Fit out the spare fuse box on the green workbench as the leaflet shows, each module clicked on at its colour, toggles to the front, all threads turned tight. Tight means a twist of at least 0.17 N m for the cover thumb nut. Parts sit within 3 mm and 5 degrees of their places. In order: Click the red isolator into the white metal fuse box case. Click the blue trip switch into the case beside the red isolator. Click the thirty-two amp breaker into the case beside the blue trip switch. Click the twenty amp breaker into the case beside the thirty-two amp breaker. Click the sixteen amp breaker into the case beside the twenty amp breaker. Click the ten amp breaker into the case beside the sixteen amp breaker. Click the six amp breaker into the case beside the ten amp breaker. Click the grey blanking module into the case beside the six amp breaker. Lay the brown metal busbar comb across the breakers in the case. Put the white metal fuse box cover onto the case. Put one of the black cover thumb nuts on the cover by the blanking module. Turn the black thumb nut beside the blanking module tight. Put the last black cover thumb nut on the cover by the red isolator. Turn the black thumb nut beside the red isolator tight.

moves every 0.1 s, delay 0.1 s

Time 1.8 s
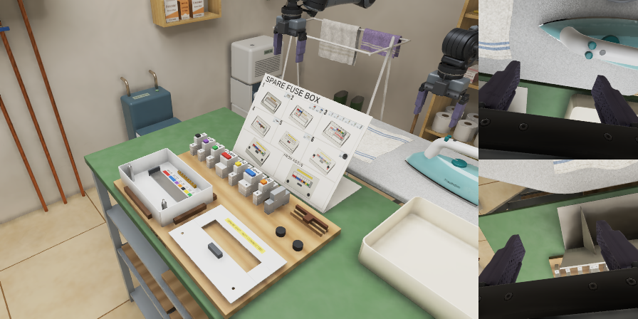C535 R544599548500600500563500423094e614553595 L645621475500600500563500423094e725567517

hold
B503498503
B512492510
B524484520
B534477530
B542472537
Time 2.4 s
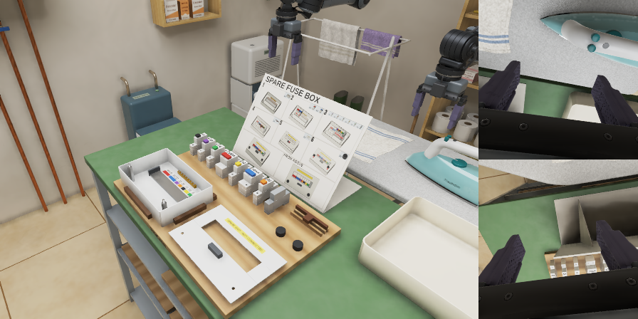C535 R537599540500600500567500425094e607553592 L641621472500600500567500425094e721567517

B548469541
B550468542
B548469541
B543471537
B536476531
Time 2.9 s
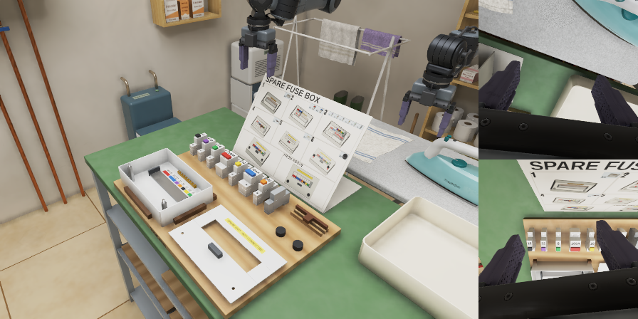C535 R513599510500600500577500437094e576553572 L627621459500600500577500437094e699567516

B526483523
B515490513
B506497505
B507500503
B516501506
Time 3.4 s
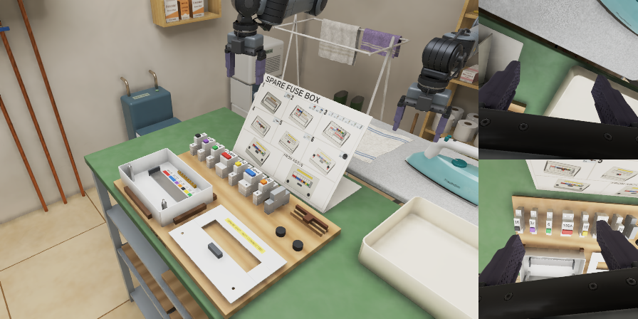C535 R505599497500600500581500442094e561553561 L622621453500600500581500442094e689567514

B527501510
B537501514
B546501518
B553501520
B558501522
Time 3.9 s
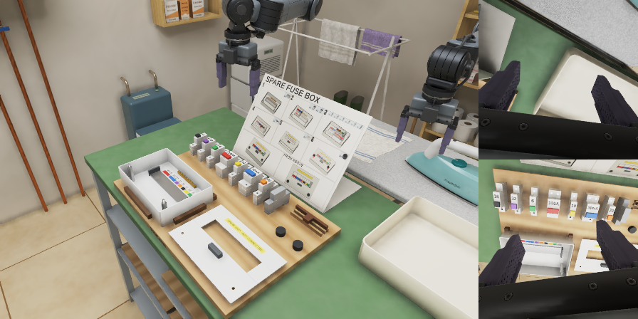C535 R499599473500600500584500446094e553553544 L617621436500600500584500446094e682567502

B562501524
B565502525
B567502526
B566502526
B564502525
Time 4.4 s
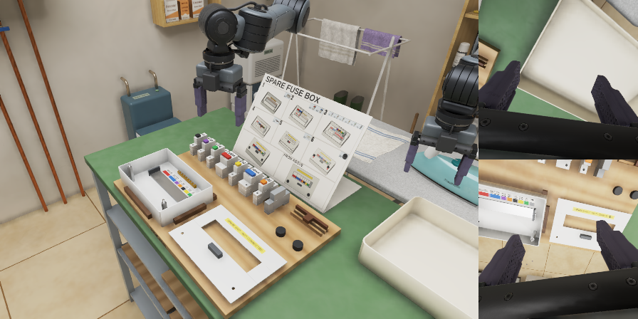C535 R489599429500600500589500454094e536553505 L610621403500600500589500454094e669567476

B560502523
B555502521
B548502519
B541501516
B532500512
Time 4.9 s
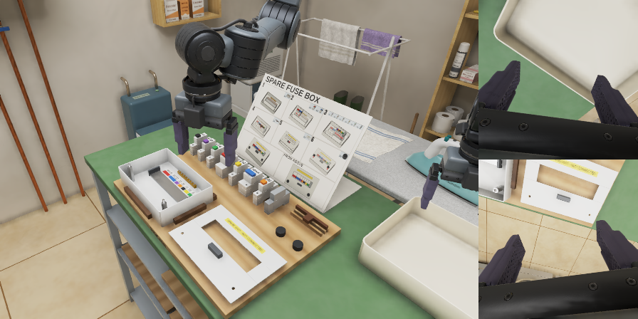C535 R484599390500600500592500462094e524553468 L607621374500600500592500462094e659567451

B523500508
B513500505
hold
hold
B500500500
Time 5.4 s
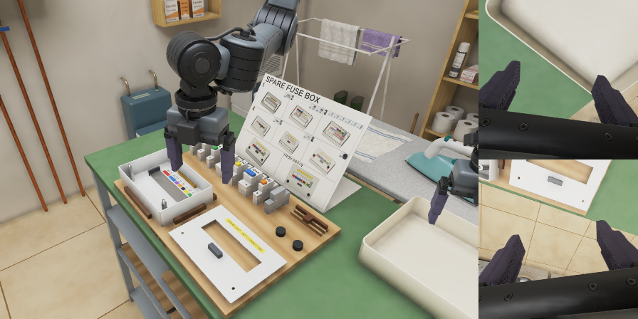C535 R483599379500600500593500464094e521553455 L607621366500600500593500464094e656567442

hold
R498498498500498502500
R496497497501494504500
R494495495501491507500
R492493493502488509500
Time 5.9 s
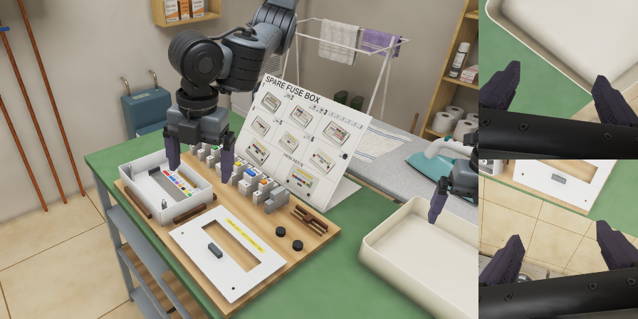C535 R482598378496600501595504469094e520553455 L607621366500600500593500464094e656567442

R491492492503485511500
R489491490503482513500
R490491489504480515500
R490491488505477516500
R491492487507474517500
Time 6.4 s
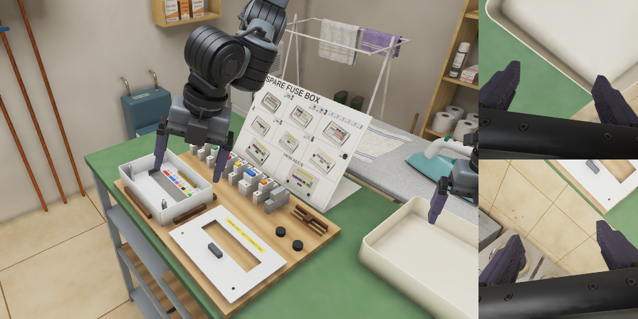C535 R476594373471596502596529503094e514551456 L607621366500600500593500464094e656567442

R493494487509472518500
R495496488510470519500
R495500489512468520500
R494505493512468520500e475490514
R494511498512468519500e471488519
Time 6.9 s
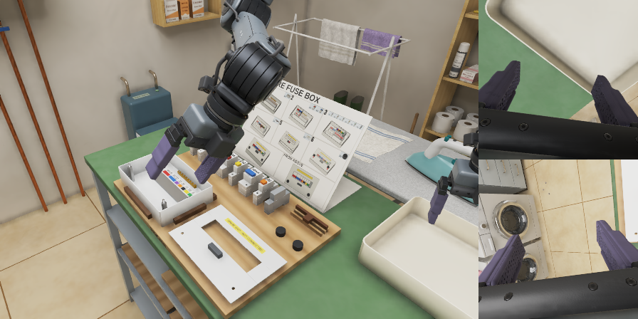C535 R473592366439579493561553559094e504546459 L607621366500600500593500464094e656567442

R495519506513467518500e469486521
R497530517516466515500e470485523
R497541531520467511500e470483526
R495545544516473505500e470480530
R493537548504485494500e471479536
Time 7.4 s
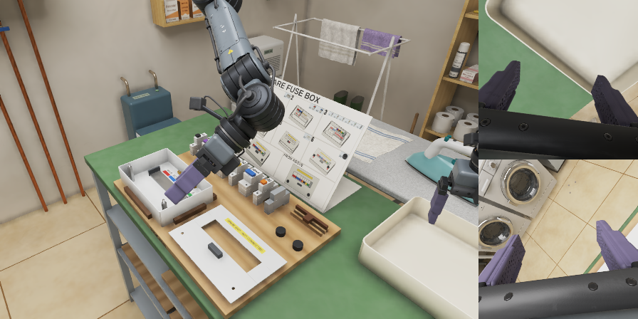C535 R470608376429565472497537593094e487538470 L607621366500600500593500464094e656567442

R493523545494497484500e473477538
R497514543491504479500e477477537
R501511546492508478500e481476536
R504509550495510478500e483474534
R507507553498511477500e485472532
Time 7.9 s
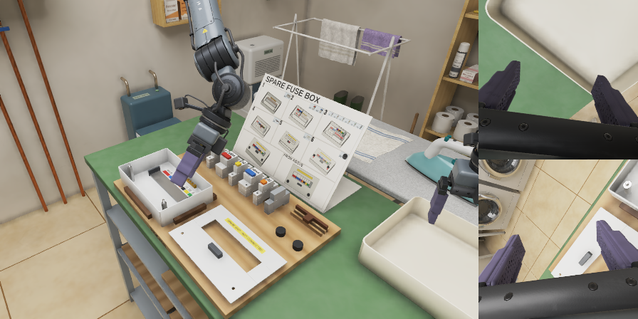C535 R469619402452580464509545589094e474525490 L607621366500600500593500464094e656567442

R509504555500513478500e488472530
R511502557503515480500e491473526
R512499557505515481500e493473524
R512496555506515482500e494473523
R512494552507516484500e496475520
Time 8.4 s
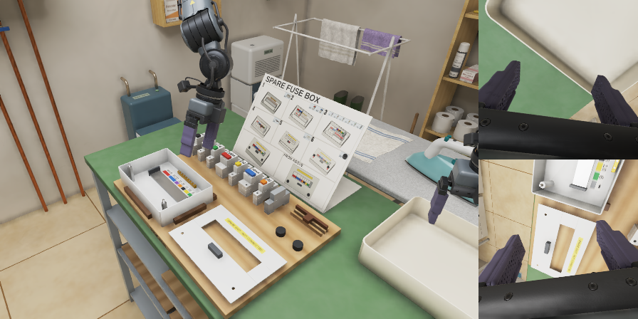C535 R474620434478595477546531583094e467509506 L607621366500600500593500464094e656567442

R513492548507515487500e497476517
R512491542507514489500
R510491537507513491500
R509491531507511493500
R507492525506509494500
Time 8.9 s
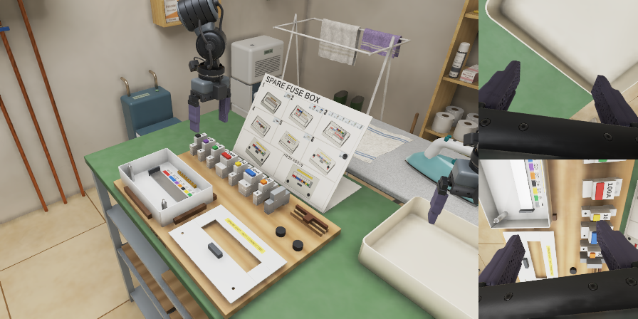C535 R481616459494600494571508570094e466497516 L607621366500600500593500464094e656567442

R505494519504506496500
R504497512502504497500
R503499505
hold
R499500500501500500500
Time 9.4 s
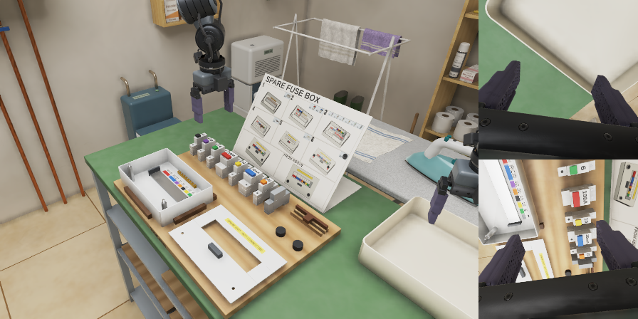C535 R483614466500600499577500564094e466492518 L607621366500600500593500464094e656567442

R499500500
hold
R500502500 L500502500
R500508500e500508500 L500508500e500507500
R501516500e500516500 L500516500e500516500
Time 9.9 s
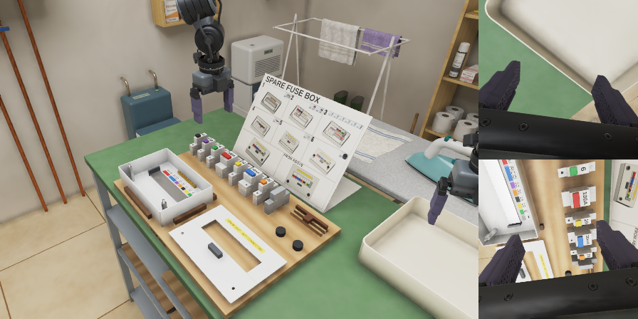C535 R483615467500600500577500564094e466493518 L607622366500600500593500464094e656567442

R501522500e500522500 L500523500e500521500
R500526499e500524499 L500526500e500521500
R500524500e500523499 L500523500e500520500
R500519500e500519500 L500520500e500520500
R499519501e500519500 L500519500e500520500
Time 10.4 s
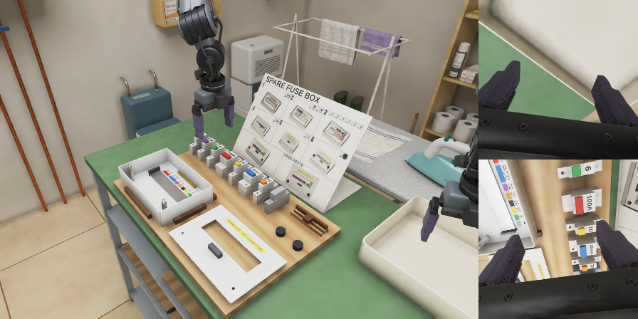C535 R483627466500600500577500564094e466504518 L607634366500600500593500464094e656577442

R499518500e500519501 L500518500e500520500
R500513500e500515502 L500513500e500520500
hold
R500500499
hold
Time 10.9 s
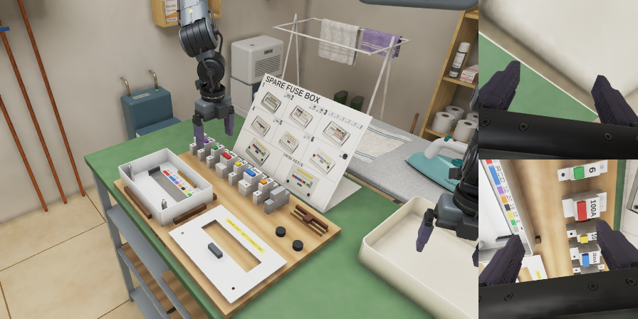C535 R483633467500600500577500564094e466513518 L607641366500600500593500464094e656587442

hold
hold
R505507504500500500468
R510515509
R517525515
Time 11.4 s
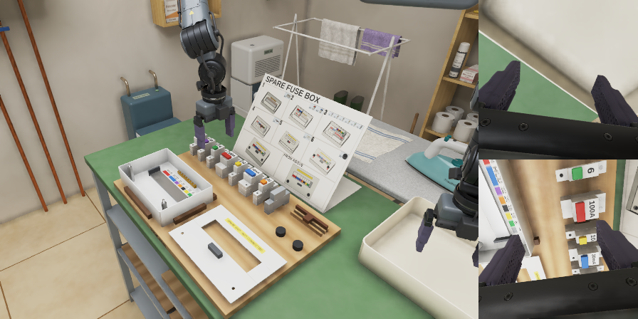C535 R484636468500600500577500564094e466513518 L606641366500600500593500464094e656587442

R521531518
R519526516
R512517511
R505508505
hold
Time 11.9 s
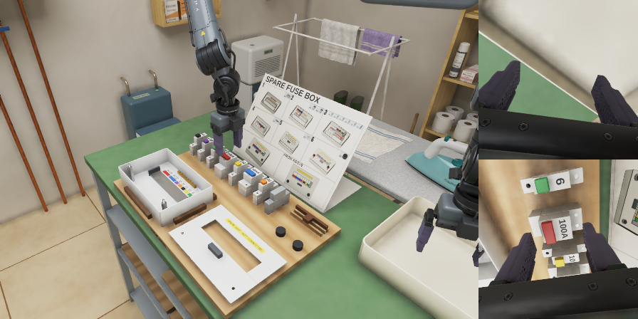C535 R493648475500600500577500564062e467520517 L607641366500600500593500464094e656587442

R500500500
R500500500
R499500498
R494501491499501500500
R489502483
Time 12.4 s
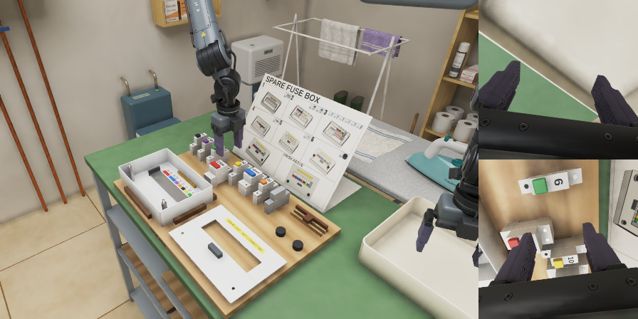C535 R492649475500600500577500564062e467521517 L607641366500600500593500464094e656587442

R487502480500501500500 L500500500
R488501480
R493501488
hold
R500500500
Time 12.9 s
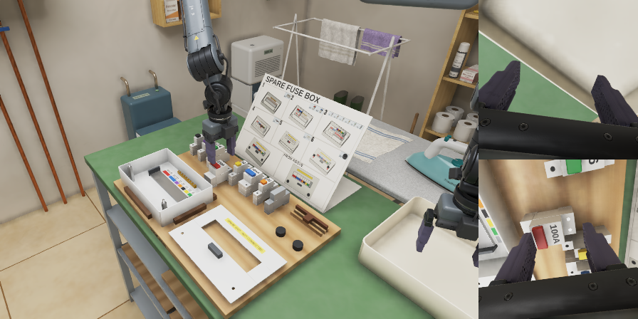C535 R487649466500600500578500563062e467524514 L607641366500600500593500464094e656587442

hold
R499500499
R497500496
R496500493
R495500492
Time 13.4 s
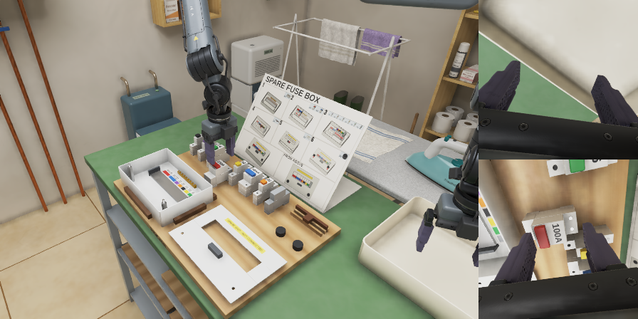C535 R486649465500600499578500563062e467524513 L607641366500600500593500464094e656587442

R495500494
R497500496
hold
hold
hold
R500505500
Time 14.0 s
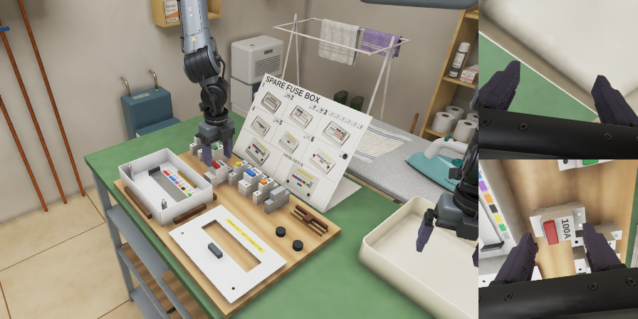C535 R485649463500600500578500563062e467525512 L607641366500600500593500464094e656587442

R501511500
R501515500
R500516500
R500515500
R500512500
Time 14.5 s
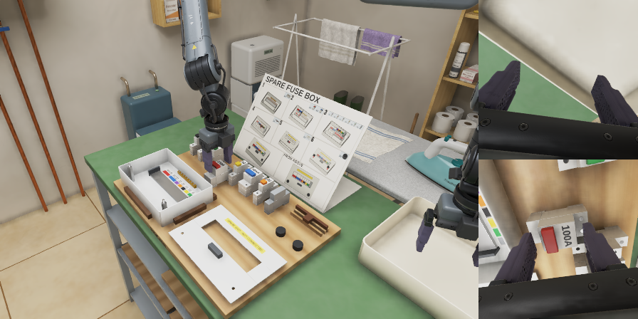C535 R485655463500600500578500563062e468529510 L607641366500600500593500464094e656587442

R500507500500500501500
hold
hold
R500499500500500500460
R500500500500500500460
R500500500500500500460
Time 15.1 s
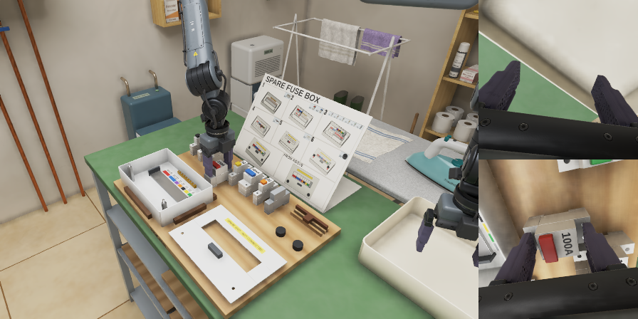C535 R485659463499600500578501563062e469532510 L607641366500600500593500464094e656587442

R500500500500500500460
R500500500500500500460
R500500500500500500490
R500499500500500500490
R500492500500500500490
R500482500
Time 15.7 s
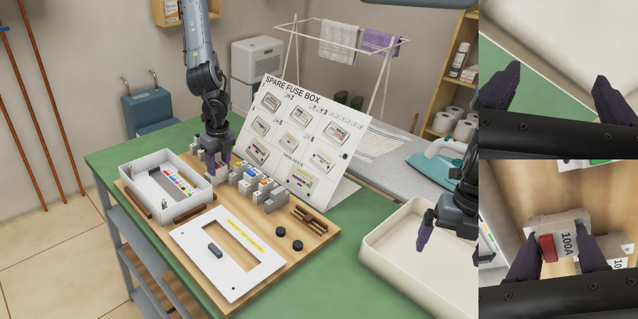C535 R485659463499600500578501563045e469532510 L607641366500600500593500464094e656587442

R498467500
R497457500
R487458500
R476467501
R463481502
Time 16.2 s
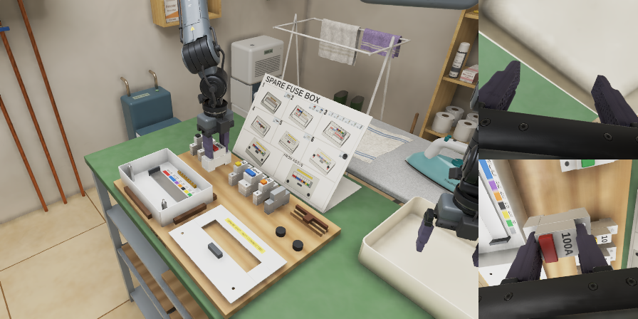C535 R482641463499600500578501563045e466519515 L607641366500600500593500464094e656587442

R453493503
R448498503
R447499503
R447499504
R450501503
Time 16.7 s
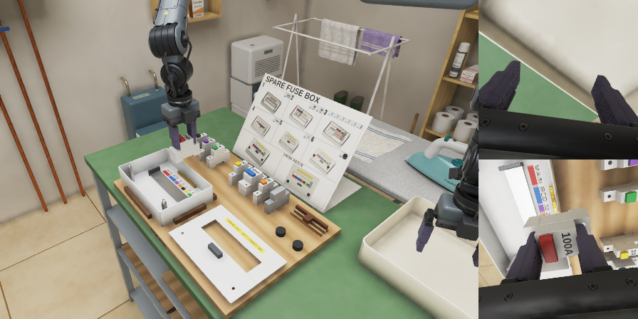C535 R457636464500600500578500563045e466514517 L607641366500600500593500464094e656587442

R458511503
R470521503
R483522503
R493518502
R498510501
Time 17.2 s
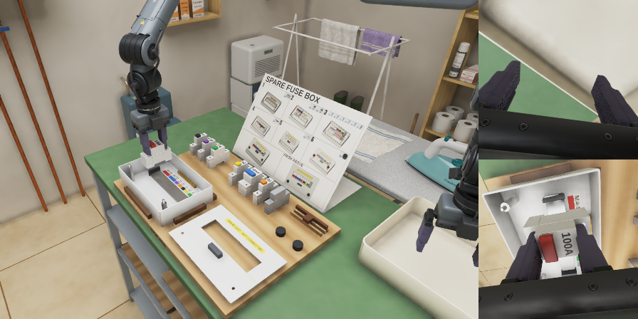C535 R438643466500600500578500563045e466522512 L607641366500600500593500464094e656587442

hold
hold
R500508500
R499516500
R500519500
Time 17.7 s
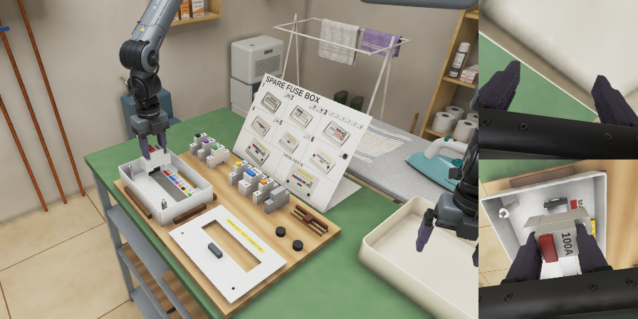C535 R437647466499600500578501563045e466525510 L607641366500600500593500464094e656587442

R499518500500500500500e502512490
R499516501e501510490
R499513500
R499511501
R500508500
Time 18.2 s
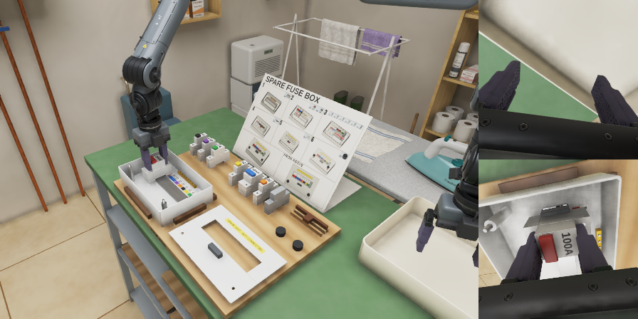C535 R436657467500600500578500563045e468531505 L607641366500600500593500464094e656587442

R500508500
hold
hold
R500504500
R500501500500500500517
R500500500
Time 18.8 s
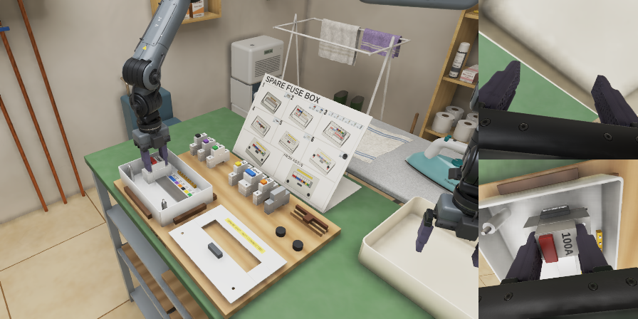C535 R436657467500600500578500563045e468532505 L607641366500600500593500464094e656587442

hold
hold
hold
hold
R500498500
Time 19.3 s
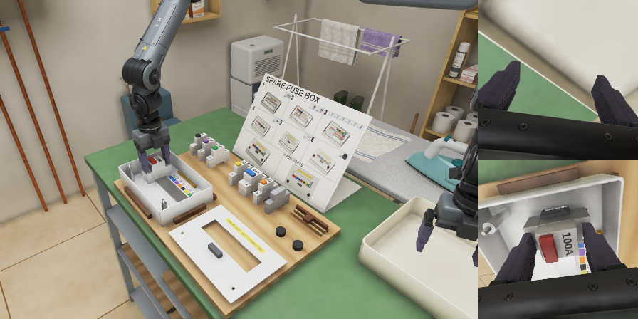C535 R436658467500600500578500563062e468532505 L607641366500600500593500464094e656587442

R500491500
R500482500
R504474500
R511472498
R526481495
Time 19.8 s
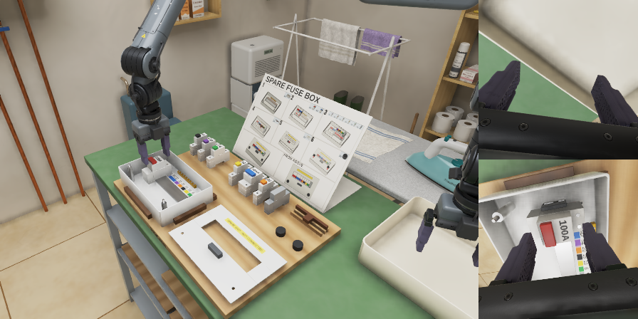C535 R438649467500600500578500563062e467526508 L607641366500600500593500464094e656587442

R540493493
R550500491
R553501490
R553501490
R554501490500499500500
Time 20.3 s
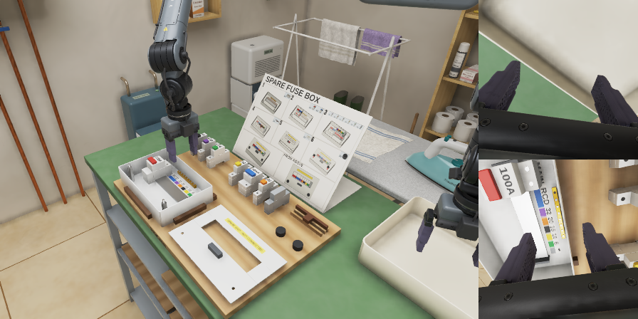C535 R462645462500600500578500563062e466521513 L607641366500600500593500464094e656587442

R555501490
R554501490
R553501490
R554501489e503518486
R553502490
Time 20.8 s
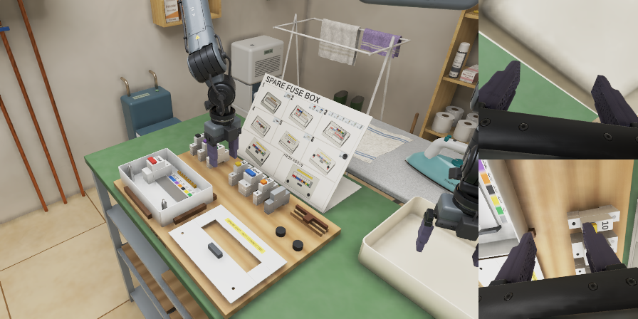C535 R492646456499600500577500563062e467528510 L607641366500600500593500464094e656587442

R548504491
R535509494
R519511496
R507507499
R502503500
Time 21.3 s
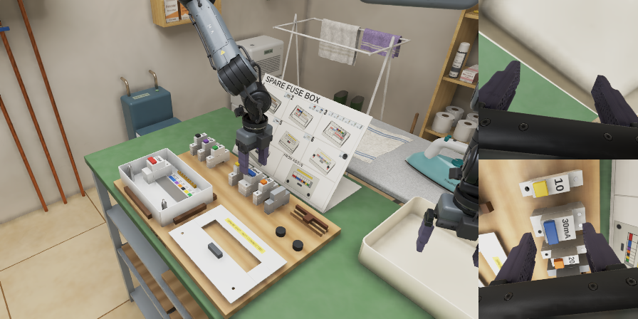C535 R511649453500600500577500563062e471539502 L607641366500600500593500464094e656587442

hold
R500500500
R499500500
R499505500
R500511500
R501514500
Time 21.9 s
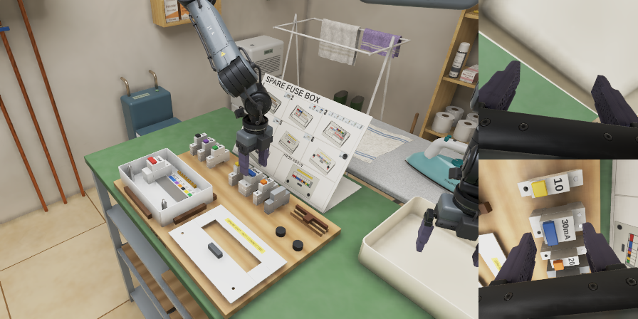C535 R511651453499600500577500563062e471540502 L607641366500600500593500464094e656587442

R500515500
R499514500
R500512500
R500507500
hold
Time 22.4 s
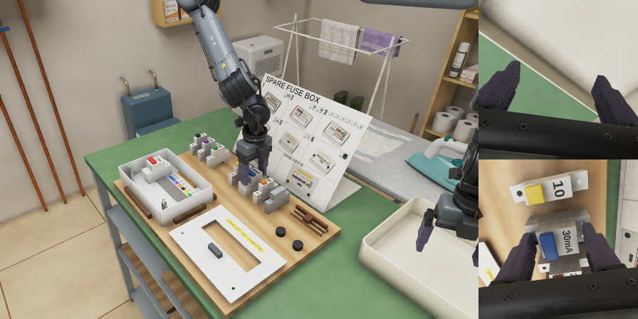C535 R511658453500600500577500563062e473544501 L607641366500600500593500464094e656587442

hold
R500500500500500500460
R500500500500500500460
R500500500500500500460
hold
R500500500500500500460
R500500500500500500460
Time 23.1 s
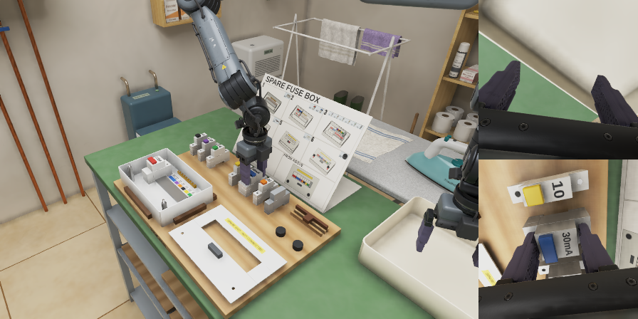C535 R511659453500600500577500563045e473544501 L607641366500600500593500464094e656587442

R500499500500500500490
R500492500500500500490
R500483500500500500490
R499469500
R497458500
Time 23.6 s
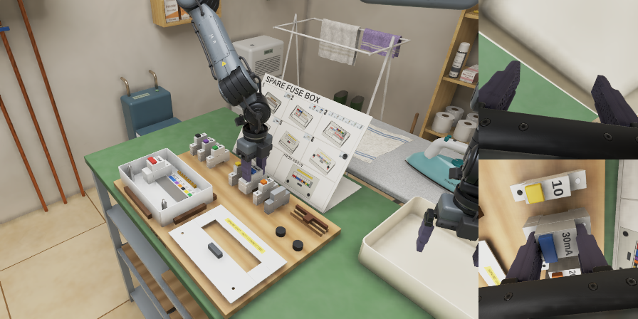C535 R511655453500600500577500563045e472542502 L607641366500600500593500464094e656587442

R488458500
R478467502
R465480503
R455492503
R450497503
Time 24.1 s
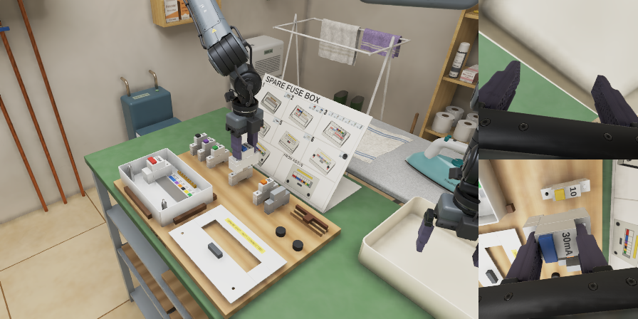C535 R502637454500600500577500563045e467529507 L607641366500600500593500464094e656587442

R449499504
R448499504
R449499504
R449500504
R449500504
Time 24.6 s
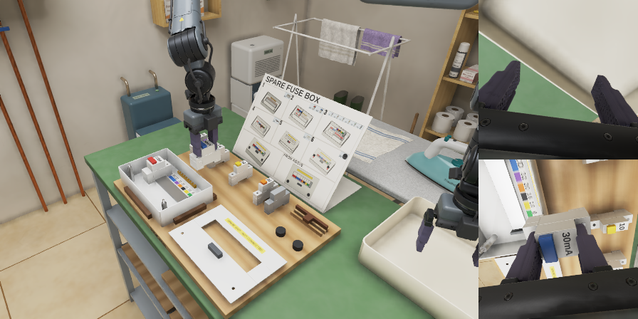C535 R474636456500600500577500563045e466520513 L607641366500600500593500464094e656587442

R449500503
R452502503
R461511504
R471520504
R484522503500501500500e501513489
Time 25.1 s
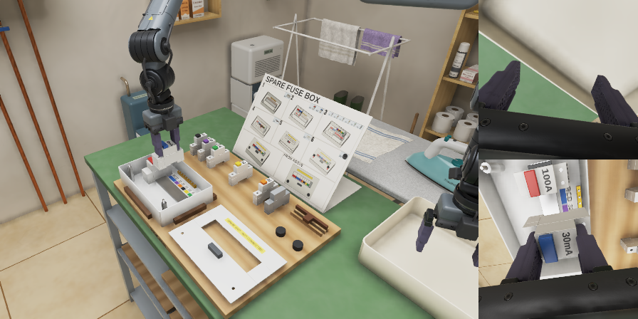C535 R447639458500600500577500563045e466521511 L607641366500600500593500464094e656587442

R494518502e501509492
R498509501e501504497
L500500500
hold
hold
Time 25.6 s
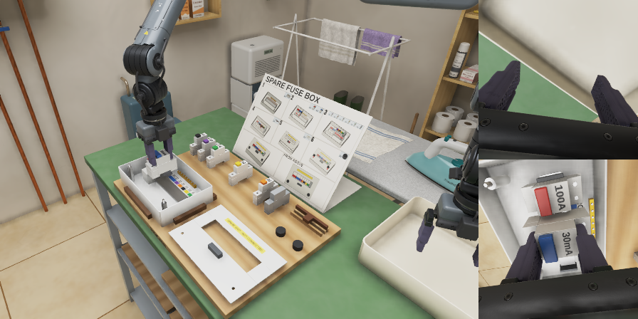C535 R443647459500600500578500563045e466526507 L607641366500600500593500464094e656587442

R500507501
R499514501500499500500
R499519501
R499519501
R499516501
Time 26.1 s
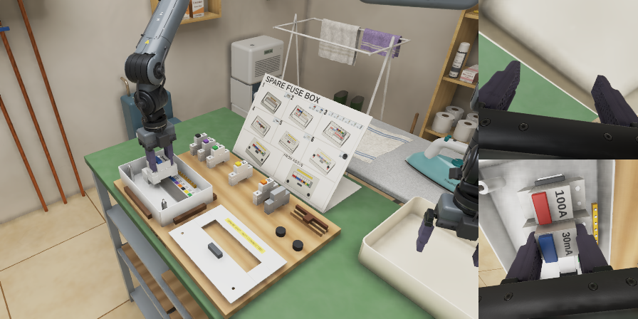C535 R443653459500600500577500563045e467529505 L607641366500600500593500464094e656587442

R499513500
R500510500
R500507500
R500507500
hold
hold
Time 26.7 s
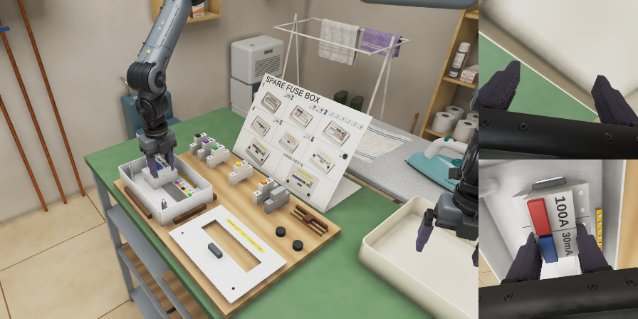C535 R442658459500600500577500563045e468533503 L607641366500600500593500464094e656587442

R500503500
R500501500500500500517
R500500500
hold
hold
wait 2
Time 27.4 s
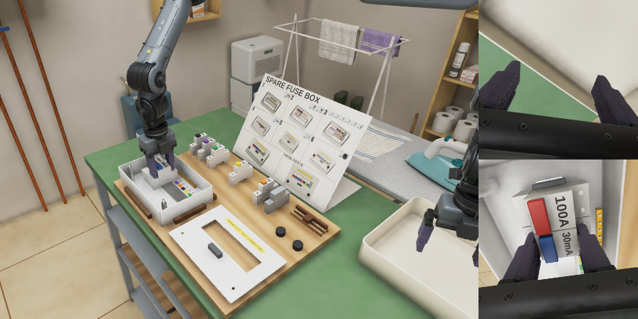C535 R442658459500600500577500563056e468534503 L607641366500600500593500464094e656587442

R500498500
R500491500
R500483500
R502475503
R506471507
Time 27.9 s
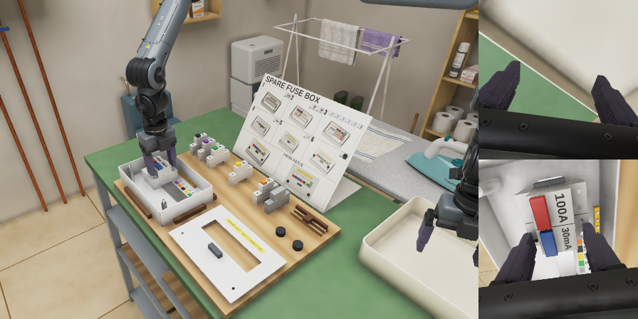C535 R442654459500600500577500563062e468531505 L607641366500600500593500464094e656587442

R516480518
R527492528
R534499536
R535501538
R536501539
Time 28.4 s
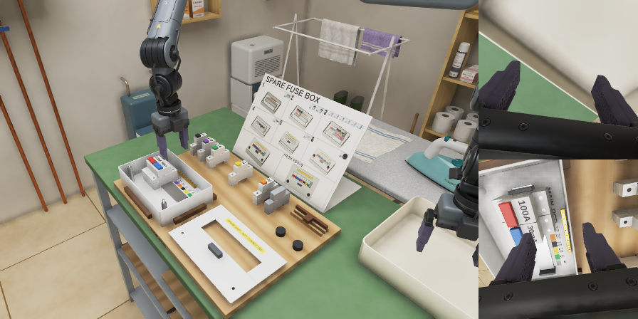C535 R453645471500600500577500563062e466517516 L607641366500600500593500464094e656587442

R537502539
R536503538
R533505535
R523509525
R512511513
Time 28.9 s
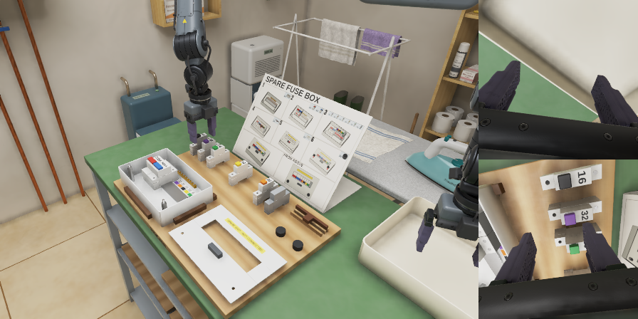C535 R473647492500600500577500563062e467508523 L607641366500600500593500464094e656587442

R505507505
hold
hold
hold
hold
hold
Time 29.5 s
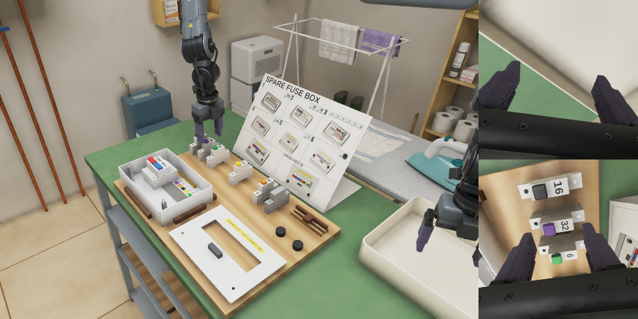C535 R476650496500600500577500563062e467510523 L607641366500600500593500464094e656587442

R500506500
R500512499
R501515499
R499515500
R500514500
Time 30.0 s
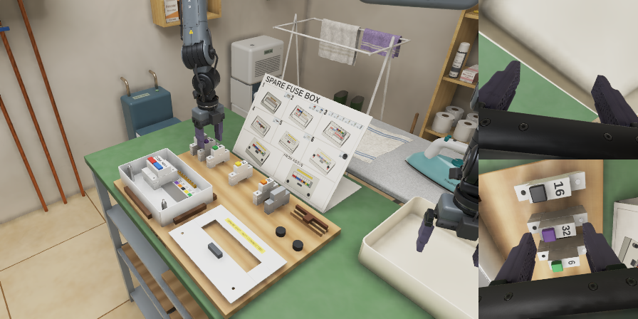C535 R476655495500600500577500563062e467514522 L607641366500600500593500464094e656587442

R501512500
R500507501
hold
R500500500
R500500500500500500460
R500500500500500500460
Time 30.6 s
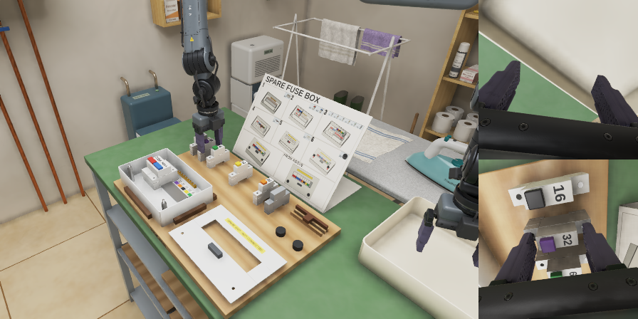C535 R476659495500600500577500563062e468518521 L607641366500600500593500464094e656587442

R500500500500500500460
hold
R500500500500500500460
R500500500500500500490
R500499500500501500490
R500491500500501500490
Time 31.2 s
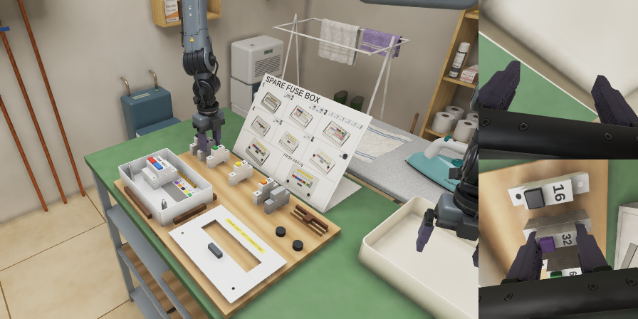C535 R476659495500600500577500563044e468518521 L607641366500600500593500464094e656587442

R499481500
R498466499
R498455496
R492458486
R485469474
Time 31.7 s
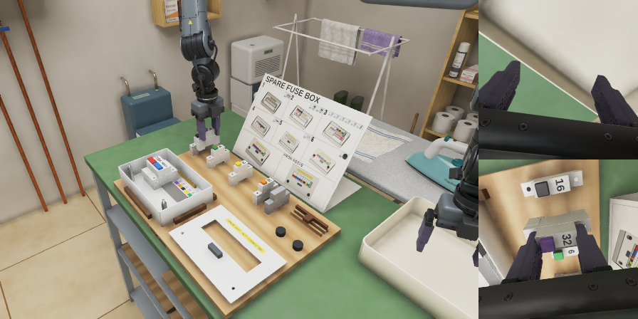C535 R476645495500600500578500563044e467506524 L607641366500600500593500464094e656587442

R478484462
R473495456
R472499453
R472500452
R472500452
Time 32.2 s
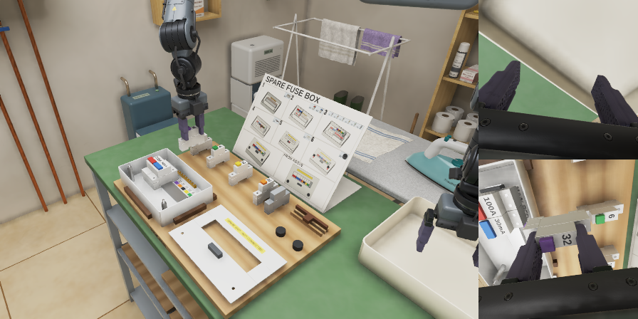C535 R463636474501600500578500563044e466508521 L607641366500600500593500464094e656587442

R472502454e498528475
R476510464
R481519474
R489523489500500501500
R494520498
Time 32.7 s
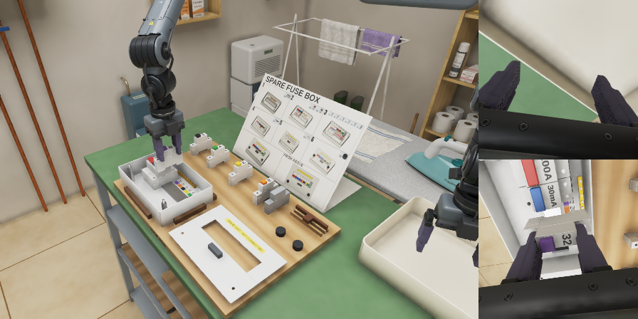C535 R450641453501600500578499563044e466524508 L607641366500600500593500464094e656587442

R497512502
hold
hold
hold
R499507501
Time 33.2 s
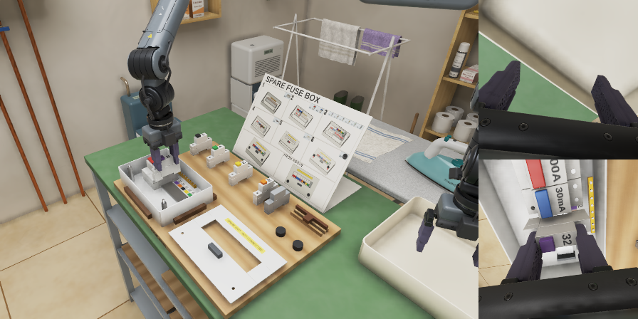C535 R448646452500600500578500563044e467528505 L607641366500600500593500464094e656587442

R499515501500499500500
R500519501
R499519501
R499517501
R500513501
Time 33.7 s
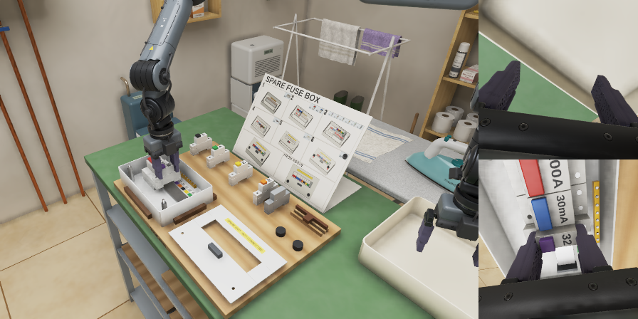C535 R448655453500600500577500563044e468533502 L607641366500600500593500464094e656587442

R500510500
R499508500
hold
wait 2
R500503500
R500500500500500501518
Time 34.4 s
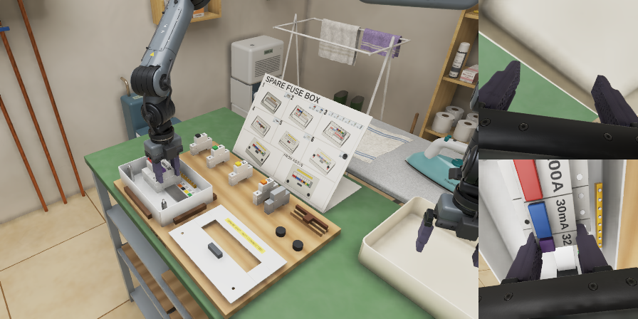C535 R448658453500600500577500563044e469536501 L607641366500600500593500464094e656587442

hold
hold
hold
hold
hold
R500498500
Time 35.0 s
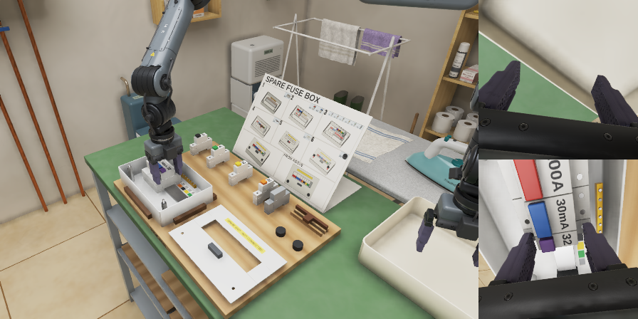C535 R448658453500600500577500564062e469536501 L607641366500600500593500464094e656587442

R500491500
R500482500
R503474499
R510470498
R524480496
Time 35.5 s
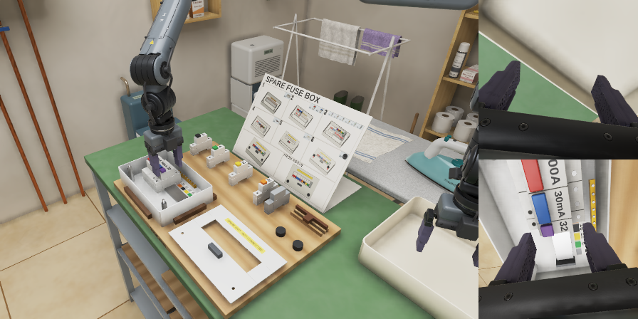C535 R449649452499600500577501563062e468531504 L607641366500600500593500464094e656587442

R539492494500500499500
R550499492
R552501491
R553501491
R554501492
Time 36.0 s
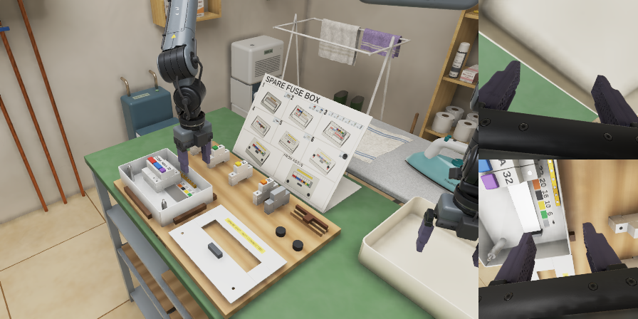C535 R473645449500600500577500563062e467529507 L607641366500600500593500464094e656587442

R554501491e503512489
R553501491
R553501491
R553502492
R552503492
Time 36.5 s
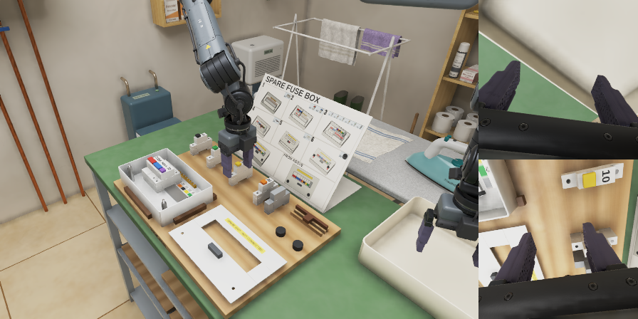C535 R502645444500600500577500563062e470537501 L607641366500600500593500464094e656587442

R548504492
R534508494
R519511497
R507508500
hold
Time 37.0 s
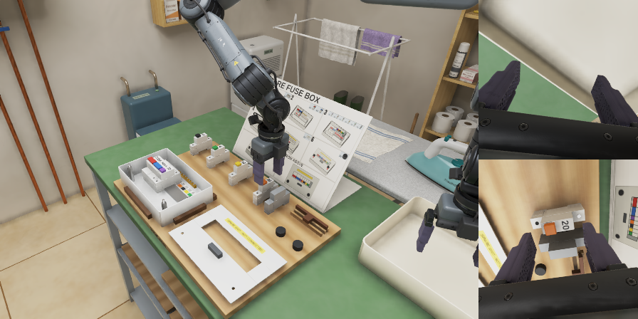C535 R521649441500600500577500563062e476549493 L607641366500600500593500464094e656587442

hold
hold
R499505499
R499511499
R500514500
R500515500
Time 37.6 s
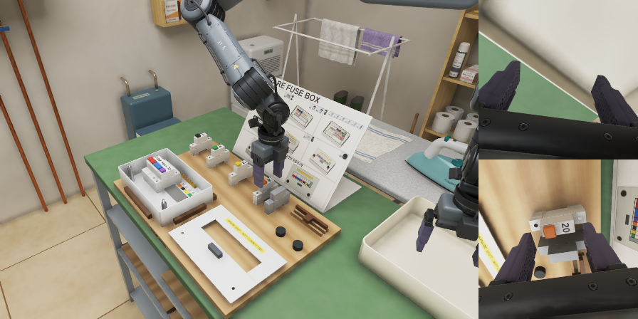C535 R521652441500600500577500563062e477550492 L607641366500600500593500464094e656587442

R500515499
R500513499
R499507500
hold
hold
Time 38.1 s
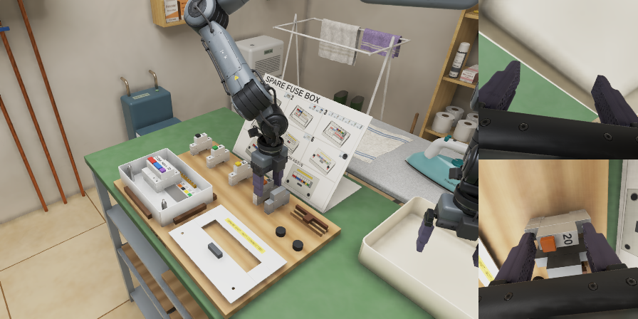C535 R521659440500600500577500563062e479553492 L607641366500600500593500464094e656587442

R500500500500501500460
R500500500500501500460
R500500500500500500460
hold
hold
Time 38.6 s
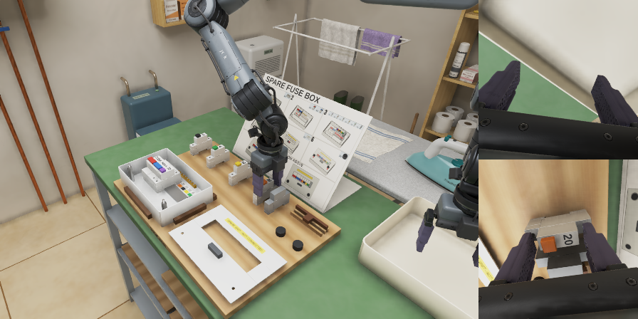C535 R521659440500600500578500563062e479553492 L607641366500600500593500464094e656587442

R500500500500500500460
R500499500500500500490
R500492500500500500490
R500482500500500500490
R499468500
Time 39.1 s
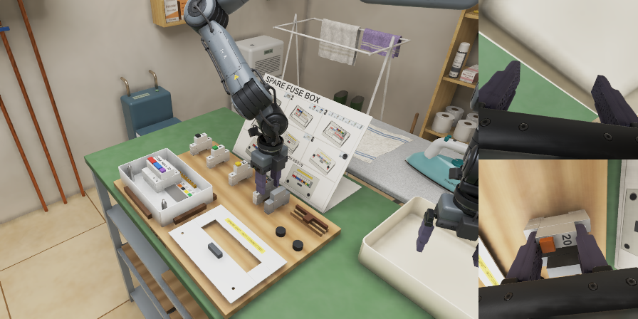C535 R521658441500600500578500563044e478552492 L607641366500600500593500464094e656587442

R497458500e487481500
R488459501
R477467502
R464481505500500500500
R454493505
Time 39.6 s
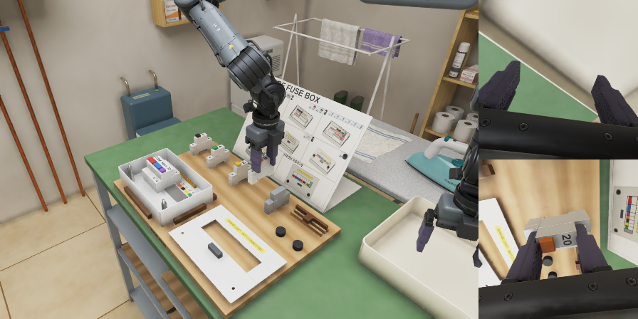C535 R516638441500600500578500563044e472542495 L607641366500600500593500464094e656587442

R449498505
R448499505
R448499505
R448500505
R449500506
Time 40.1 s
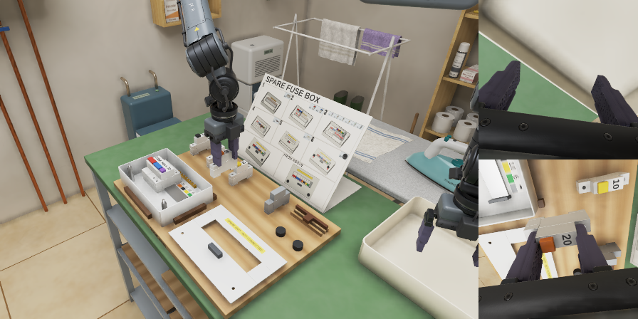C535 R488636444500600500578500563044e467530505 L607641366500600500593500464094e656587442

R449500506
R448500505
R450502505
R459511505
R470521504
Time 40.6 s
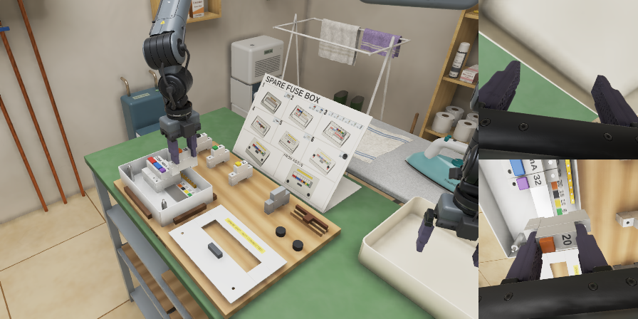C535 R460637447500600500578500563044e466525507 L607641366500600500593500464094e656587442

R484523503
R494518502
R499510501
R500503501
hold
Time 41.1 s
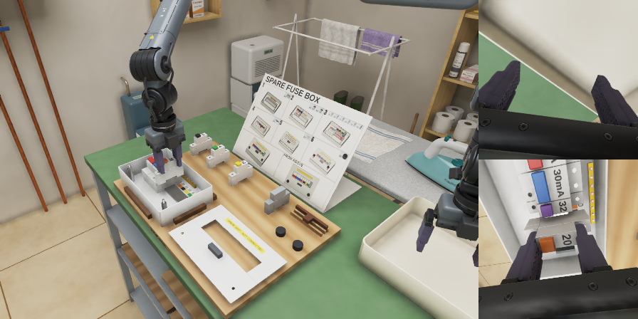C535 R451646448500600500578500563044e467530504 L607641366500600500593500464094e656587442

hold
R499507501
R498514502
R499519502
R499520501
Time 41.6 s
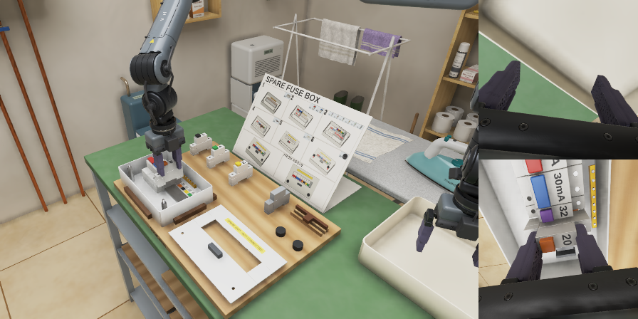C535 R450650449500600500578500563044e468532503 L607641366500600500593500464094e656587442

R500517500
R500513501
R500510501e501504494
R500507500
R499506500
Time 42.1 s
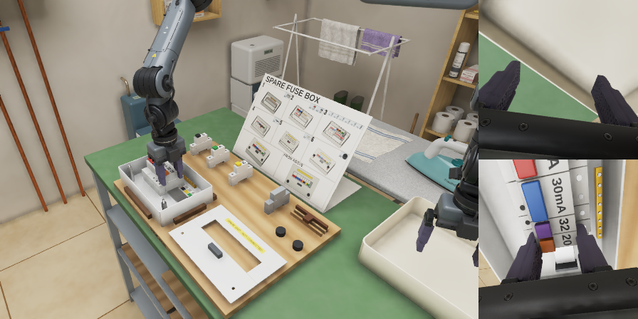C535 R451658449500600500578500563045e470537500 L607641366500600500593500464094e656587442

hold
hold
R500503500
R500500500500500500518
hold
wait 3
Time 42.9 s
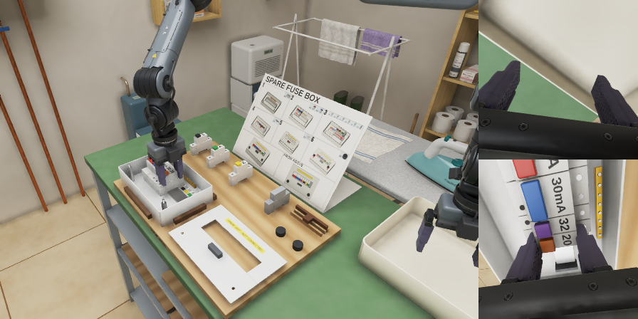C535 R451658449500600500578500563044e469537500 L607641366500600500593500464094e656587442

hold
R500498500
R500492500
R500484500
R501475503
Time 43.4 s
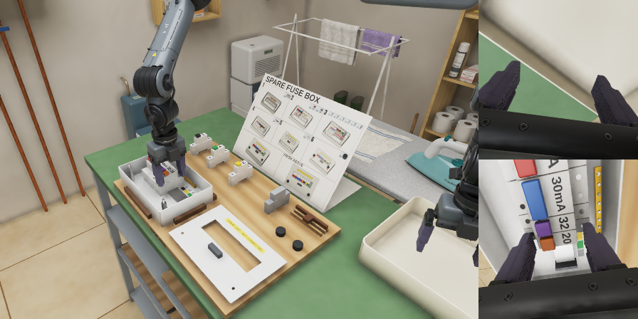C535 R451656449500600500578500563062e469536500 L607641366500600500593500464094e656587442

R502470508
R506479521
R511491534
R515498543
R515500547
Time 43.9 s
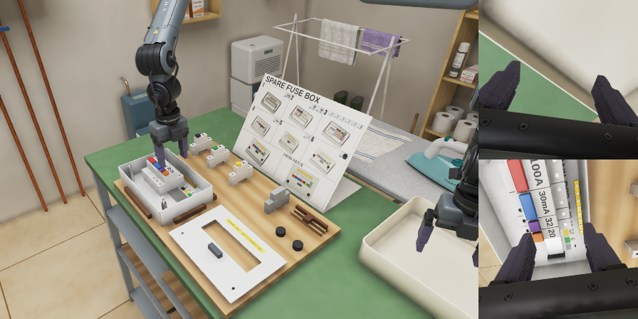C535 R453645458500600500578500563062e466524511 L607641366500600500593500464094e656587442

R516502549
R516502550
R516501549
R516501548
R516503547
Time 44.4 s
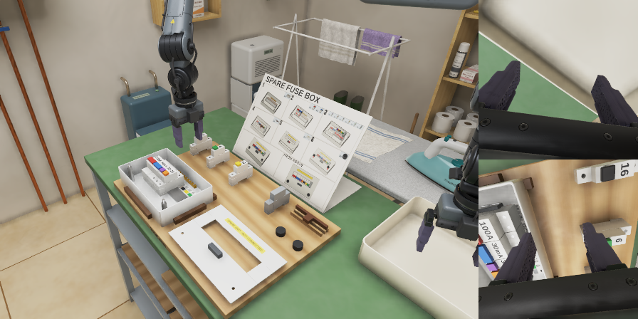C535 R462645485500600500578500563062e467510522 L607641366500600500593500464094e656587442

R514505544500499500500
R510508531
R505510516
R502508506
hold
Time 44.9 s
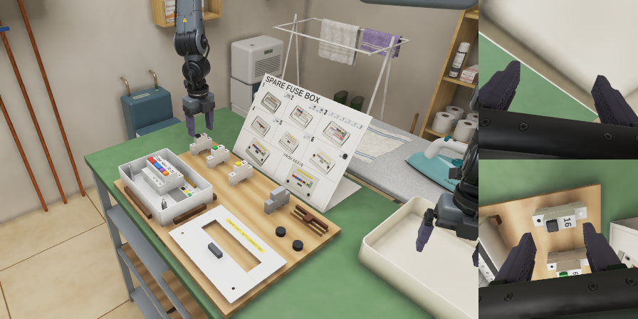C535 R468649504500600500577500564062e467506524 L607641366500600500593500464094e656587442

hold
hold
hold
hold
R500505500
R501511499
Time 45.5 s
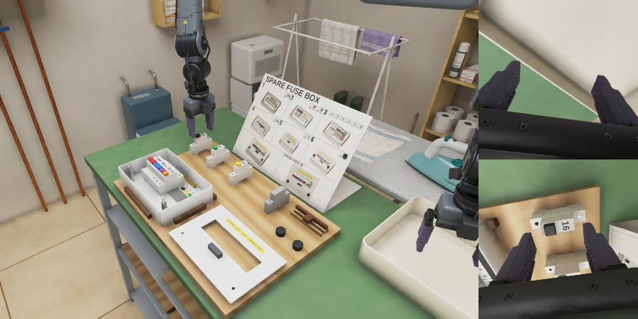C535 R468650505500600500577500564062e467507524 L607641366500600500593500464094e656587442

R501515499
R500515500
R500514500500501500500
R501512500
R501507500
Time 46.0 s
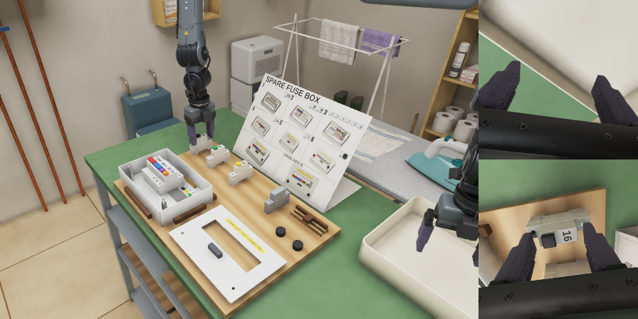C535 R469658505500600500578500563062e468514523 L607641366500600500593500464094e656587442

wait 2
R500500500500500500460
R500500500500500500460
R500500500500500500460
hold
R500500500500500500460
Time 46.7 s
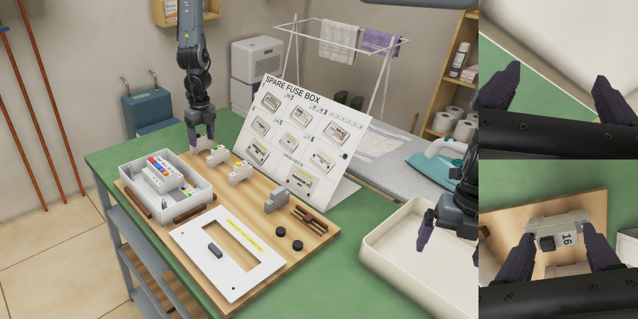C535 R469659505500600500578500563059e468515523 L607641366500600500593500464094e656587442

R500500500500500500460
R500499500500500500490
R500492500500500500490
R500481500500500500490
R499465499
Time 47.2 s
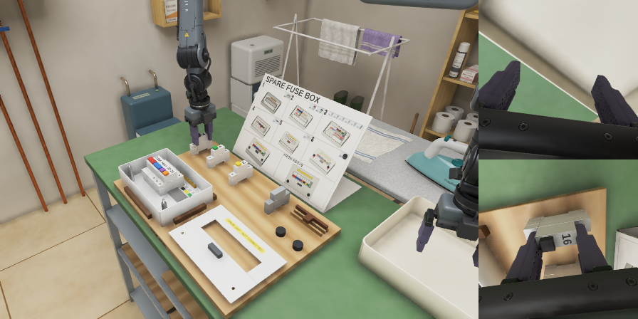C535 R469657505500600500578500563044e468514523 L607641366500600500593500464094e656587442

R498455496
R496459485
R494469472
R492483458
R490494450
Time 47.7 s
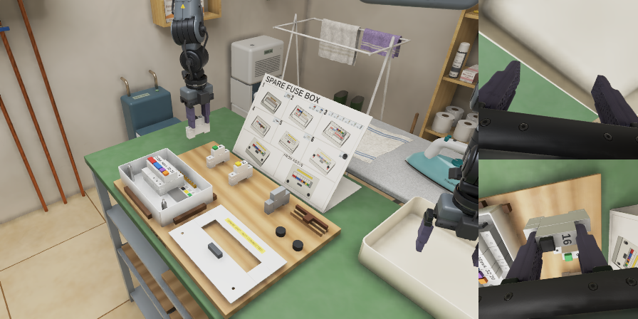C535 R467637498500600500578500563044e468497525 L607641366500600500593500464094e656587442

R490500446
R488500446
R488500446
R489500446
R489500447e499534475
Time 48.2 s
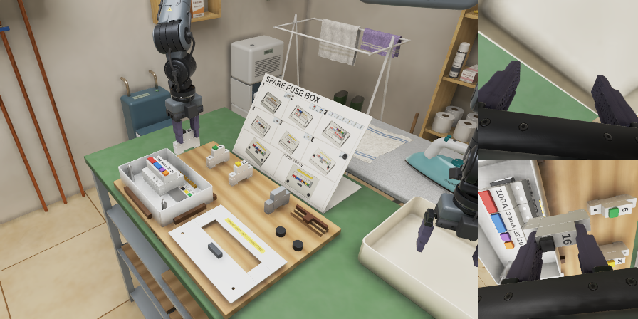C535 R461636469500600500578500563044e466511519 L607641366500600500593500464094e656587442

R489502449e500531471
R489511460e502529472
R490520474e504526476
R493522489
R495519498
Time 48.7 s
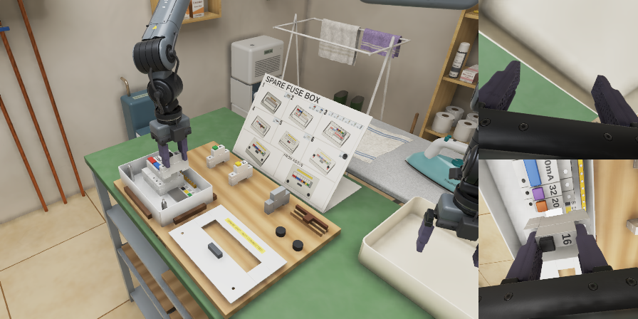C535 R455641445501600500578499563044e467529505 L607641366500600500593500464094e656587442

R497511502
hold
R500500501
R500500501
R500501501
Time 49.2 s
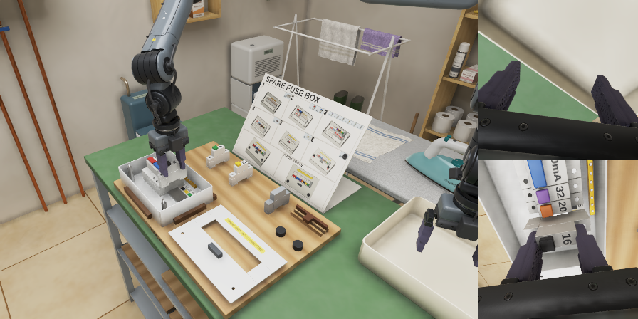C535 R454646445500600500578500563044e468532503 L607641366500600500593500464094e656587442

R499507501
R499514501
R499519501
R499520501
R499517500
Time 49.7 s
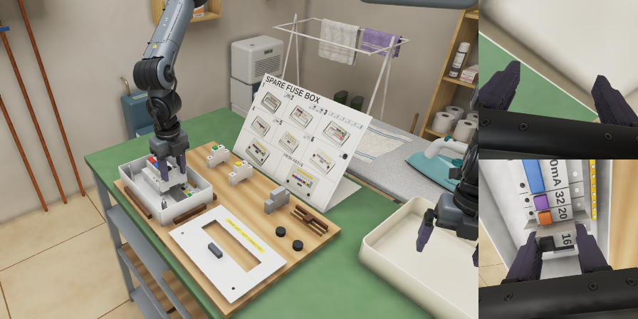C535 R454652446500600500578500563044e469535501 L607641366500600500593500464094e656587442

R500513500
R500510500
R500508500
hold
hold
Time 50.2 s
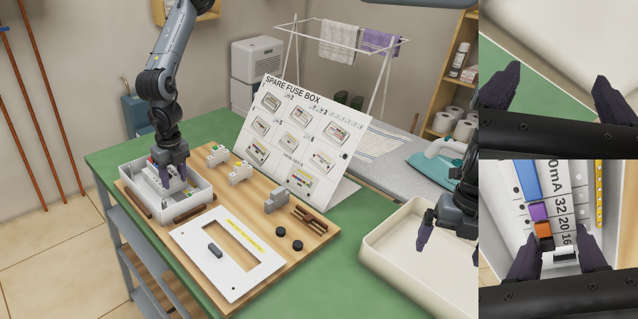C535 R454658446500600500578500563044e471539499 L607641366500600500593500464094e656587442

hold
R500503500
R500501500500500500518
R500500500
hold
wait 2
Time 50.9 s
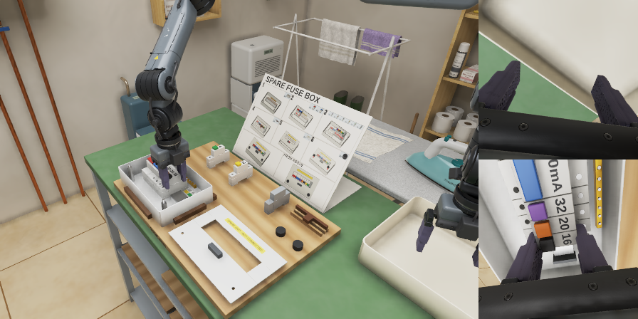C535 R454658446500600500578500563044e471539499 L607641366500600500593500464094e656587442

hold
R500498500
R500491500
R500482500
R504473501
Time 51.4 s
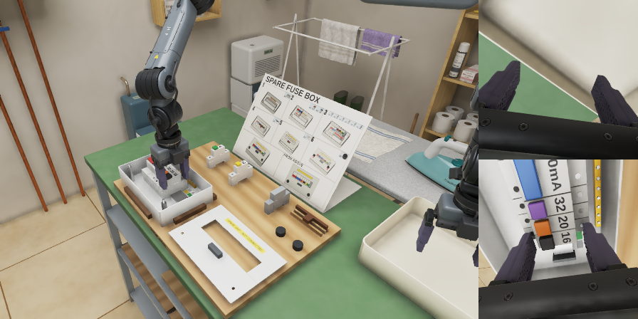C535 R454656446500600500578500563062e470538500 L607641366500600500593500464094e656587442

R511470504
R526481509500500500500
R540494514
R549500517
R551501517500499500500
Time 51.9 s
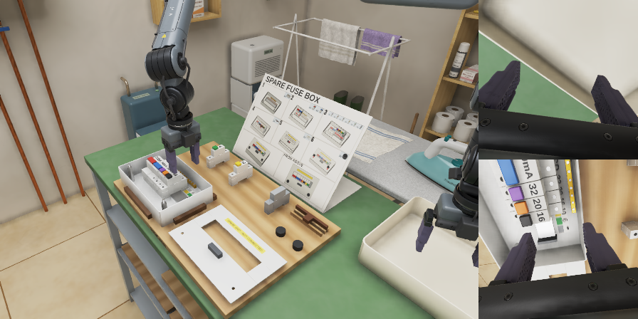C535 R464645449500600500578500563062e468529508 L607641366500600500593500464094e656587442

R552501518
R553502518
R551503518
R548505516500499499500
R534509511
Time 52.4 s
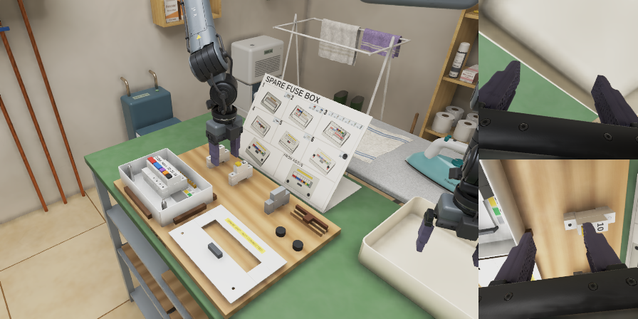C535 R493646459499600500577501564062e468529513 L607641366500600500593500464094e656587442

R518511506
R508507502e501505497
R502502501e499500497
hold
hold
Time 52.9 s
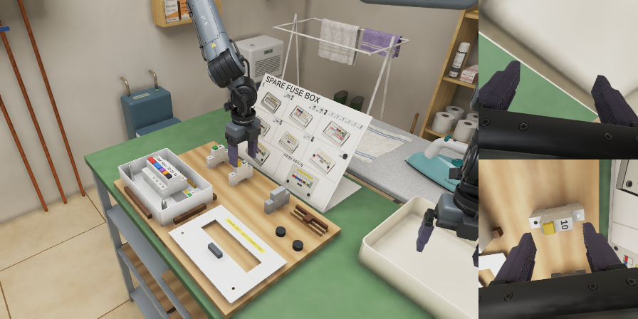C535 R503649463500600500577500564062e470533512 L607641366500600500593500464094e656587442

R500506500
R500512500
R500515500500501500500
R500515500
R499514500
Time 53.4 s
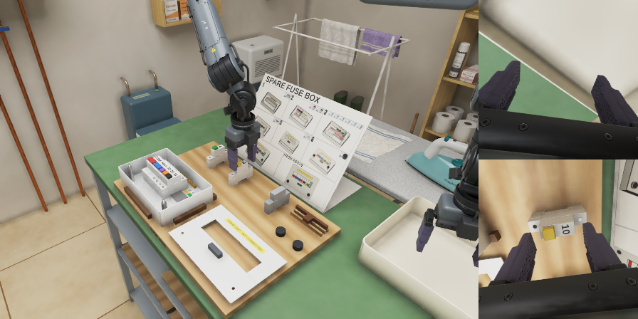C535 R503654463500600500577500564062e470535512 L607641366500600500593500464094e656587442

R499512500
R500507500
hold
R500500500
R500500500500501500460
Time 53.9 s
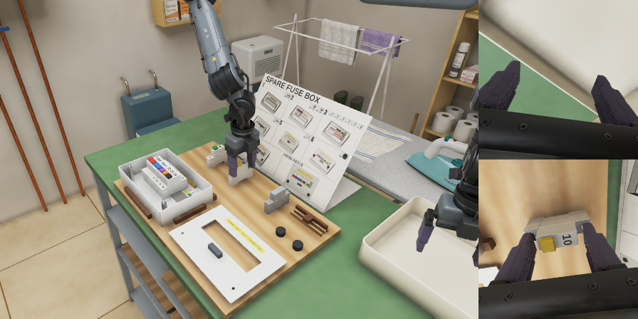C535 R503659463500600500577500564062e472538511 L607641366500600500593500464094e656587442

R500500500500501500460
R500500500500500500460
hold
R500500500500500500460
R500500500500500500460
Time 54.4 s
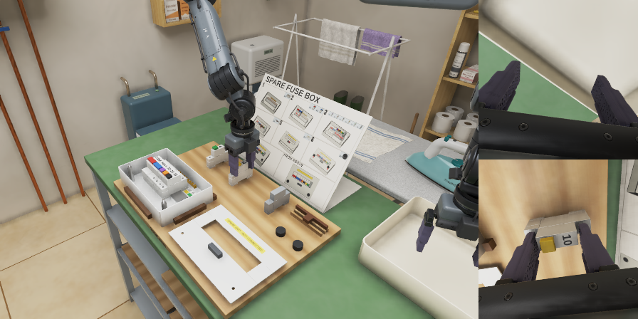C535 R503659463500600500578500563046e472539511 L607641366500600500593500464094e656587442

R500499500500500500490
R500491500500500500490
R499481500500500500490
R498467499
R497456498
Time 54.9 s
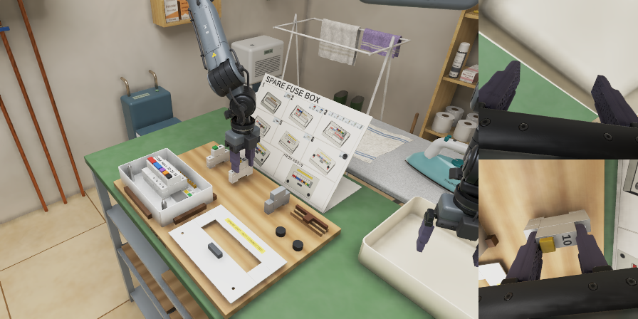C535 R503655463500600500578500563044e471536512 L607641366500600500593500464094e656587442

R486459494
R475469489
R463482482
R455494477
R452499476
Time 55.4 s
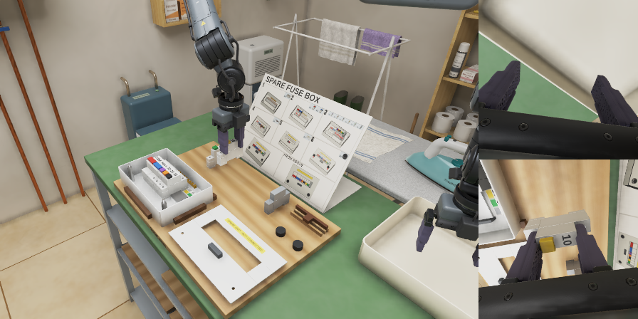C535 R492636458500600500578500563044e467524513 L607641366500600500593500464094e656587442

R451500477
R451500477
R453501477
R461510481
R470520488
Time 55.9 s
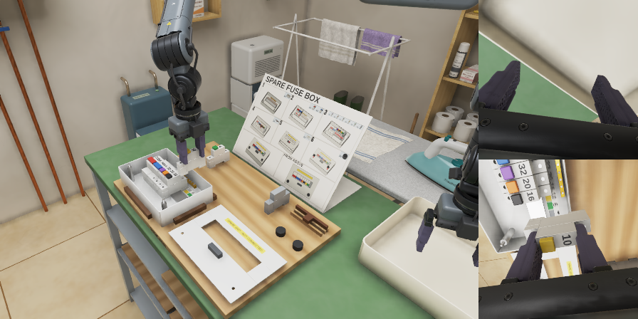C535 R466636445501600500578500563044e467527507 L607641366500600500593500464094e656587442

R483523495
R493519499
R498512501
hold
hold
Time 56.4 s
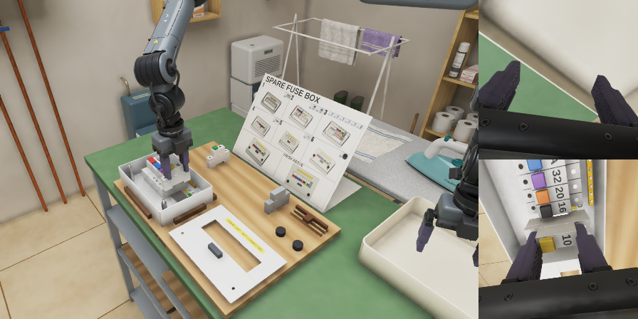C535 R457646442500600500578500563044e469535501 L607641366500600500593500464094e656587442

hold
R500507501
R499514502500501500500
R499519502
R499520501e503507492
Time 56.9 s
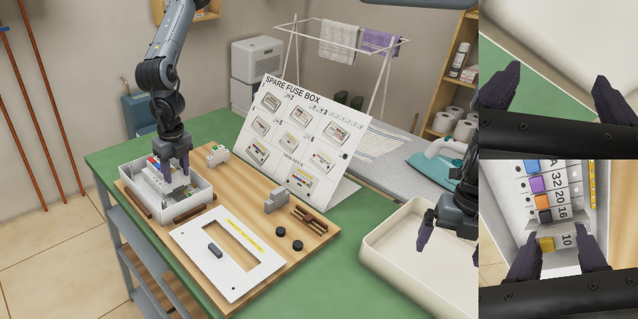C535 R456650442500600500578500562044e469536500 L607641366500600500593500464094e656587442

R500517501e503507493
R499512500
R500510501
R500508500
hold
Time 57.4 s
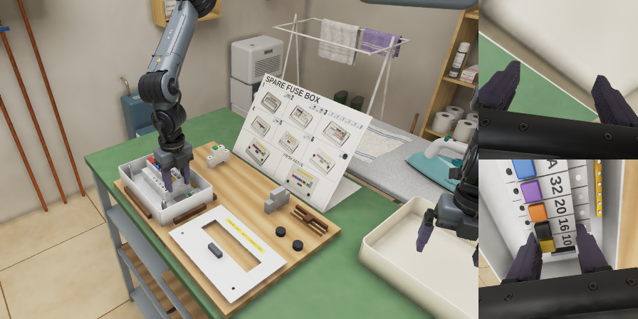C535 R456658442500600500578500562044e471540497 L607641366500600500593500464094e656587442

hold
hold
R500503500
R500500500500500500518
hold
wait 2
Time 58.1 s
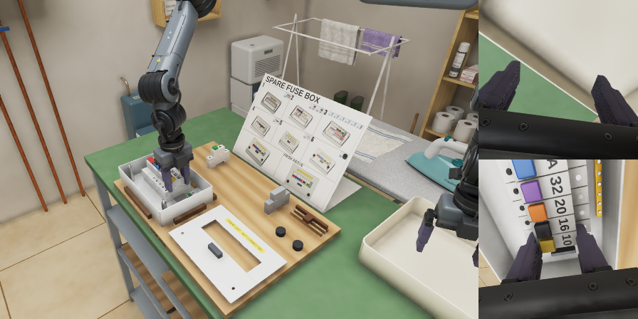C535 R456658442500600500578500562044e471540497 L607641366500600500593500464094e656587442

hold
hold
R500498500
R500491500
R500482501
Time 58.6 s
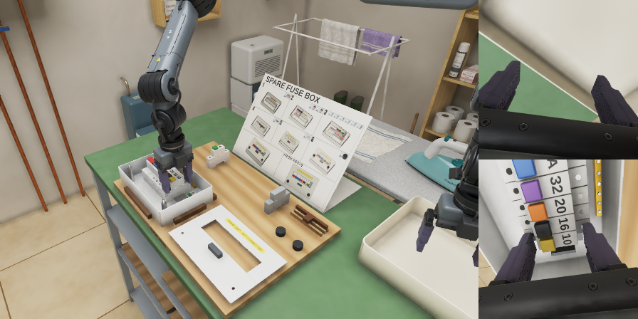C535 R456657442500600500578500562062e471540497 L607641366500600500593500464094e656587442

R502473504
R506470509
R514481522500499500500
R522493535
R528500543
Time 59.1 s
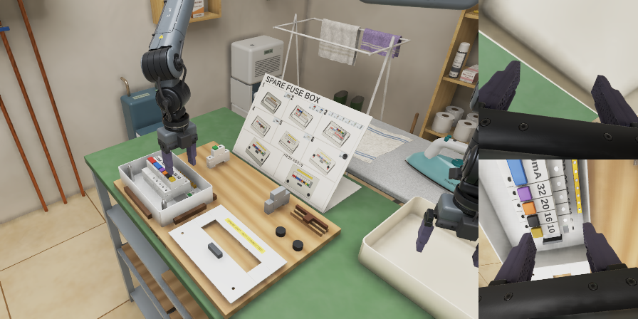C535 R461645449499600500578501563062e468531506 L607641366500600500593500464094e656587442

R530501545
R530501545
R530502545500499499500
R529503545
R527505542500499500500
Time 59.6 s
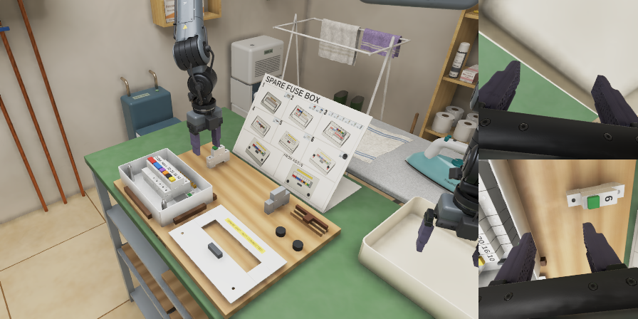C535 R477646474500600500577500564062e467518519 L607641366500600500593500464094e656587442

R519508529
R511511516
R504508506
hold
hold
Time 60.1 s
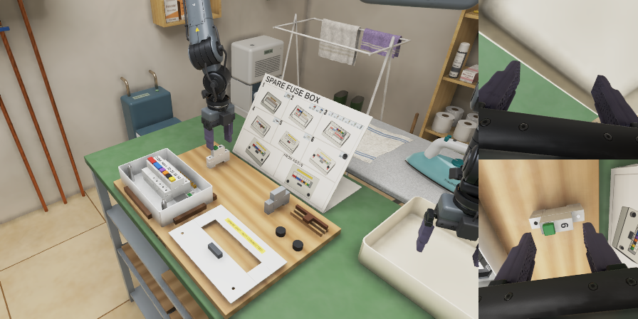C535 R484649486500600500577500564062e467515522 L607641366500600500593500464094e656587442

R500500500
R500501500
R500505500
R500511499
R501514500500501500500
R500515500
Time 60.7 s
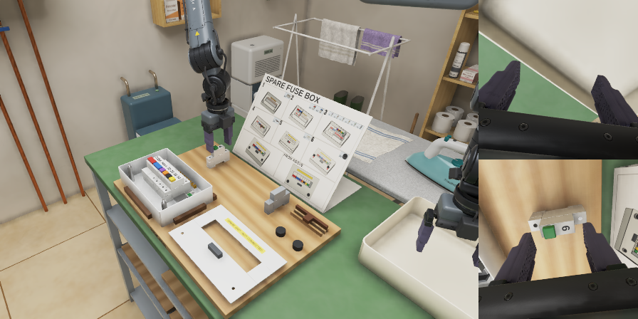C535 R484653485500600500577500564062e468517521 L607641366500600500593500464094e656587442

R500515500
R500513500
R500507500
R500502500
hold
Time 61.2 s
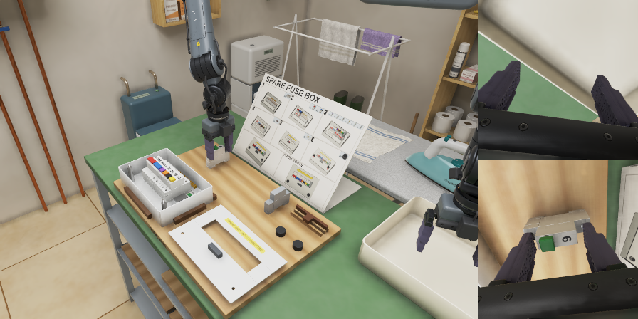C535 R484659485500600500577500563062e469523520 L607641366500600500593500464094e656587442

R500500500500500500460
R500500500500500500460
R500500500500500500460
hold
R500500500500500500460
R500500500500500500460
R500498500500500500490
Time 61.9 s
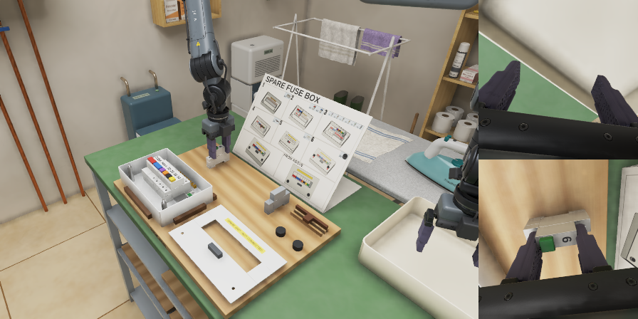C535 R484659485500600500577500563045e469523520 L607641366500600500593500464094e656587442

R500492500500500500490
R499484500500500500490
R499471500
R499459498
R495459491
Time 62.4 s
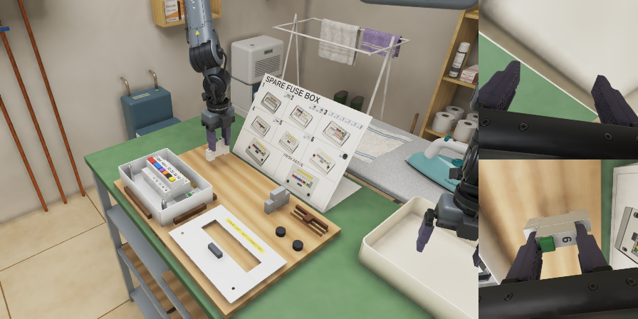C535 R484649485500600500577500563044e468517521 L607641366500600500593500464094e656587442

R491466482
R486479469
R481491460
R480498455
R479499454500501500500
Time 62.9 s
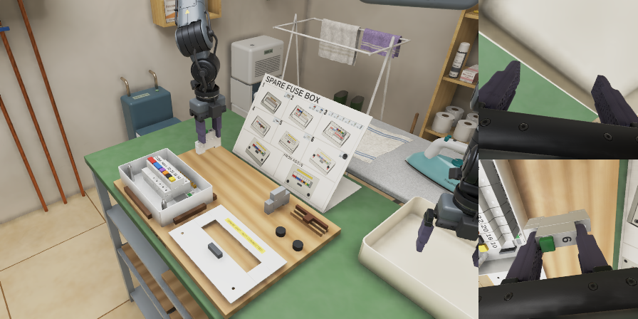C535 R477636470500600500577500563044e466510521 L607641366500600500593500464094e656587442

R478500454
R478500454e500528475
R479501455
R479503457
R483512469
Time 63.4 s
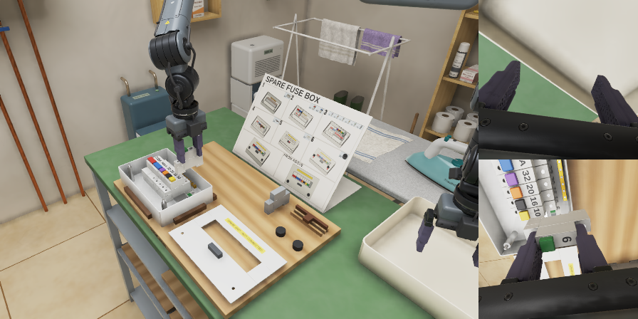C535 R465637445500600500578500563044e467526509 L607641366500600500593500464094e656587442

R487521481
R492522492
R495517499
R498509502
hold
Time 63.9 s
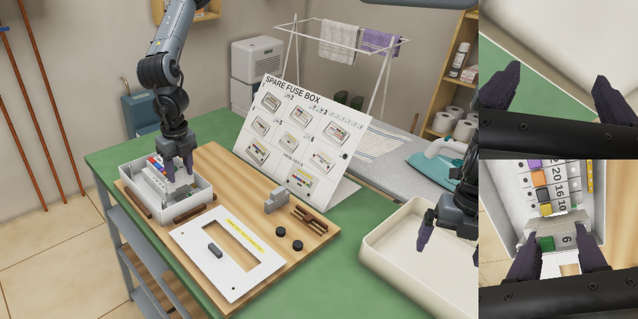C535 R460646438500600500578500563044e469536499 L607641366500600500593500464094e656587442

R500500500
hold
R500501500
R499507501
R499514501
R499518501
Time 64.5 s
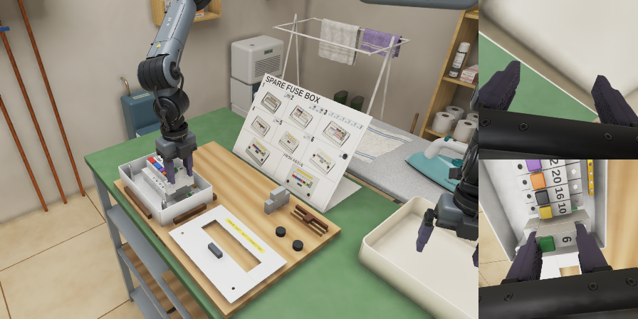C535 R460648438500600500578500563044e470537499 L607641366500600500593500464094e656587442

R499520501
R499517501
R500513501
R500510500
R500508500
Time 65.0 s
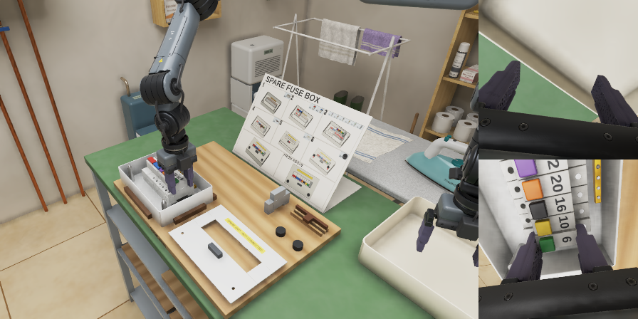C535 R459657439500600500578500563044e472542496 L607641366500600500593500464094e656587442

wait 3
R500503500
R500501500500500500518
R500500500
hold
hold
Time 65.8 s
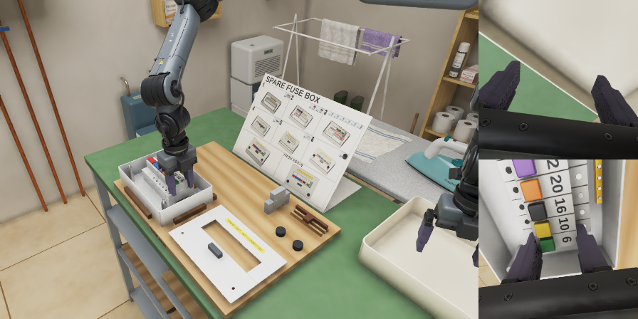C535 R459658439500600500578500563044e472543496 L607641366500600500593500464094e656587442

hold
hold
R500498500
R500492500
R500484500
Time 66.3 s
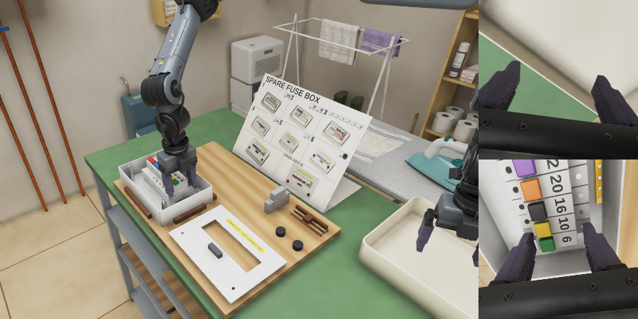C535 R459657439500600500578500563062e472543496 L607641366500600500593500464094e656587442

R503475500
R508470499
R521479497
R535491496500499500500
R547498496
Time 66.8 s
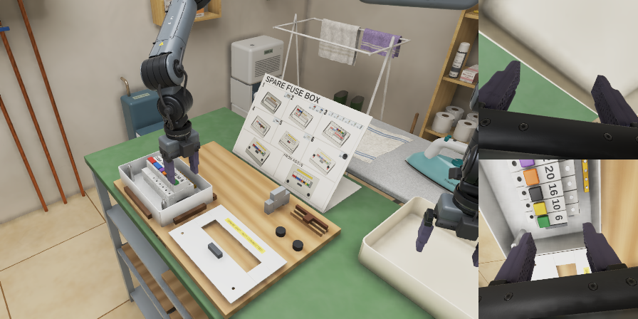C535 R464645438500600500578500563062e469536500 L606641366500600500593500464094e656587442

R550500495
R551501494e504510492
R552502495
R551501495
R552501495
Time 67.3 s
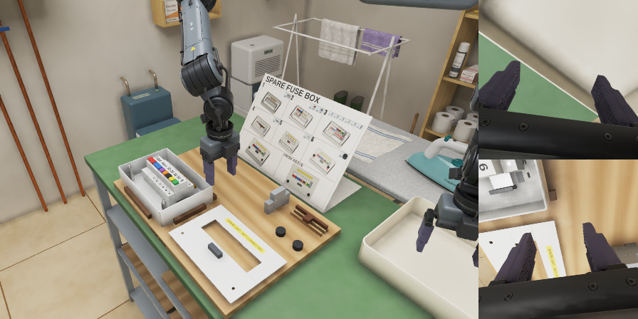C535 R491645435500600500577501563062e471541498 L607641366500600500593500464094e656587442

R552501494
R551502494
R549503495
R546505496
R532508497500499500500
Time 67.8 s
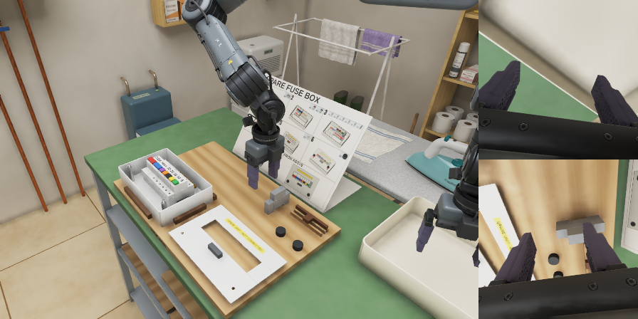C535 R519646432500600500578500563062e479553490 L607641366500600500593500464094e656587442

R517510498
R506507500
hold
hold
hold
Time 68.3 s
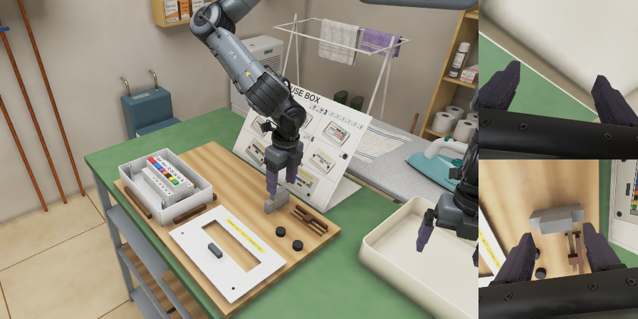C535 R529649431500600500577500564062e483558486 L607641366500600500593500464094e656587442

R500506499
R499512499
R500515500
R500515500500501500500
R500514500
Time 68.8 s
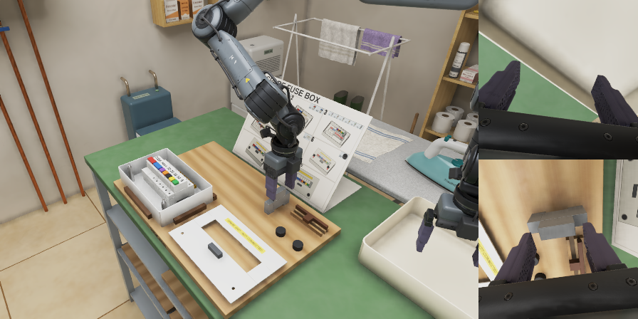C535 R529655431500600500577500564062e484559486 L607641366500600500593500464094e656587442

R500512500
R500508500
hold
R499500500
R499499500500500500460
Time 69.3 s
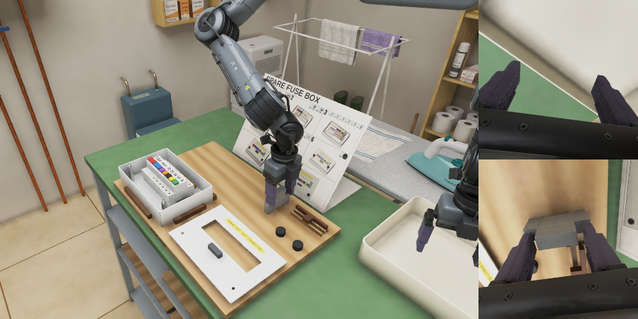C535 R529659431500600500577500563062e486561486 L607641366500600500593500464094e656587442

R500499500500500500460
R500500500500500500460
hold
R500500500500500500460
R500500500500500500460
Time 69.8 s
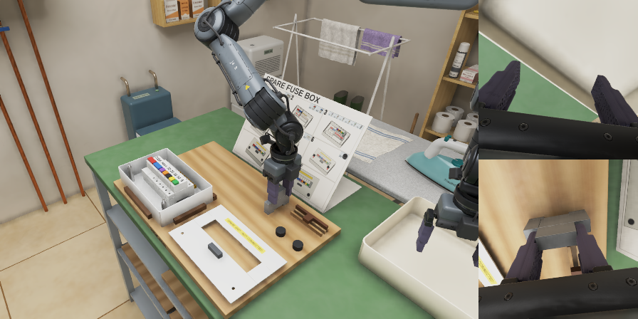C535 R529659431500600500577500563045e486561486 L607641366500600500593500464094e656587442

R500498500500500500490
R500491500500500500490
R500481500500500500490
R499466500
R495455500e484479492
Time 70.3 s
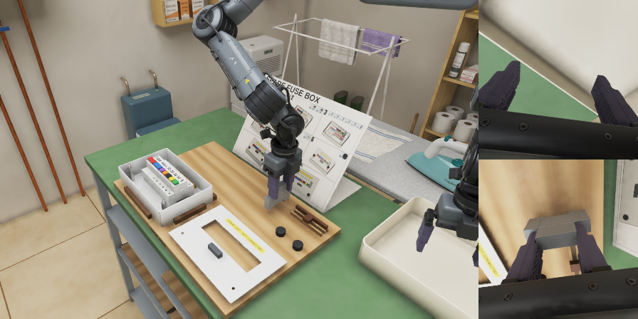C535 R529653431500600500577500563044e485560486 L607641366500600500593500464094e656587442

R483458500e476467490
R469469501e475464499
R456484503e479469513
R448495503
R445500502
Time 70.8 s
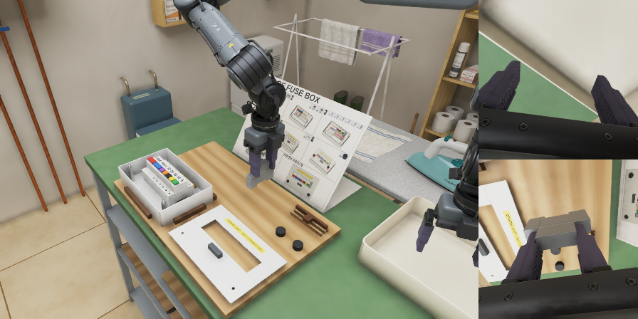C535 R513636432500600500577500563044e473544487 L607641366500600500593500464094e656587442

R445500501
R444500502
R444500502
R444500502
R446501502500501500500
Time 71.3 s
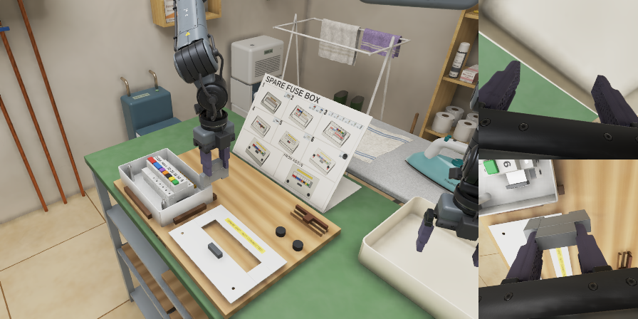C535 R482636433500600500577500563044e468534496 L607641366500600500593500464094e656587442

R454510502
R465519502
R481523503
R492520502
R498512501
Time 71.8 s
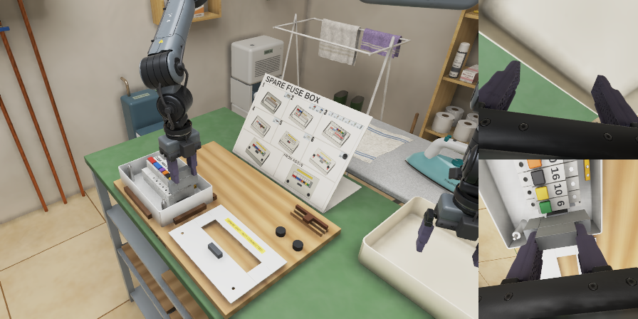C535 R463644434501600500578499563044e468534496 L607641366500600500593500464094e656587442

hold
hold
hold
R499508502
R497516503
R498519503
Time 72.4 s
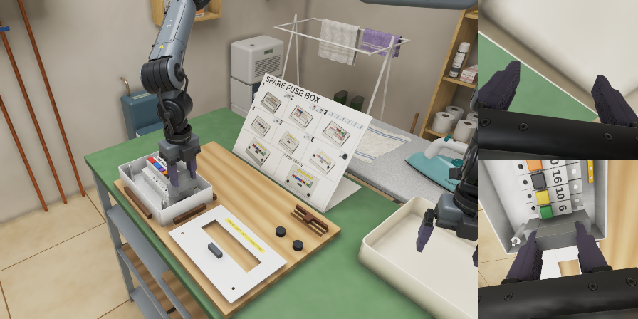C535 R462648435500600500578500563044e469536495 L607641366500600500593500464094e656587442

R499518501
R500516501
R500514501
R499512500
R500511501
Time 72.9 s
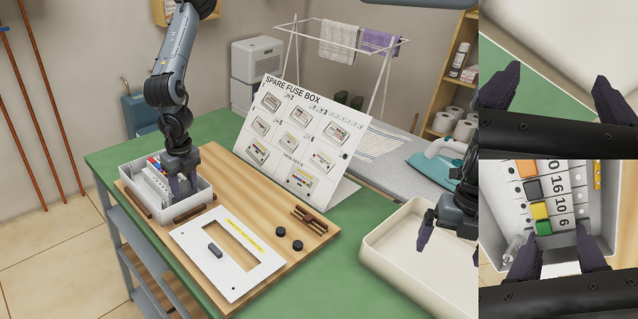C535 R462657435500600500578500563044e471541493 L607641366500600500593500464094e656587442

R500510501
hold
hold
R500506502499500501500
hold
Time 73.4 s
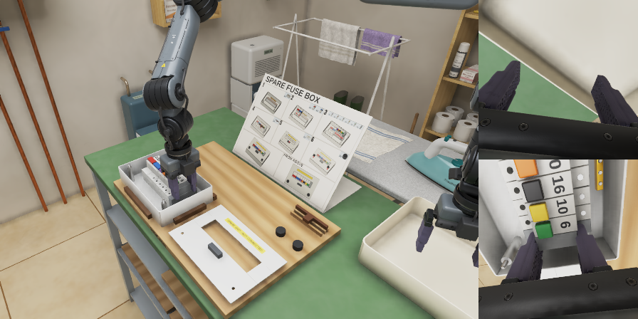C535 R462658435500600500578499563044e472542492 L607641366500600500593500464094e656587442

hold
R500503501
R500501500500500501518
R499500500
R499500500500500500500
hold
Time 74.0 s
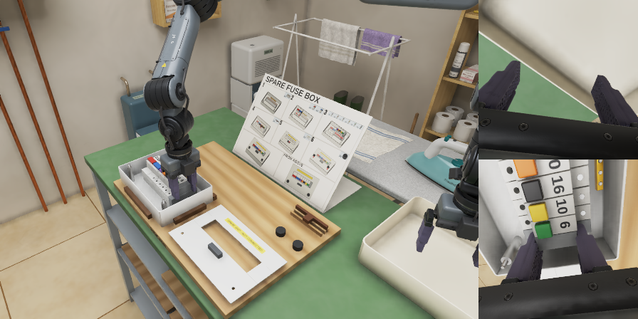C535 R462658435500600500578500563044e472542492 L607641366500600500593500464094e656587442

hold
hold
R501499499
R501492499
R500484500
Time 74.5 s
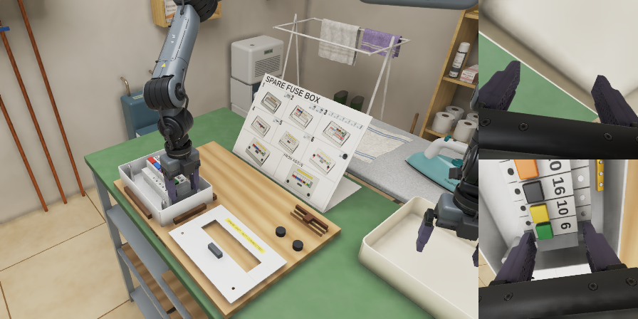C535 R462658435500600500578500563062e472542492 L607641366500600500593500464094e656587442

R499480501500499500500
R501480500500498500500
R507481498500495500500
R512483497500492500474
R512490497500490500500
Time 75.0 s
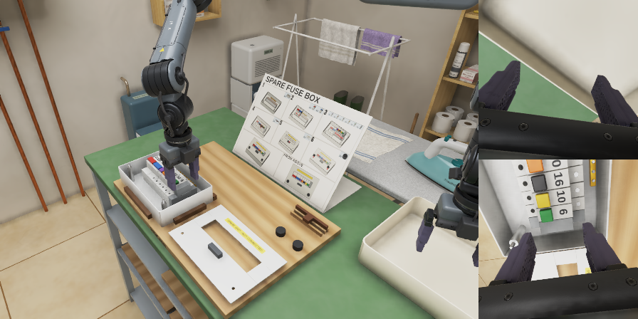C535 R463648435500600500575500566062e469536496 L607641366500600500593500464094e656587442

R512497497500488500500
R522501495500486500500
R533502492500484500500
R538502491500482500500
R539502490500481500500
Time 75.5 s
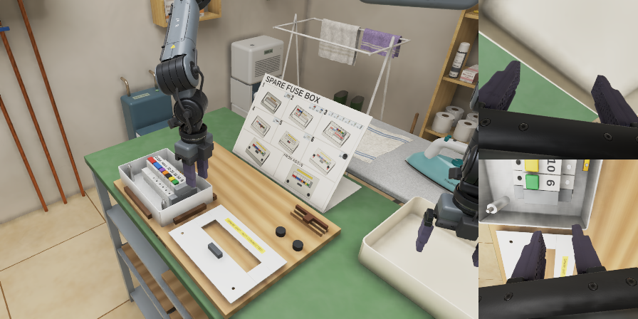C535 R474645432500600500556501583036e469537495 L607641366500600500593500464094e656587442

R540503490501481500500
R540503490501482500500
R540502490500482500500
R540502491500482500500
R540502490500481500500e508510481
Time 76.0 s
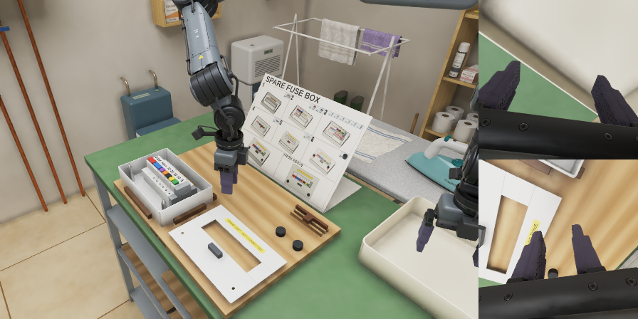C535 R496647427499600500523500597036e473543488 L607641366500600500593500464094e656587442

R539502490500481499500e509509479
R539502490500482499500
R540502491500482500500
R541503491500481500500
R539502490500481500500
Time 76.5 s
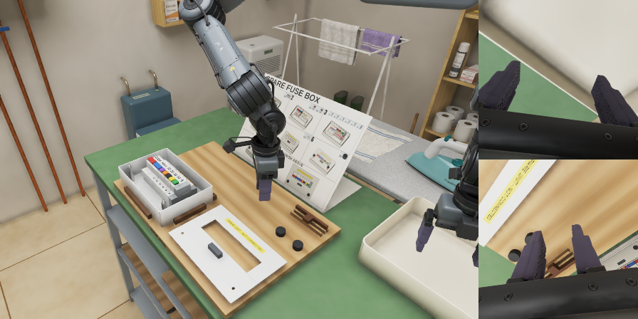C535 R518648421500600500488500599036e478549476 L607641366500600500593500464094e656587442

R537502490500482500500
R535502491500483500500
R527503494500483500500
R518503496500484500500
R517509496500487500500
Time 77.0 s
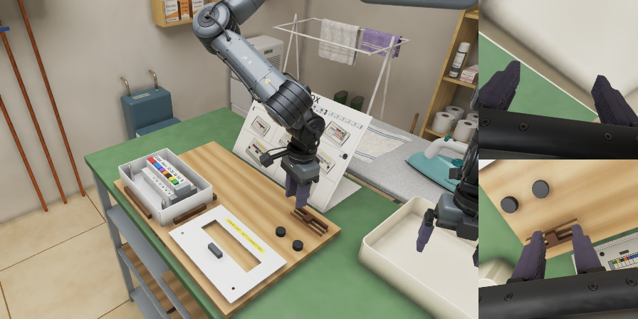C535 R538649416500600500454500589036e487555465 L607641366500600500593500464094e656587442

R519515495500490500500
R515517497500491500500
R506514499500493500500
R501508500
hold
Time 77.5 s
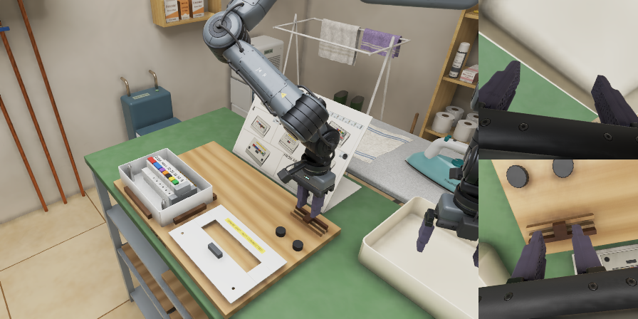C535 R545656415500600500438500578036e493558460 L607641366500600500593500464094e656587442

hold
hold
R499505500
R499511500
R500514501
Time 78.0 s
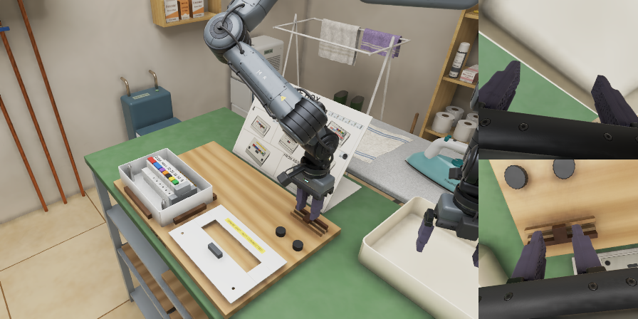C535 R545658415500600500437500578036e494559460 L607641366500600500593500464094e656587442

R501514501
R501513501
R500512501
R499507500
hold
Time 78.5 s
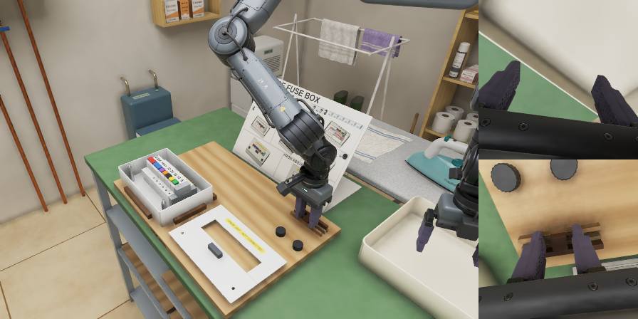C535 R545666415500600500437500578036e496561460 L607641366500600500593500464094e656587442

hold
R500500500499500500464
hold
hold
hold
hold
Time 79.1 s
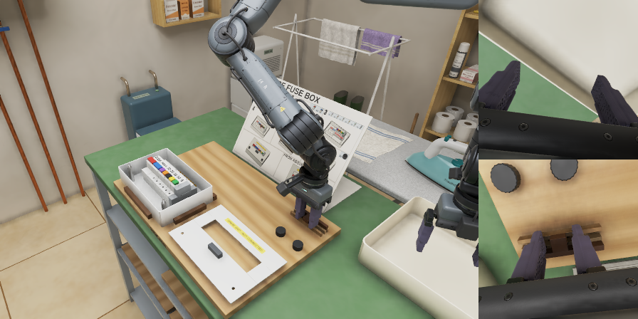C535 R545666415500600499437500578036e496561461 L607641366500600500593500464094e656587442

hold
hold
hold
R500499500
R500492500
R499482500
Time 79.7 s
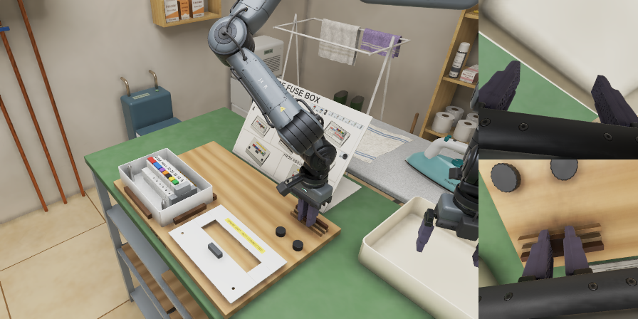C535 R545665415500600499437500578019e496561461 L607641366500600500593500464094e656587442

R498469500
R495460501
R483464504501500500500
R471474508
R460486511
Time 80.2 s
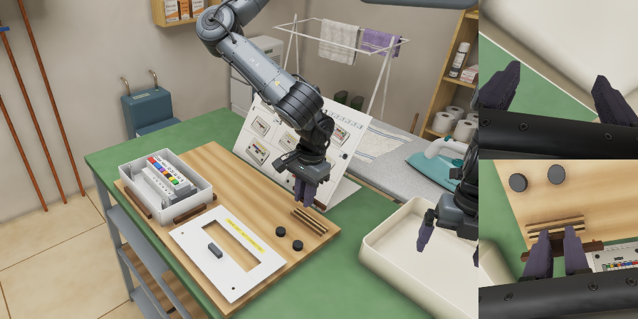C535 R540648416500600499437501578019e489555462 L607641366500600500593500464094e656587442

R453495512e474480524
R450499512
R449500512
R449501513
R450500512
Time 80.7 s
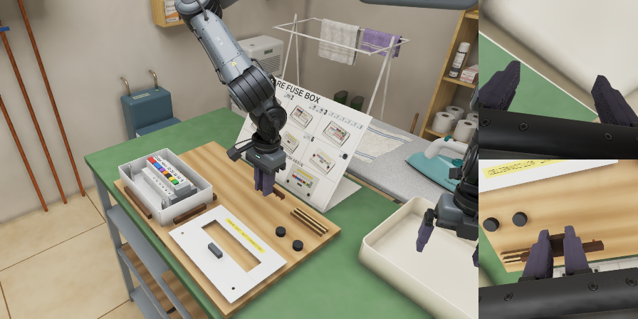C535 R514645423500600500437500578019e476545476 L607641366500600500593500464094e656587442

R450500512
R450500512
R449500512
R450500512
R450500512
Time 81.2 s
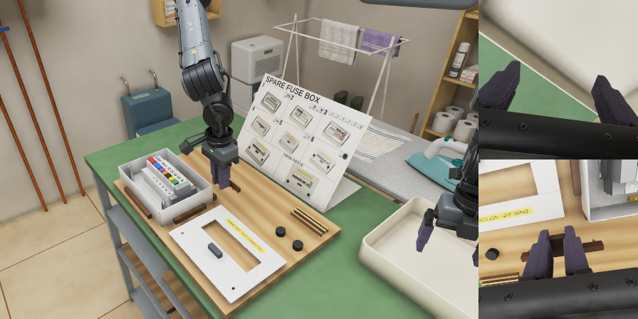C535 R486646429500600500437500578019e469536488 L607641366500600500593500464094e656587442

R450500512
R449499512
R449499512
R450500512
R452502511
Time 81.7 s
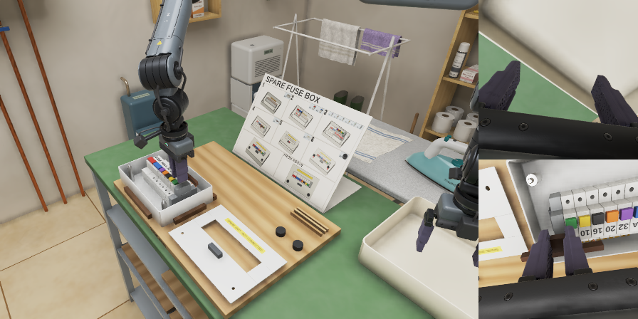C535 R457645436500600500437500578019e467531494 L607641366500600500593500464094e656587442

R459508510
R469514509
R483517506e503507489
R494517502
R499510500
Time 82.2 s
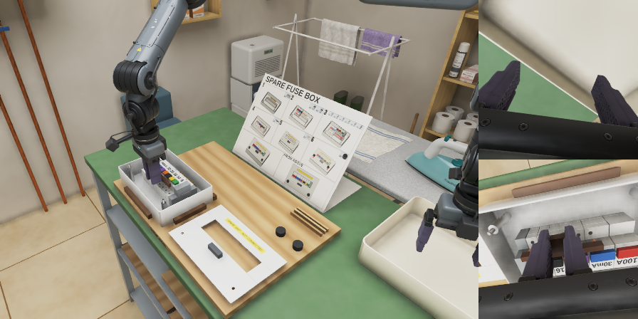C535 R440652441500600500437500578019e468533490 L607641366500600500593500464094e656587442

hold
hold
hold
hold
R500502500
R500505500
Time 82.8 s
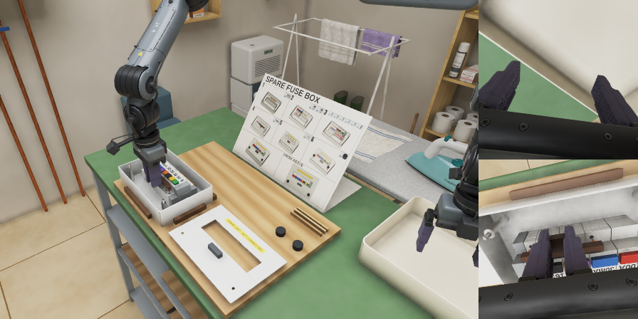C535 R440653441500600500437500578019e468534489 L607641366500600500593500464094e656587442

R500506500
R500506500
R500505500
R500505500
R500505500
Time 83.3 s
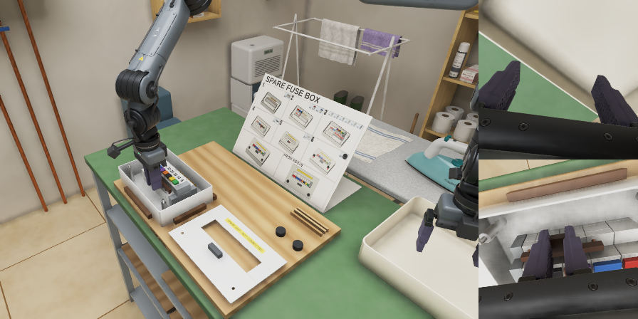C535 R440656441500600500437500578019e469536487 L607641366500600500593500464094e656587442

R500504500
hold
hold
R500501500500500500511
hold
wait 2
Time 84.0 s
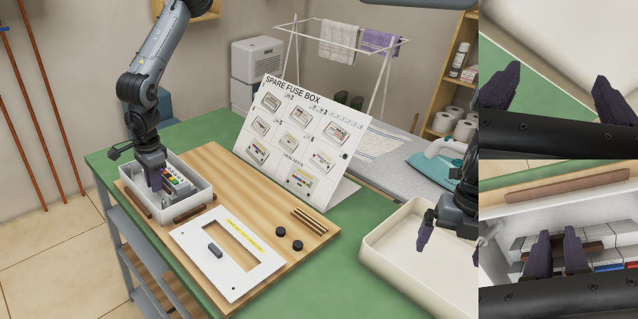C535 R440658441500600500437500578019e470537486 L607641366500600500593500464094e656587442

hold
hold
R500497500
R500491500
R500486500500501500500
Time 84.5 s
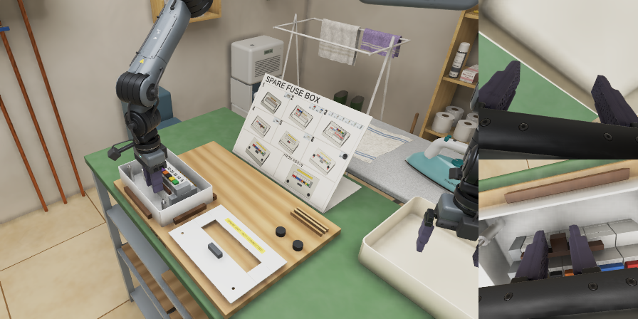C535 R440657441500600500437500578030e470537487 L607641366500600500593500464094e656587442

R500484500500504500500
R501482499500507500500
R503479497500510500500
R505480494500512500503
R505488493500511500500
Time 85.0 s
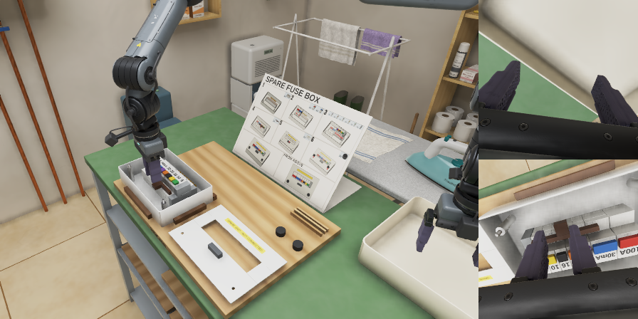C535 R441647440500600500448500585030e467532492 L607641366500600500593500464094e656587442

R508496490500511500500
R513500485500513500500
R519502480500515499500
R522502476500517499500
R522502475500518500500
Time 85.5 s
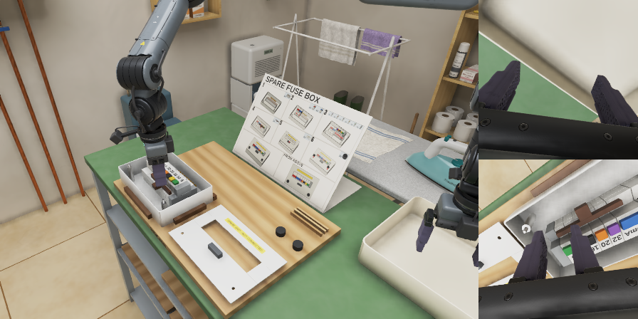C535 R448645432500600500471500596033e468532490 L607641366500600500593500464094e656587442

R522502474500518500500
R523502474500518500500
R523502474500518500500
R523502474501517500500
R523502474501517500500
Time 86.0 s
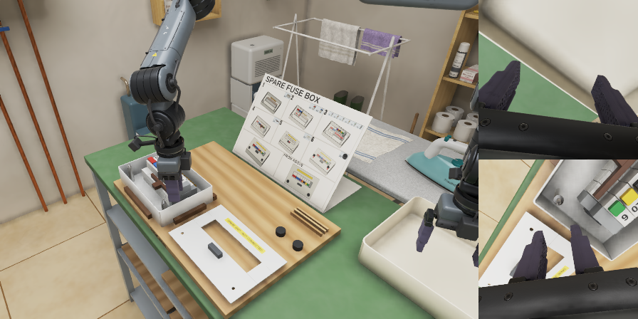C535 R461646418500600500506500600033e471538481 L607641366500600500593500464094e656587442

R523502473500518500500
R522503475500518500500
R523502474500518500500
R523502474500518500500
R522502475500518500500
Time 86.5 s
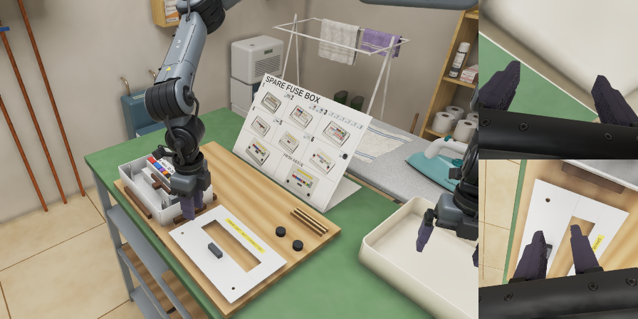C535 R474648403500600500540500592033e478544469 L607641366500600500593500464094e656587442

R520502478500518500500
R517502481500517500500
R511503487500515500500
R509506490500513500500
R510512488500511500500
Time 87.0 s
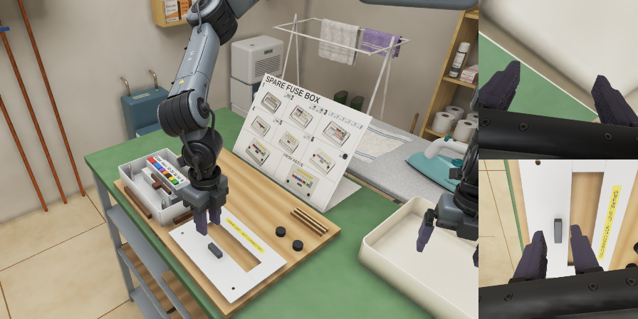C535 R483649393500600500567500575033e485549460 L607641366500600500593500464094e656587442

R511517488500510500500
R507516492500508500500
R502511498500506501500
R500505500
hold
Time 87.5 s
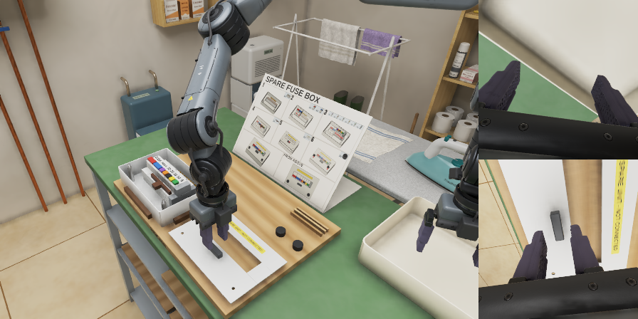C535 R486656389500600500577500563033e492552454 L607641366500600500593500464094e656587442

hold
hold
R499505500
R499511500
R501514500
R500514500
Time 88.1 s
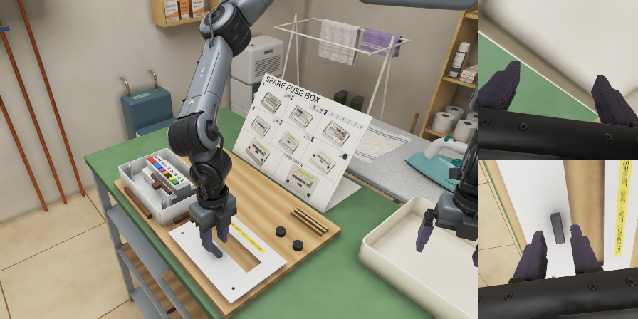C535 R486659389500600500577500563033e493553453 L607641366500600500593500464094e656587442

R500513500
R499511500
R500507500
hold
hold
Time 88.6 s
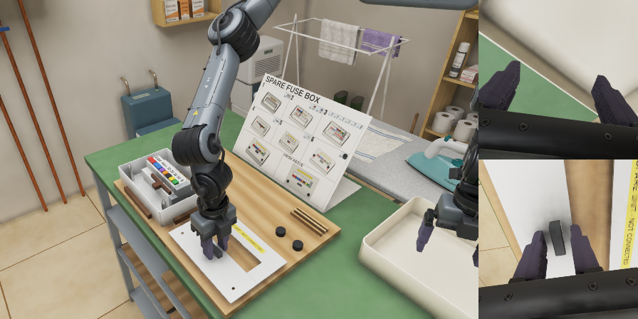C535 R486665389500600500577500563033e498555450 L607641366500600500593500464094e656587442

R500500500500501500467
hold
hold
hold
hold
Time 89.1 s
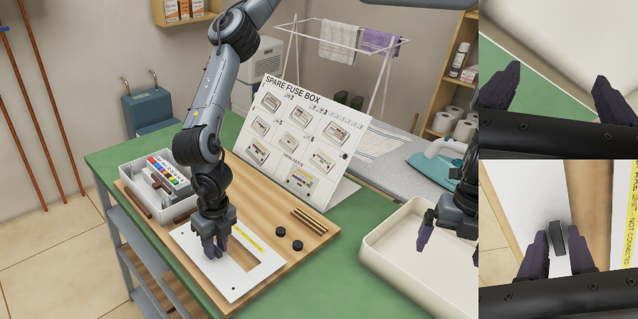C535 R486665389500600500578500563021e498555450 L607641366500600500593500464094e656587442

hold
R500499500
R500493500
R500483500
R499468500
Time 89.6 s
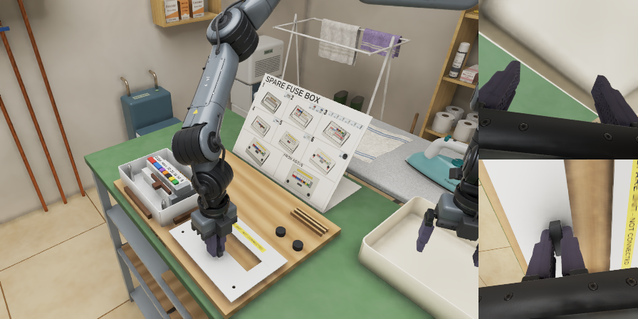C535 R487663389499600500578500563014e497555450 L607641366500600500593500464094e656587442

R497457501e475484515
R491461509
R484472519
R476485530
R470494536
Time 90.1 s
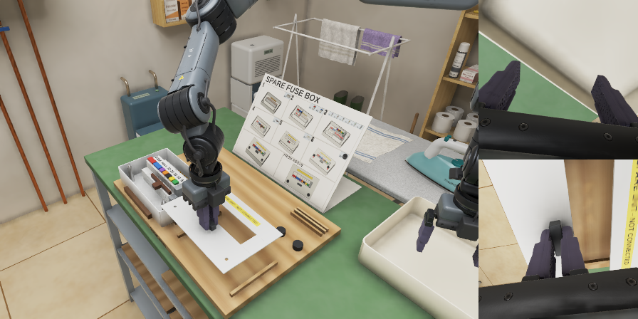C535 R481646395499600500578501563014e484549461 L607641366500600500593500464094e656587442

R468499539
R468499539
R467499539
R467499540
R468499540
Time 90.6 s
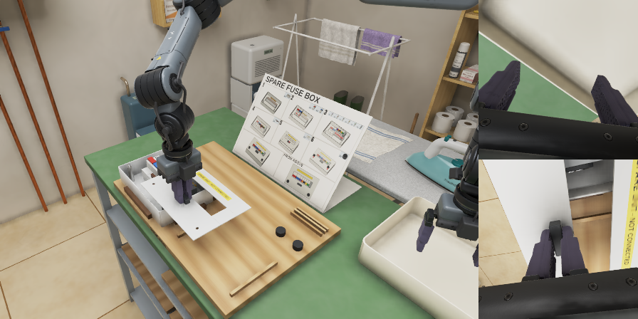C535 R464645416500600500578500563014e474544480 L607641366500600500593500464094e656587442

R467499539
R467499539
R468499539
R470500537
R473500532
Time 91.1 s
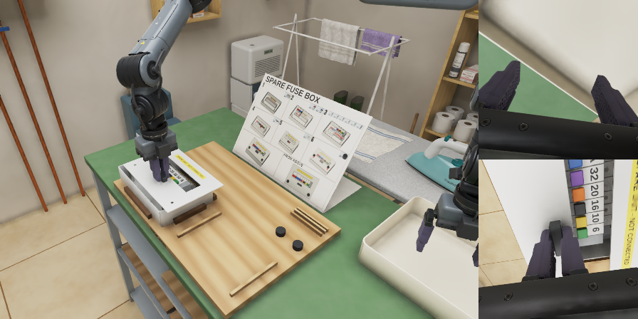C535 R446645438500600500578500563014e469537495 L607641366500600500593500464094e656587442

R482504521
R492508511
R498506503
hold
hold
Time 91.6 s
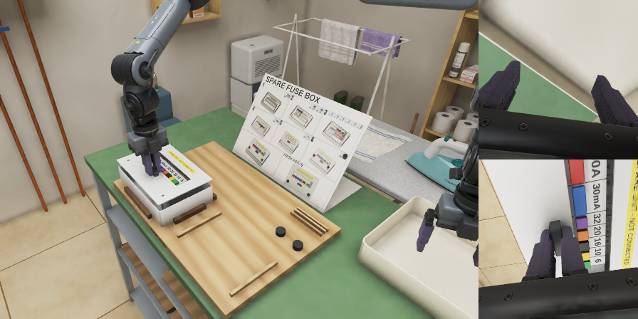C535 R439648446500600500578500563014e469536499 L607641366500600500593500464094e656587442

hold
R500500500
R500501499
R500503499
R501504499500500499500
R501505499
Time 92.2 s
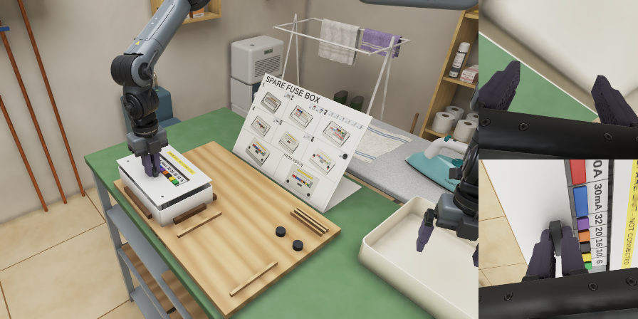C535 R439649446500600500578500563014e469536498 L607641366500600500593500464094e656587442

R500505499
R500504499
R499504500
R499505500
R500506500
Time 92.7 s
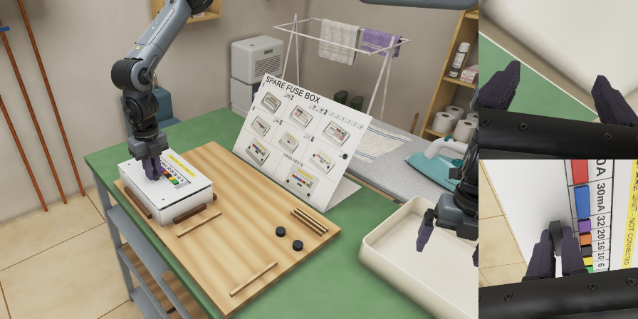C535 R439652446501600499578500563014e470538497 L607641366500600500593500464094e656587442

R500503500
R500501500
hold
hold
R500499500500500500500
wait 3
R500500500500500500510
R500500500500500500506
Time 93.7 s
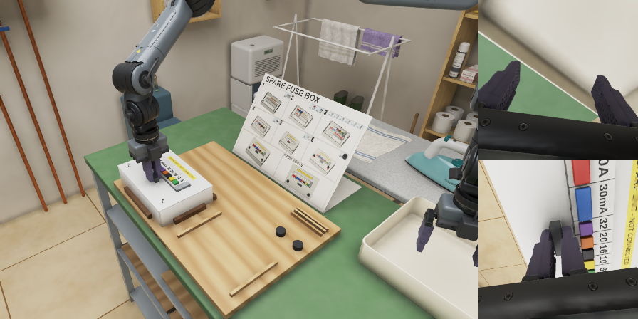C535 R439653446500600500578500563014e470539496 L607641366500600500593500464094e656587442

hold
hold
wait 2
R500499500
R500493500
R501486500
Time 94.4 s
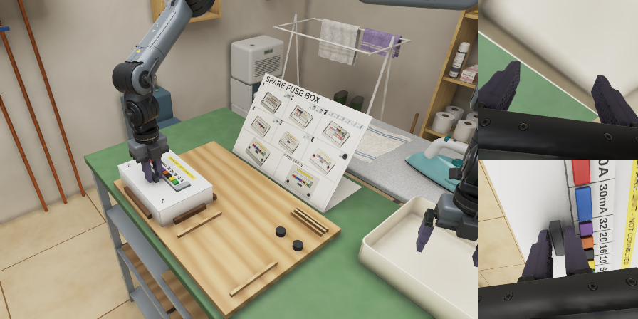C535 R439653446500600500578500563020e470539496 L607641366500600500593500464094e656587442

R505482498499497500500
R511483495500494500522
R514490494500493500500
R516497492500491500500
R527502489500489499500
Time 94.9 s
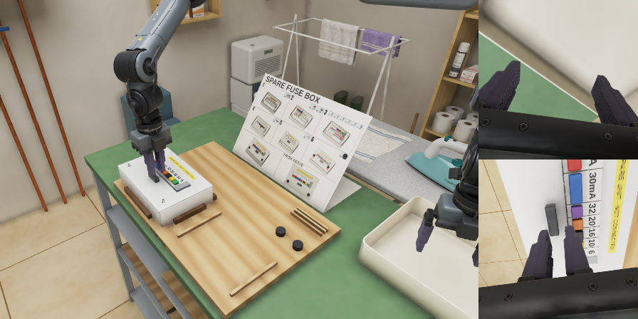C535 R443645444500600500573501568021e468534500 L607641366500600500593500464094e656587442

R538505483500487499500
R545506480500486500500
R548505479500485500500
R548505479500485500500
R548505479500484500500
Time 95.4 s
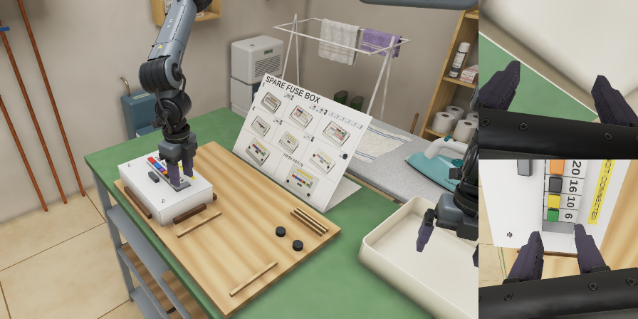C535 R464647435500600500554500584042e470538497 L607641366500600500593500464094e656587442

R548505479500484500500
R548505479500485500500
R548506479500485500500
R548506478500485500500
R548505479500484500500
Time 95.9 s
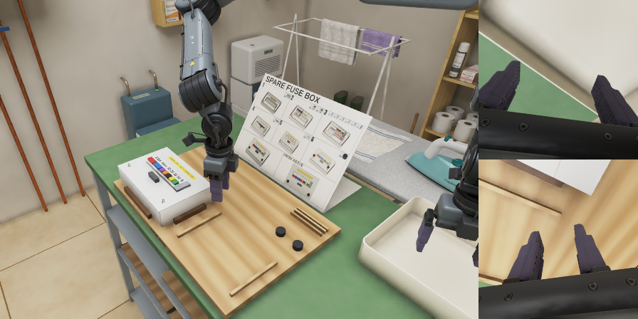C535 R491650423500600500526500596042e475547487 L607641366500600500593500464094e656587442

R548505480500484500500e515513472
R546505480500486500500
R542504481500486500500
R533504486500487500500
R523505490500488500500
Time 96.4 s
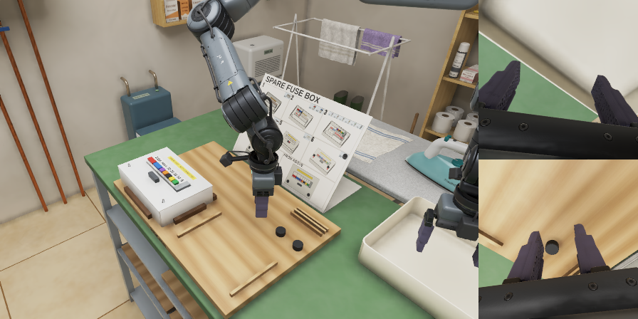C535 R516653412500600500497500600042e484555472 L607641366500600500593500464094e656587442

R519509491500490500500
R519514491500493500500
R514517494500494500500
R506517498500495500500
R501510499
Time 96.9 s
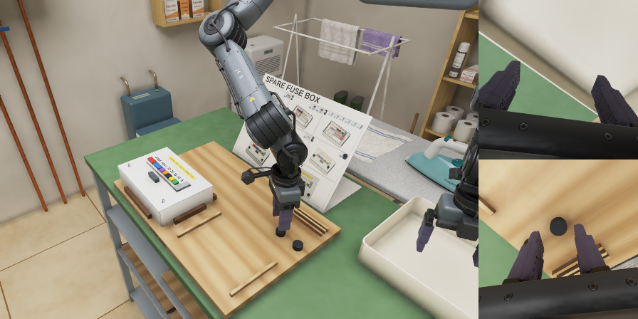C535 R527659407500600500480500598042e491559464 L607641366500600500593500464094e656587442

R500503500
hold
hold
R500506500
R500512500
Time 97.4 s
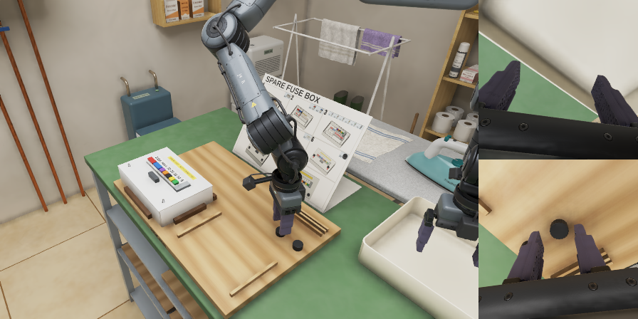C535 R528662406500600500478500598042e492560464 L607641366500600500593500464094e656587442

R500515501
R500513501
R500508500
hold
hold
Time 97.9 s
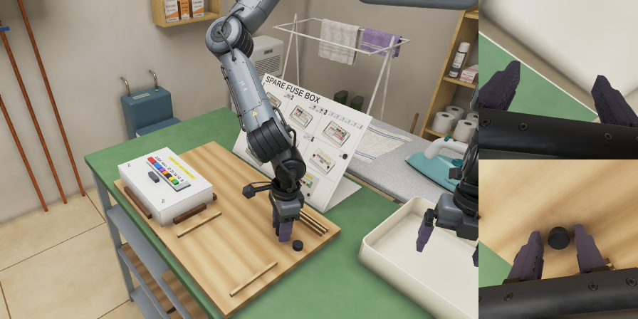C535 R528668407500600500478500598042e495562463 L607641366500600500593500464094e656587442

R500500501500499500460
R500500501500499500460
R499500500500500500460
hold
hold
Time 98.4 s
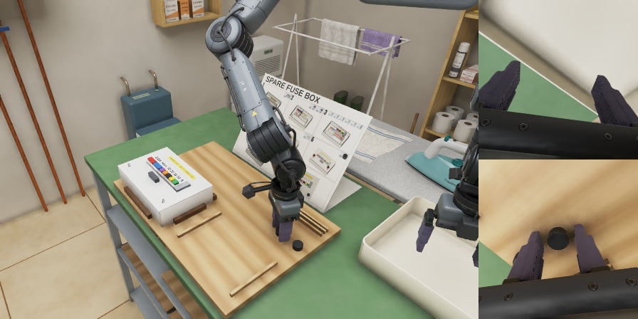C535 R528668407500600500477500597035e495562463 L607641366500600500593500464094e656587442

R500500500500500500472
R500498500
R500491500500498500500
R500481500500494500500
R499466500500489500500
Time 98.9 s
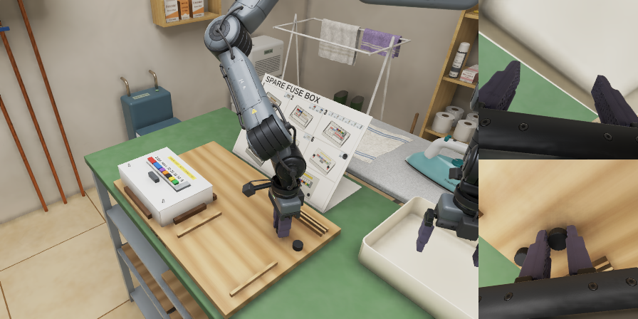C535 R528665407500600500475500597024e494561464 L607641366500600500593500464094e656587442

R498455500500486500500
R490459501500487500500
R482469503501488500500
R474482506501487500500
R467492506501485500500
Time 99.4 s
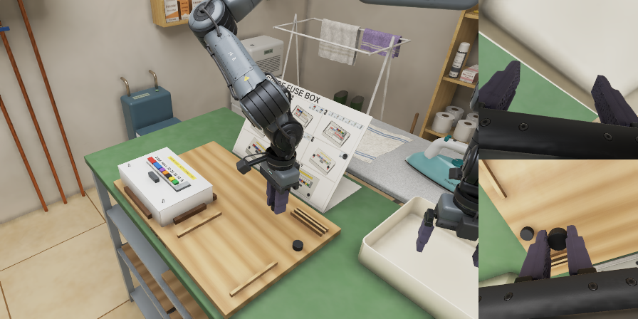C535 R522646408500600499452500588024e485552465 L607641366500600500593500464094e656587442

R457498508500484500500
R449499509500484500500
R446500510500484500500
R446500509500484500500
R446500510500484500500
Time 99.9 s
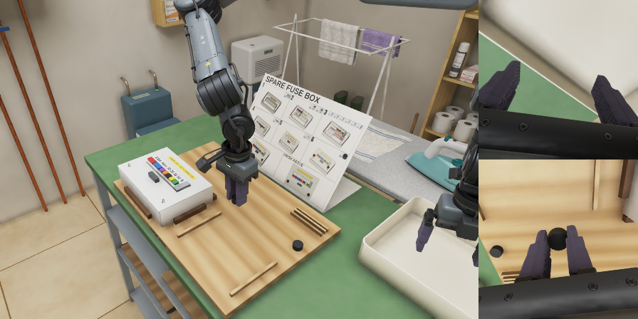C535 R496645413500600500428500569024e476544474 L607641366500600500593500464094e656587442

R446500510499484500500
R446500510499483500500
R447500509500483500500
R448499509500484500500
R452500509500485500500
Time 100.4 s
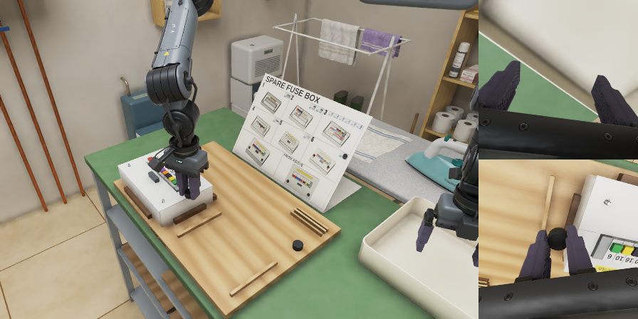C535 R466645418500600500410500544024e471537480 L607641366500600500593500464094e656587442

R465500507500488501500
R479501504500491501500
R487504502500494500500
R490507501500497500500
R495505501
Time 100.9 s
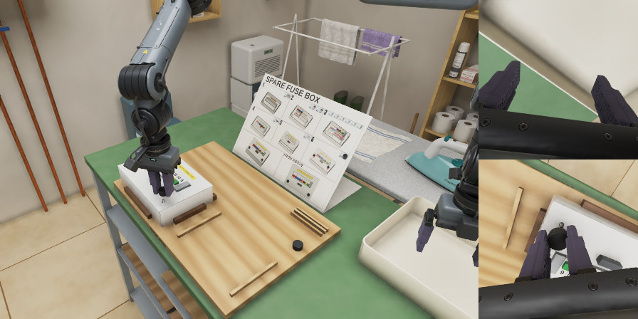C535 R451646421500600500404500527024e470535479 L607641366500600500593500464094e656587442

R499502500500499500500
hold
hold
R501504500
R501509501
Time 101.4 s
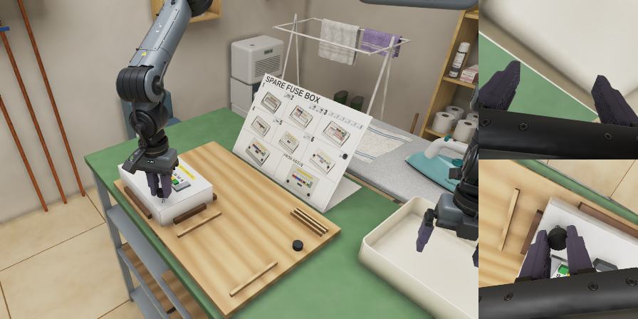C535 R450647421500600500403500526024e470535478 L607641366500600500593500464094e656587442

R501510501
R500508500
R500507500
R500506500
R500504500
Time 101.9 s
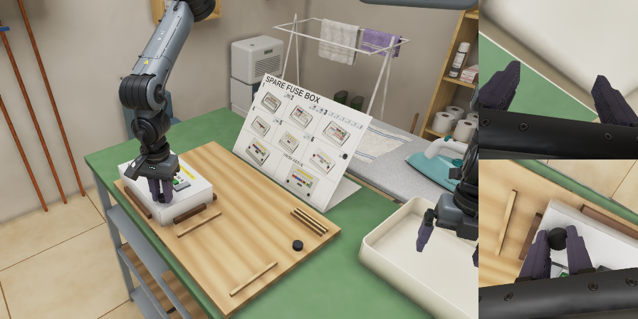C535 R450652421500600500403500526024e472538476 L607641366500600500593500464094e656587442

hold
hold
R500502501500522500500
R500502501500543500500
R500502501500550500500
R500502501500551500500
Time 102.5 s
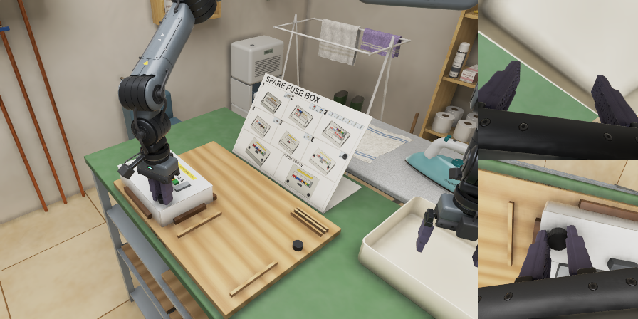C535 R450652421500600500416500555024e473540477 L607641366500600500593500464094e656587442

R500502500500552500500
R500502500500552500500
R500502500500551500500
R500502500500551500500e503505501
R500502500500551500500
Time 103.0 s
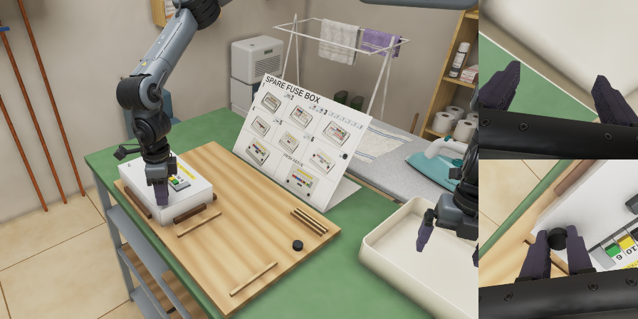C535 R450652421500600500498500600024e475544479 L607641366500600500593500464094e656587442

R500502500500551500500
R500502500500552500500
R500502500500552500500
R500502500500551500500
R500502500500551500500
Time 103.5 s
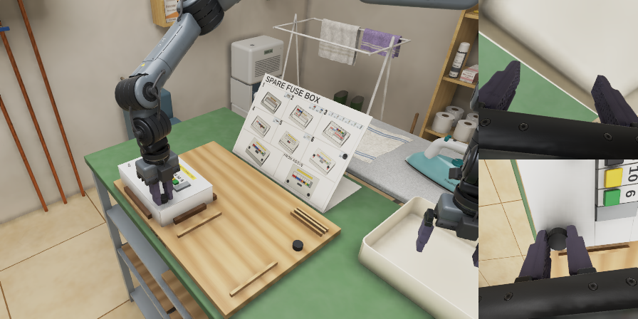C535 R451652421500600500581500558024e477548480 L607641366500600500593500464094e656587442

R500502500499551500500
R500501500499552500500
R500501500500552500500
R500501500500551500500
R500501500500551500500
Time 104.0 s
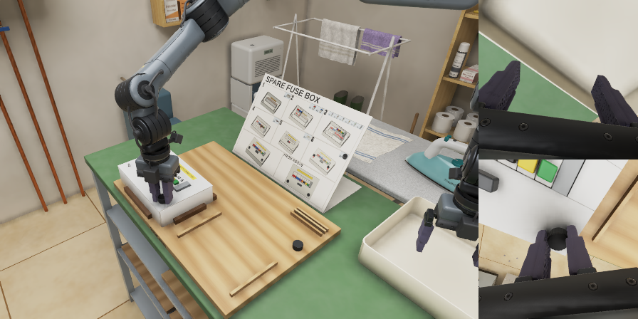C535 R451652421500600500594500465024e479552482 L607641366500600500593500464094e656587442

R500501500500551500500
R500501500499552500500
R500501500499552500500
R500501500500551500500
R500501500500549499510
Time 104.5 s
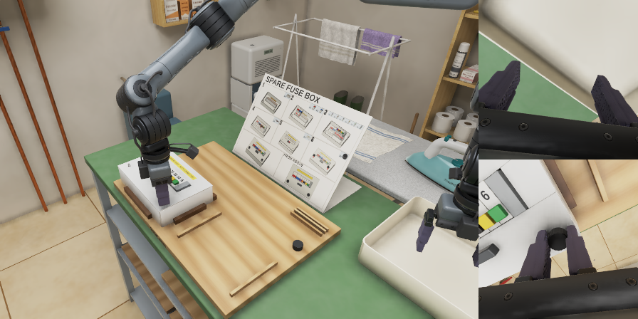C535 R451652421500600500524500403024e483557483 L607641366500600500593500464094e656587442

R500501500500537500500
R499501500500522500500
R499501501499510500500
hold
R500500500500501500500
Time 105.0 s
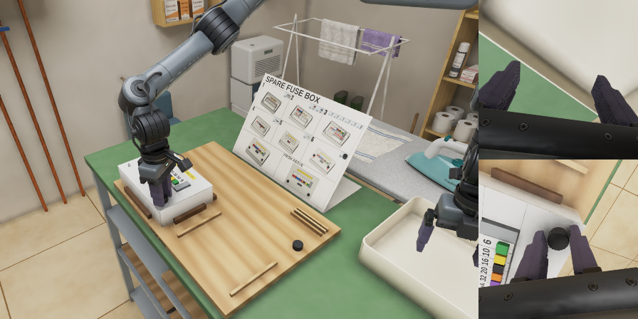C535 R450652421500600500468500405034e486560483 L607641366500600500593500464094e656587442

hold
hold
hold
R500500500500478500500
R500500500500456500500
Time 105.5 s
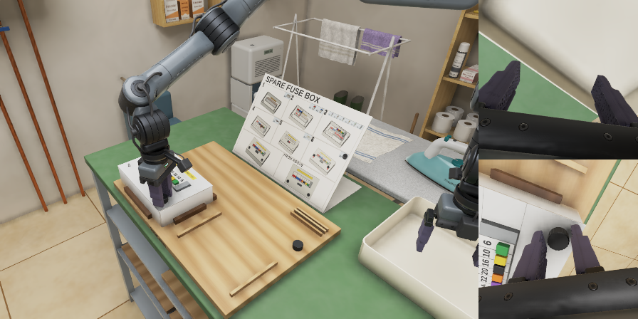C535 R450652421500600500467500406034e486561483 L607641366500600500593500464094e656587442

R500500500500450500500
R500500500500450500500
R500500500500449500500
R499499500500449500500
R500500500500450500500e491488498
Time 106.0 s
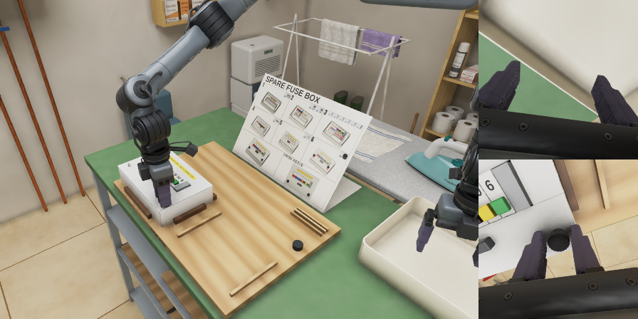C535 R451653421500600500555500416034e482556482 L607641366500600500593500464094e656587442

R500500500500450500500
R500500500500449500500
R500500500500449500500
R500500500500449500500
R500499500500450500500
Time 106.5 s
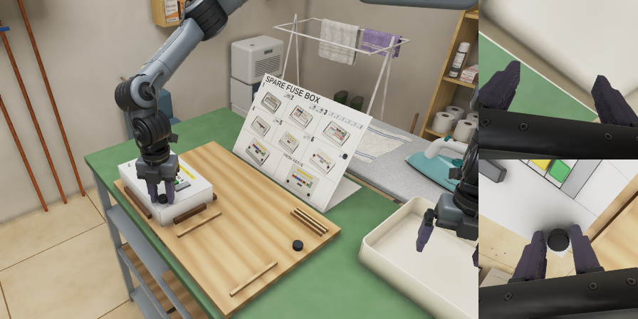C535 R451653421500600500600500499034e478550481 L607641366500600500593500464094e656587442

R500499499500450500500
R500500500500449500500
R500500500500449500500
R500500500500449500500
R501500500500449500500
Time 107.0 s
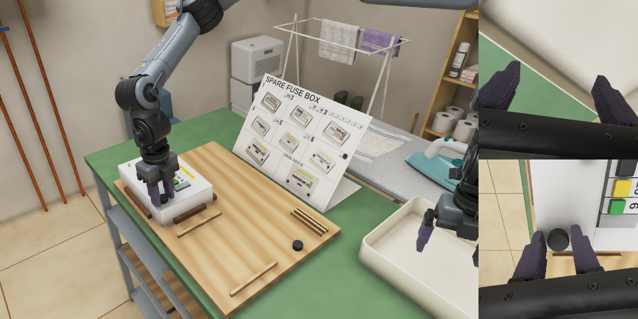C535 R450652421500600500557500582034e476546479 L607641366500600500593500464094e656587442

R500500500500450500500
R500500500500450500500
R500500500500449500500
R500500500499449500500
R500500500499449500500
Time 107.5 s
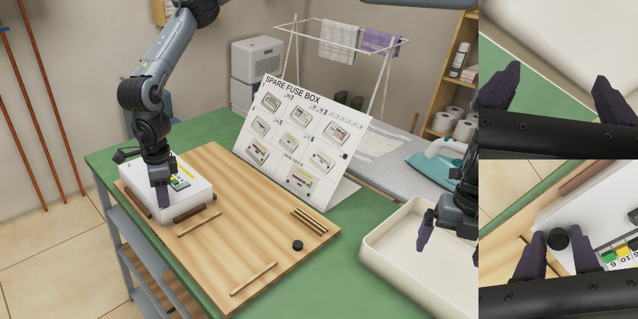C535 R451653421500600500464500593034e474542477 L607641366500600500593500464094e656587442

R500500500500450500500
R500500500500450500500
R500500500500449500500
R500500501500452500466
R500500500500465500500
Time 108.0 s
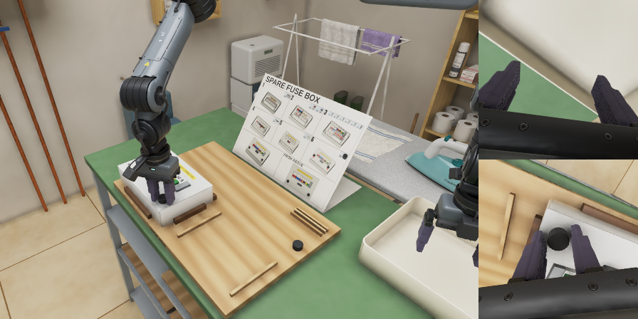C535 R451653421500600500402500522034e472538476 L607641366500600500593500464094e656587442

R500500500500479500500
R500500500500490500500
hold
hold
R500500500500500500500
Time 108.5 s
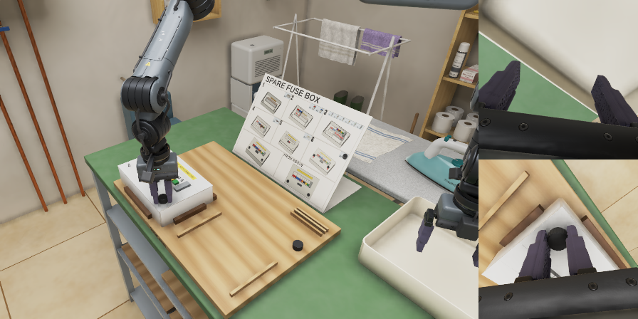C535 R450653421500600500401500484024e472536475 L607641366500600500593500464094e656587442

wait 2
R500500499500523500500
R500500499500545500500
R500500499500552500500
R500500500500553500500
R500499500500553500500
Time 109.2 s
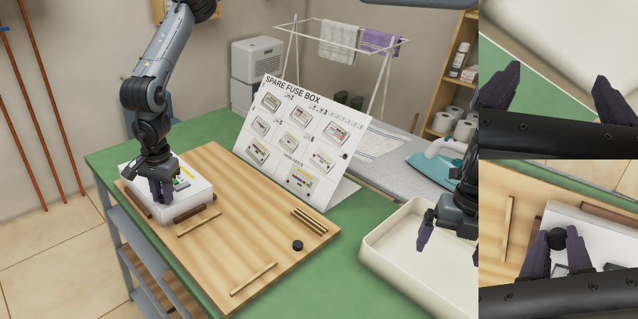C535 R451653421500600500412500547024e473539476 L607641366500600500593500464094e656587442

R499499500500552500500
R499499500500552500500
R499499500500552500500
R499499500500553500500
R499499500500553500500
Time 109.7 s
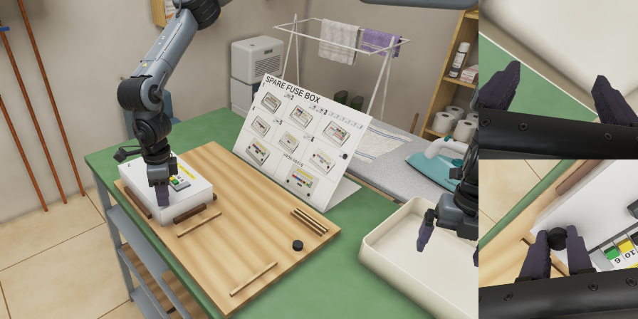C535 R451653421500600500492500600024e474543478 L607641366500600500593500464094e656587442

R499499500500553500500
R499499500500552500500
R499499501500552500500
R499499501500553500500
R499499501500553500500e503505502
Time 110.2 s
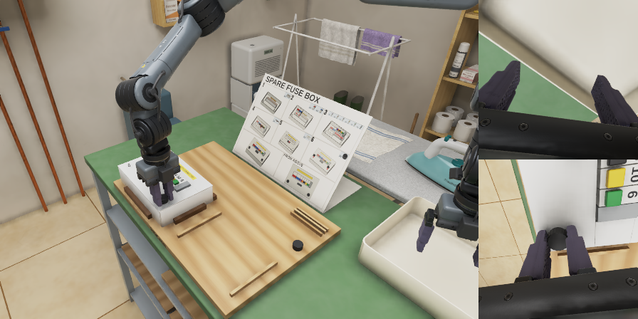C535 R451653421500600500581500559024e477548480 L607641366500600500593500464094e656587442

R499499501500552500500
R499499501500552500500
R500499501500553500500
R500499501500553500500
R500499501500552500500
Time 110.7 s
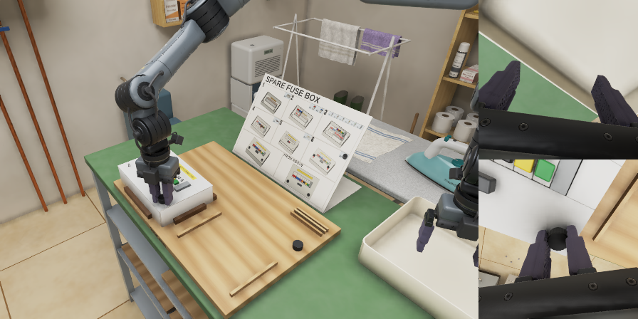C535 R451653421500600500593500463024e479552481 L607641366500600500593500464094e656587442

R500499501500552500500
R500499501500553499500
R500499501500553499500
R500499501500552500500
R500499500500552500500
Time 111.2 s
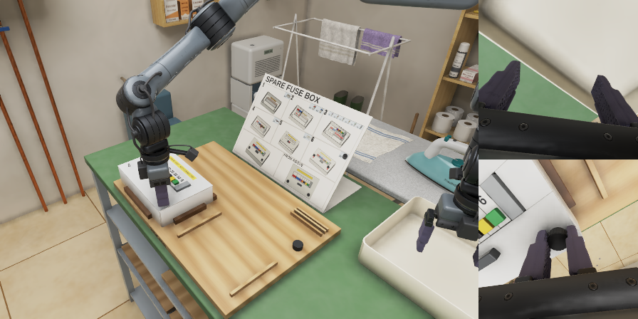C535 R450653421500600500517500401024e483557482 L607641366500600500593500464094e656587442

R500499500500550500510
R500499500500537500500
R500499500500521500500
R500499500500509500500
R501500500500503500500
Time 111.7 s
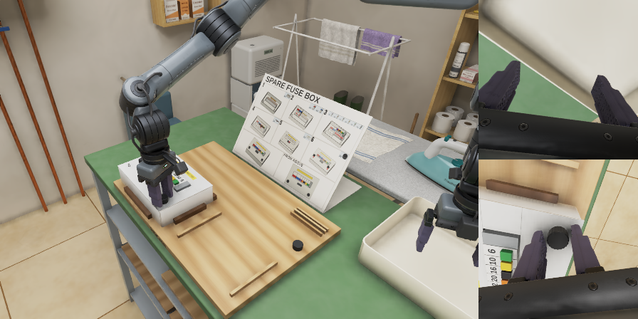C535 R450653421500600500451500413034e487561482 L607641366500600500593500464094e656587442

hold
hold
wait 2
R500500499500477500500
R500500499500455500500
R499499500500448500500e488488500
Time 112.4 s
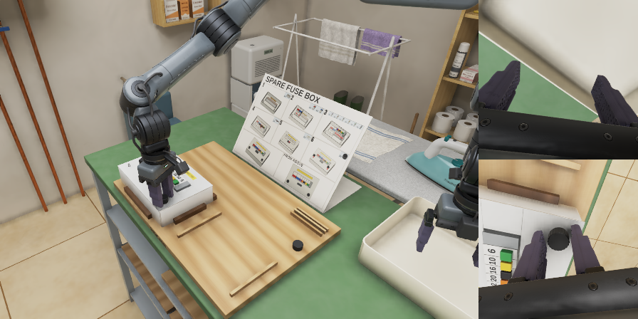C535 R451653421500600500463500407034e487561482 L607641366500600500593500464094e656587442

R500500501500448500500
R500500501500448500500
R501500500500447499500
R500499499500447500500
R499499500500448500500
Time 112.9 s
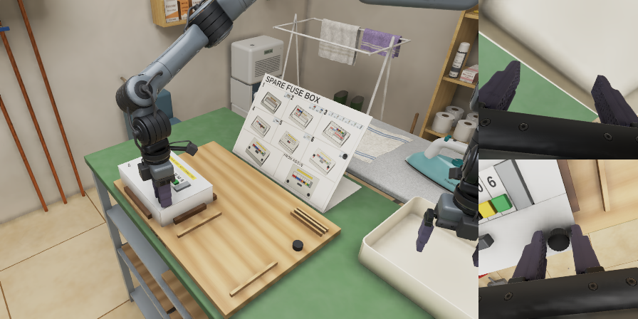C535 R451653421500600500559500419034e481555482 L607641366500600500593500464094e656587442

R500500500500448500500
R500500500500448500500
R501500500500448500500
R500500500500448500500
R500500500500447500500
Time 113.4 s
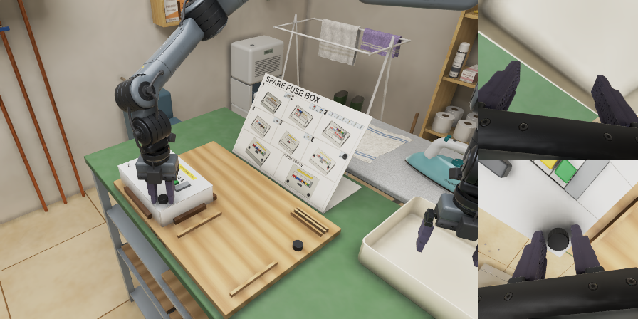C535 R451653421500600500600500507034e478550481 L607641366500600500593500464094e656587442

R500500500500447500500
R500500500500448500500
R500500500500448500500
R500499500500448500500
R500500500500447500500
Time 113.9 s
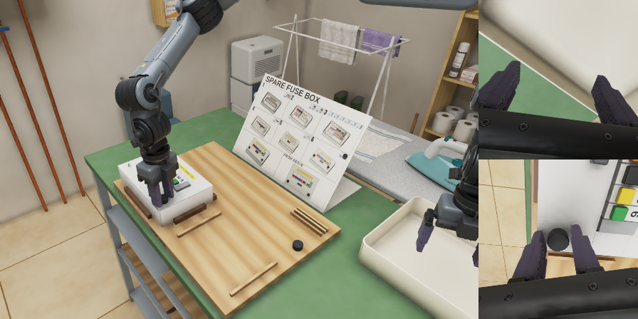C535 R451653421500600500547500588034e476546479 L607641366500600500593500464094e656587442

R500500500500447500500
R500500500500448500500
R499500500499448500500
R500500500499447500500
R501500500500448500500
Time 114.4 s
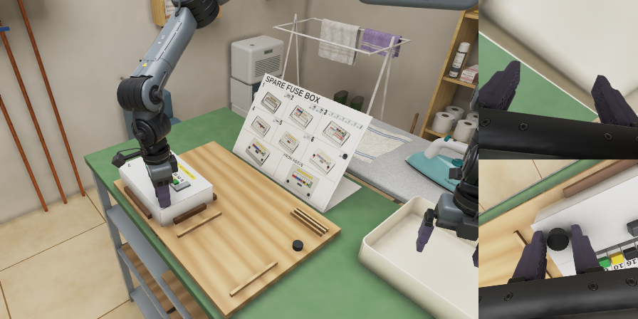C535 R450653421500600500450500587034e474542478 L607641366500600500593500464094e656587442

R500500499500448500500
R500500500500447500500
R500499500500450500466
R500499500500463500500
R500500500500479500500
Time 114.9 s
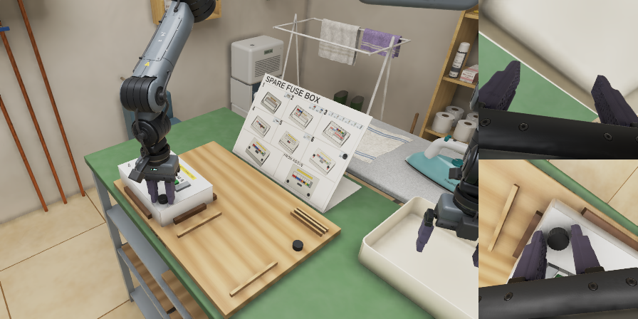C535 R451653421500600500400500505034e472538475 L607641366500600500593500464094e656587442

R500501501500491500500
R500500500500497500500
hold
hold
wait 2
R500500500500523500500
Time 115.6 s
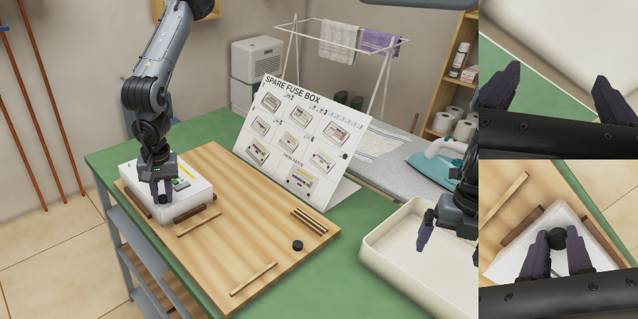C535 R451653421500600500401500485024e472537475 L607641366500600500593500464094e656587442

R500500500500545500500e501503503
R500500500500552500500
R500500500500552500500
R500500500500553500500
R499500500500553500500
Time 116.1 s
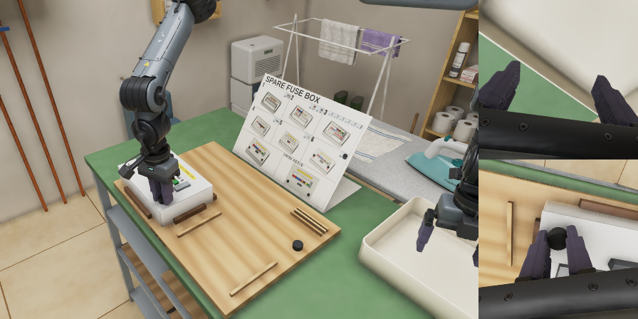C535 R451653421500600500417500556024e473539476 L607641366500600500593500464094e656587442

R499500500500552500500
R499499500500552500500
R499499500500553500500
R499499500500553500500
R499499500501553500500
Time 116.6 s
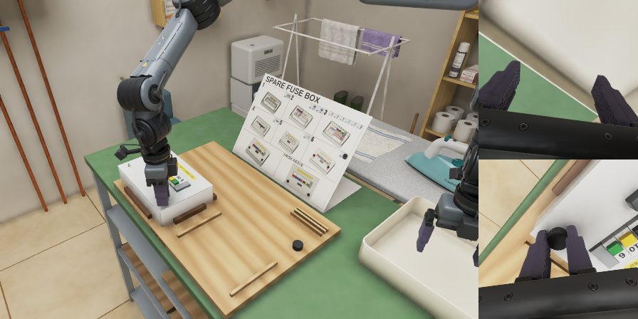C535 R451653421500600500504500600024e474544479 L607641366500600500593500464094e656587442

R499499500501552500500
R499499501500552500500
R499499501500553500500
R499499501500553500500
R499499501500552500500
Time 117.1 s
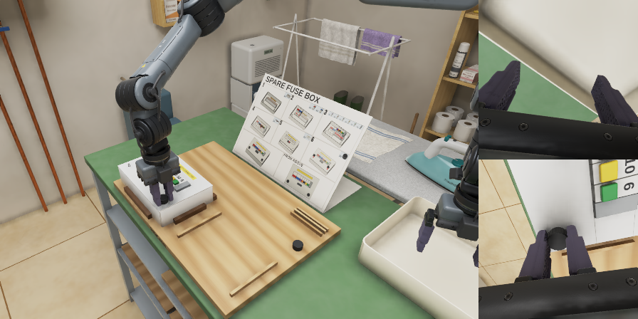C535 R451653421500600500587500550024e477548480 L607641366500600500593500464094e656587442

R499499501500552500500
R500499501500553500500
R500499501500553499500
R500499501500552499500
R500499501500552500500
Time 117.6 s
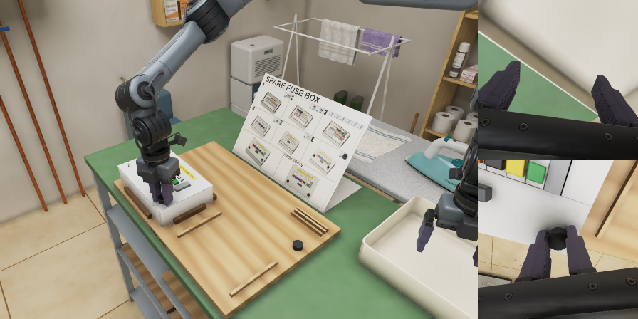C535 R451653421500600500588500453024e480553482 L607641366500600500593500464094e656587442

R500499501500553500500
R500499501500553499500
R500499500500552499500
R500499500500552500500
R500499500500550500510e506506501
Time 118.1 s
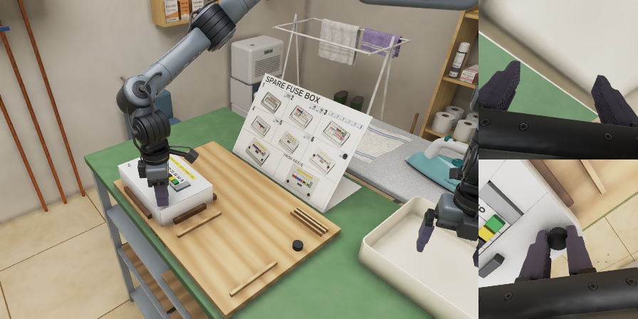C535 R451653421500600500507500400024e484558482 L607641366500600500593500464094e656587442

R500499500500537500500
R500499500500522500500
R500499500500510500500
hold
hold
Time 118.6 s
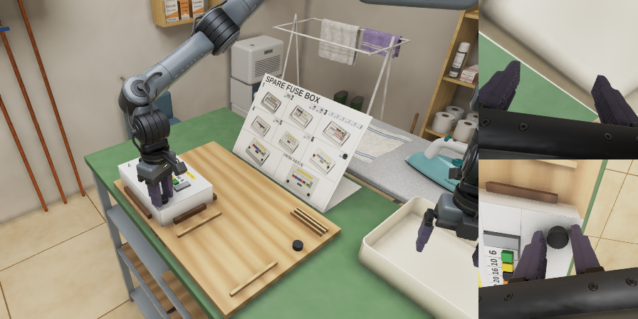C535 R450652421500600500450500414034e486561483 L607641366500600500593500464094e656587442

hold
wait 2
R500500500500477500500
R500500500500455500500
R500499500500448500500
R500499500500447500500
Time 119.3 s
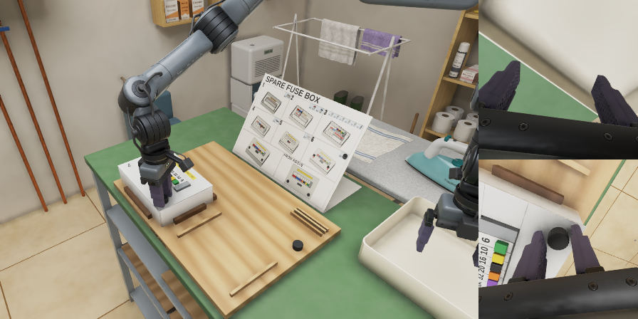C535 R451653421500600500482500402034e485559483 L607641366500600500593500464094e656587442

R500500500500447500500
R500500500500447500500
R500500499500447500500
R500500500500448500500
R500500500500447500500
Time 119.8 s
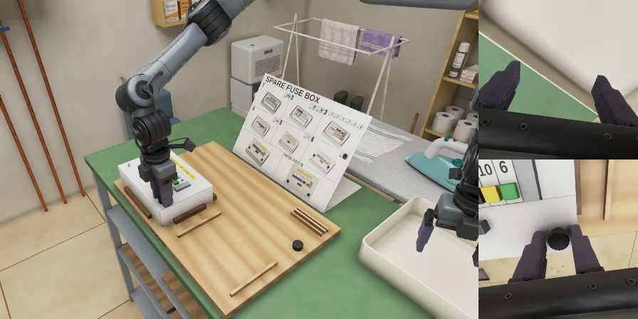C535 R451653421500600500574500433034e481554482 L607641366500600500593500464094e656587442

R500500500500447500500
R500500500500448500500
R500499500500448500500
R500499501500447500500
R500500500500447500500
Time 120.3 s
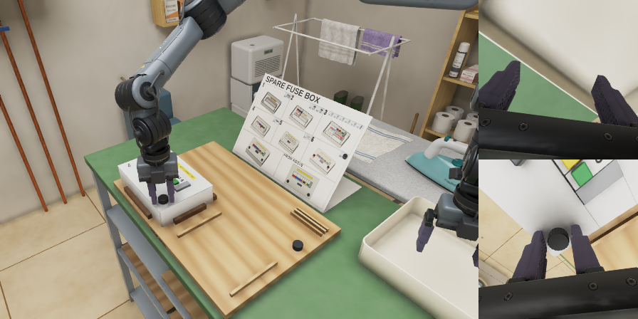C535 R451653421500600500596500527034e477549481 L607641366500600500593500464094e656587442

R500500500500447500500
R500500499500447500500
R500500499500447500500
R500500500500448500500
R500500501500448500500
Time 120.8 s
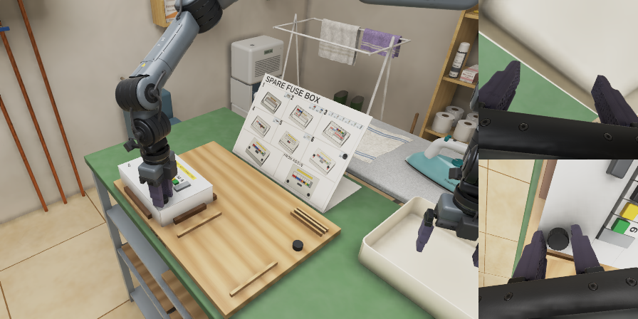C535 R451653421500600500527500596034e475545479 L607641366500600500593500464094e656587442

R500500500500447500500
R500500500499447500500
R500500500499447500500
R500500500500448501500
R500499499500447500500
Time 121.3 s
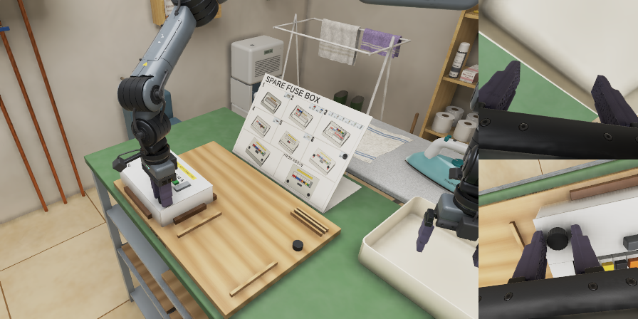C535 R450653421500600500432500574034e473541477 L607641366500600500593500464094e656587442

R500500500500447500500
R499500501500450500466
R500500501500463500500
R500500499500478500500
R500500500500490500500
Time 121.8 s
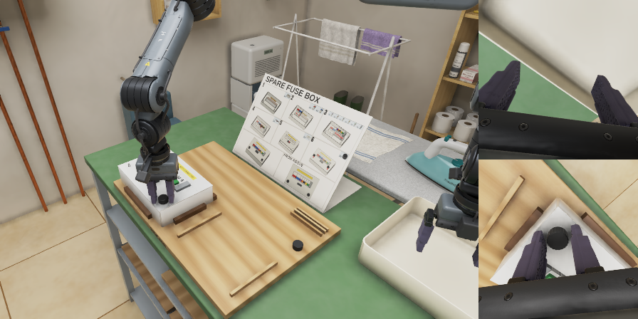C535 R450652421500600500400500491029e472537475 L607641366500600500593500464094e656587442

R500500500
hold
hold
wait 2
R500500500500523500500e500500500
R500500500500545500500
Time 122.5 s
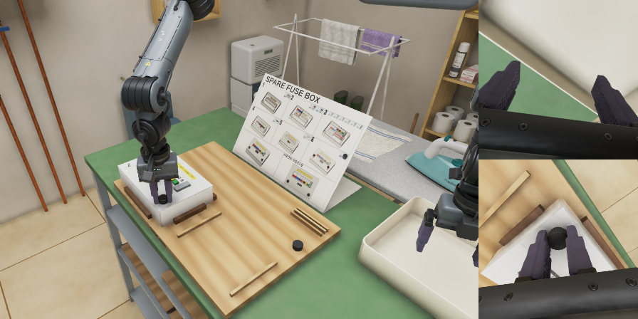C535 R451653421500600500402500482024e472537475 L607641366500600500593500464094e656587442

R500500500500552500500
R500500500500552500500
R500500500500553500500
R500500500500553500500
R500500500500552500500
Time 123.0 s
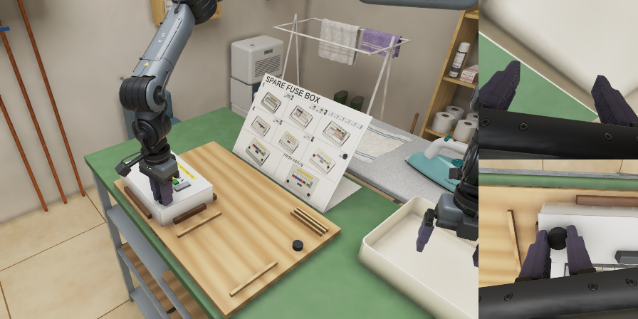C535 R451653421500600500428500570024e473540477 L607641366500600500593500464094e656587442

R499500500500553500500
R499500500500553500500
R499500500500552500500
R499500500500552500500
R499500500500553500500
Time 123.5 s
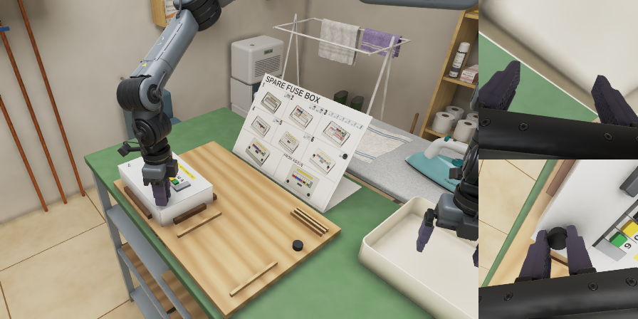C535 R451653421500600500521500598024e475544479 L607641366500600500593500464094e656587442

R499500500500553500500
R499499500500553500500
R499499500500553500500
R499499501500552500500
R499499501500552500500
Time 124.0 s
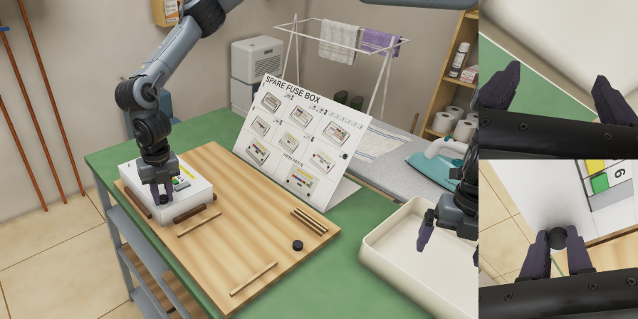C535 R451653421500600500594500534024e477549480 L607641366500600500593500464094e656587442

R500499501500552500500
R500499501500552500500
R500499500500553500500
R500499500500553500500
R500499500500552500500
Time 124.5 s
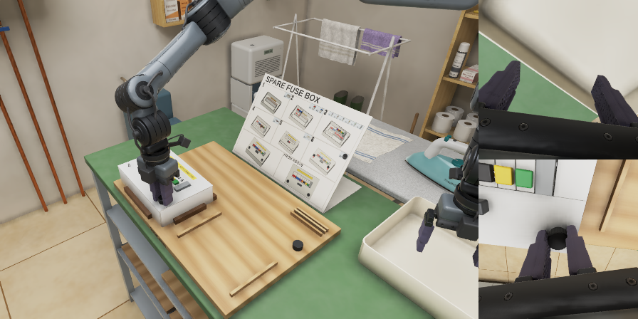C535 R451653421500600500579500438024e481554482 L607641366500600500593500464094e656587442

R500499501500552500500
R500499500500553500500e505506502
R500499500500552500500
R500499500500550500510
R500499500500537500500
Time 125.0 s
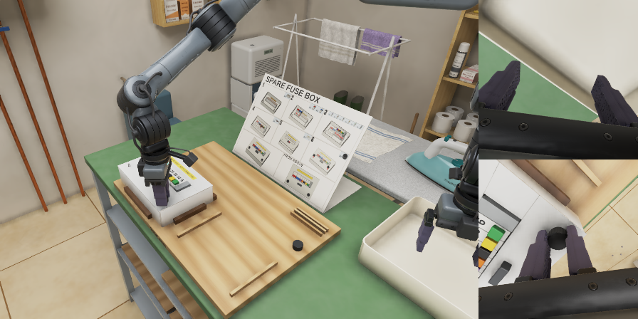C535 R451653421500600500490500401024e484559482 L607641366500600500593500464094e656587442

R500499500500521500500
R500499500500510500500
hold
hold
hold
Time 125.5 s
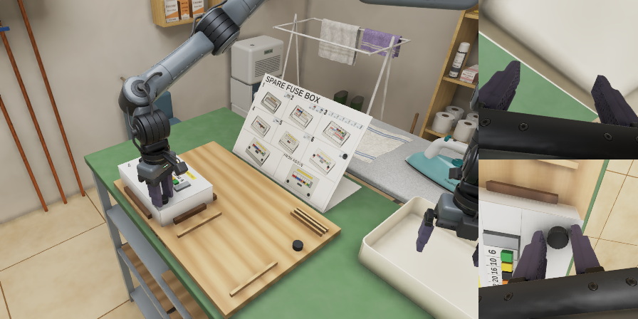C535 R451652421500600500452500412034e486561483 L607641366500600500593500464094e656587442

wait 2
R500500500500477500500
R500500500500455500500
R499499500500448500500
R499499500500448500500
R500500500500448500500
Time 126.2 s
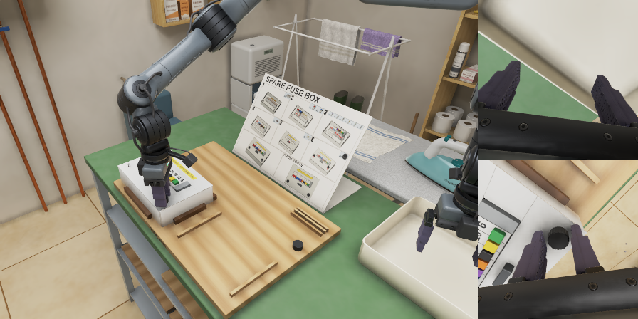C535 R451652421500600500505500400034e484558482 L607641366500600500593500464094e656587442

R500500500500447500500
R500500500500447500500
R500500500500448500500
R501500500500448500500
R500499500500447500500
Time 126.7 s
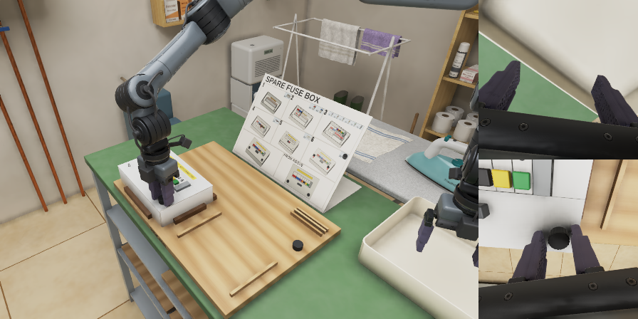C535 R451653421500600500587500451034e480553482 L607641366500600500593500464094e656587442

R500500500500447500500
R499500500500448500500
R500500500500448500500
R500500499500448500500
R500500500500448500500
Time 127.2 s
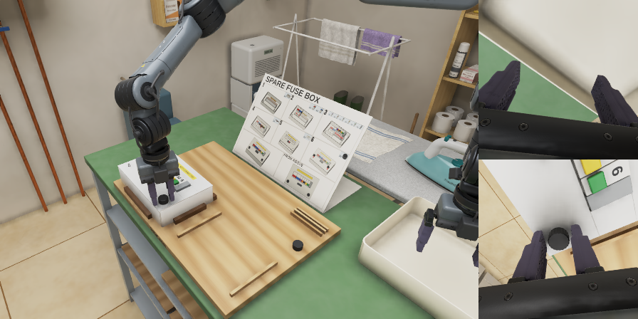C535 R450653421500600500588500548034e477548481 L607641366500600500593500464094e656587442

R500500501500447500500
R500500500500447500500
R500500499500448500500
R500499500500448500500
R500499500500447500500
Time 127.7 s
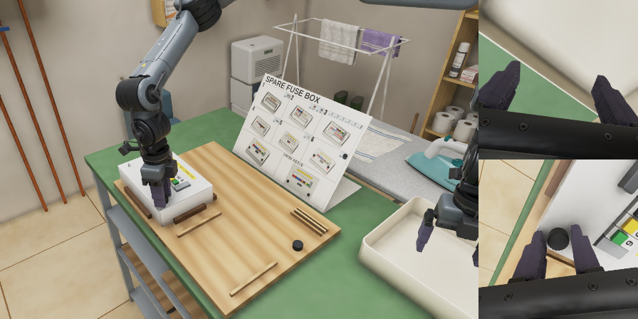C535 R450653421500600500507500600034e475544478 L607641366500600500593500464094e656587442

R500500500499447500500
R500500500499448500500
R500500501500448501500
R500500499500447500500
R500500500500448500500
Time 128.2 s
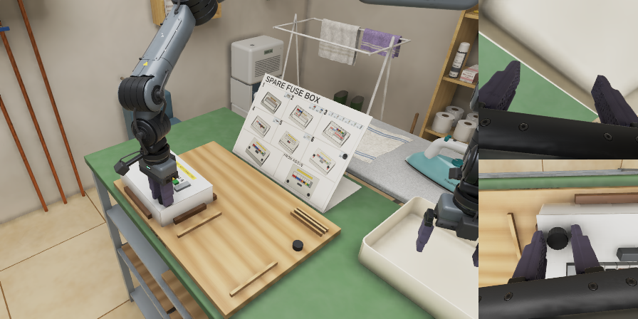C535 R451652421500600500419500558034e473540477 L607641366500600500593500464094e656587442

R500500500500448500500
R500500501500448500500e497489494
R500500499500450500466
R500500500500463500500
R500500500500478500500
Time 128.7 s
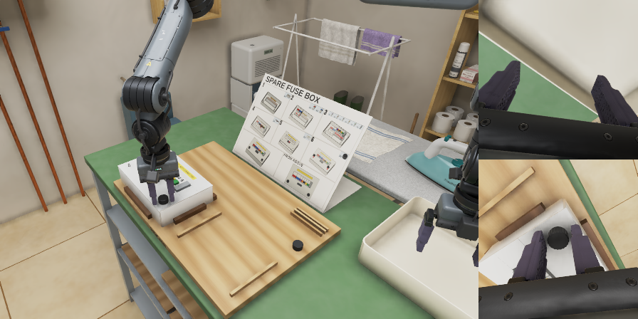C535 R450652421500600500407500464034e471535473 L607641366500600500593500464094e656587442

R500500500500490500500
hold
R500500500
hold
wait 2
R500500500500523500500
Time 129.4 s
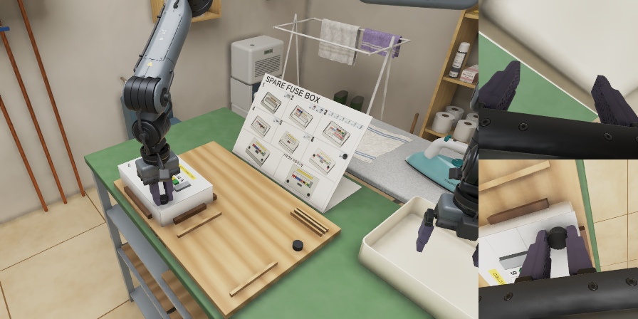C535 R450653421500600500416500445024e471534473 L607641366500600500593500464094e656587442

R500500500500545500500
R500500500500552500500
R500500500500552500500
R500500500500553500500
R500500500500553500500
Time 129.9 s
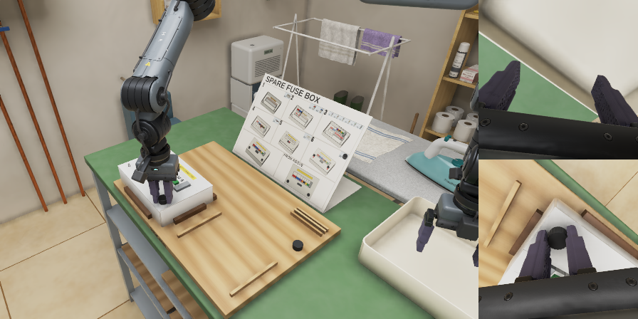C535 R451653421500600500401500516024e472537475 L607641366500600500593500464094e656587442

R500500500500552500500
R500500500500552500500
R499500500500553500500
R499500500500553500500
R499499500500552500500
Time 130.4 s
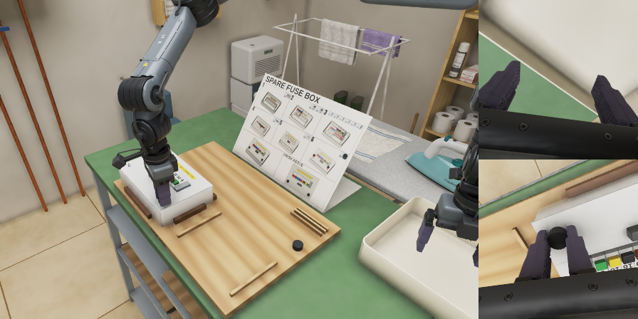C535 R451653421500600500462500592024e474542478 L607641366500600500593500464094e656587442

R499499500500552500500
R499499500500553500500
R499499500500553500500
R499499500500552500500
R499499500500552500500
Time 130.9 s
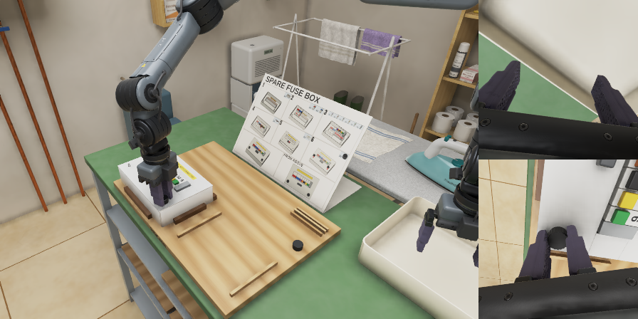C535 R451653421500600500558500581024e476546480 L607641366500600500593500464094e656587442

R499499501500553500500
R499499501500553500500
R499499501500552500500
R500499501500552500500
R500499501500553500500
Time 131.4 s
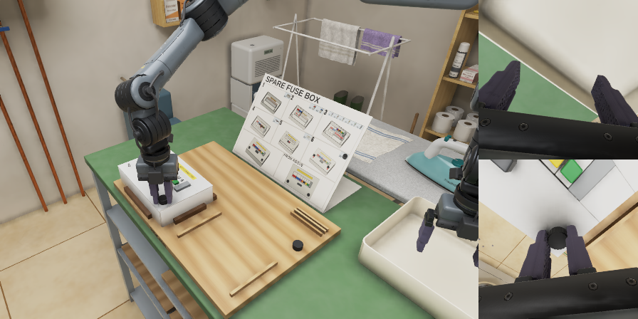C535 R451653421500600500600500494024e479551481 L607641366500600500593500464094e656587442

R500499501500553500500
R500499501500552500500e504506501
R500499501500552499500
R500499500500553499500
R499499500500550500500
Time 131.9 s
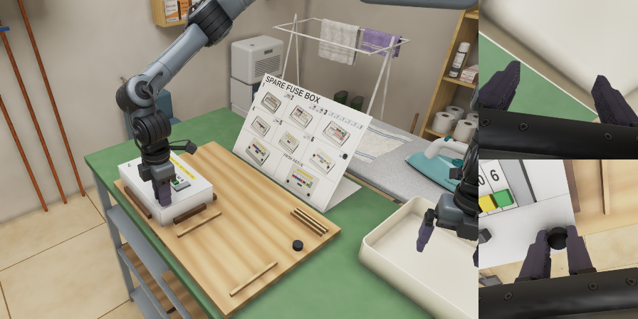C535 R451653421500600500549500413025e482556482 L607641366500600500593500464094e656587442

R499499500500533500500
R499499500500515500500
R499500500500507500500
R500500500500506500500
R500500500500506500500
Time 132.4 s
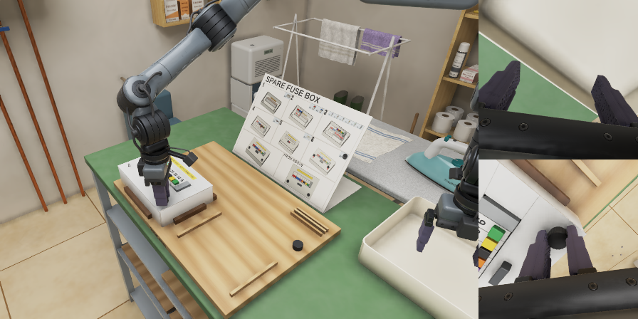C535 R451653421500600500498500400024e484558482 L607641366500600500593500464094e656587442

R500500500500505500500
R500500500500504500500
hold
R500500500500500500500
hold
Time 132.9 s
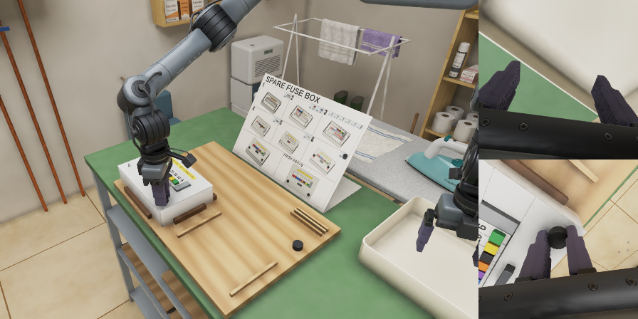C535 R450653421500600500491500400024e484559482 L607641366500600500593500464094e656587442

hold
hold
hold
R500500500500499500518
hold
hold
R500500500500500500500
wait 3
R500493500500498500500
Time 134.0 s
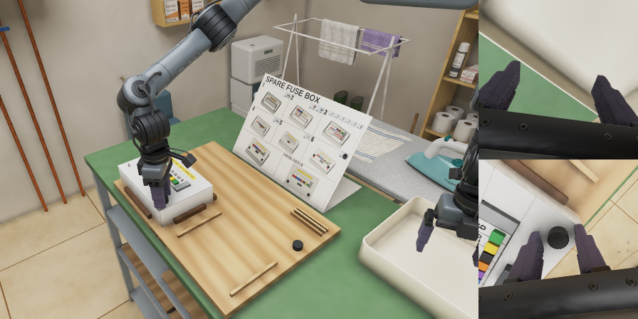C535 R450653421500600500491500400042e484559482 L607641366500600500593500464094e656587442

R501485500500496500500
R505483499500495500500
R512485497500494500500
R518492495500492500500
R522499493500491500500
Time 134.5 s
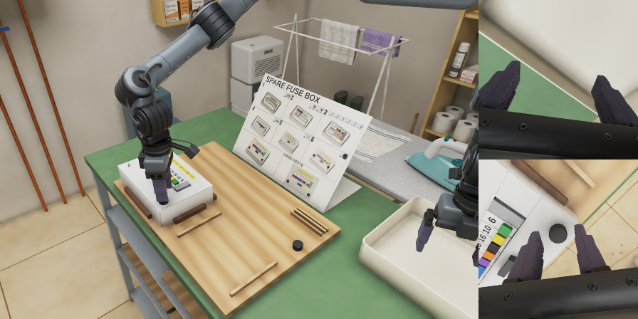C535 R453646420500600500499500400042e483558485 L607641366500600500593500464094e656587442

R533503490500489500500
R543504487500486500500
R550506486501485499500
R552506485501485499500
R551505484500485500500
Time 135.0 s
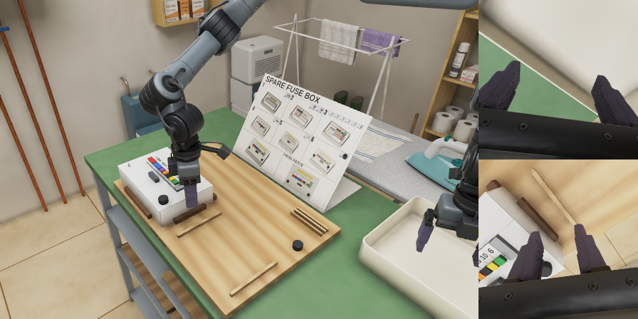C535 R473647415500600500522500403042e488563485 L607641366500600500593500464094e656587442

R551506485500485500500
R551506486500485500500
R551506485500485500500
R551506485500485500500
R551506484500485500500
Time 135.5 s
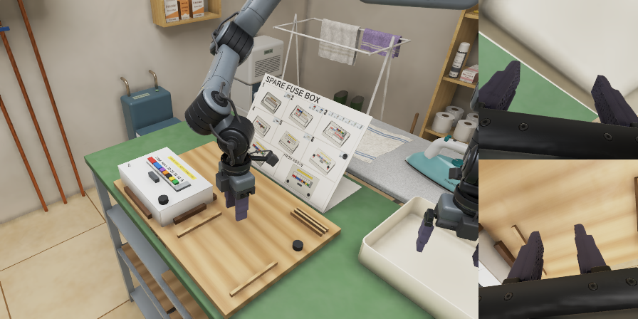C535 R501650406500600500549500413042e497569478 L607641366500600500593500464094e656587442

R551505485500485499500
R549505486500485499500
R539505489500486500500
R528505492500487500500
R522508493500490500500
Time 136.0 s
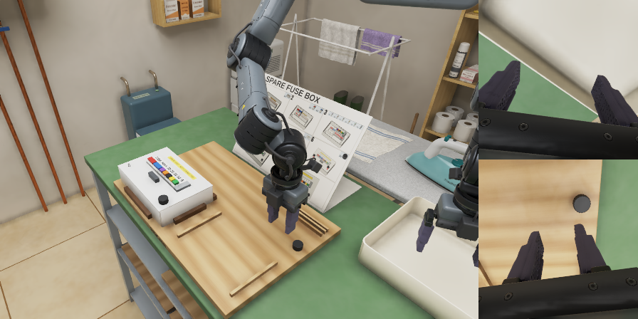C535 R528653398500600500572500431042e507573469 L607641366500600500593500464094e656587442

R521513494500493500500
R516517496500494500500
R508517498499494500500
R502511499
R500504500500499500500
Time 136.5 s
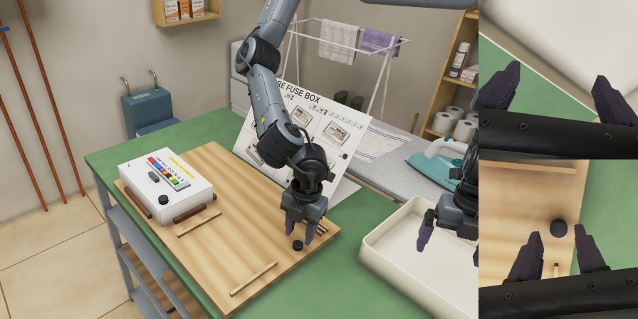C535 R537661396500600500582500443042e512574465 L607641366500600500593500464094e656587442

hold
hold
R500506500
R500513500
R500515499
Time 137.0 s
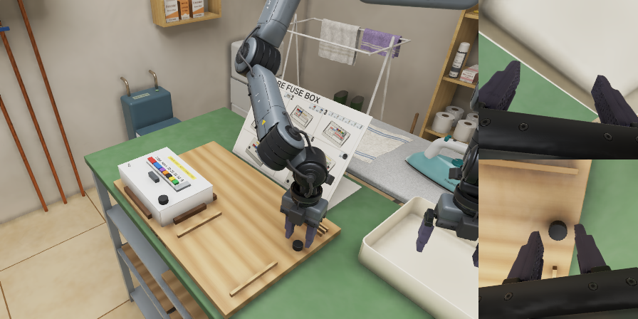C535 R537663395500600500582500443042e512574464 L607641366500600500593500464094e656587442

R499513499
R499508499
hold
hold
R500500500500500500460
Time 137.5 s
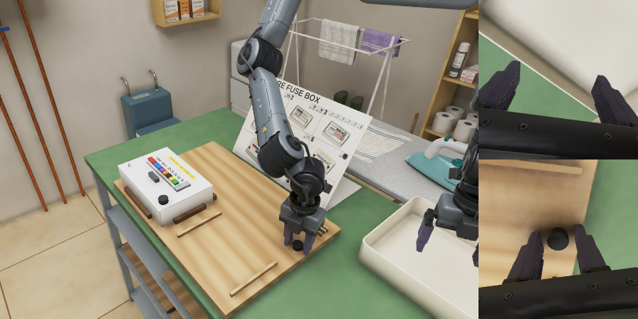C535 R537668395500600500582500443042e513574464 L607641366500600500593500464094e656587442

R500500500500500500460
R500500500500500500460
hold
R500500500
R500500500500500500473
R500498500
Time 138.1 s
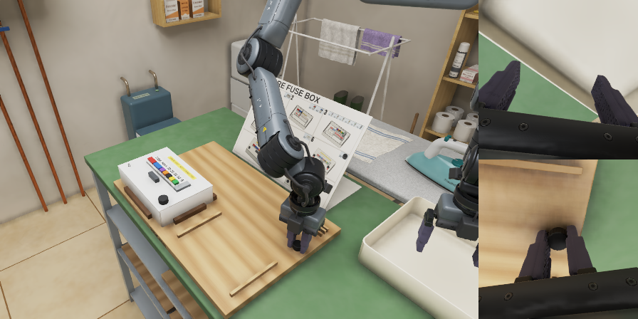C535 R537668395500600500582500443024e513574464 L607641366500600500593500464094e656587442

R500491500500497500500
R500481500500494500500
R500466500500489500500e489494499
R497455501500486500500e486491496
R489458504500487500500e482488497
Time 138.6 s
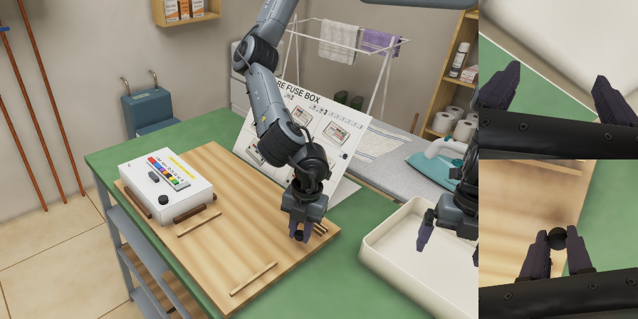C535 R537657395500600499589500454024e511573464 L607641366500600500593500464094e656587442

R483469509501488500500e474482497
R482483511501488500500e471480499
R480492512501487500500e473482503
R471497517501486499500e468478510
R461500522501485499500e461471516
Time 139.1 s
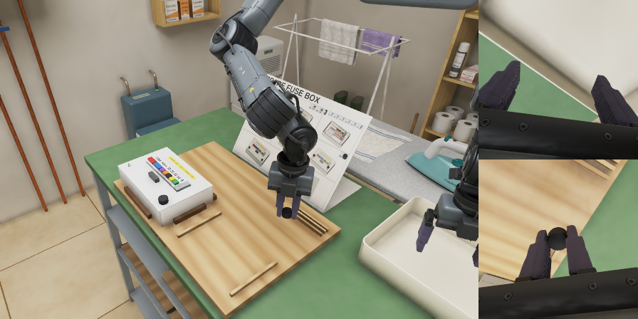C535 R528645401500600500597500477024e497564464 L607641366500600500593500464094e656587442

R454500525500484500500e462470522
R452500527500483500500e469476528
R452500527500483500500e475480531
R452501527500483500500e479481531
R452500527500483500500e481479529
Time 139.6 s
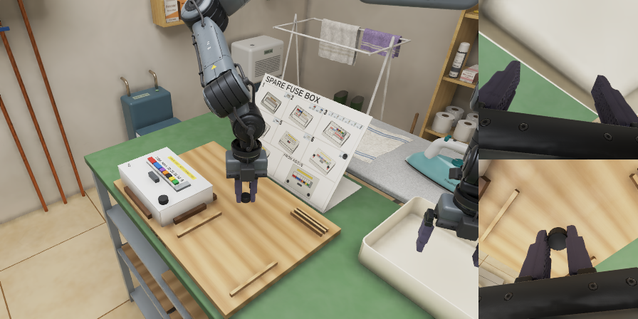C535 R502645415500600500600500509024e479550477 L607641366500600500593500464094e656587442

R453500526500483500500e484480528
R452500526500483500500e488483527
R452500526500483500500
R452500527500483500500
R452500527500483500500
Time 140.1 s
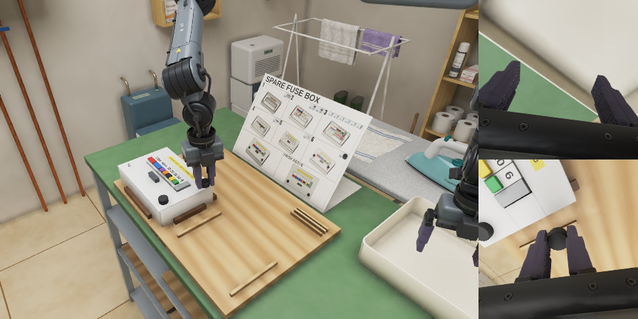C535 R475645430500600500591500541024e471540492 L607641366500600500593500464094e656587442

R452500527500483500500
R452500527500483500500
R452500526500483500500
R452500526500483500500
R452500526499483501500
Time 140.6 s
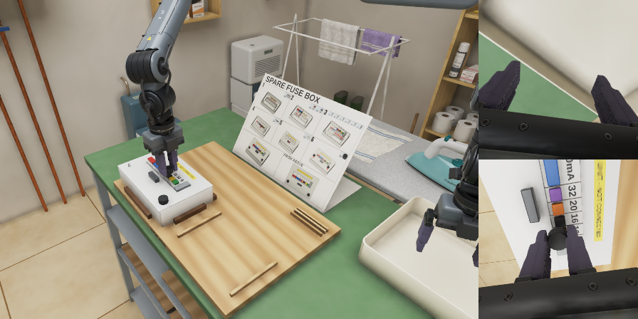C535 R448645445501600500573499568024e468532500 L607641366500600500593500464094e656587442

R453500526499483501500
R453500527500483500500
R456500524500484500500
R466500518500486501500
R478501512500489501500
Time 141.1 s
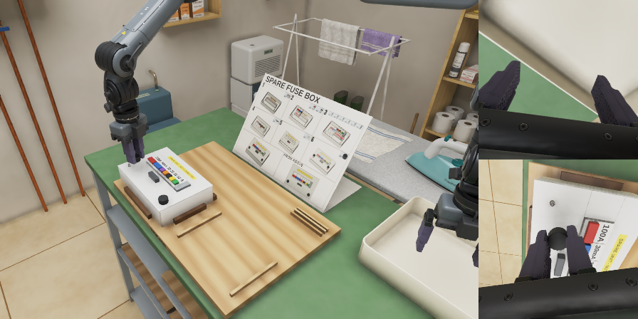C535 R423645459501600500549500587024e467531499 L607641366500600500593500464094e656587442

R486505508500493500500
R491507505500496500500
R496505502
R498502501
hold
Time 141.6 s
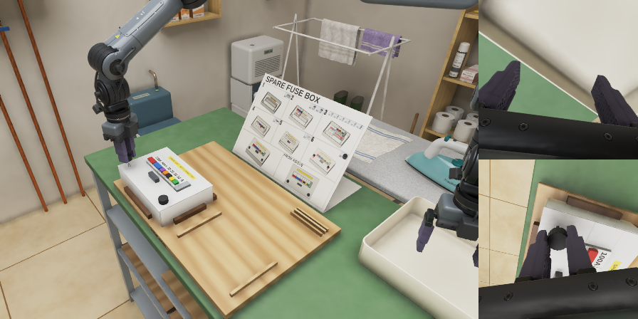C535 R417647462500600500540500592024e468534494 L607641366500600500593500464094e656587442

hold
R501504499
R502508499
R502509499501500500500
R500508500
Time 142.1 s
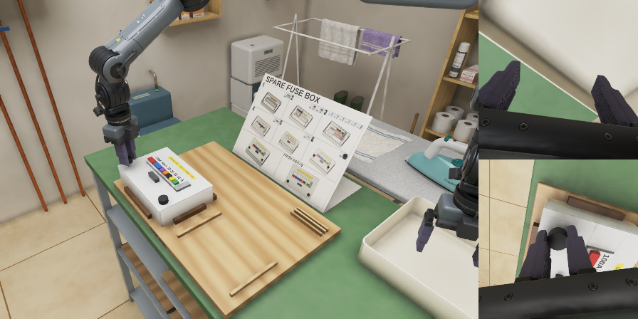C535 R418650462500600500540500592024e469535493 L607641366500600500593500464094e656587442

R500507500
R500506501
hold
hold
R501502500500523500500
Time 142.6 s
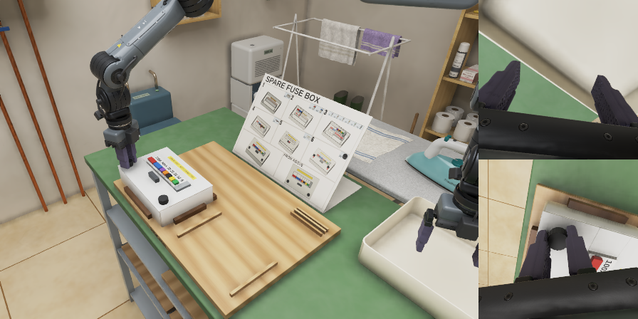C535 R417652462500600500540500592024e470538490 L607641366500600500593500464094e656587442

R501502500500545500500
R501502500500553500500
R501502500500554500500
R501502500500554500500
R501502500500554500500
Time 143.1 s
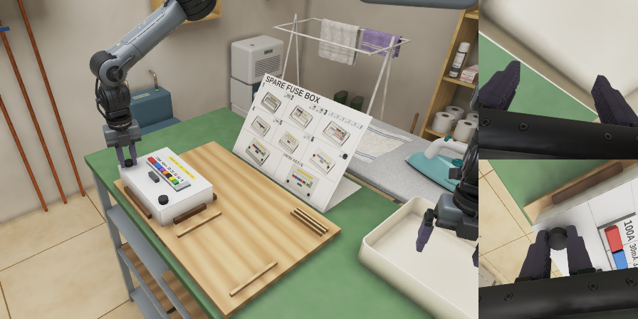C535 R417652462500600500595500531024e471540490 L607641366500600500593500464094e656587442

R501502500500554500500
R501502500500554500500
R501501500500554500500
R501501500500554500500
R501501500500554500500
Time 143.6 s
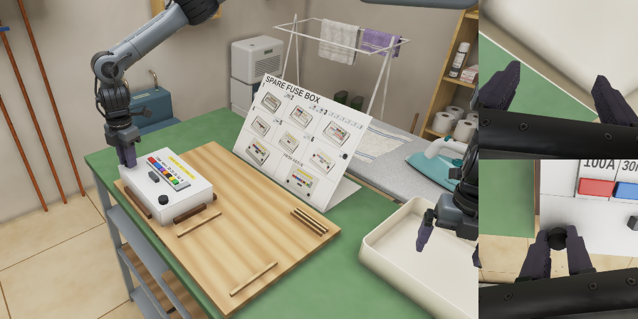C535 R417652462500600500576500435024e473544490 L607641366500600500593500464094e656587442

R501501500500553500500
R501501500500553500500
R501501499500554500500
R501501499500554500500
R501501499500551500510
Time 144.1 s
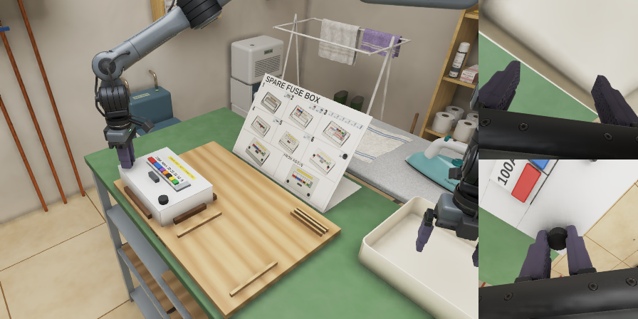C535 R417652462500600501483501401024e475547491 L607641366500600500593500464094e656587442

R501501499500537500500
R501501499500521500500
R501501500500510500500
hold
R499499500
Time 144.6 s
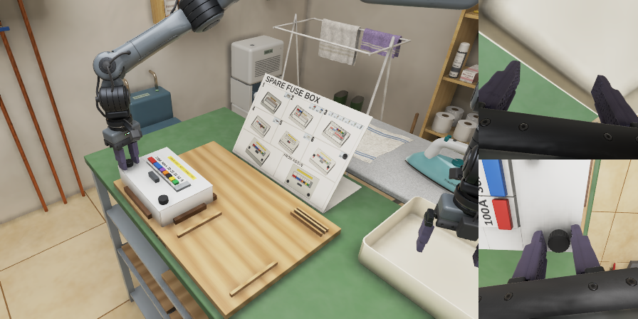C535 R418653462500600501438501422034e476548491 L607641366500600500593500464094e656587442

hold
hold
hold
R500500500500477500500
R500500500500455500500
R500500500500448500500
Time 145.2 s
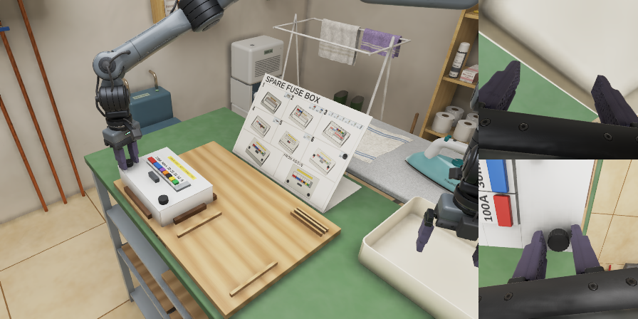C535 R418653462500600501450501414034e475548491 L607641366500600500593500464094e656587442

R500500500500447500500e495492497
R500500500500447500500
R499499500500448500500
R500500500500448499500
R500500500500447499500
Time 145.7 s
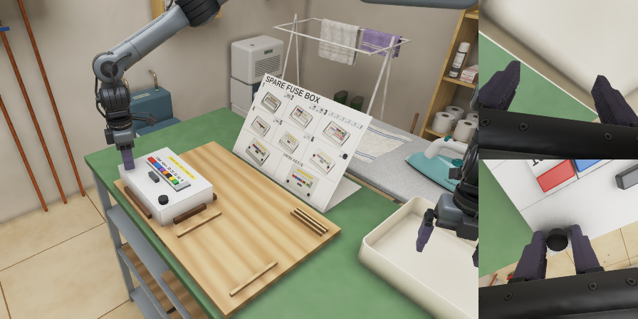C535 R418652461500600500547500411034e473545490 L607641366500600500593500464094e656587442

R501500499500447500500
R500500501500447500500
R500501501500447500500
R500500500500448500500
R500500500500448500500
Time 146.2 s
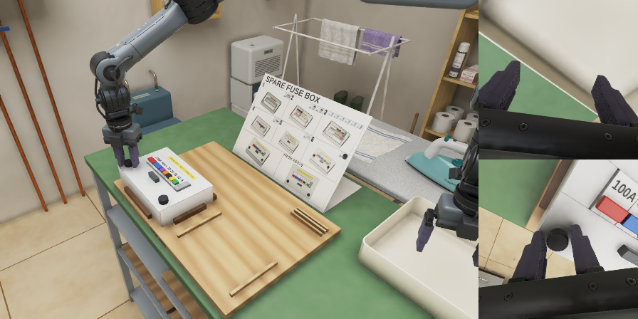C535 R418653462500600500600500493034e472542489 L607641366500600500593500464094e656587442

R500500500500448500500
R500500499500447500500
R500500500500447500500
R500500500500447500500
R500500500499448500500
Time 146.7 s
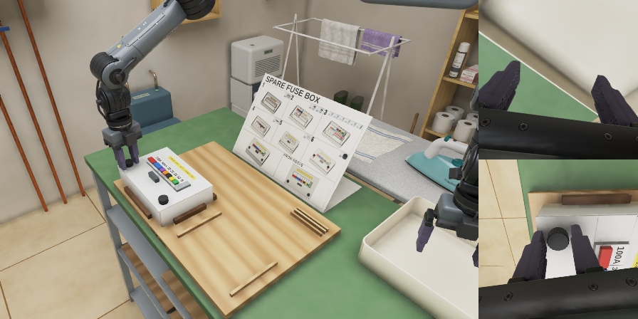C535 R418653462500600501558499581034e471539489 L607641366500600500593500464094e656587442

R500500500500448500500
R500500500500448500500
R500500499500447500500
R500500500500447500500
R500500500500447500500
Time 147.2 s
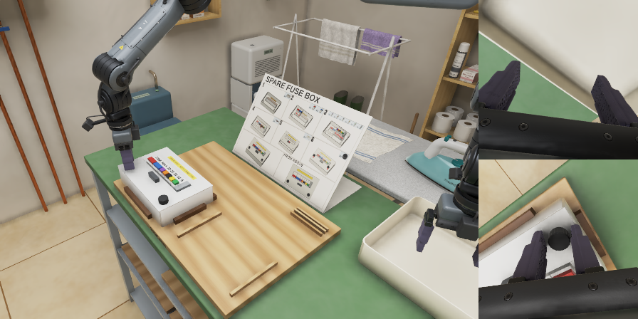C535 R418653461500600500462500592034e469535489 L607641366500600500593500464094e656587442

R500500500500448500500
R500500500500448500500
R500500500500450500466
R500499501500463499500
R500499501500478499500
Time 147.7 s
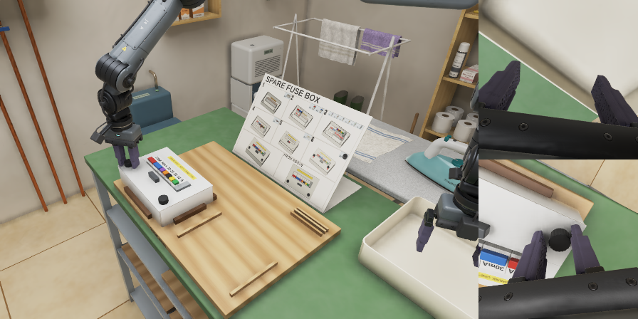C535 R418653461500600500402500518034e468532488 L607641366500600500593500464094e656587442

R499500500500490500500
hold
R501501499
hold
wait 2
R501501499500523500500
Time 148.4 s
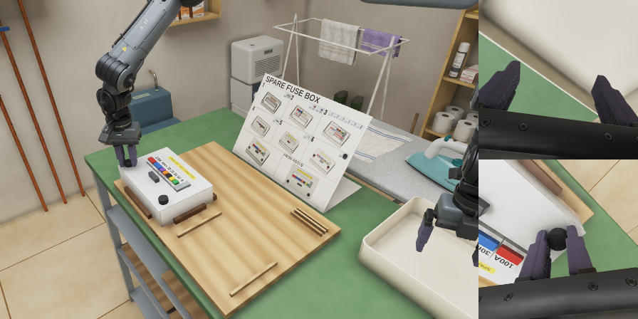C535 R417652462500600501400500498024e468531487 L607641366500600500593500464094e656587442

R501501499500545500500
R501501499500551500500
R501501499500552501500
R501501499500553501500
R501501499500553500500
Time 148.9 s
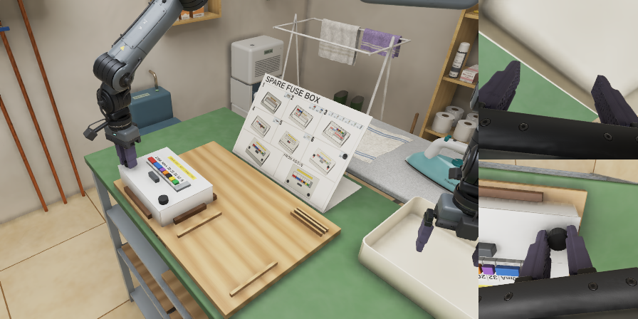C535 R417652462500600500424500565024e469534488 L607641366500600500593500464094e656587442

R501500499500553500500
R501500499500553500500
R501500499500553500500e501503501
R501500499500552500500
R501500499500552500500
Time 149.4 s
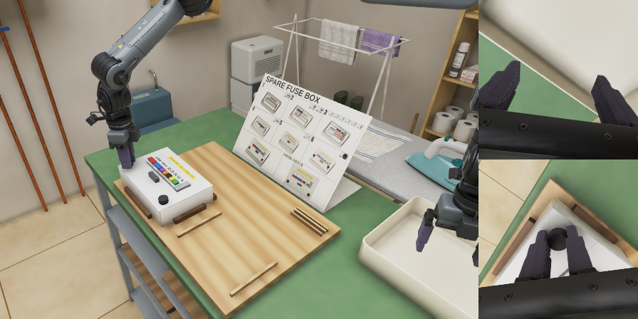C535 R417652462500600500514500599024e470537489 L607641366500600500593500464094e656587442

R501500499500553500500
R501500499500553500500
R501500499500552500500
R501500499500552499500
R501500499500552500500
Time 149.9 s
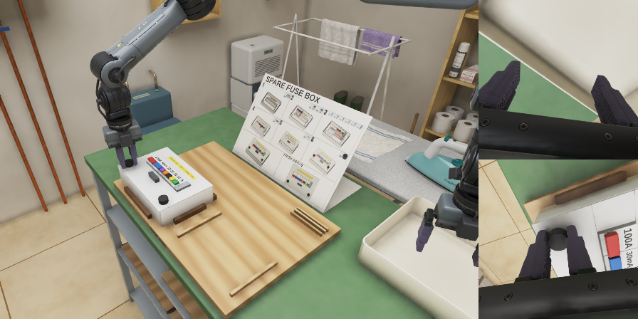C535 R417652462500600500591500541024e471540490 L607641366500600500593500464094e656587442

R501500499500553500500
R501500499499553500500
R501500499499552500500
R501500499500552499500
R501500499500552499500
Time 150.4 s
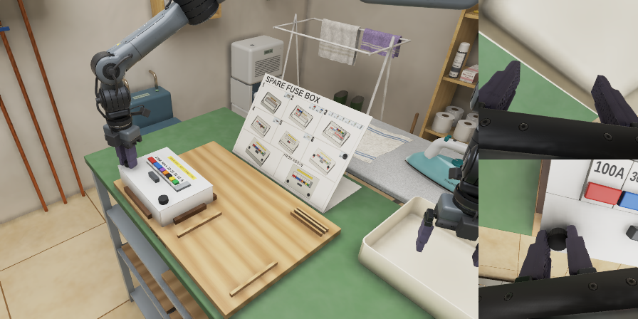C535 R417653462500600500584501445024e473544490 L607641366500600500593500464094e656587442

R501500499499552500500
R501500499499552500500
R501500499500552500500
R501500499500552500500
R501500499499552500500
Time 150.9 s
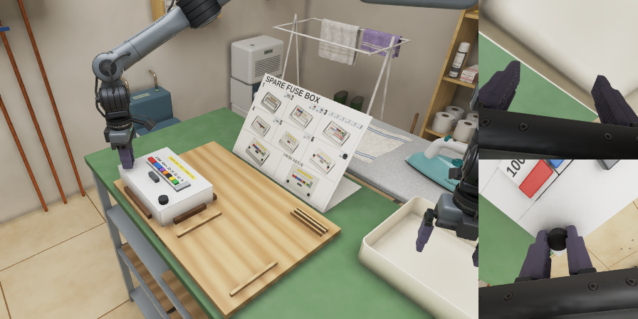C535 R417653462500600501499501400024e474546490 L607641366500600500593500464094e656587442

R501500499499552500500
R501500499500550500510
R501500499500537500500
R500500499499521500500
R500499499499510500500
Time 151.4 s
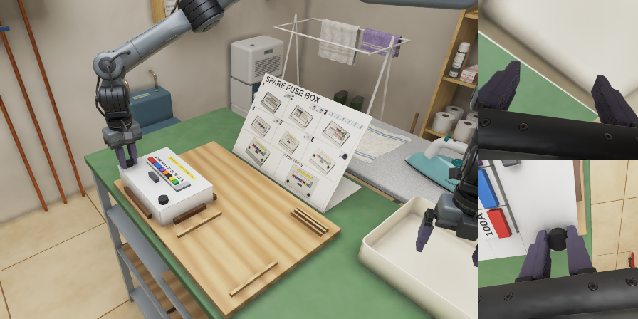C535 R418653462500600501421500439026e476549491 L607641366500600500593500464094e656587442

hold
hold
hold
hold
hold
R500500500500477500500
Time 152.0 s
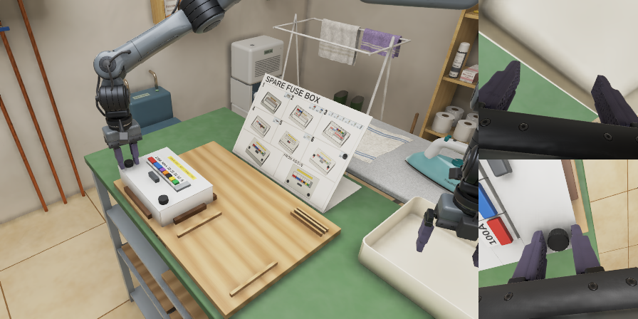C535 R418652461500600500416500446034e476549492 L607641366500600500593500464094e656587442

R500500500500455500500
R500500500500449500500
R500500500500448500500
R500500500500447500500
R500500500500448500500
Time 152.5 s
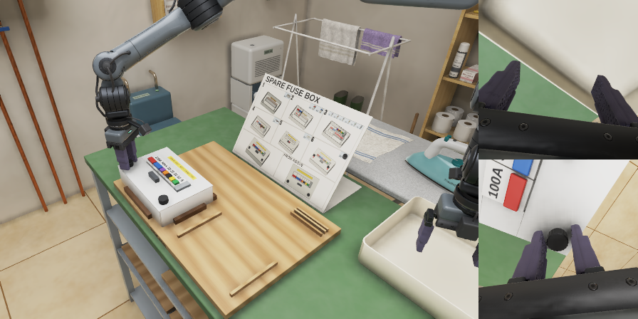C535 R418653461500600500484500401034e475547491 L607641366500600500593500464094e656587442

R500500500500448500500
R500500500500448500500
R500500500500448500500e496492497
R500500500500448500500
R500500500501448500500
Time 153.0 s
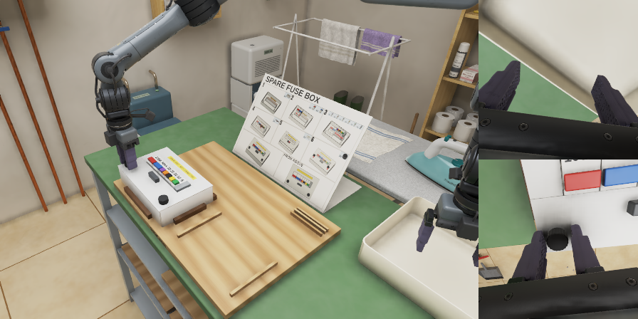C535 R417652462500600500575500434034e473544490 L607641366500600500593500464094e656587442

R501500500500448500500
R500500500500447500500
R500500501500448500500
R500500499500448500500
R500500500500448500500
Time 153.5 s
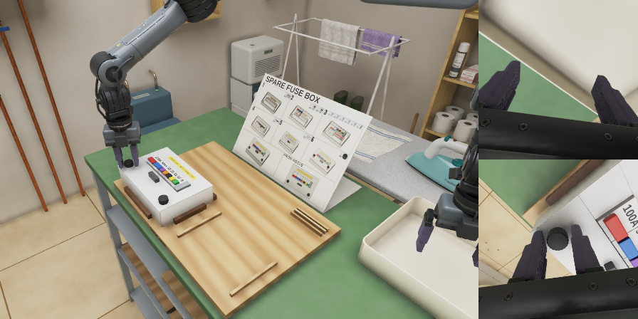C535 R418653462500600500596500528034e472541489 L607641366500600500593500464094e656587442

R500500500500448500500
R500500500500448500500
R500500500500448500500
R500500500500448500500
R500500500500448500500
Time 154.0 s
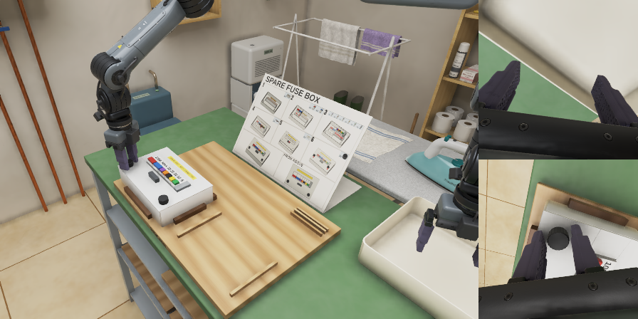C535 R418653462500600500527500596034e470538489 L607641366500600500593500464094e656587442

R500500500500448500500
R500500500499448500500
R500500500499448500500
R500500500500447500500
R500499500500448500500
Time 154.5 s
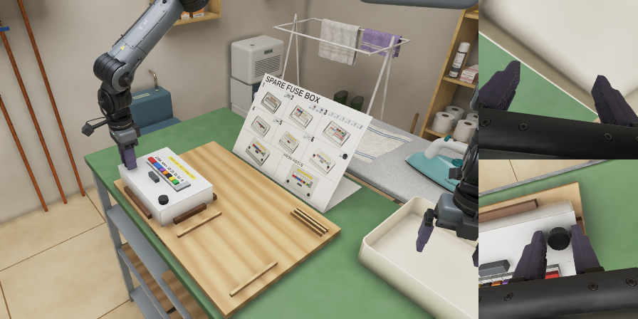C535 R418653462500600500433500575034e469535489 L607641366500600500593500464094e656587442

R500500500500448500500
R499500500500450500466
R500500499500464500500
R500500500500479500500
R500500501500490500500
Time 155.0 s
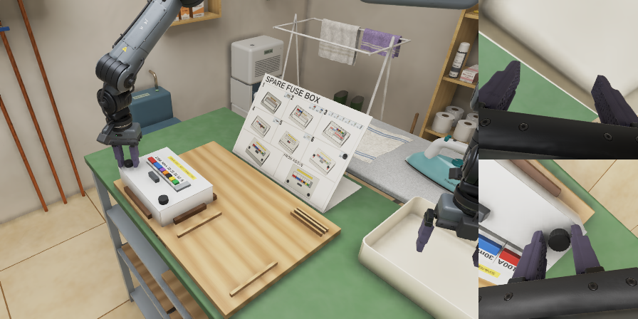C535 R418653461500600500400500500032e468532487 L607641366500600500593500464094e656587442

hold
hold
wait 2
R501500500500523500500
R501500500500545500500
R501500500500552500500
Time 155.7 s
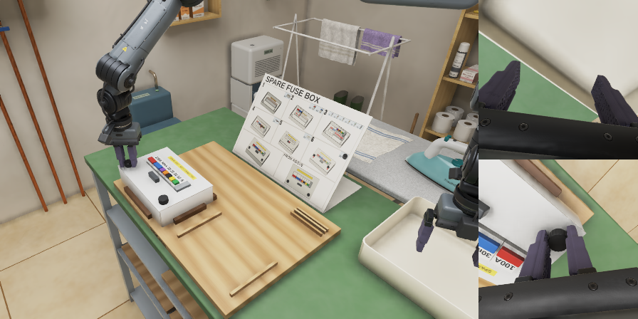C535 R417653461500600500400500508024e468532487 L607641366500600500593500464094e656587442

R501500500500553500500
R501500500500553500500
R501500500500553500500
R502500500500553500500
R502500500500553500500
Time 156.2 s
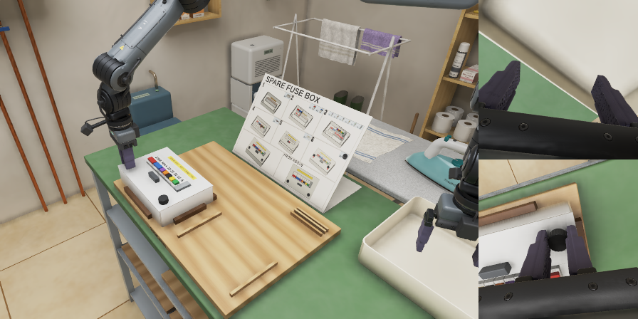C535 R417653462500600500452500588024e469535489 L607641366500600500593500464094e656587442

R502500500500553499500
R502500499500554499500
R502500499500553500500
R502500499500553500500
R502500499499553499500
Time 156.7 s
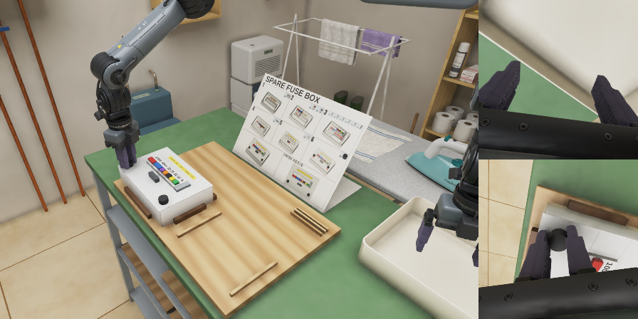C535 R417653462499600501548500588024e471539489 L607641366500600500593500464094e656587442

R501499499499553500500
R501499498500553500500
R501499498500554500500
R501499498499553500500
R501499498499553500500
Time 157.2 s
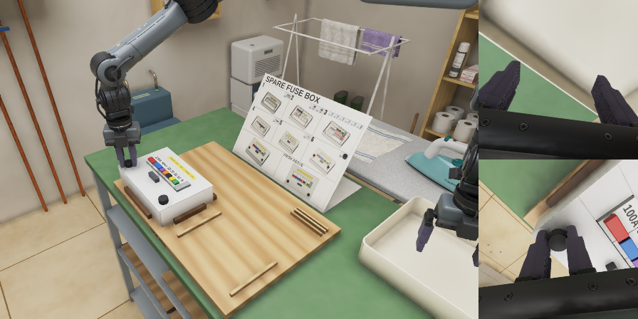C535 R417653462500600501600500506024e472542489 L607641366500600500593500464094e656587442

R500499498499553500500
R500499498499554500500
R500499498499553500500
R500499498499553500500
R500499499500553500500
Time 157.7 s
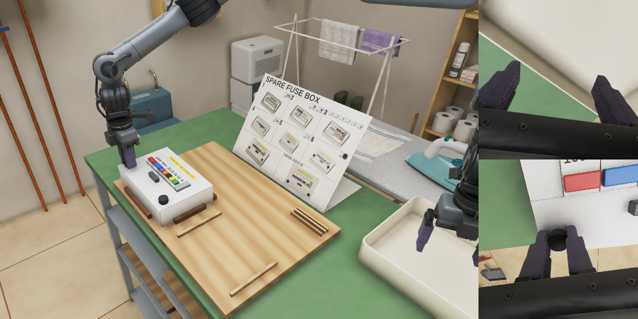C535 R418653462500600501559501419024e474545490 L607641366500600500593500464094e656587442

R499499499500553500500
R499499499499552500500e500501502
R499499499499552500500
R499499499500552500500
R499499500500550500510
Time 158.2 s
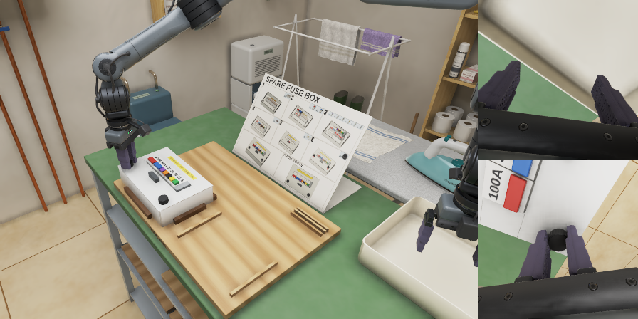C535 R418653462500600500463501407024e475547490 L607641366500600500593500464094e656587442

R499499500500537500500
R500499500500521500500
R500499500500509500500
R500499500500503500500
R500500500
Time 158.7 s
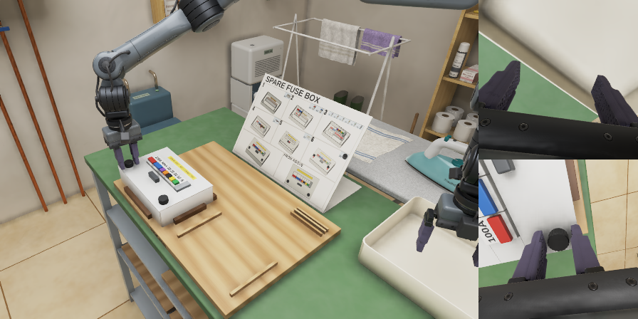C535 R418653462500600500418501443034e476548491 L607641366500600500593500464094e656587442

hold
hold
hold
R500500500500477500500
R500500500500455500500
R500500500500449500500
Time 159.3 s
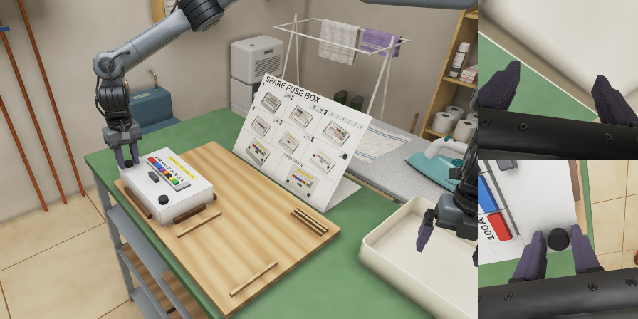C535 R418653462500600500426500432034e476548491 L607641366500600500593500464094e656587442

R500500500500448500500
R500500500500448500500
R500499500500448500500
R500500500500448500500
R500500500500448500500
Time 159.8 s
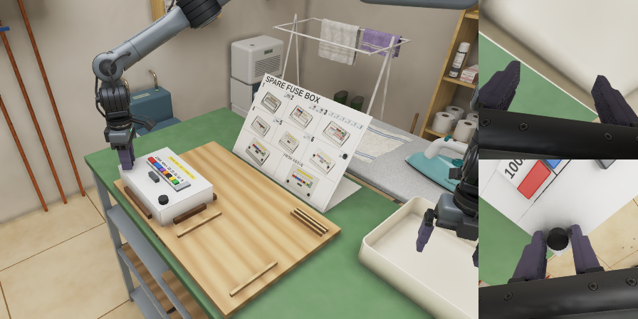C535 R418652462500600500517500401034e474546491 L607641366500600500593500464094e656587442

R500500500500448500500
R500500500500448500500
R501500500500448500500
R500500500500448500500
R500500500500448500500
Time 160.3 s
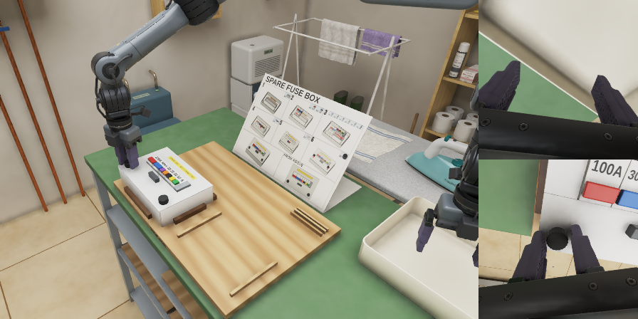C535 R418653461500600500592500461034e473543491 L607641366500600500593500464094e656587442

R500500500500448500500
R500500500500448500500
R500500500500448500500
R500500500500448500500
R499500500500448500500e496491498
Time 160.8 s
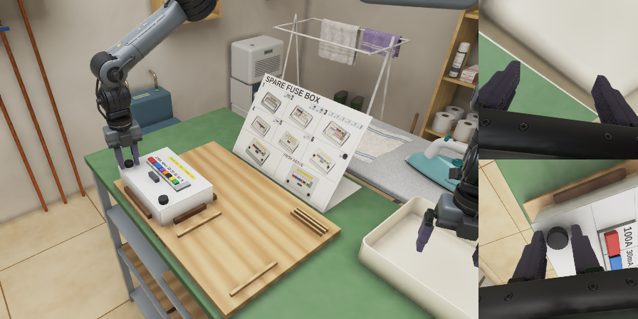C535 R418653462500600500582500557034e471540490 L607641366500600500593500464094e656587442

R500500500500448500500
R500499500500448500500
R500500500500448500500
R500500500500448500500
R500500500500448500500
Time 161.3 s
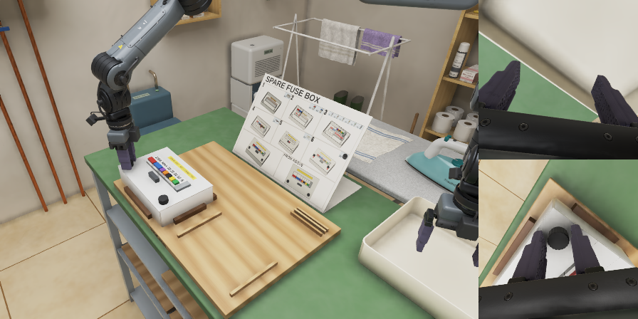C535 R418652462500600500495500600034e469536489 L607641366500600500593500464094e656587442

R500500500500449500500
R500500500499448500500
R500500500499448500500
R500500501500448500500
R500500500500451500466
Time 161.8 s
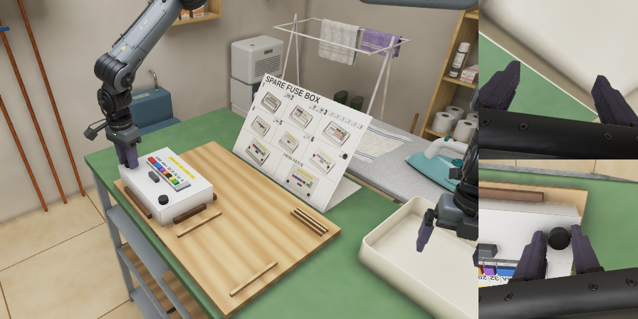C535 R418653462500600500413500550034e468533488 L607641366500600500593500464094e656587442

R500500499500464500500
R500500500500479500500
R500500500500490500500
hold
hold
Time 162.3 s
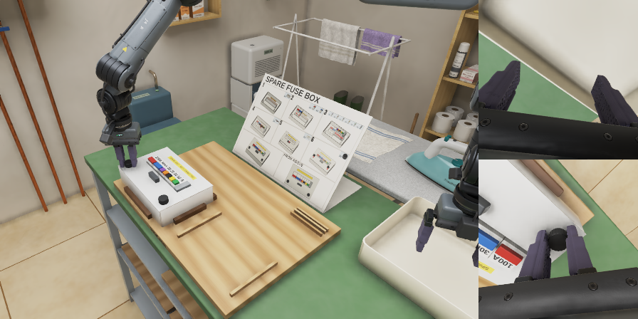C535 R417653461500600500400500494024e467531487 L607641366500600500593500464094e656587442

hold
hold
R501500500500522500500
R501500500500545500500
R501500500500552500500
R501500500500553500500
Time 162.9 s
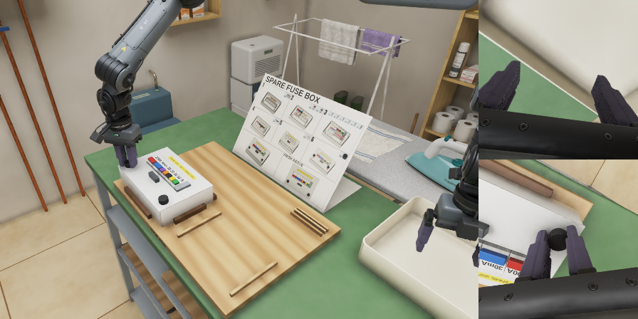C535 R417653461500600500407500536024e468532488 L607641366500600500593500464094e656587442

R501500500500553500500
R501500500500553500500
R501500500500553500500
R501500500500553500500
R501500499500553500500
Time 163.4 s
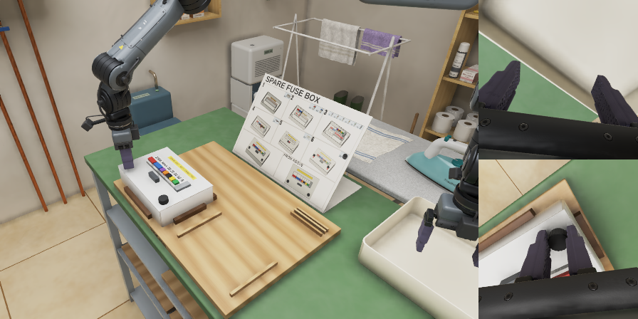C535 R417653462500600500480500598024e469536489 L607641366500600500593500464094e656587442

R501500499500553500500
R501500499500552500500
R501500499500552499500
R501500499500553499500
R501499499500553500500
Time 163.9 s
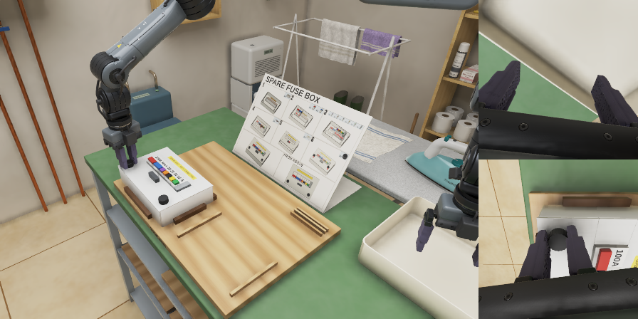C535 R417653462500600500571500570024e471539490 L607641366500600500593500464094e656587442

R501499499500553500500
R501499498500553500500
R501499498499553500500
R500499498499553500500
R500499498499552500500
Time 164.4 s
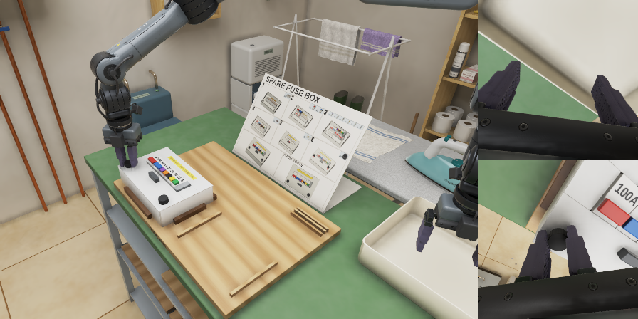C535 R418653462500600500597500477024e472543490 L607641366500600500593500464094e656587442

R500499498500552500500
R500499498500553500500
R500499498499553500500
R499499499499553500500
R499499499499552500500
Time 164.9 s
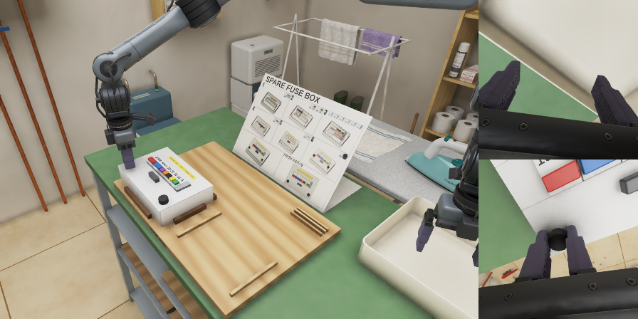C535 R418653462500600501533501406024e474546490 L607641366500600500593500464094e656587442

R499499499500552500500e502501500
R499499499500552500500
R499499499500552500500
R499499500500550500510
R499499500500536500500
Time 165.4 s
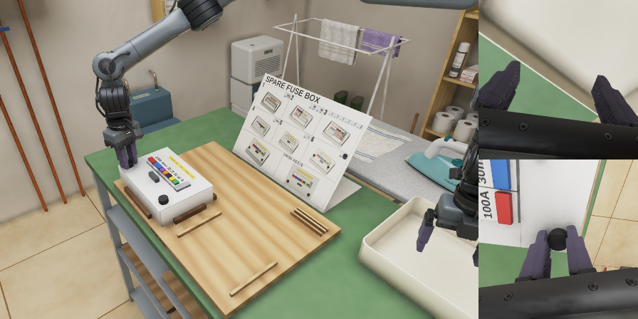C535 R418653462501600500438501421024e475547490 L607641366500600500593500464094e656587442

R499499500500521500500
R499499500500510501500
hold
hold
hold
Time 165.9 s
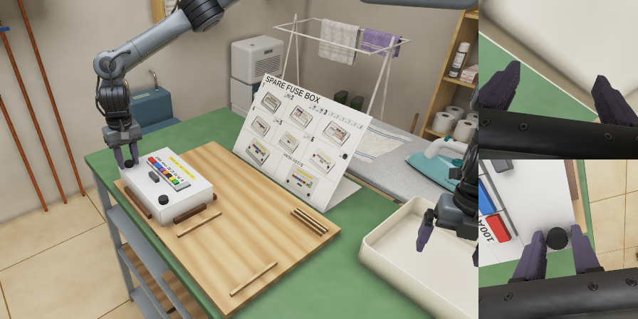C535 R417652462500600500418500442034e476549492 L607641366500600500593500464094e656587442

R501500500
hold
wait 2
R500500500500478499500
R500500500500456499500
R500500499500448500500
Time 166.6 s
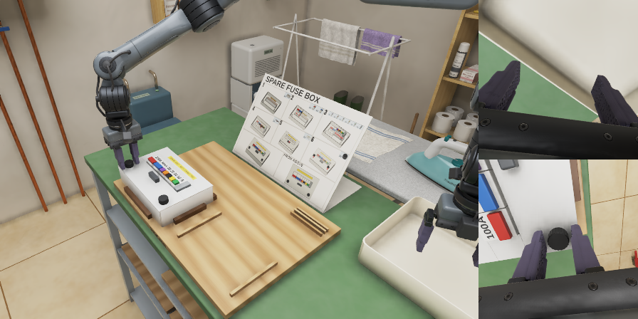C535 R418653462500600500427500431034e476548491 L607641366500600500593500464094e656587442

R500500500500448500500
R500500500500448500500
R499499500500448500500
R500500500500448500500
R501500499500448500500
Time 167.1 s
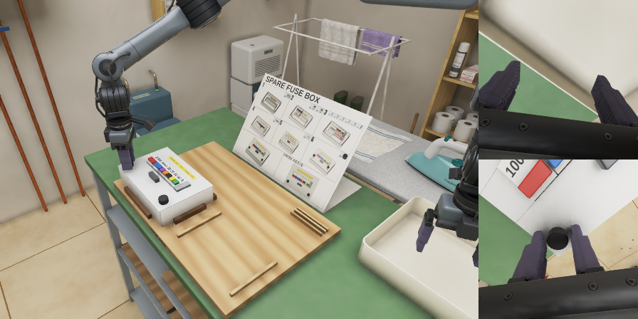C535 R418653462500600500518500402034e474546490 L607641366500600500593500464094e656587442

R500500500500448500500
R500500501500448500500
R500500500500448500500
R500500500500448500500
R500500500500448500500
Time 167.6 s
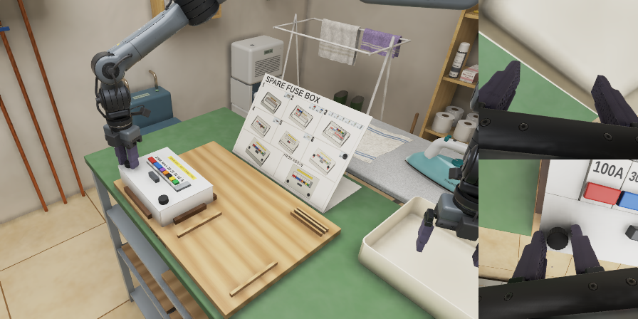C535 R418653462500600500593500463034e473544490 L607641366500600500593500464094e656587442

R500499500500448500500
R500500500500448500500e495491499
R500500499500448500500
R500500500500448500500
R500500500500448500500
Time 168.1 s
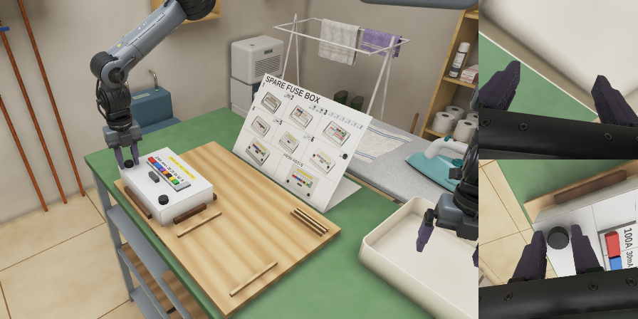C535 R418652461500600500581500558034e471540490 L607641366500600500593500464094e656587442

R500500501500449500500
R500500500500449500500
R500500500500448500500
R500500499500447500500
R500500500500448500500
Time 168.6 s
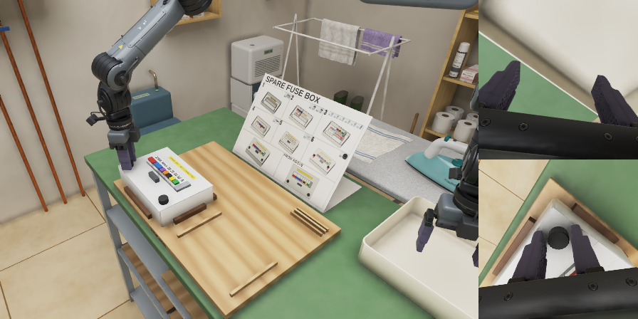C535 R418653462500600500495500600034e469536489 L607641366500600500593500464094e656587442

R500500500500448500500
R500500500500448500500
R500500500500449500500
R500500500500449500500
R500500500499448500500
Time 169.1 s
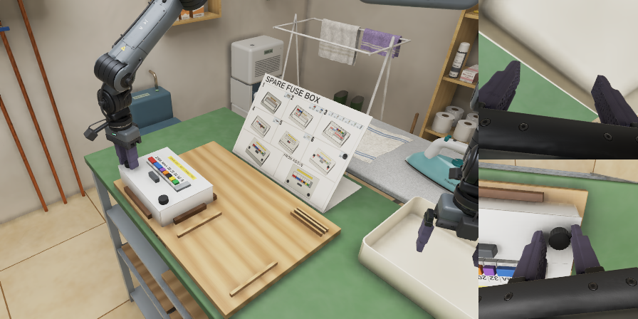C535 R418653461500600501413500549034e468533488 L607641366500600500593500464094e656587442

R500500500499448500500
R499500501500451500466
R500500500500463500500
R501500499500478500500
R500500500500491500500
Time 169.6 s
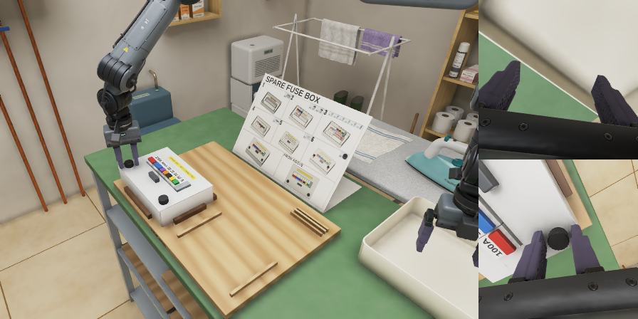C535 R418653462500600500408500462034e467530487 L607641366500600500593500464094e656587442

hold
hold
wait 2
R500500501500522500500
R500500501500544500500
R500500501500551500500
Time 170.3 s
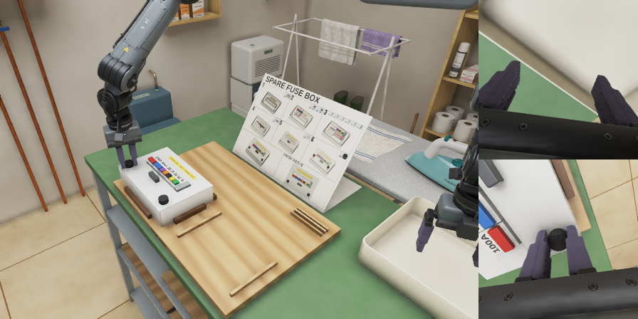C535 R418653461500600500406500467024e467530487 L607641366500600500593500464094e656587442

R500500501500552499500
R501500500500552499500
R501500500500552500500
R501500500500552500500
R501499500500552499500
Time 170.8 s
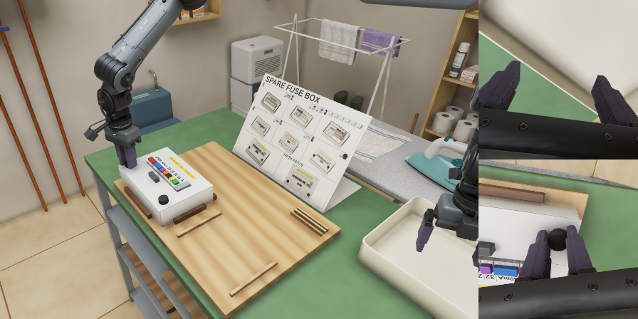C535 R417653461500600500421500561024e468534489 L607641366500600500593500464094e656587442

R502499500500552499500
R502499500500552499500
R502499499500552499500
R502499499500552499500
R502499499500552499500
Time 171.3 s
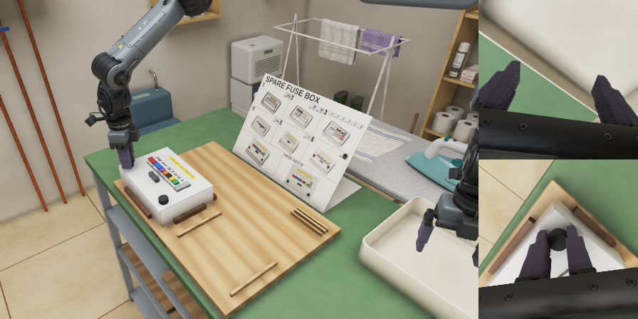C535 R417653462500600500509500600024e470537490 L607641366500600500593500464094e656587442

R502499499500552499500
R502499498500552500500
R501499498500552500500
R501499498499552499500
R501499498499552500500
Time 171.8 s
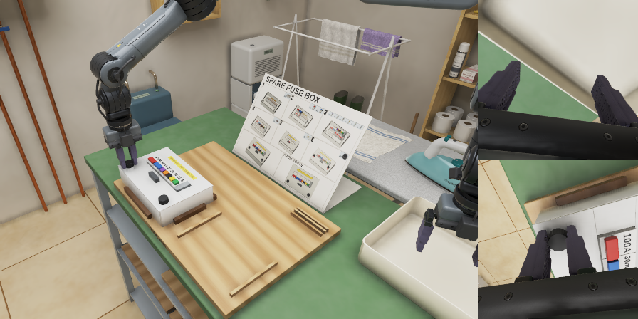C535 R417653462499600501589500546024e471541490 L607641366500600500593500464094e656587442

R501499498500552500500
R500499498499552500500
R500499498499552500500
R500499498499552500500
R499499498500551500500
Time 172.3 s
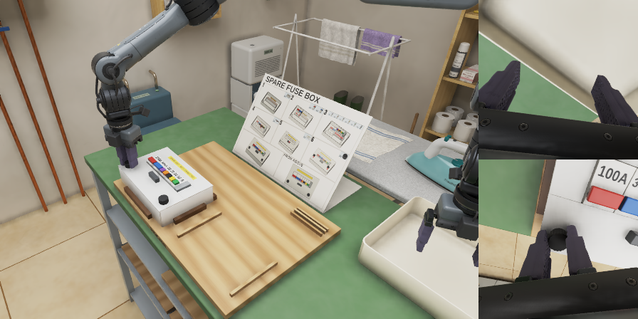C535 R418653462500600501586500449024e473544490 L607641366500600500593500464094e656587442

R499499498500552500500
R499499498499552500500
R499499498499552501500
R499499499500552501500e500501503
R499499499500549500500
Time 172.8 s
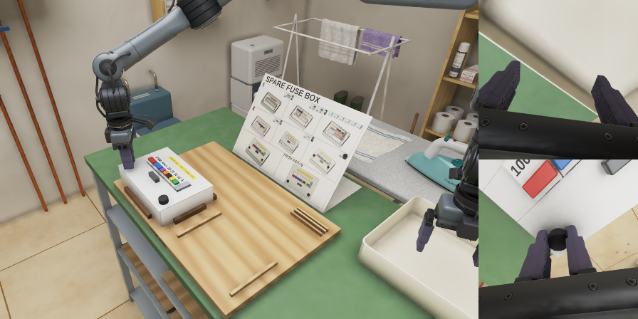C535 R418653462500600500504500400025e475547491 L607641366500600500593500464094e656587442

R499499499500533500500
R499499499499515500500
R500500500500498500500
hold
hold
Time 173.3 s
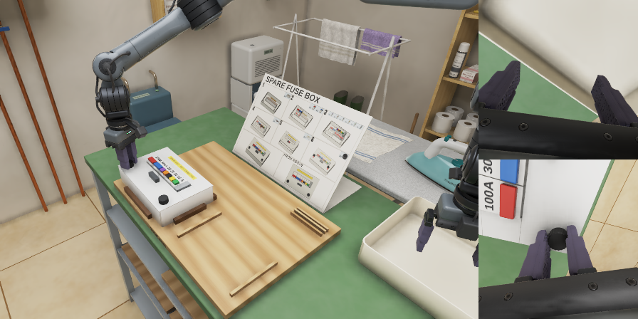C535 R418653462500600500459501409024e475547490 L607641366500600500593500464094e656587442

hold
hold
R500500500500507500500
R500500500500513500500
R500500500500511500500
hold
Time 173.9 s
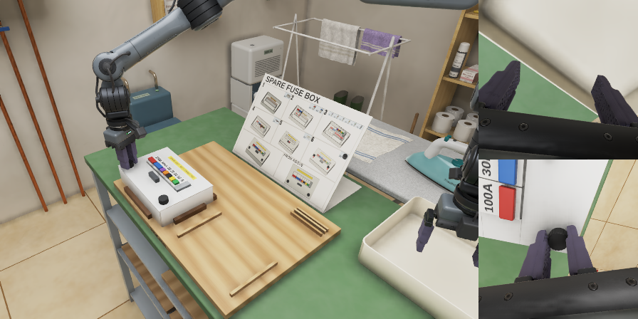C535 R418653462500600501452501412025e475547491 L607641366500600500593500464094e656587442

hold
R500500500500501500518
hold
hold
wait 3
R500500500500500500500
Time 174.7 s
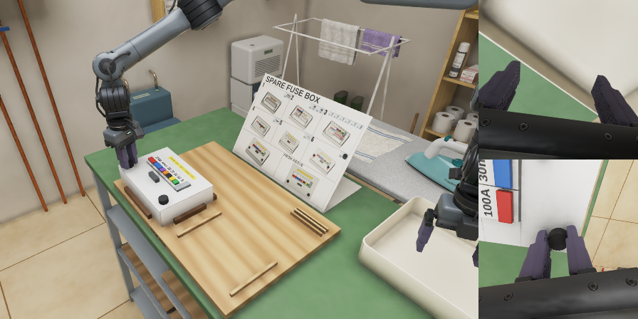C535 R418653462500600501448501414026e475547491 L607641366500600500593500464094e656587442

hold
R500499500
R500496500500499500500
R500493500500497500500
R500487501500493500500
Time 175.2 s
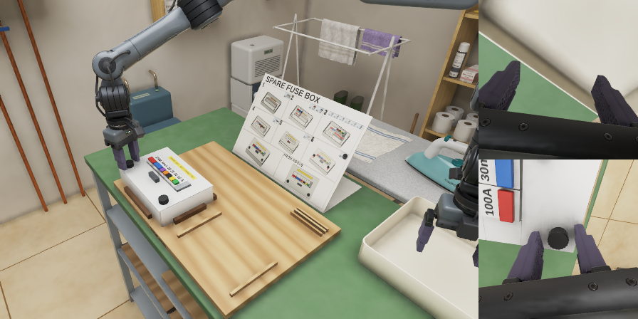C535 R418652462500600501450501414042e475547492 L607641366500600500593500464094e656587442

R502481500500490500540
R504481500500489500540
R506485500500489500540
R509486500500488500540
R511484501500486500540
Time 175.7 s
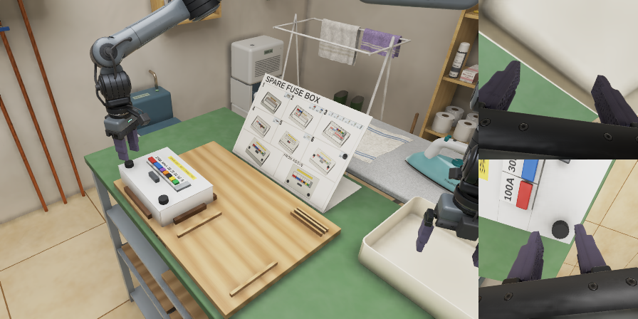C535 R420643462499600501467500405049e473544501 L607641366500600500593500464094e656587442

R514482501500485499538
R516480501500484499500
R517480501500484500500
R516482501500485500500
R512487500500489499500
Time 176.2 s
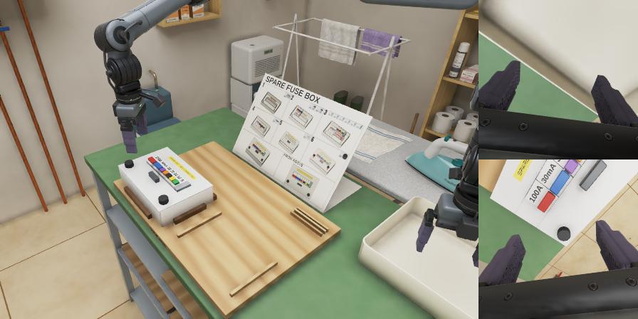C535 R428632462499600501497501400094e471536513 L607641366500600500593500464094e656587442

R507492499500493499500
R504496500
hold
hold
hold
R502502495500497500460
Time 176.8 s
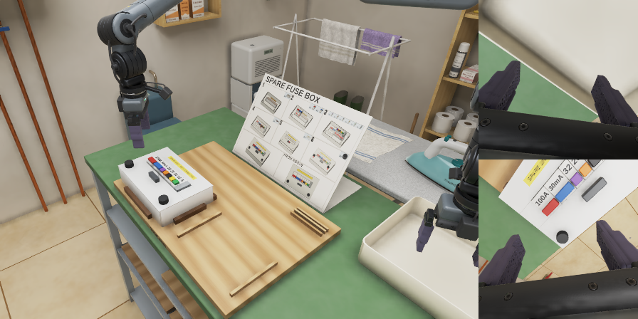C535 R431629462500600501506501400094e470532516 L607641366500600500593500464094e656587442

R505503489500493500460
R509506481500488500460
R512508474500484500500
R514509471500482500500
R514509470500481500463
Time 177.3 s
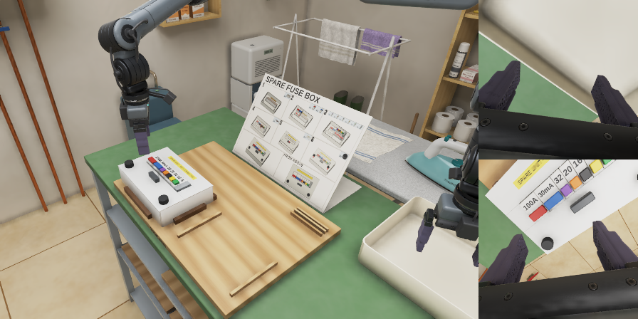C535 R435632454500600501523501403079e471537511 L607641366500600500593500464094e656587442

R514509470500481500500
R514508470499482500500
R514509470499482500500
R514509470500481500500
R515509469500481500500
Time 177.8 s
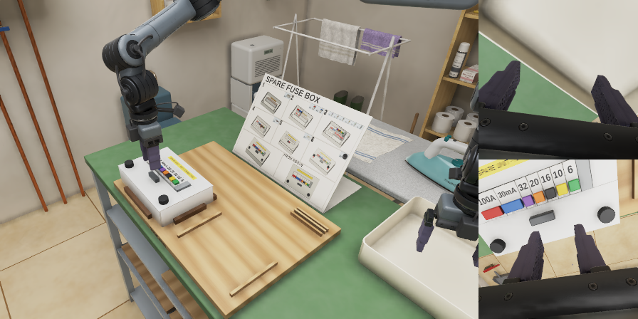C535 R442637438500600500556500417042e473544500 L607641366500600500593500464094e656587442

R514509471500482500500
R510508479500483500500
R507507486500486500500
R506511488500491500500
R506517487
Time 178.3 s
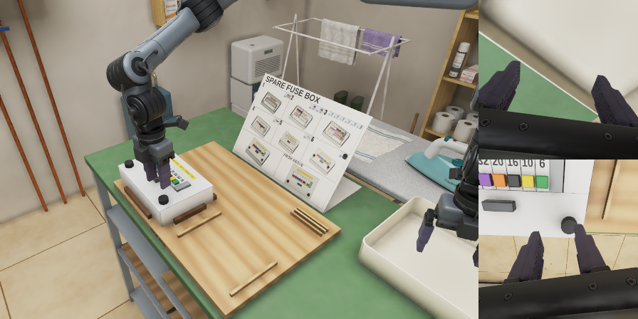C535 R449641424500600500580500440042e476548488 L607641366500600500593500464094e656587442

R504520492
R501519498
R500517501
R500513501
R500507500
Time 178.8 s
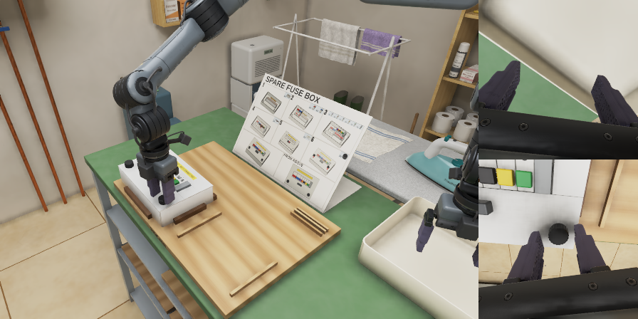C535 R451651421500600500582500442042e479552482 L607641366500600500593500464094e656587442

hold
hold
R500500500500500500460
R500500500500500500460
R500500500500500500460
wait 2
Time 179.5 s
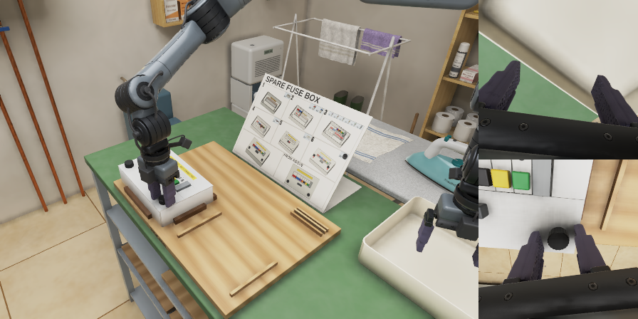C535 R451653421500600500582500442042e480553481 L607641366500600500593500464094e656587442

R500500500500500500471
hold
hold
R499500500500502500500
R499500500500511500500
R499500500500521500500
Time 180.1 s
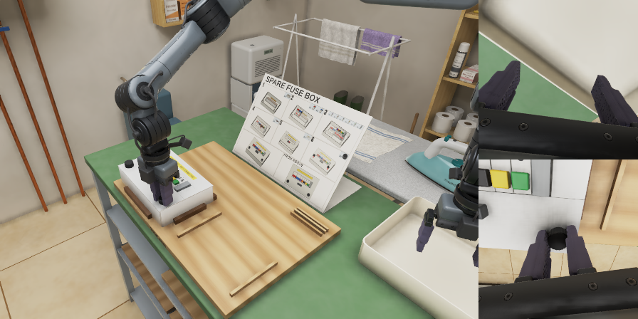C535 R451653421500600500580500440024e480553481 L607641366500600500593500464094e656587442

R500500500500526500500
R500500500500526500500
R500500500500522500500
R500500500500518500500
R500500500500514500500
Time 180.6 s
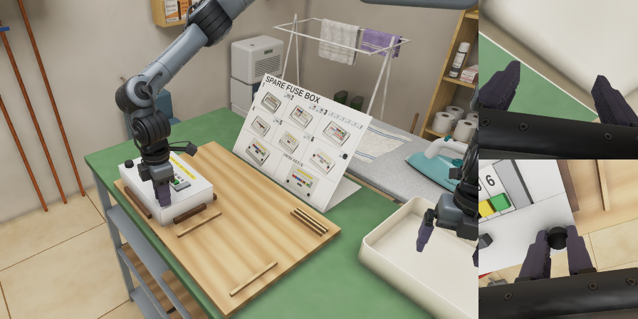C535 R451653421500600500548500412025e481555482 L607641366500600500593500464094e656587442

R500500500500512500500
hold
hold
R499500500500501500500
hold
R499500500500501500518
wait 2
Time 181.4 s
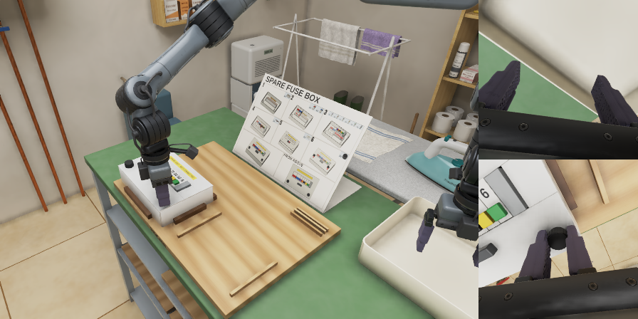C535 R451653421500600500536500407024e482556482 L607641366500600500593500464094e656587442

hold
hold
hold
R501499499
R501493499
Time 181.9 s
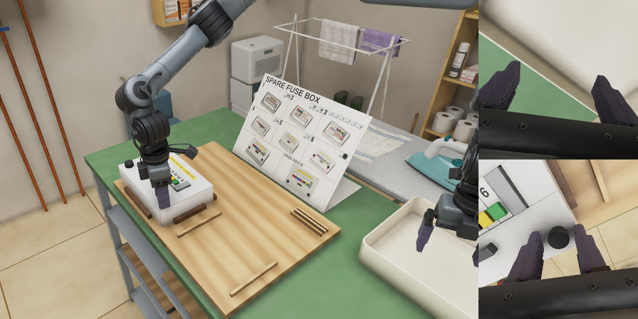C535 R450653421500600500535500406042e482556482 L607641366500600500593500464094e656587442

R501485500500500500540
R502474503500500500540
R505464506500500500538e488488518
R508459507e484480520
R510461508e482474518
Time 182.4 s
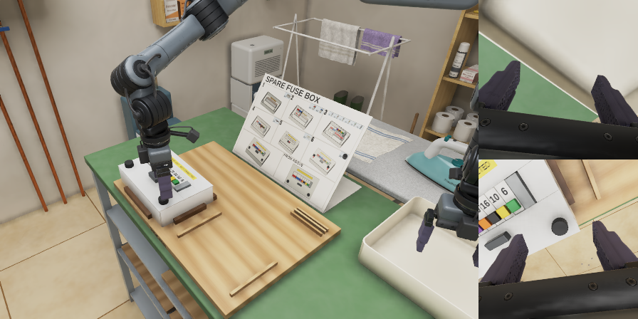C535 R452639422500600500535500406092e479552487 L607641366500600500593500464094e656587442

R509471507e485477513
R506482505e490483507
R503492502e495491503
R501498501
hold
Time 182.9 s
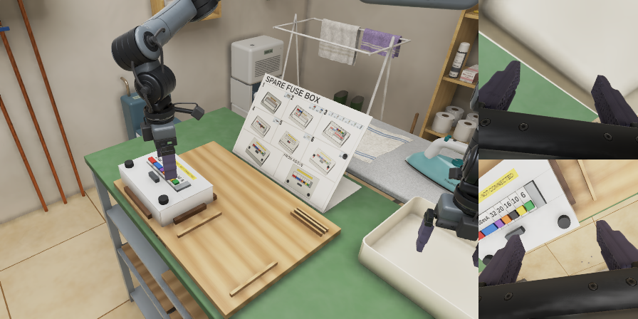C535 R455628425500600500535500406094e472542493 L607641366500600500593500464094e656587442

R500500500
hold
hold
hold
hold
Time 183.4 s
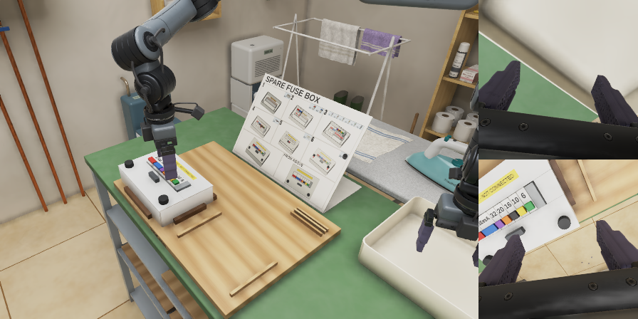C535 R455628425500600500535500406094e472542493 L607641366500600500593500464094e656587442

hold
hold
hold
hold
hold
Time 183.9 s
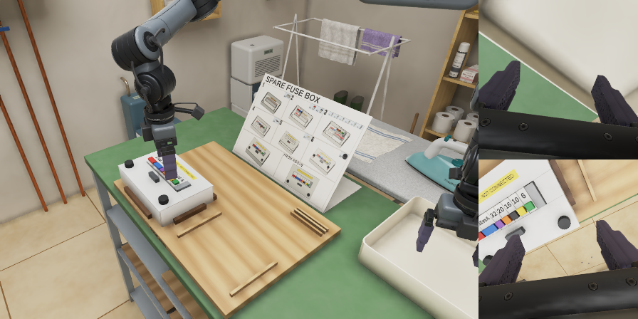C535 R455628425500600500535500406094e472542493 L607641366500600500593500464094e656587442

done
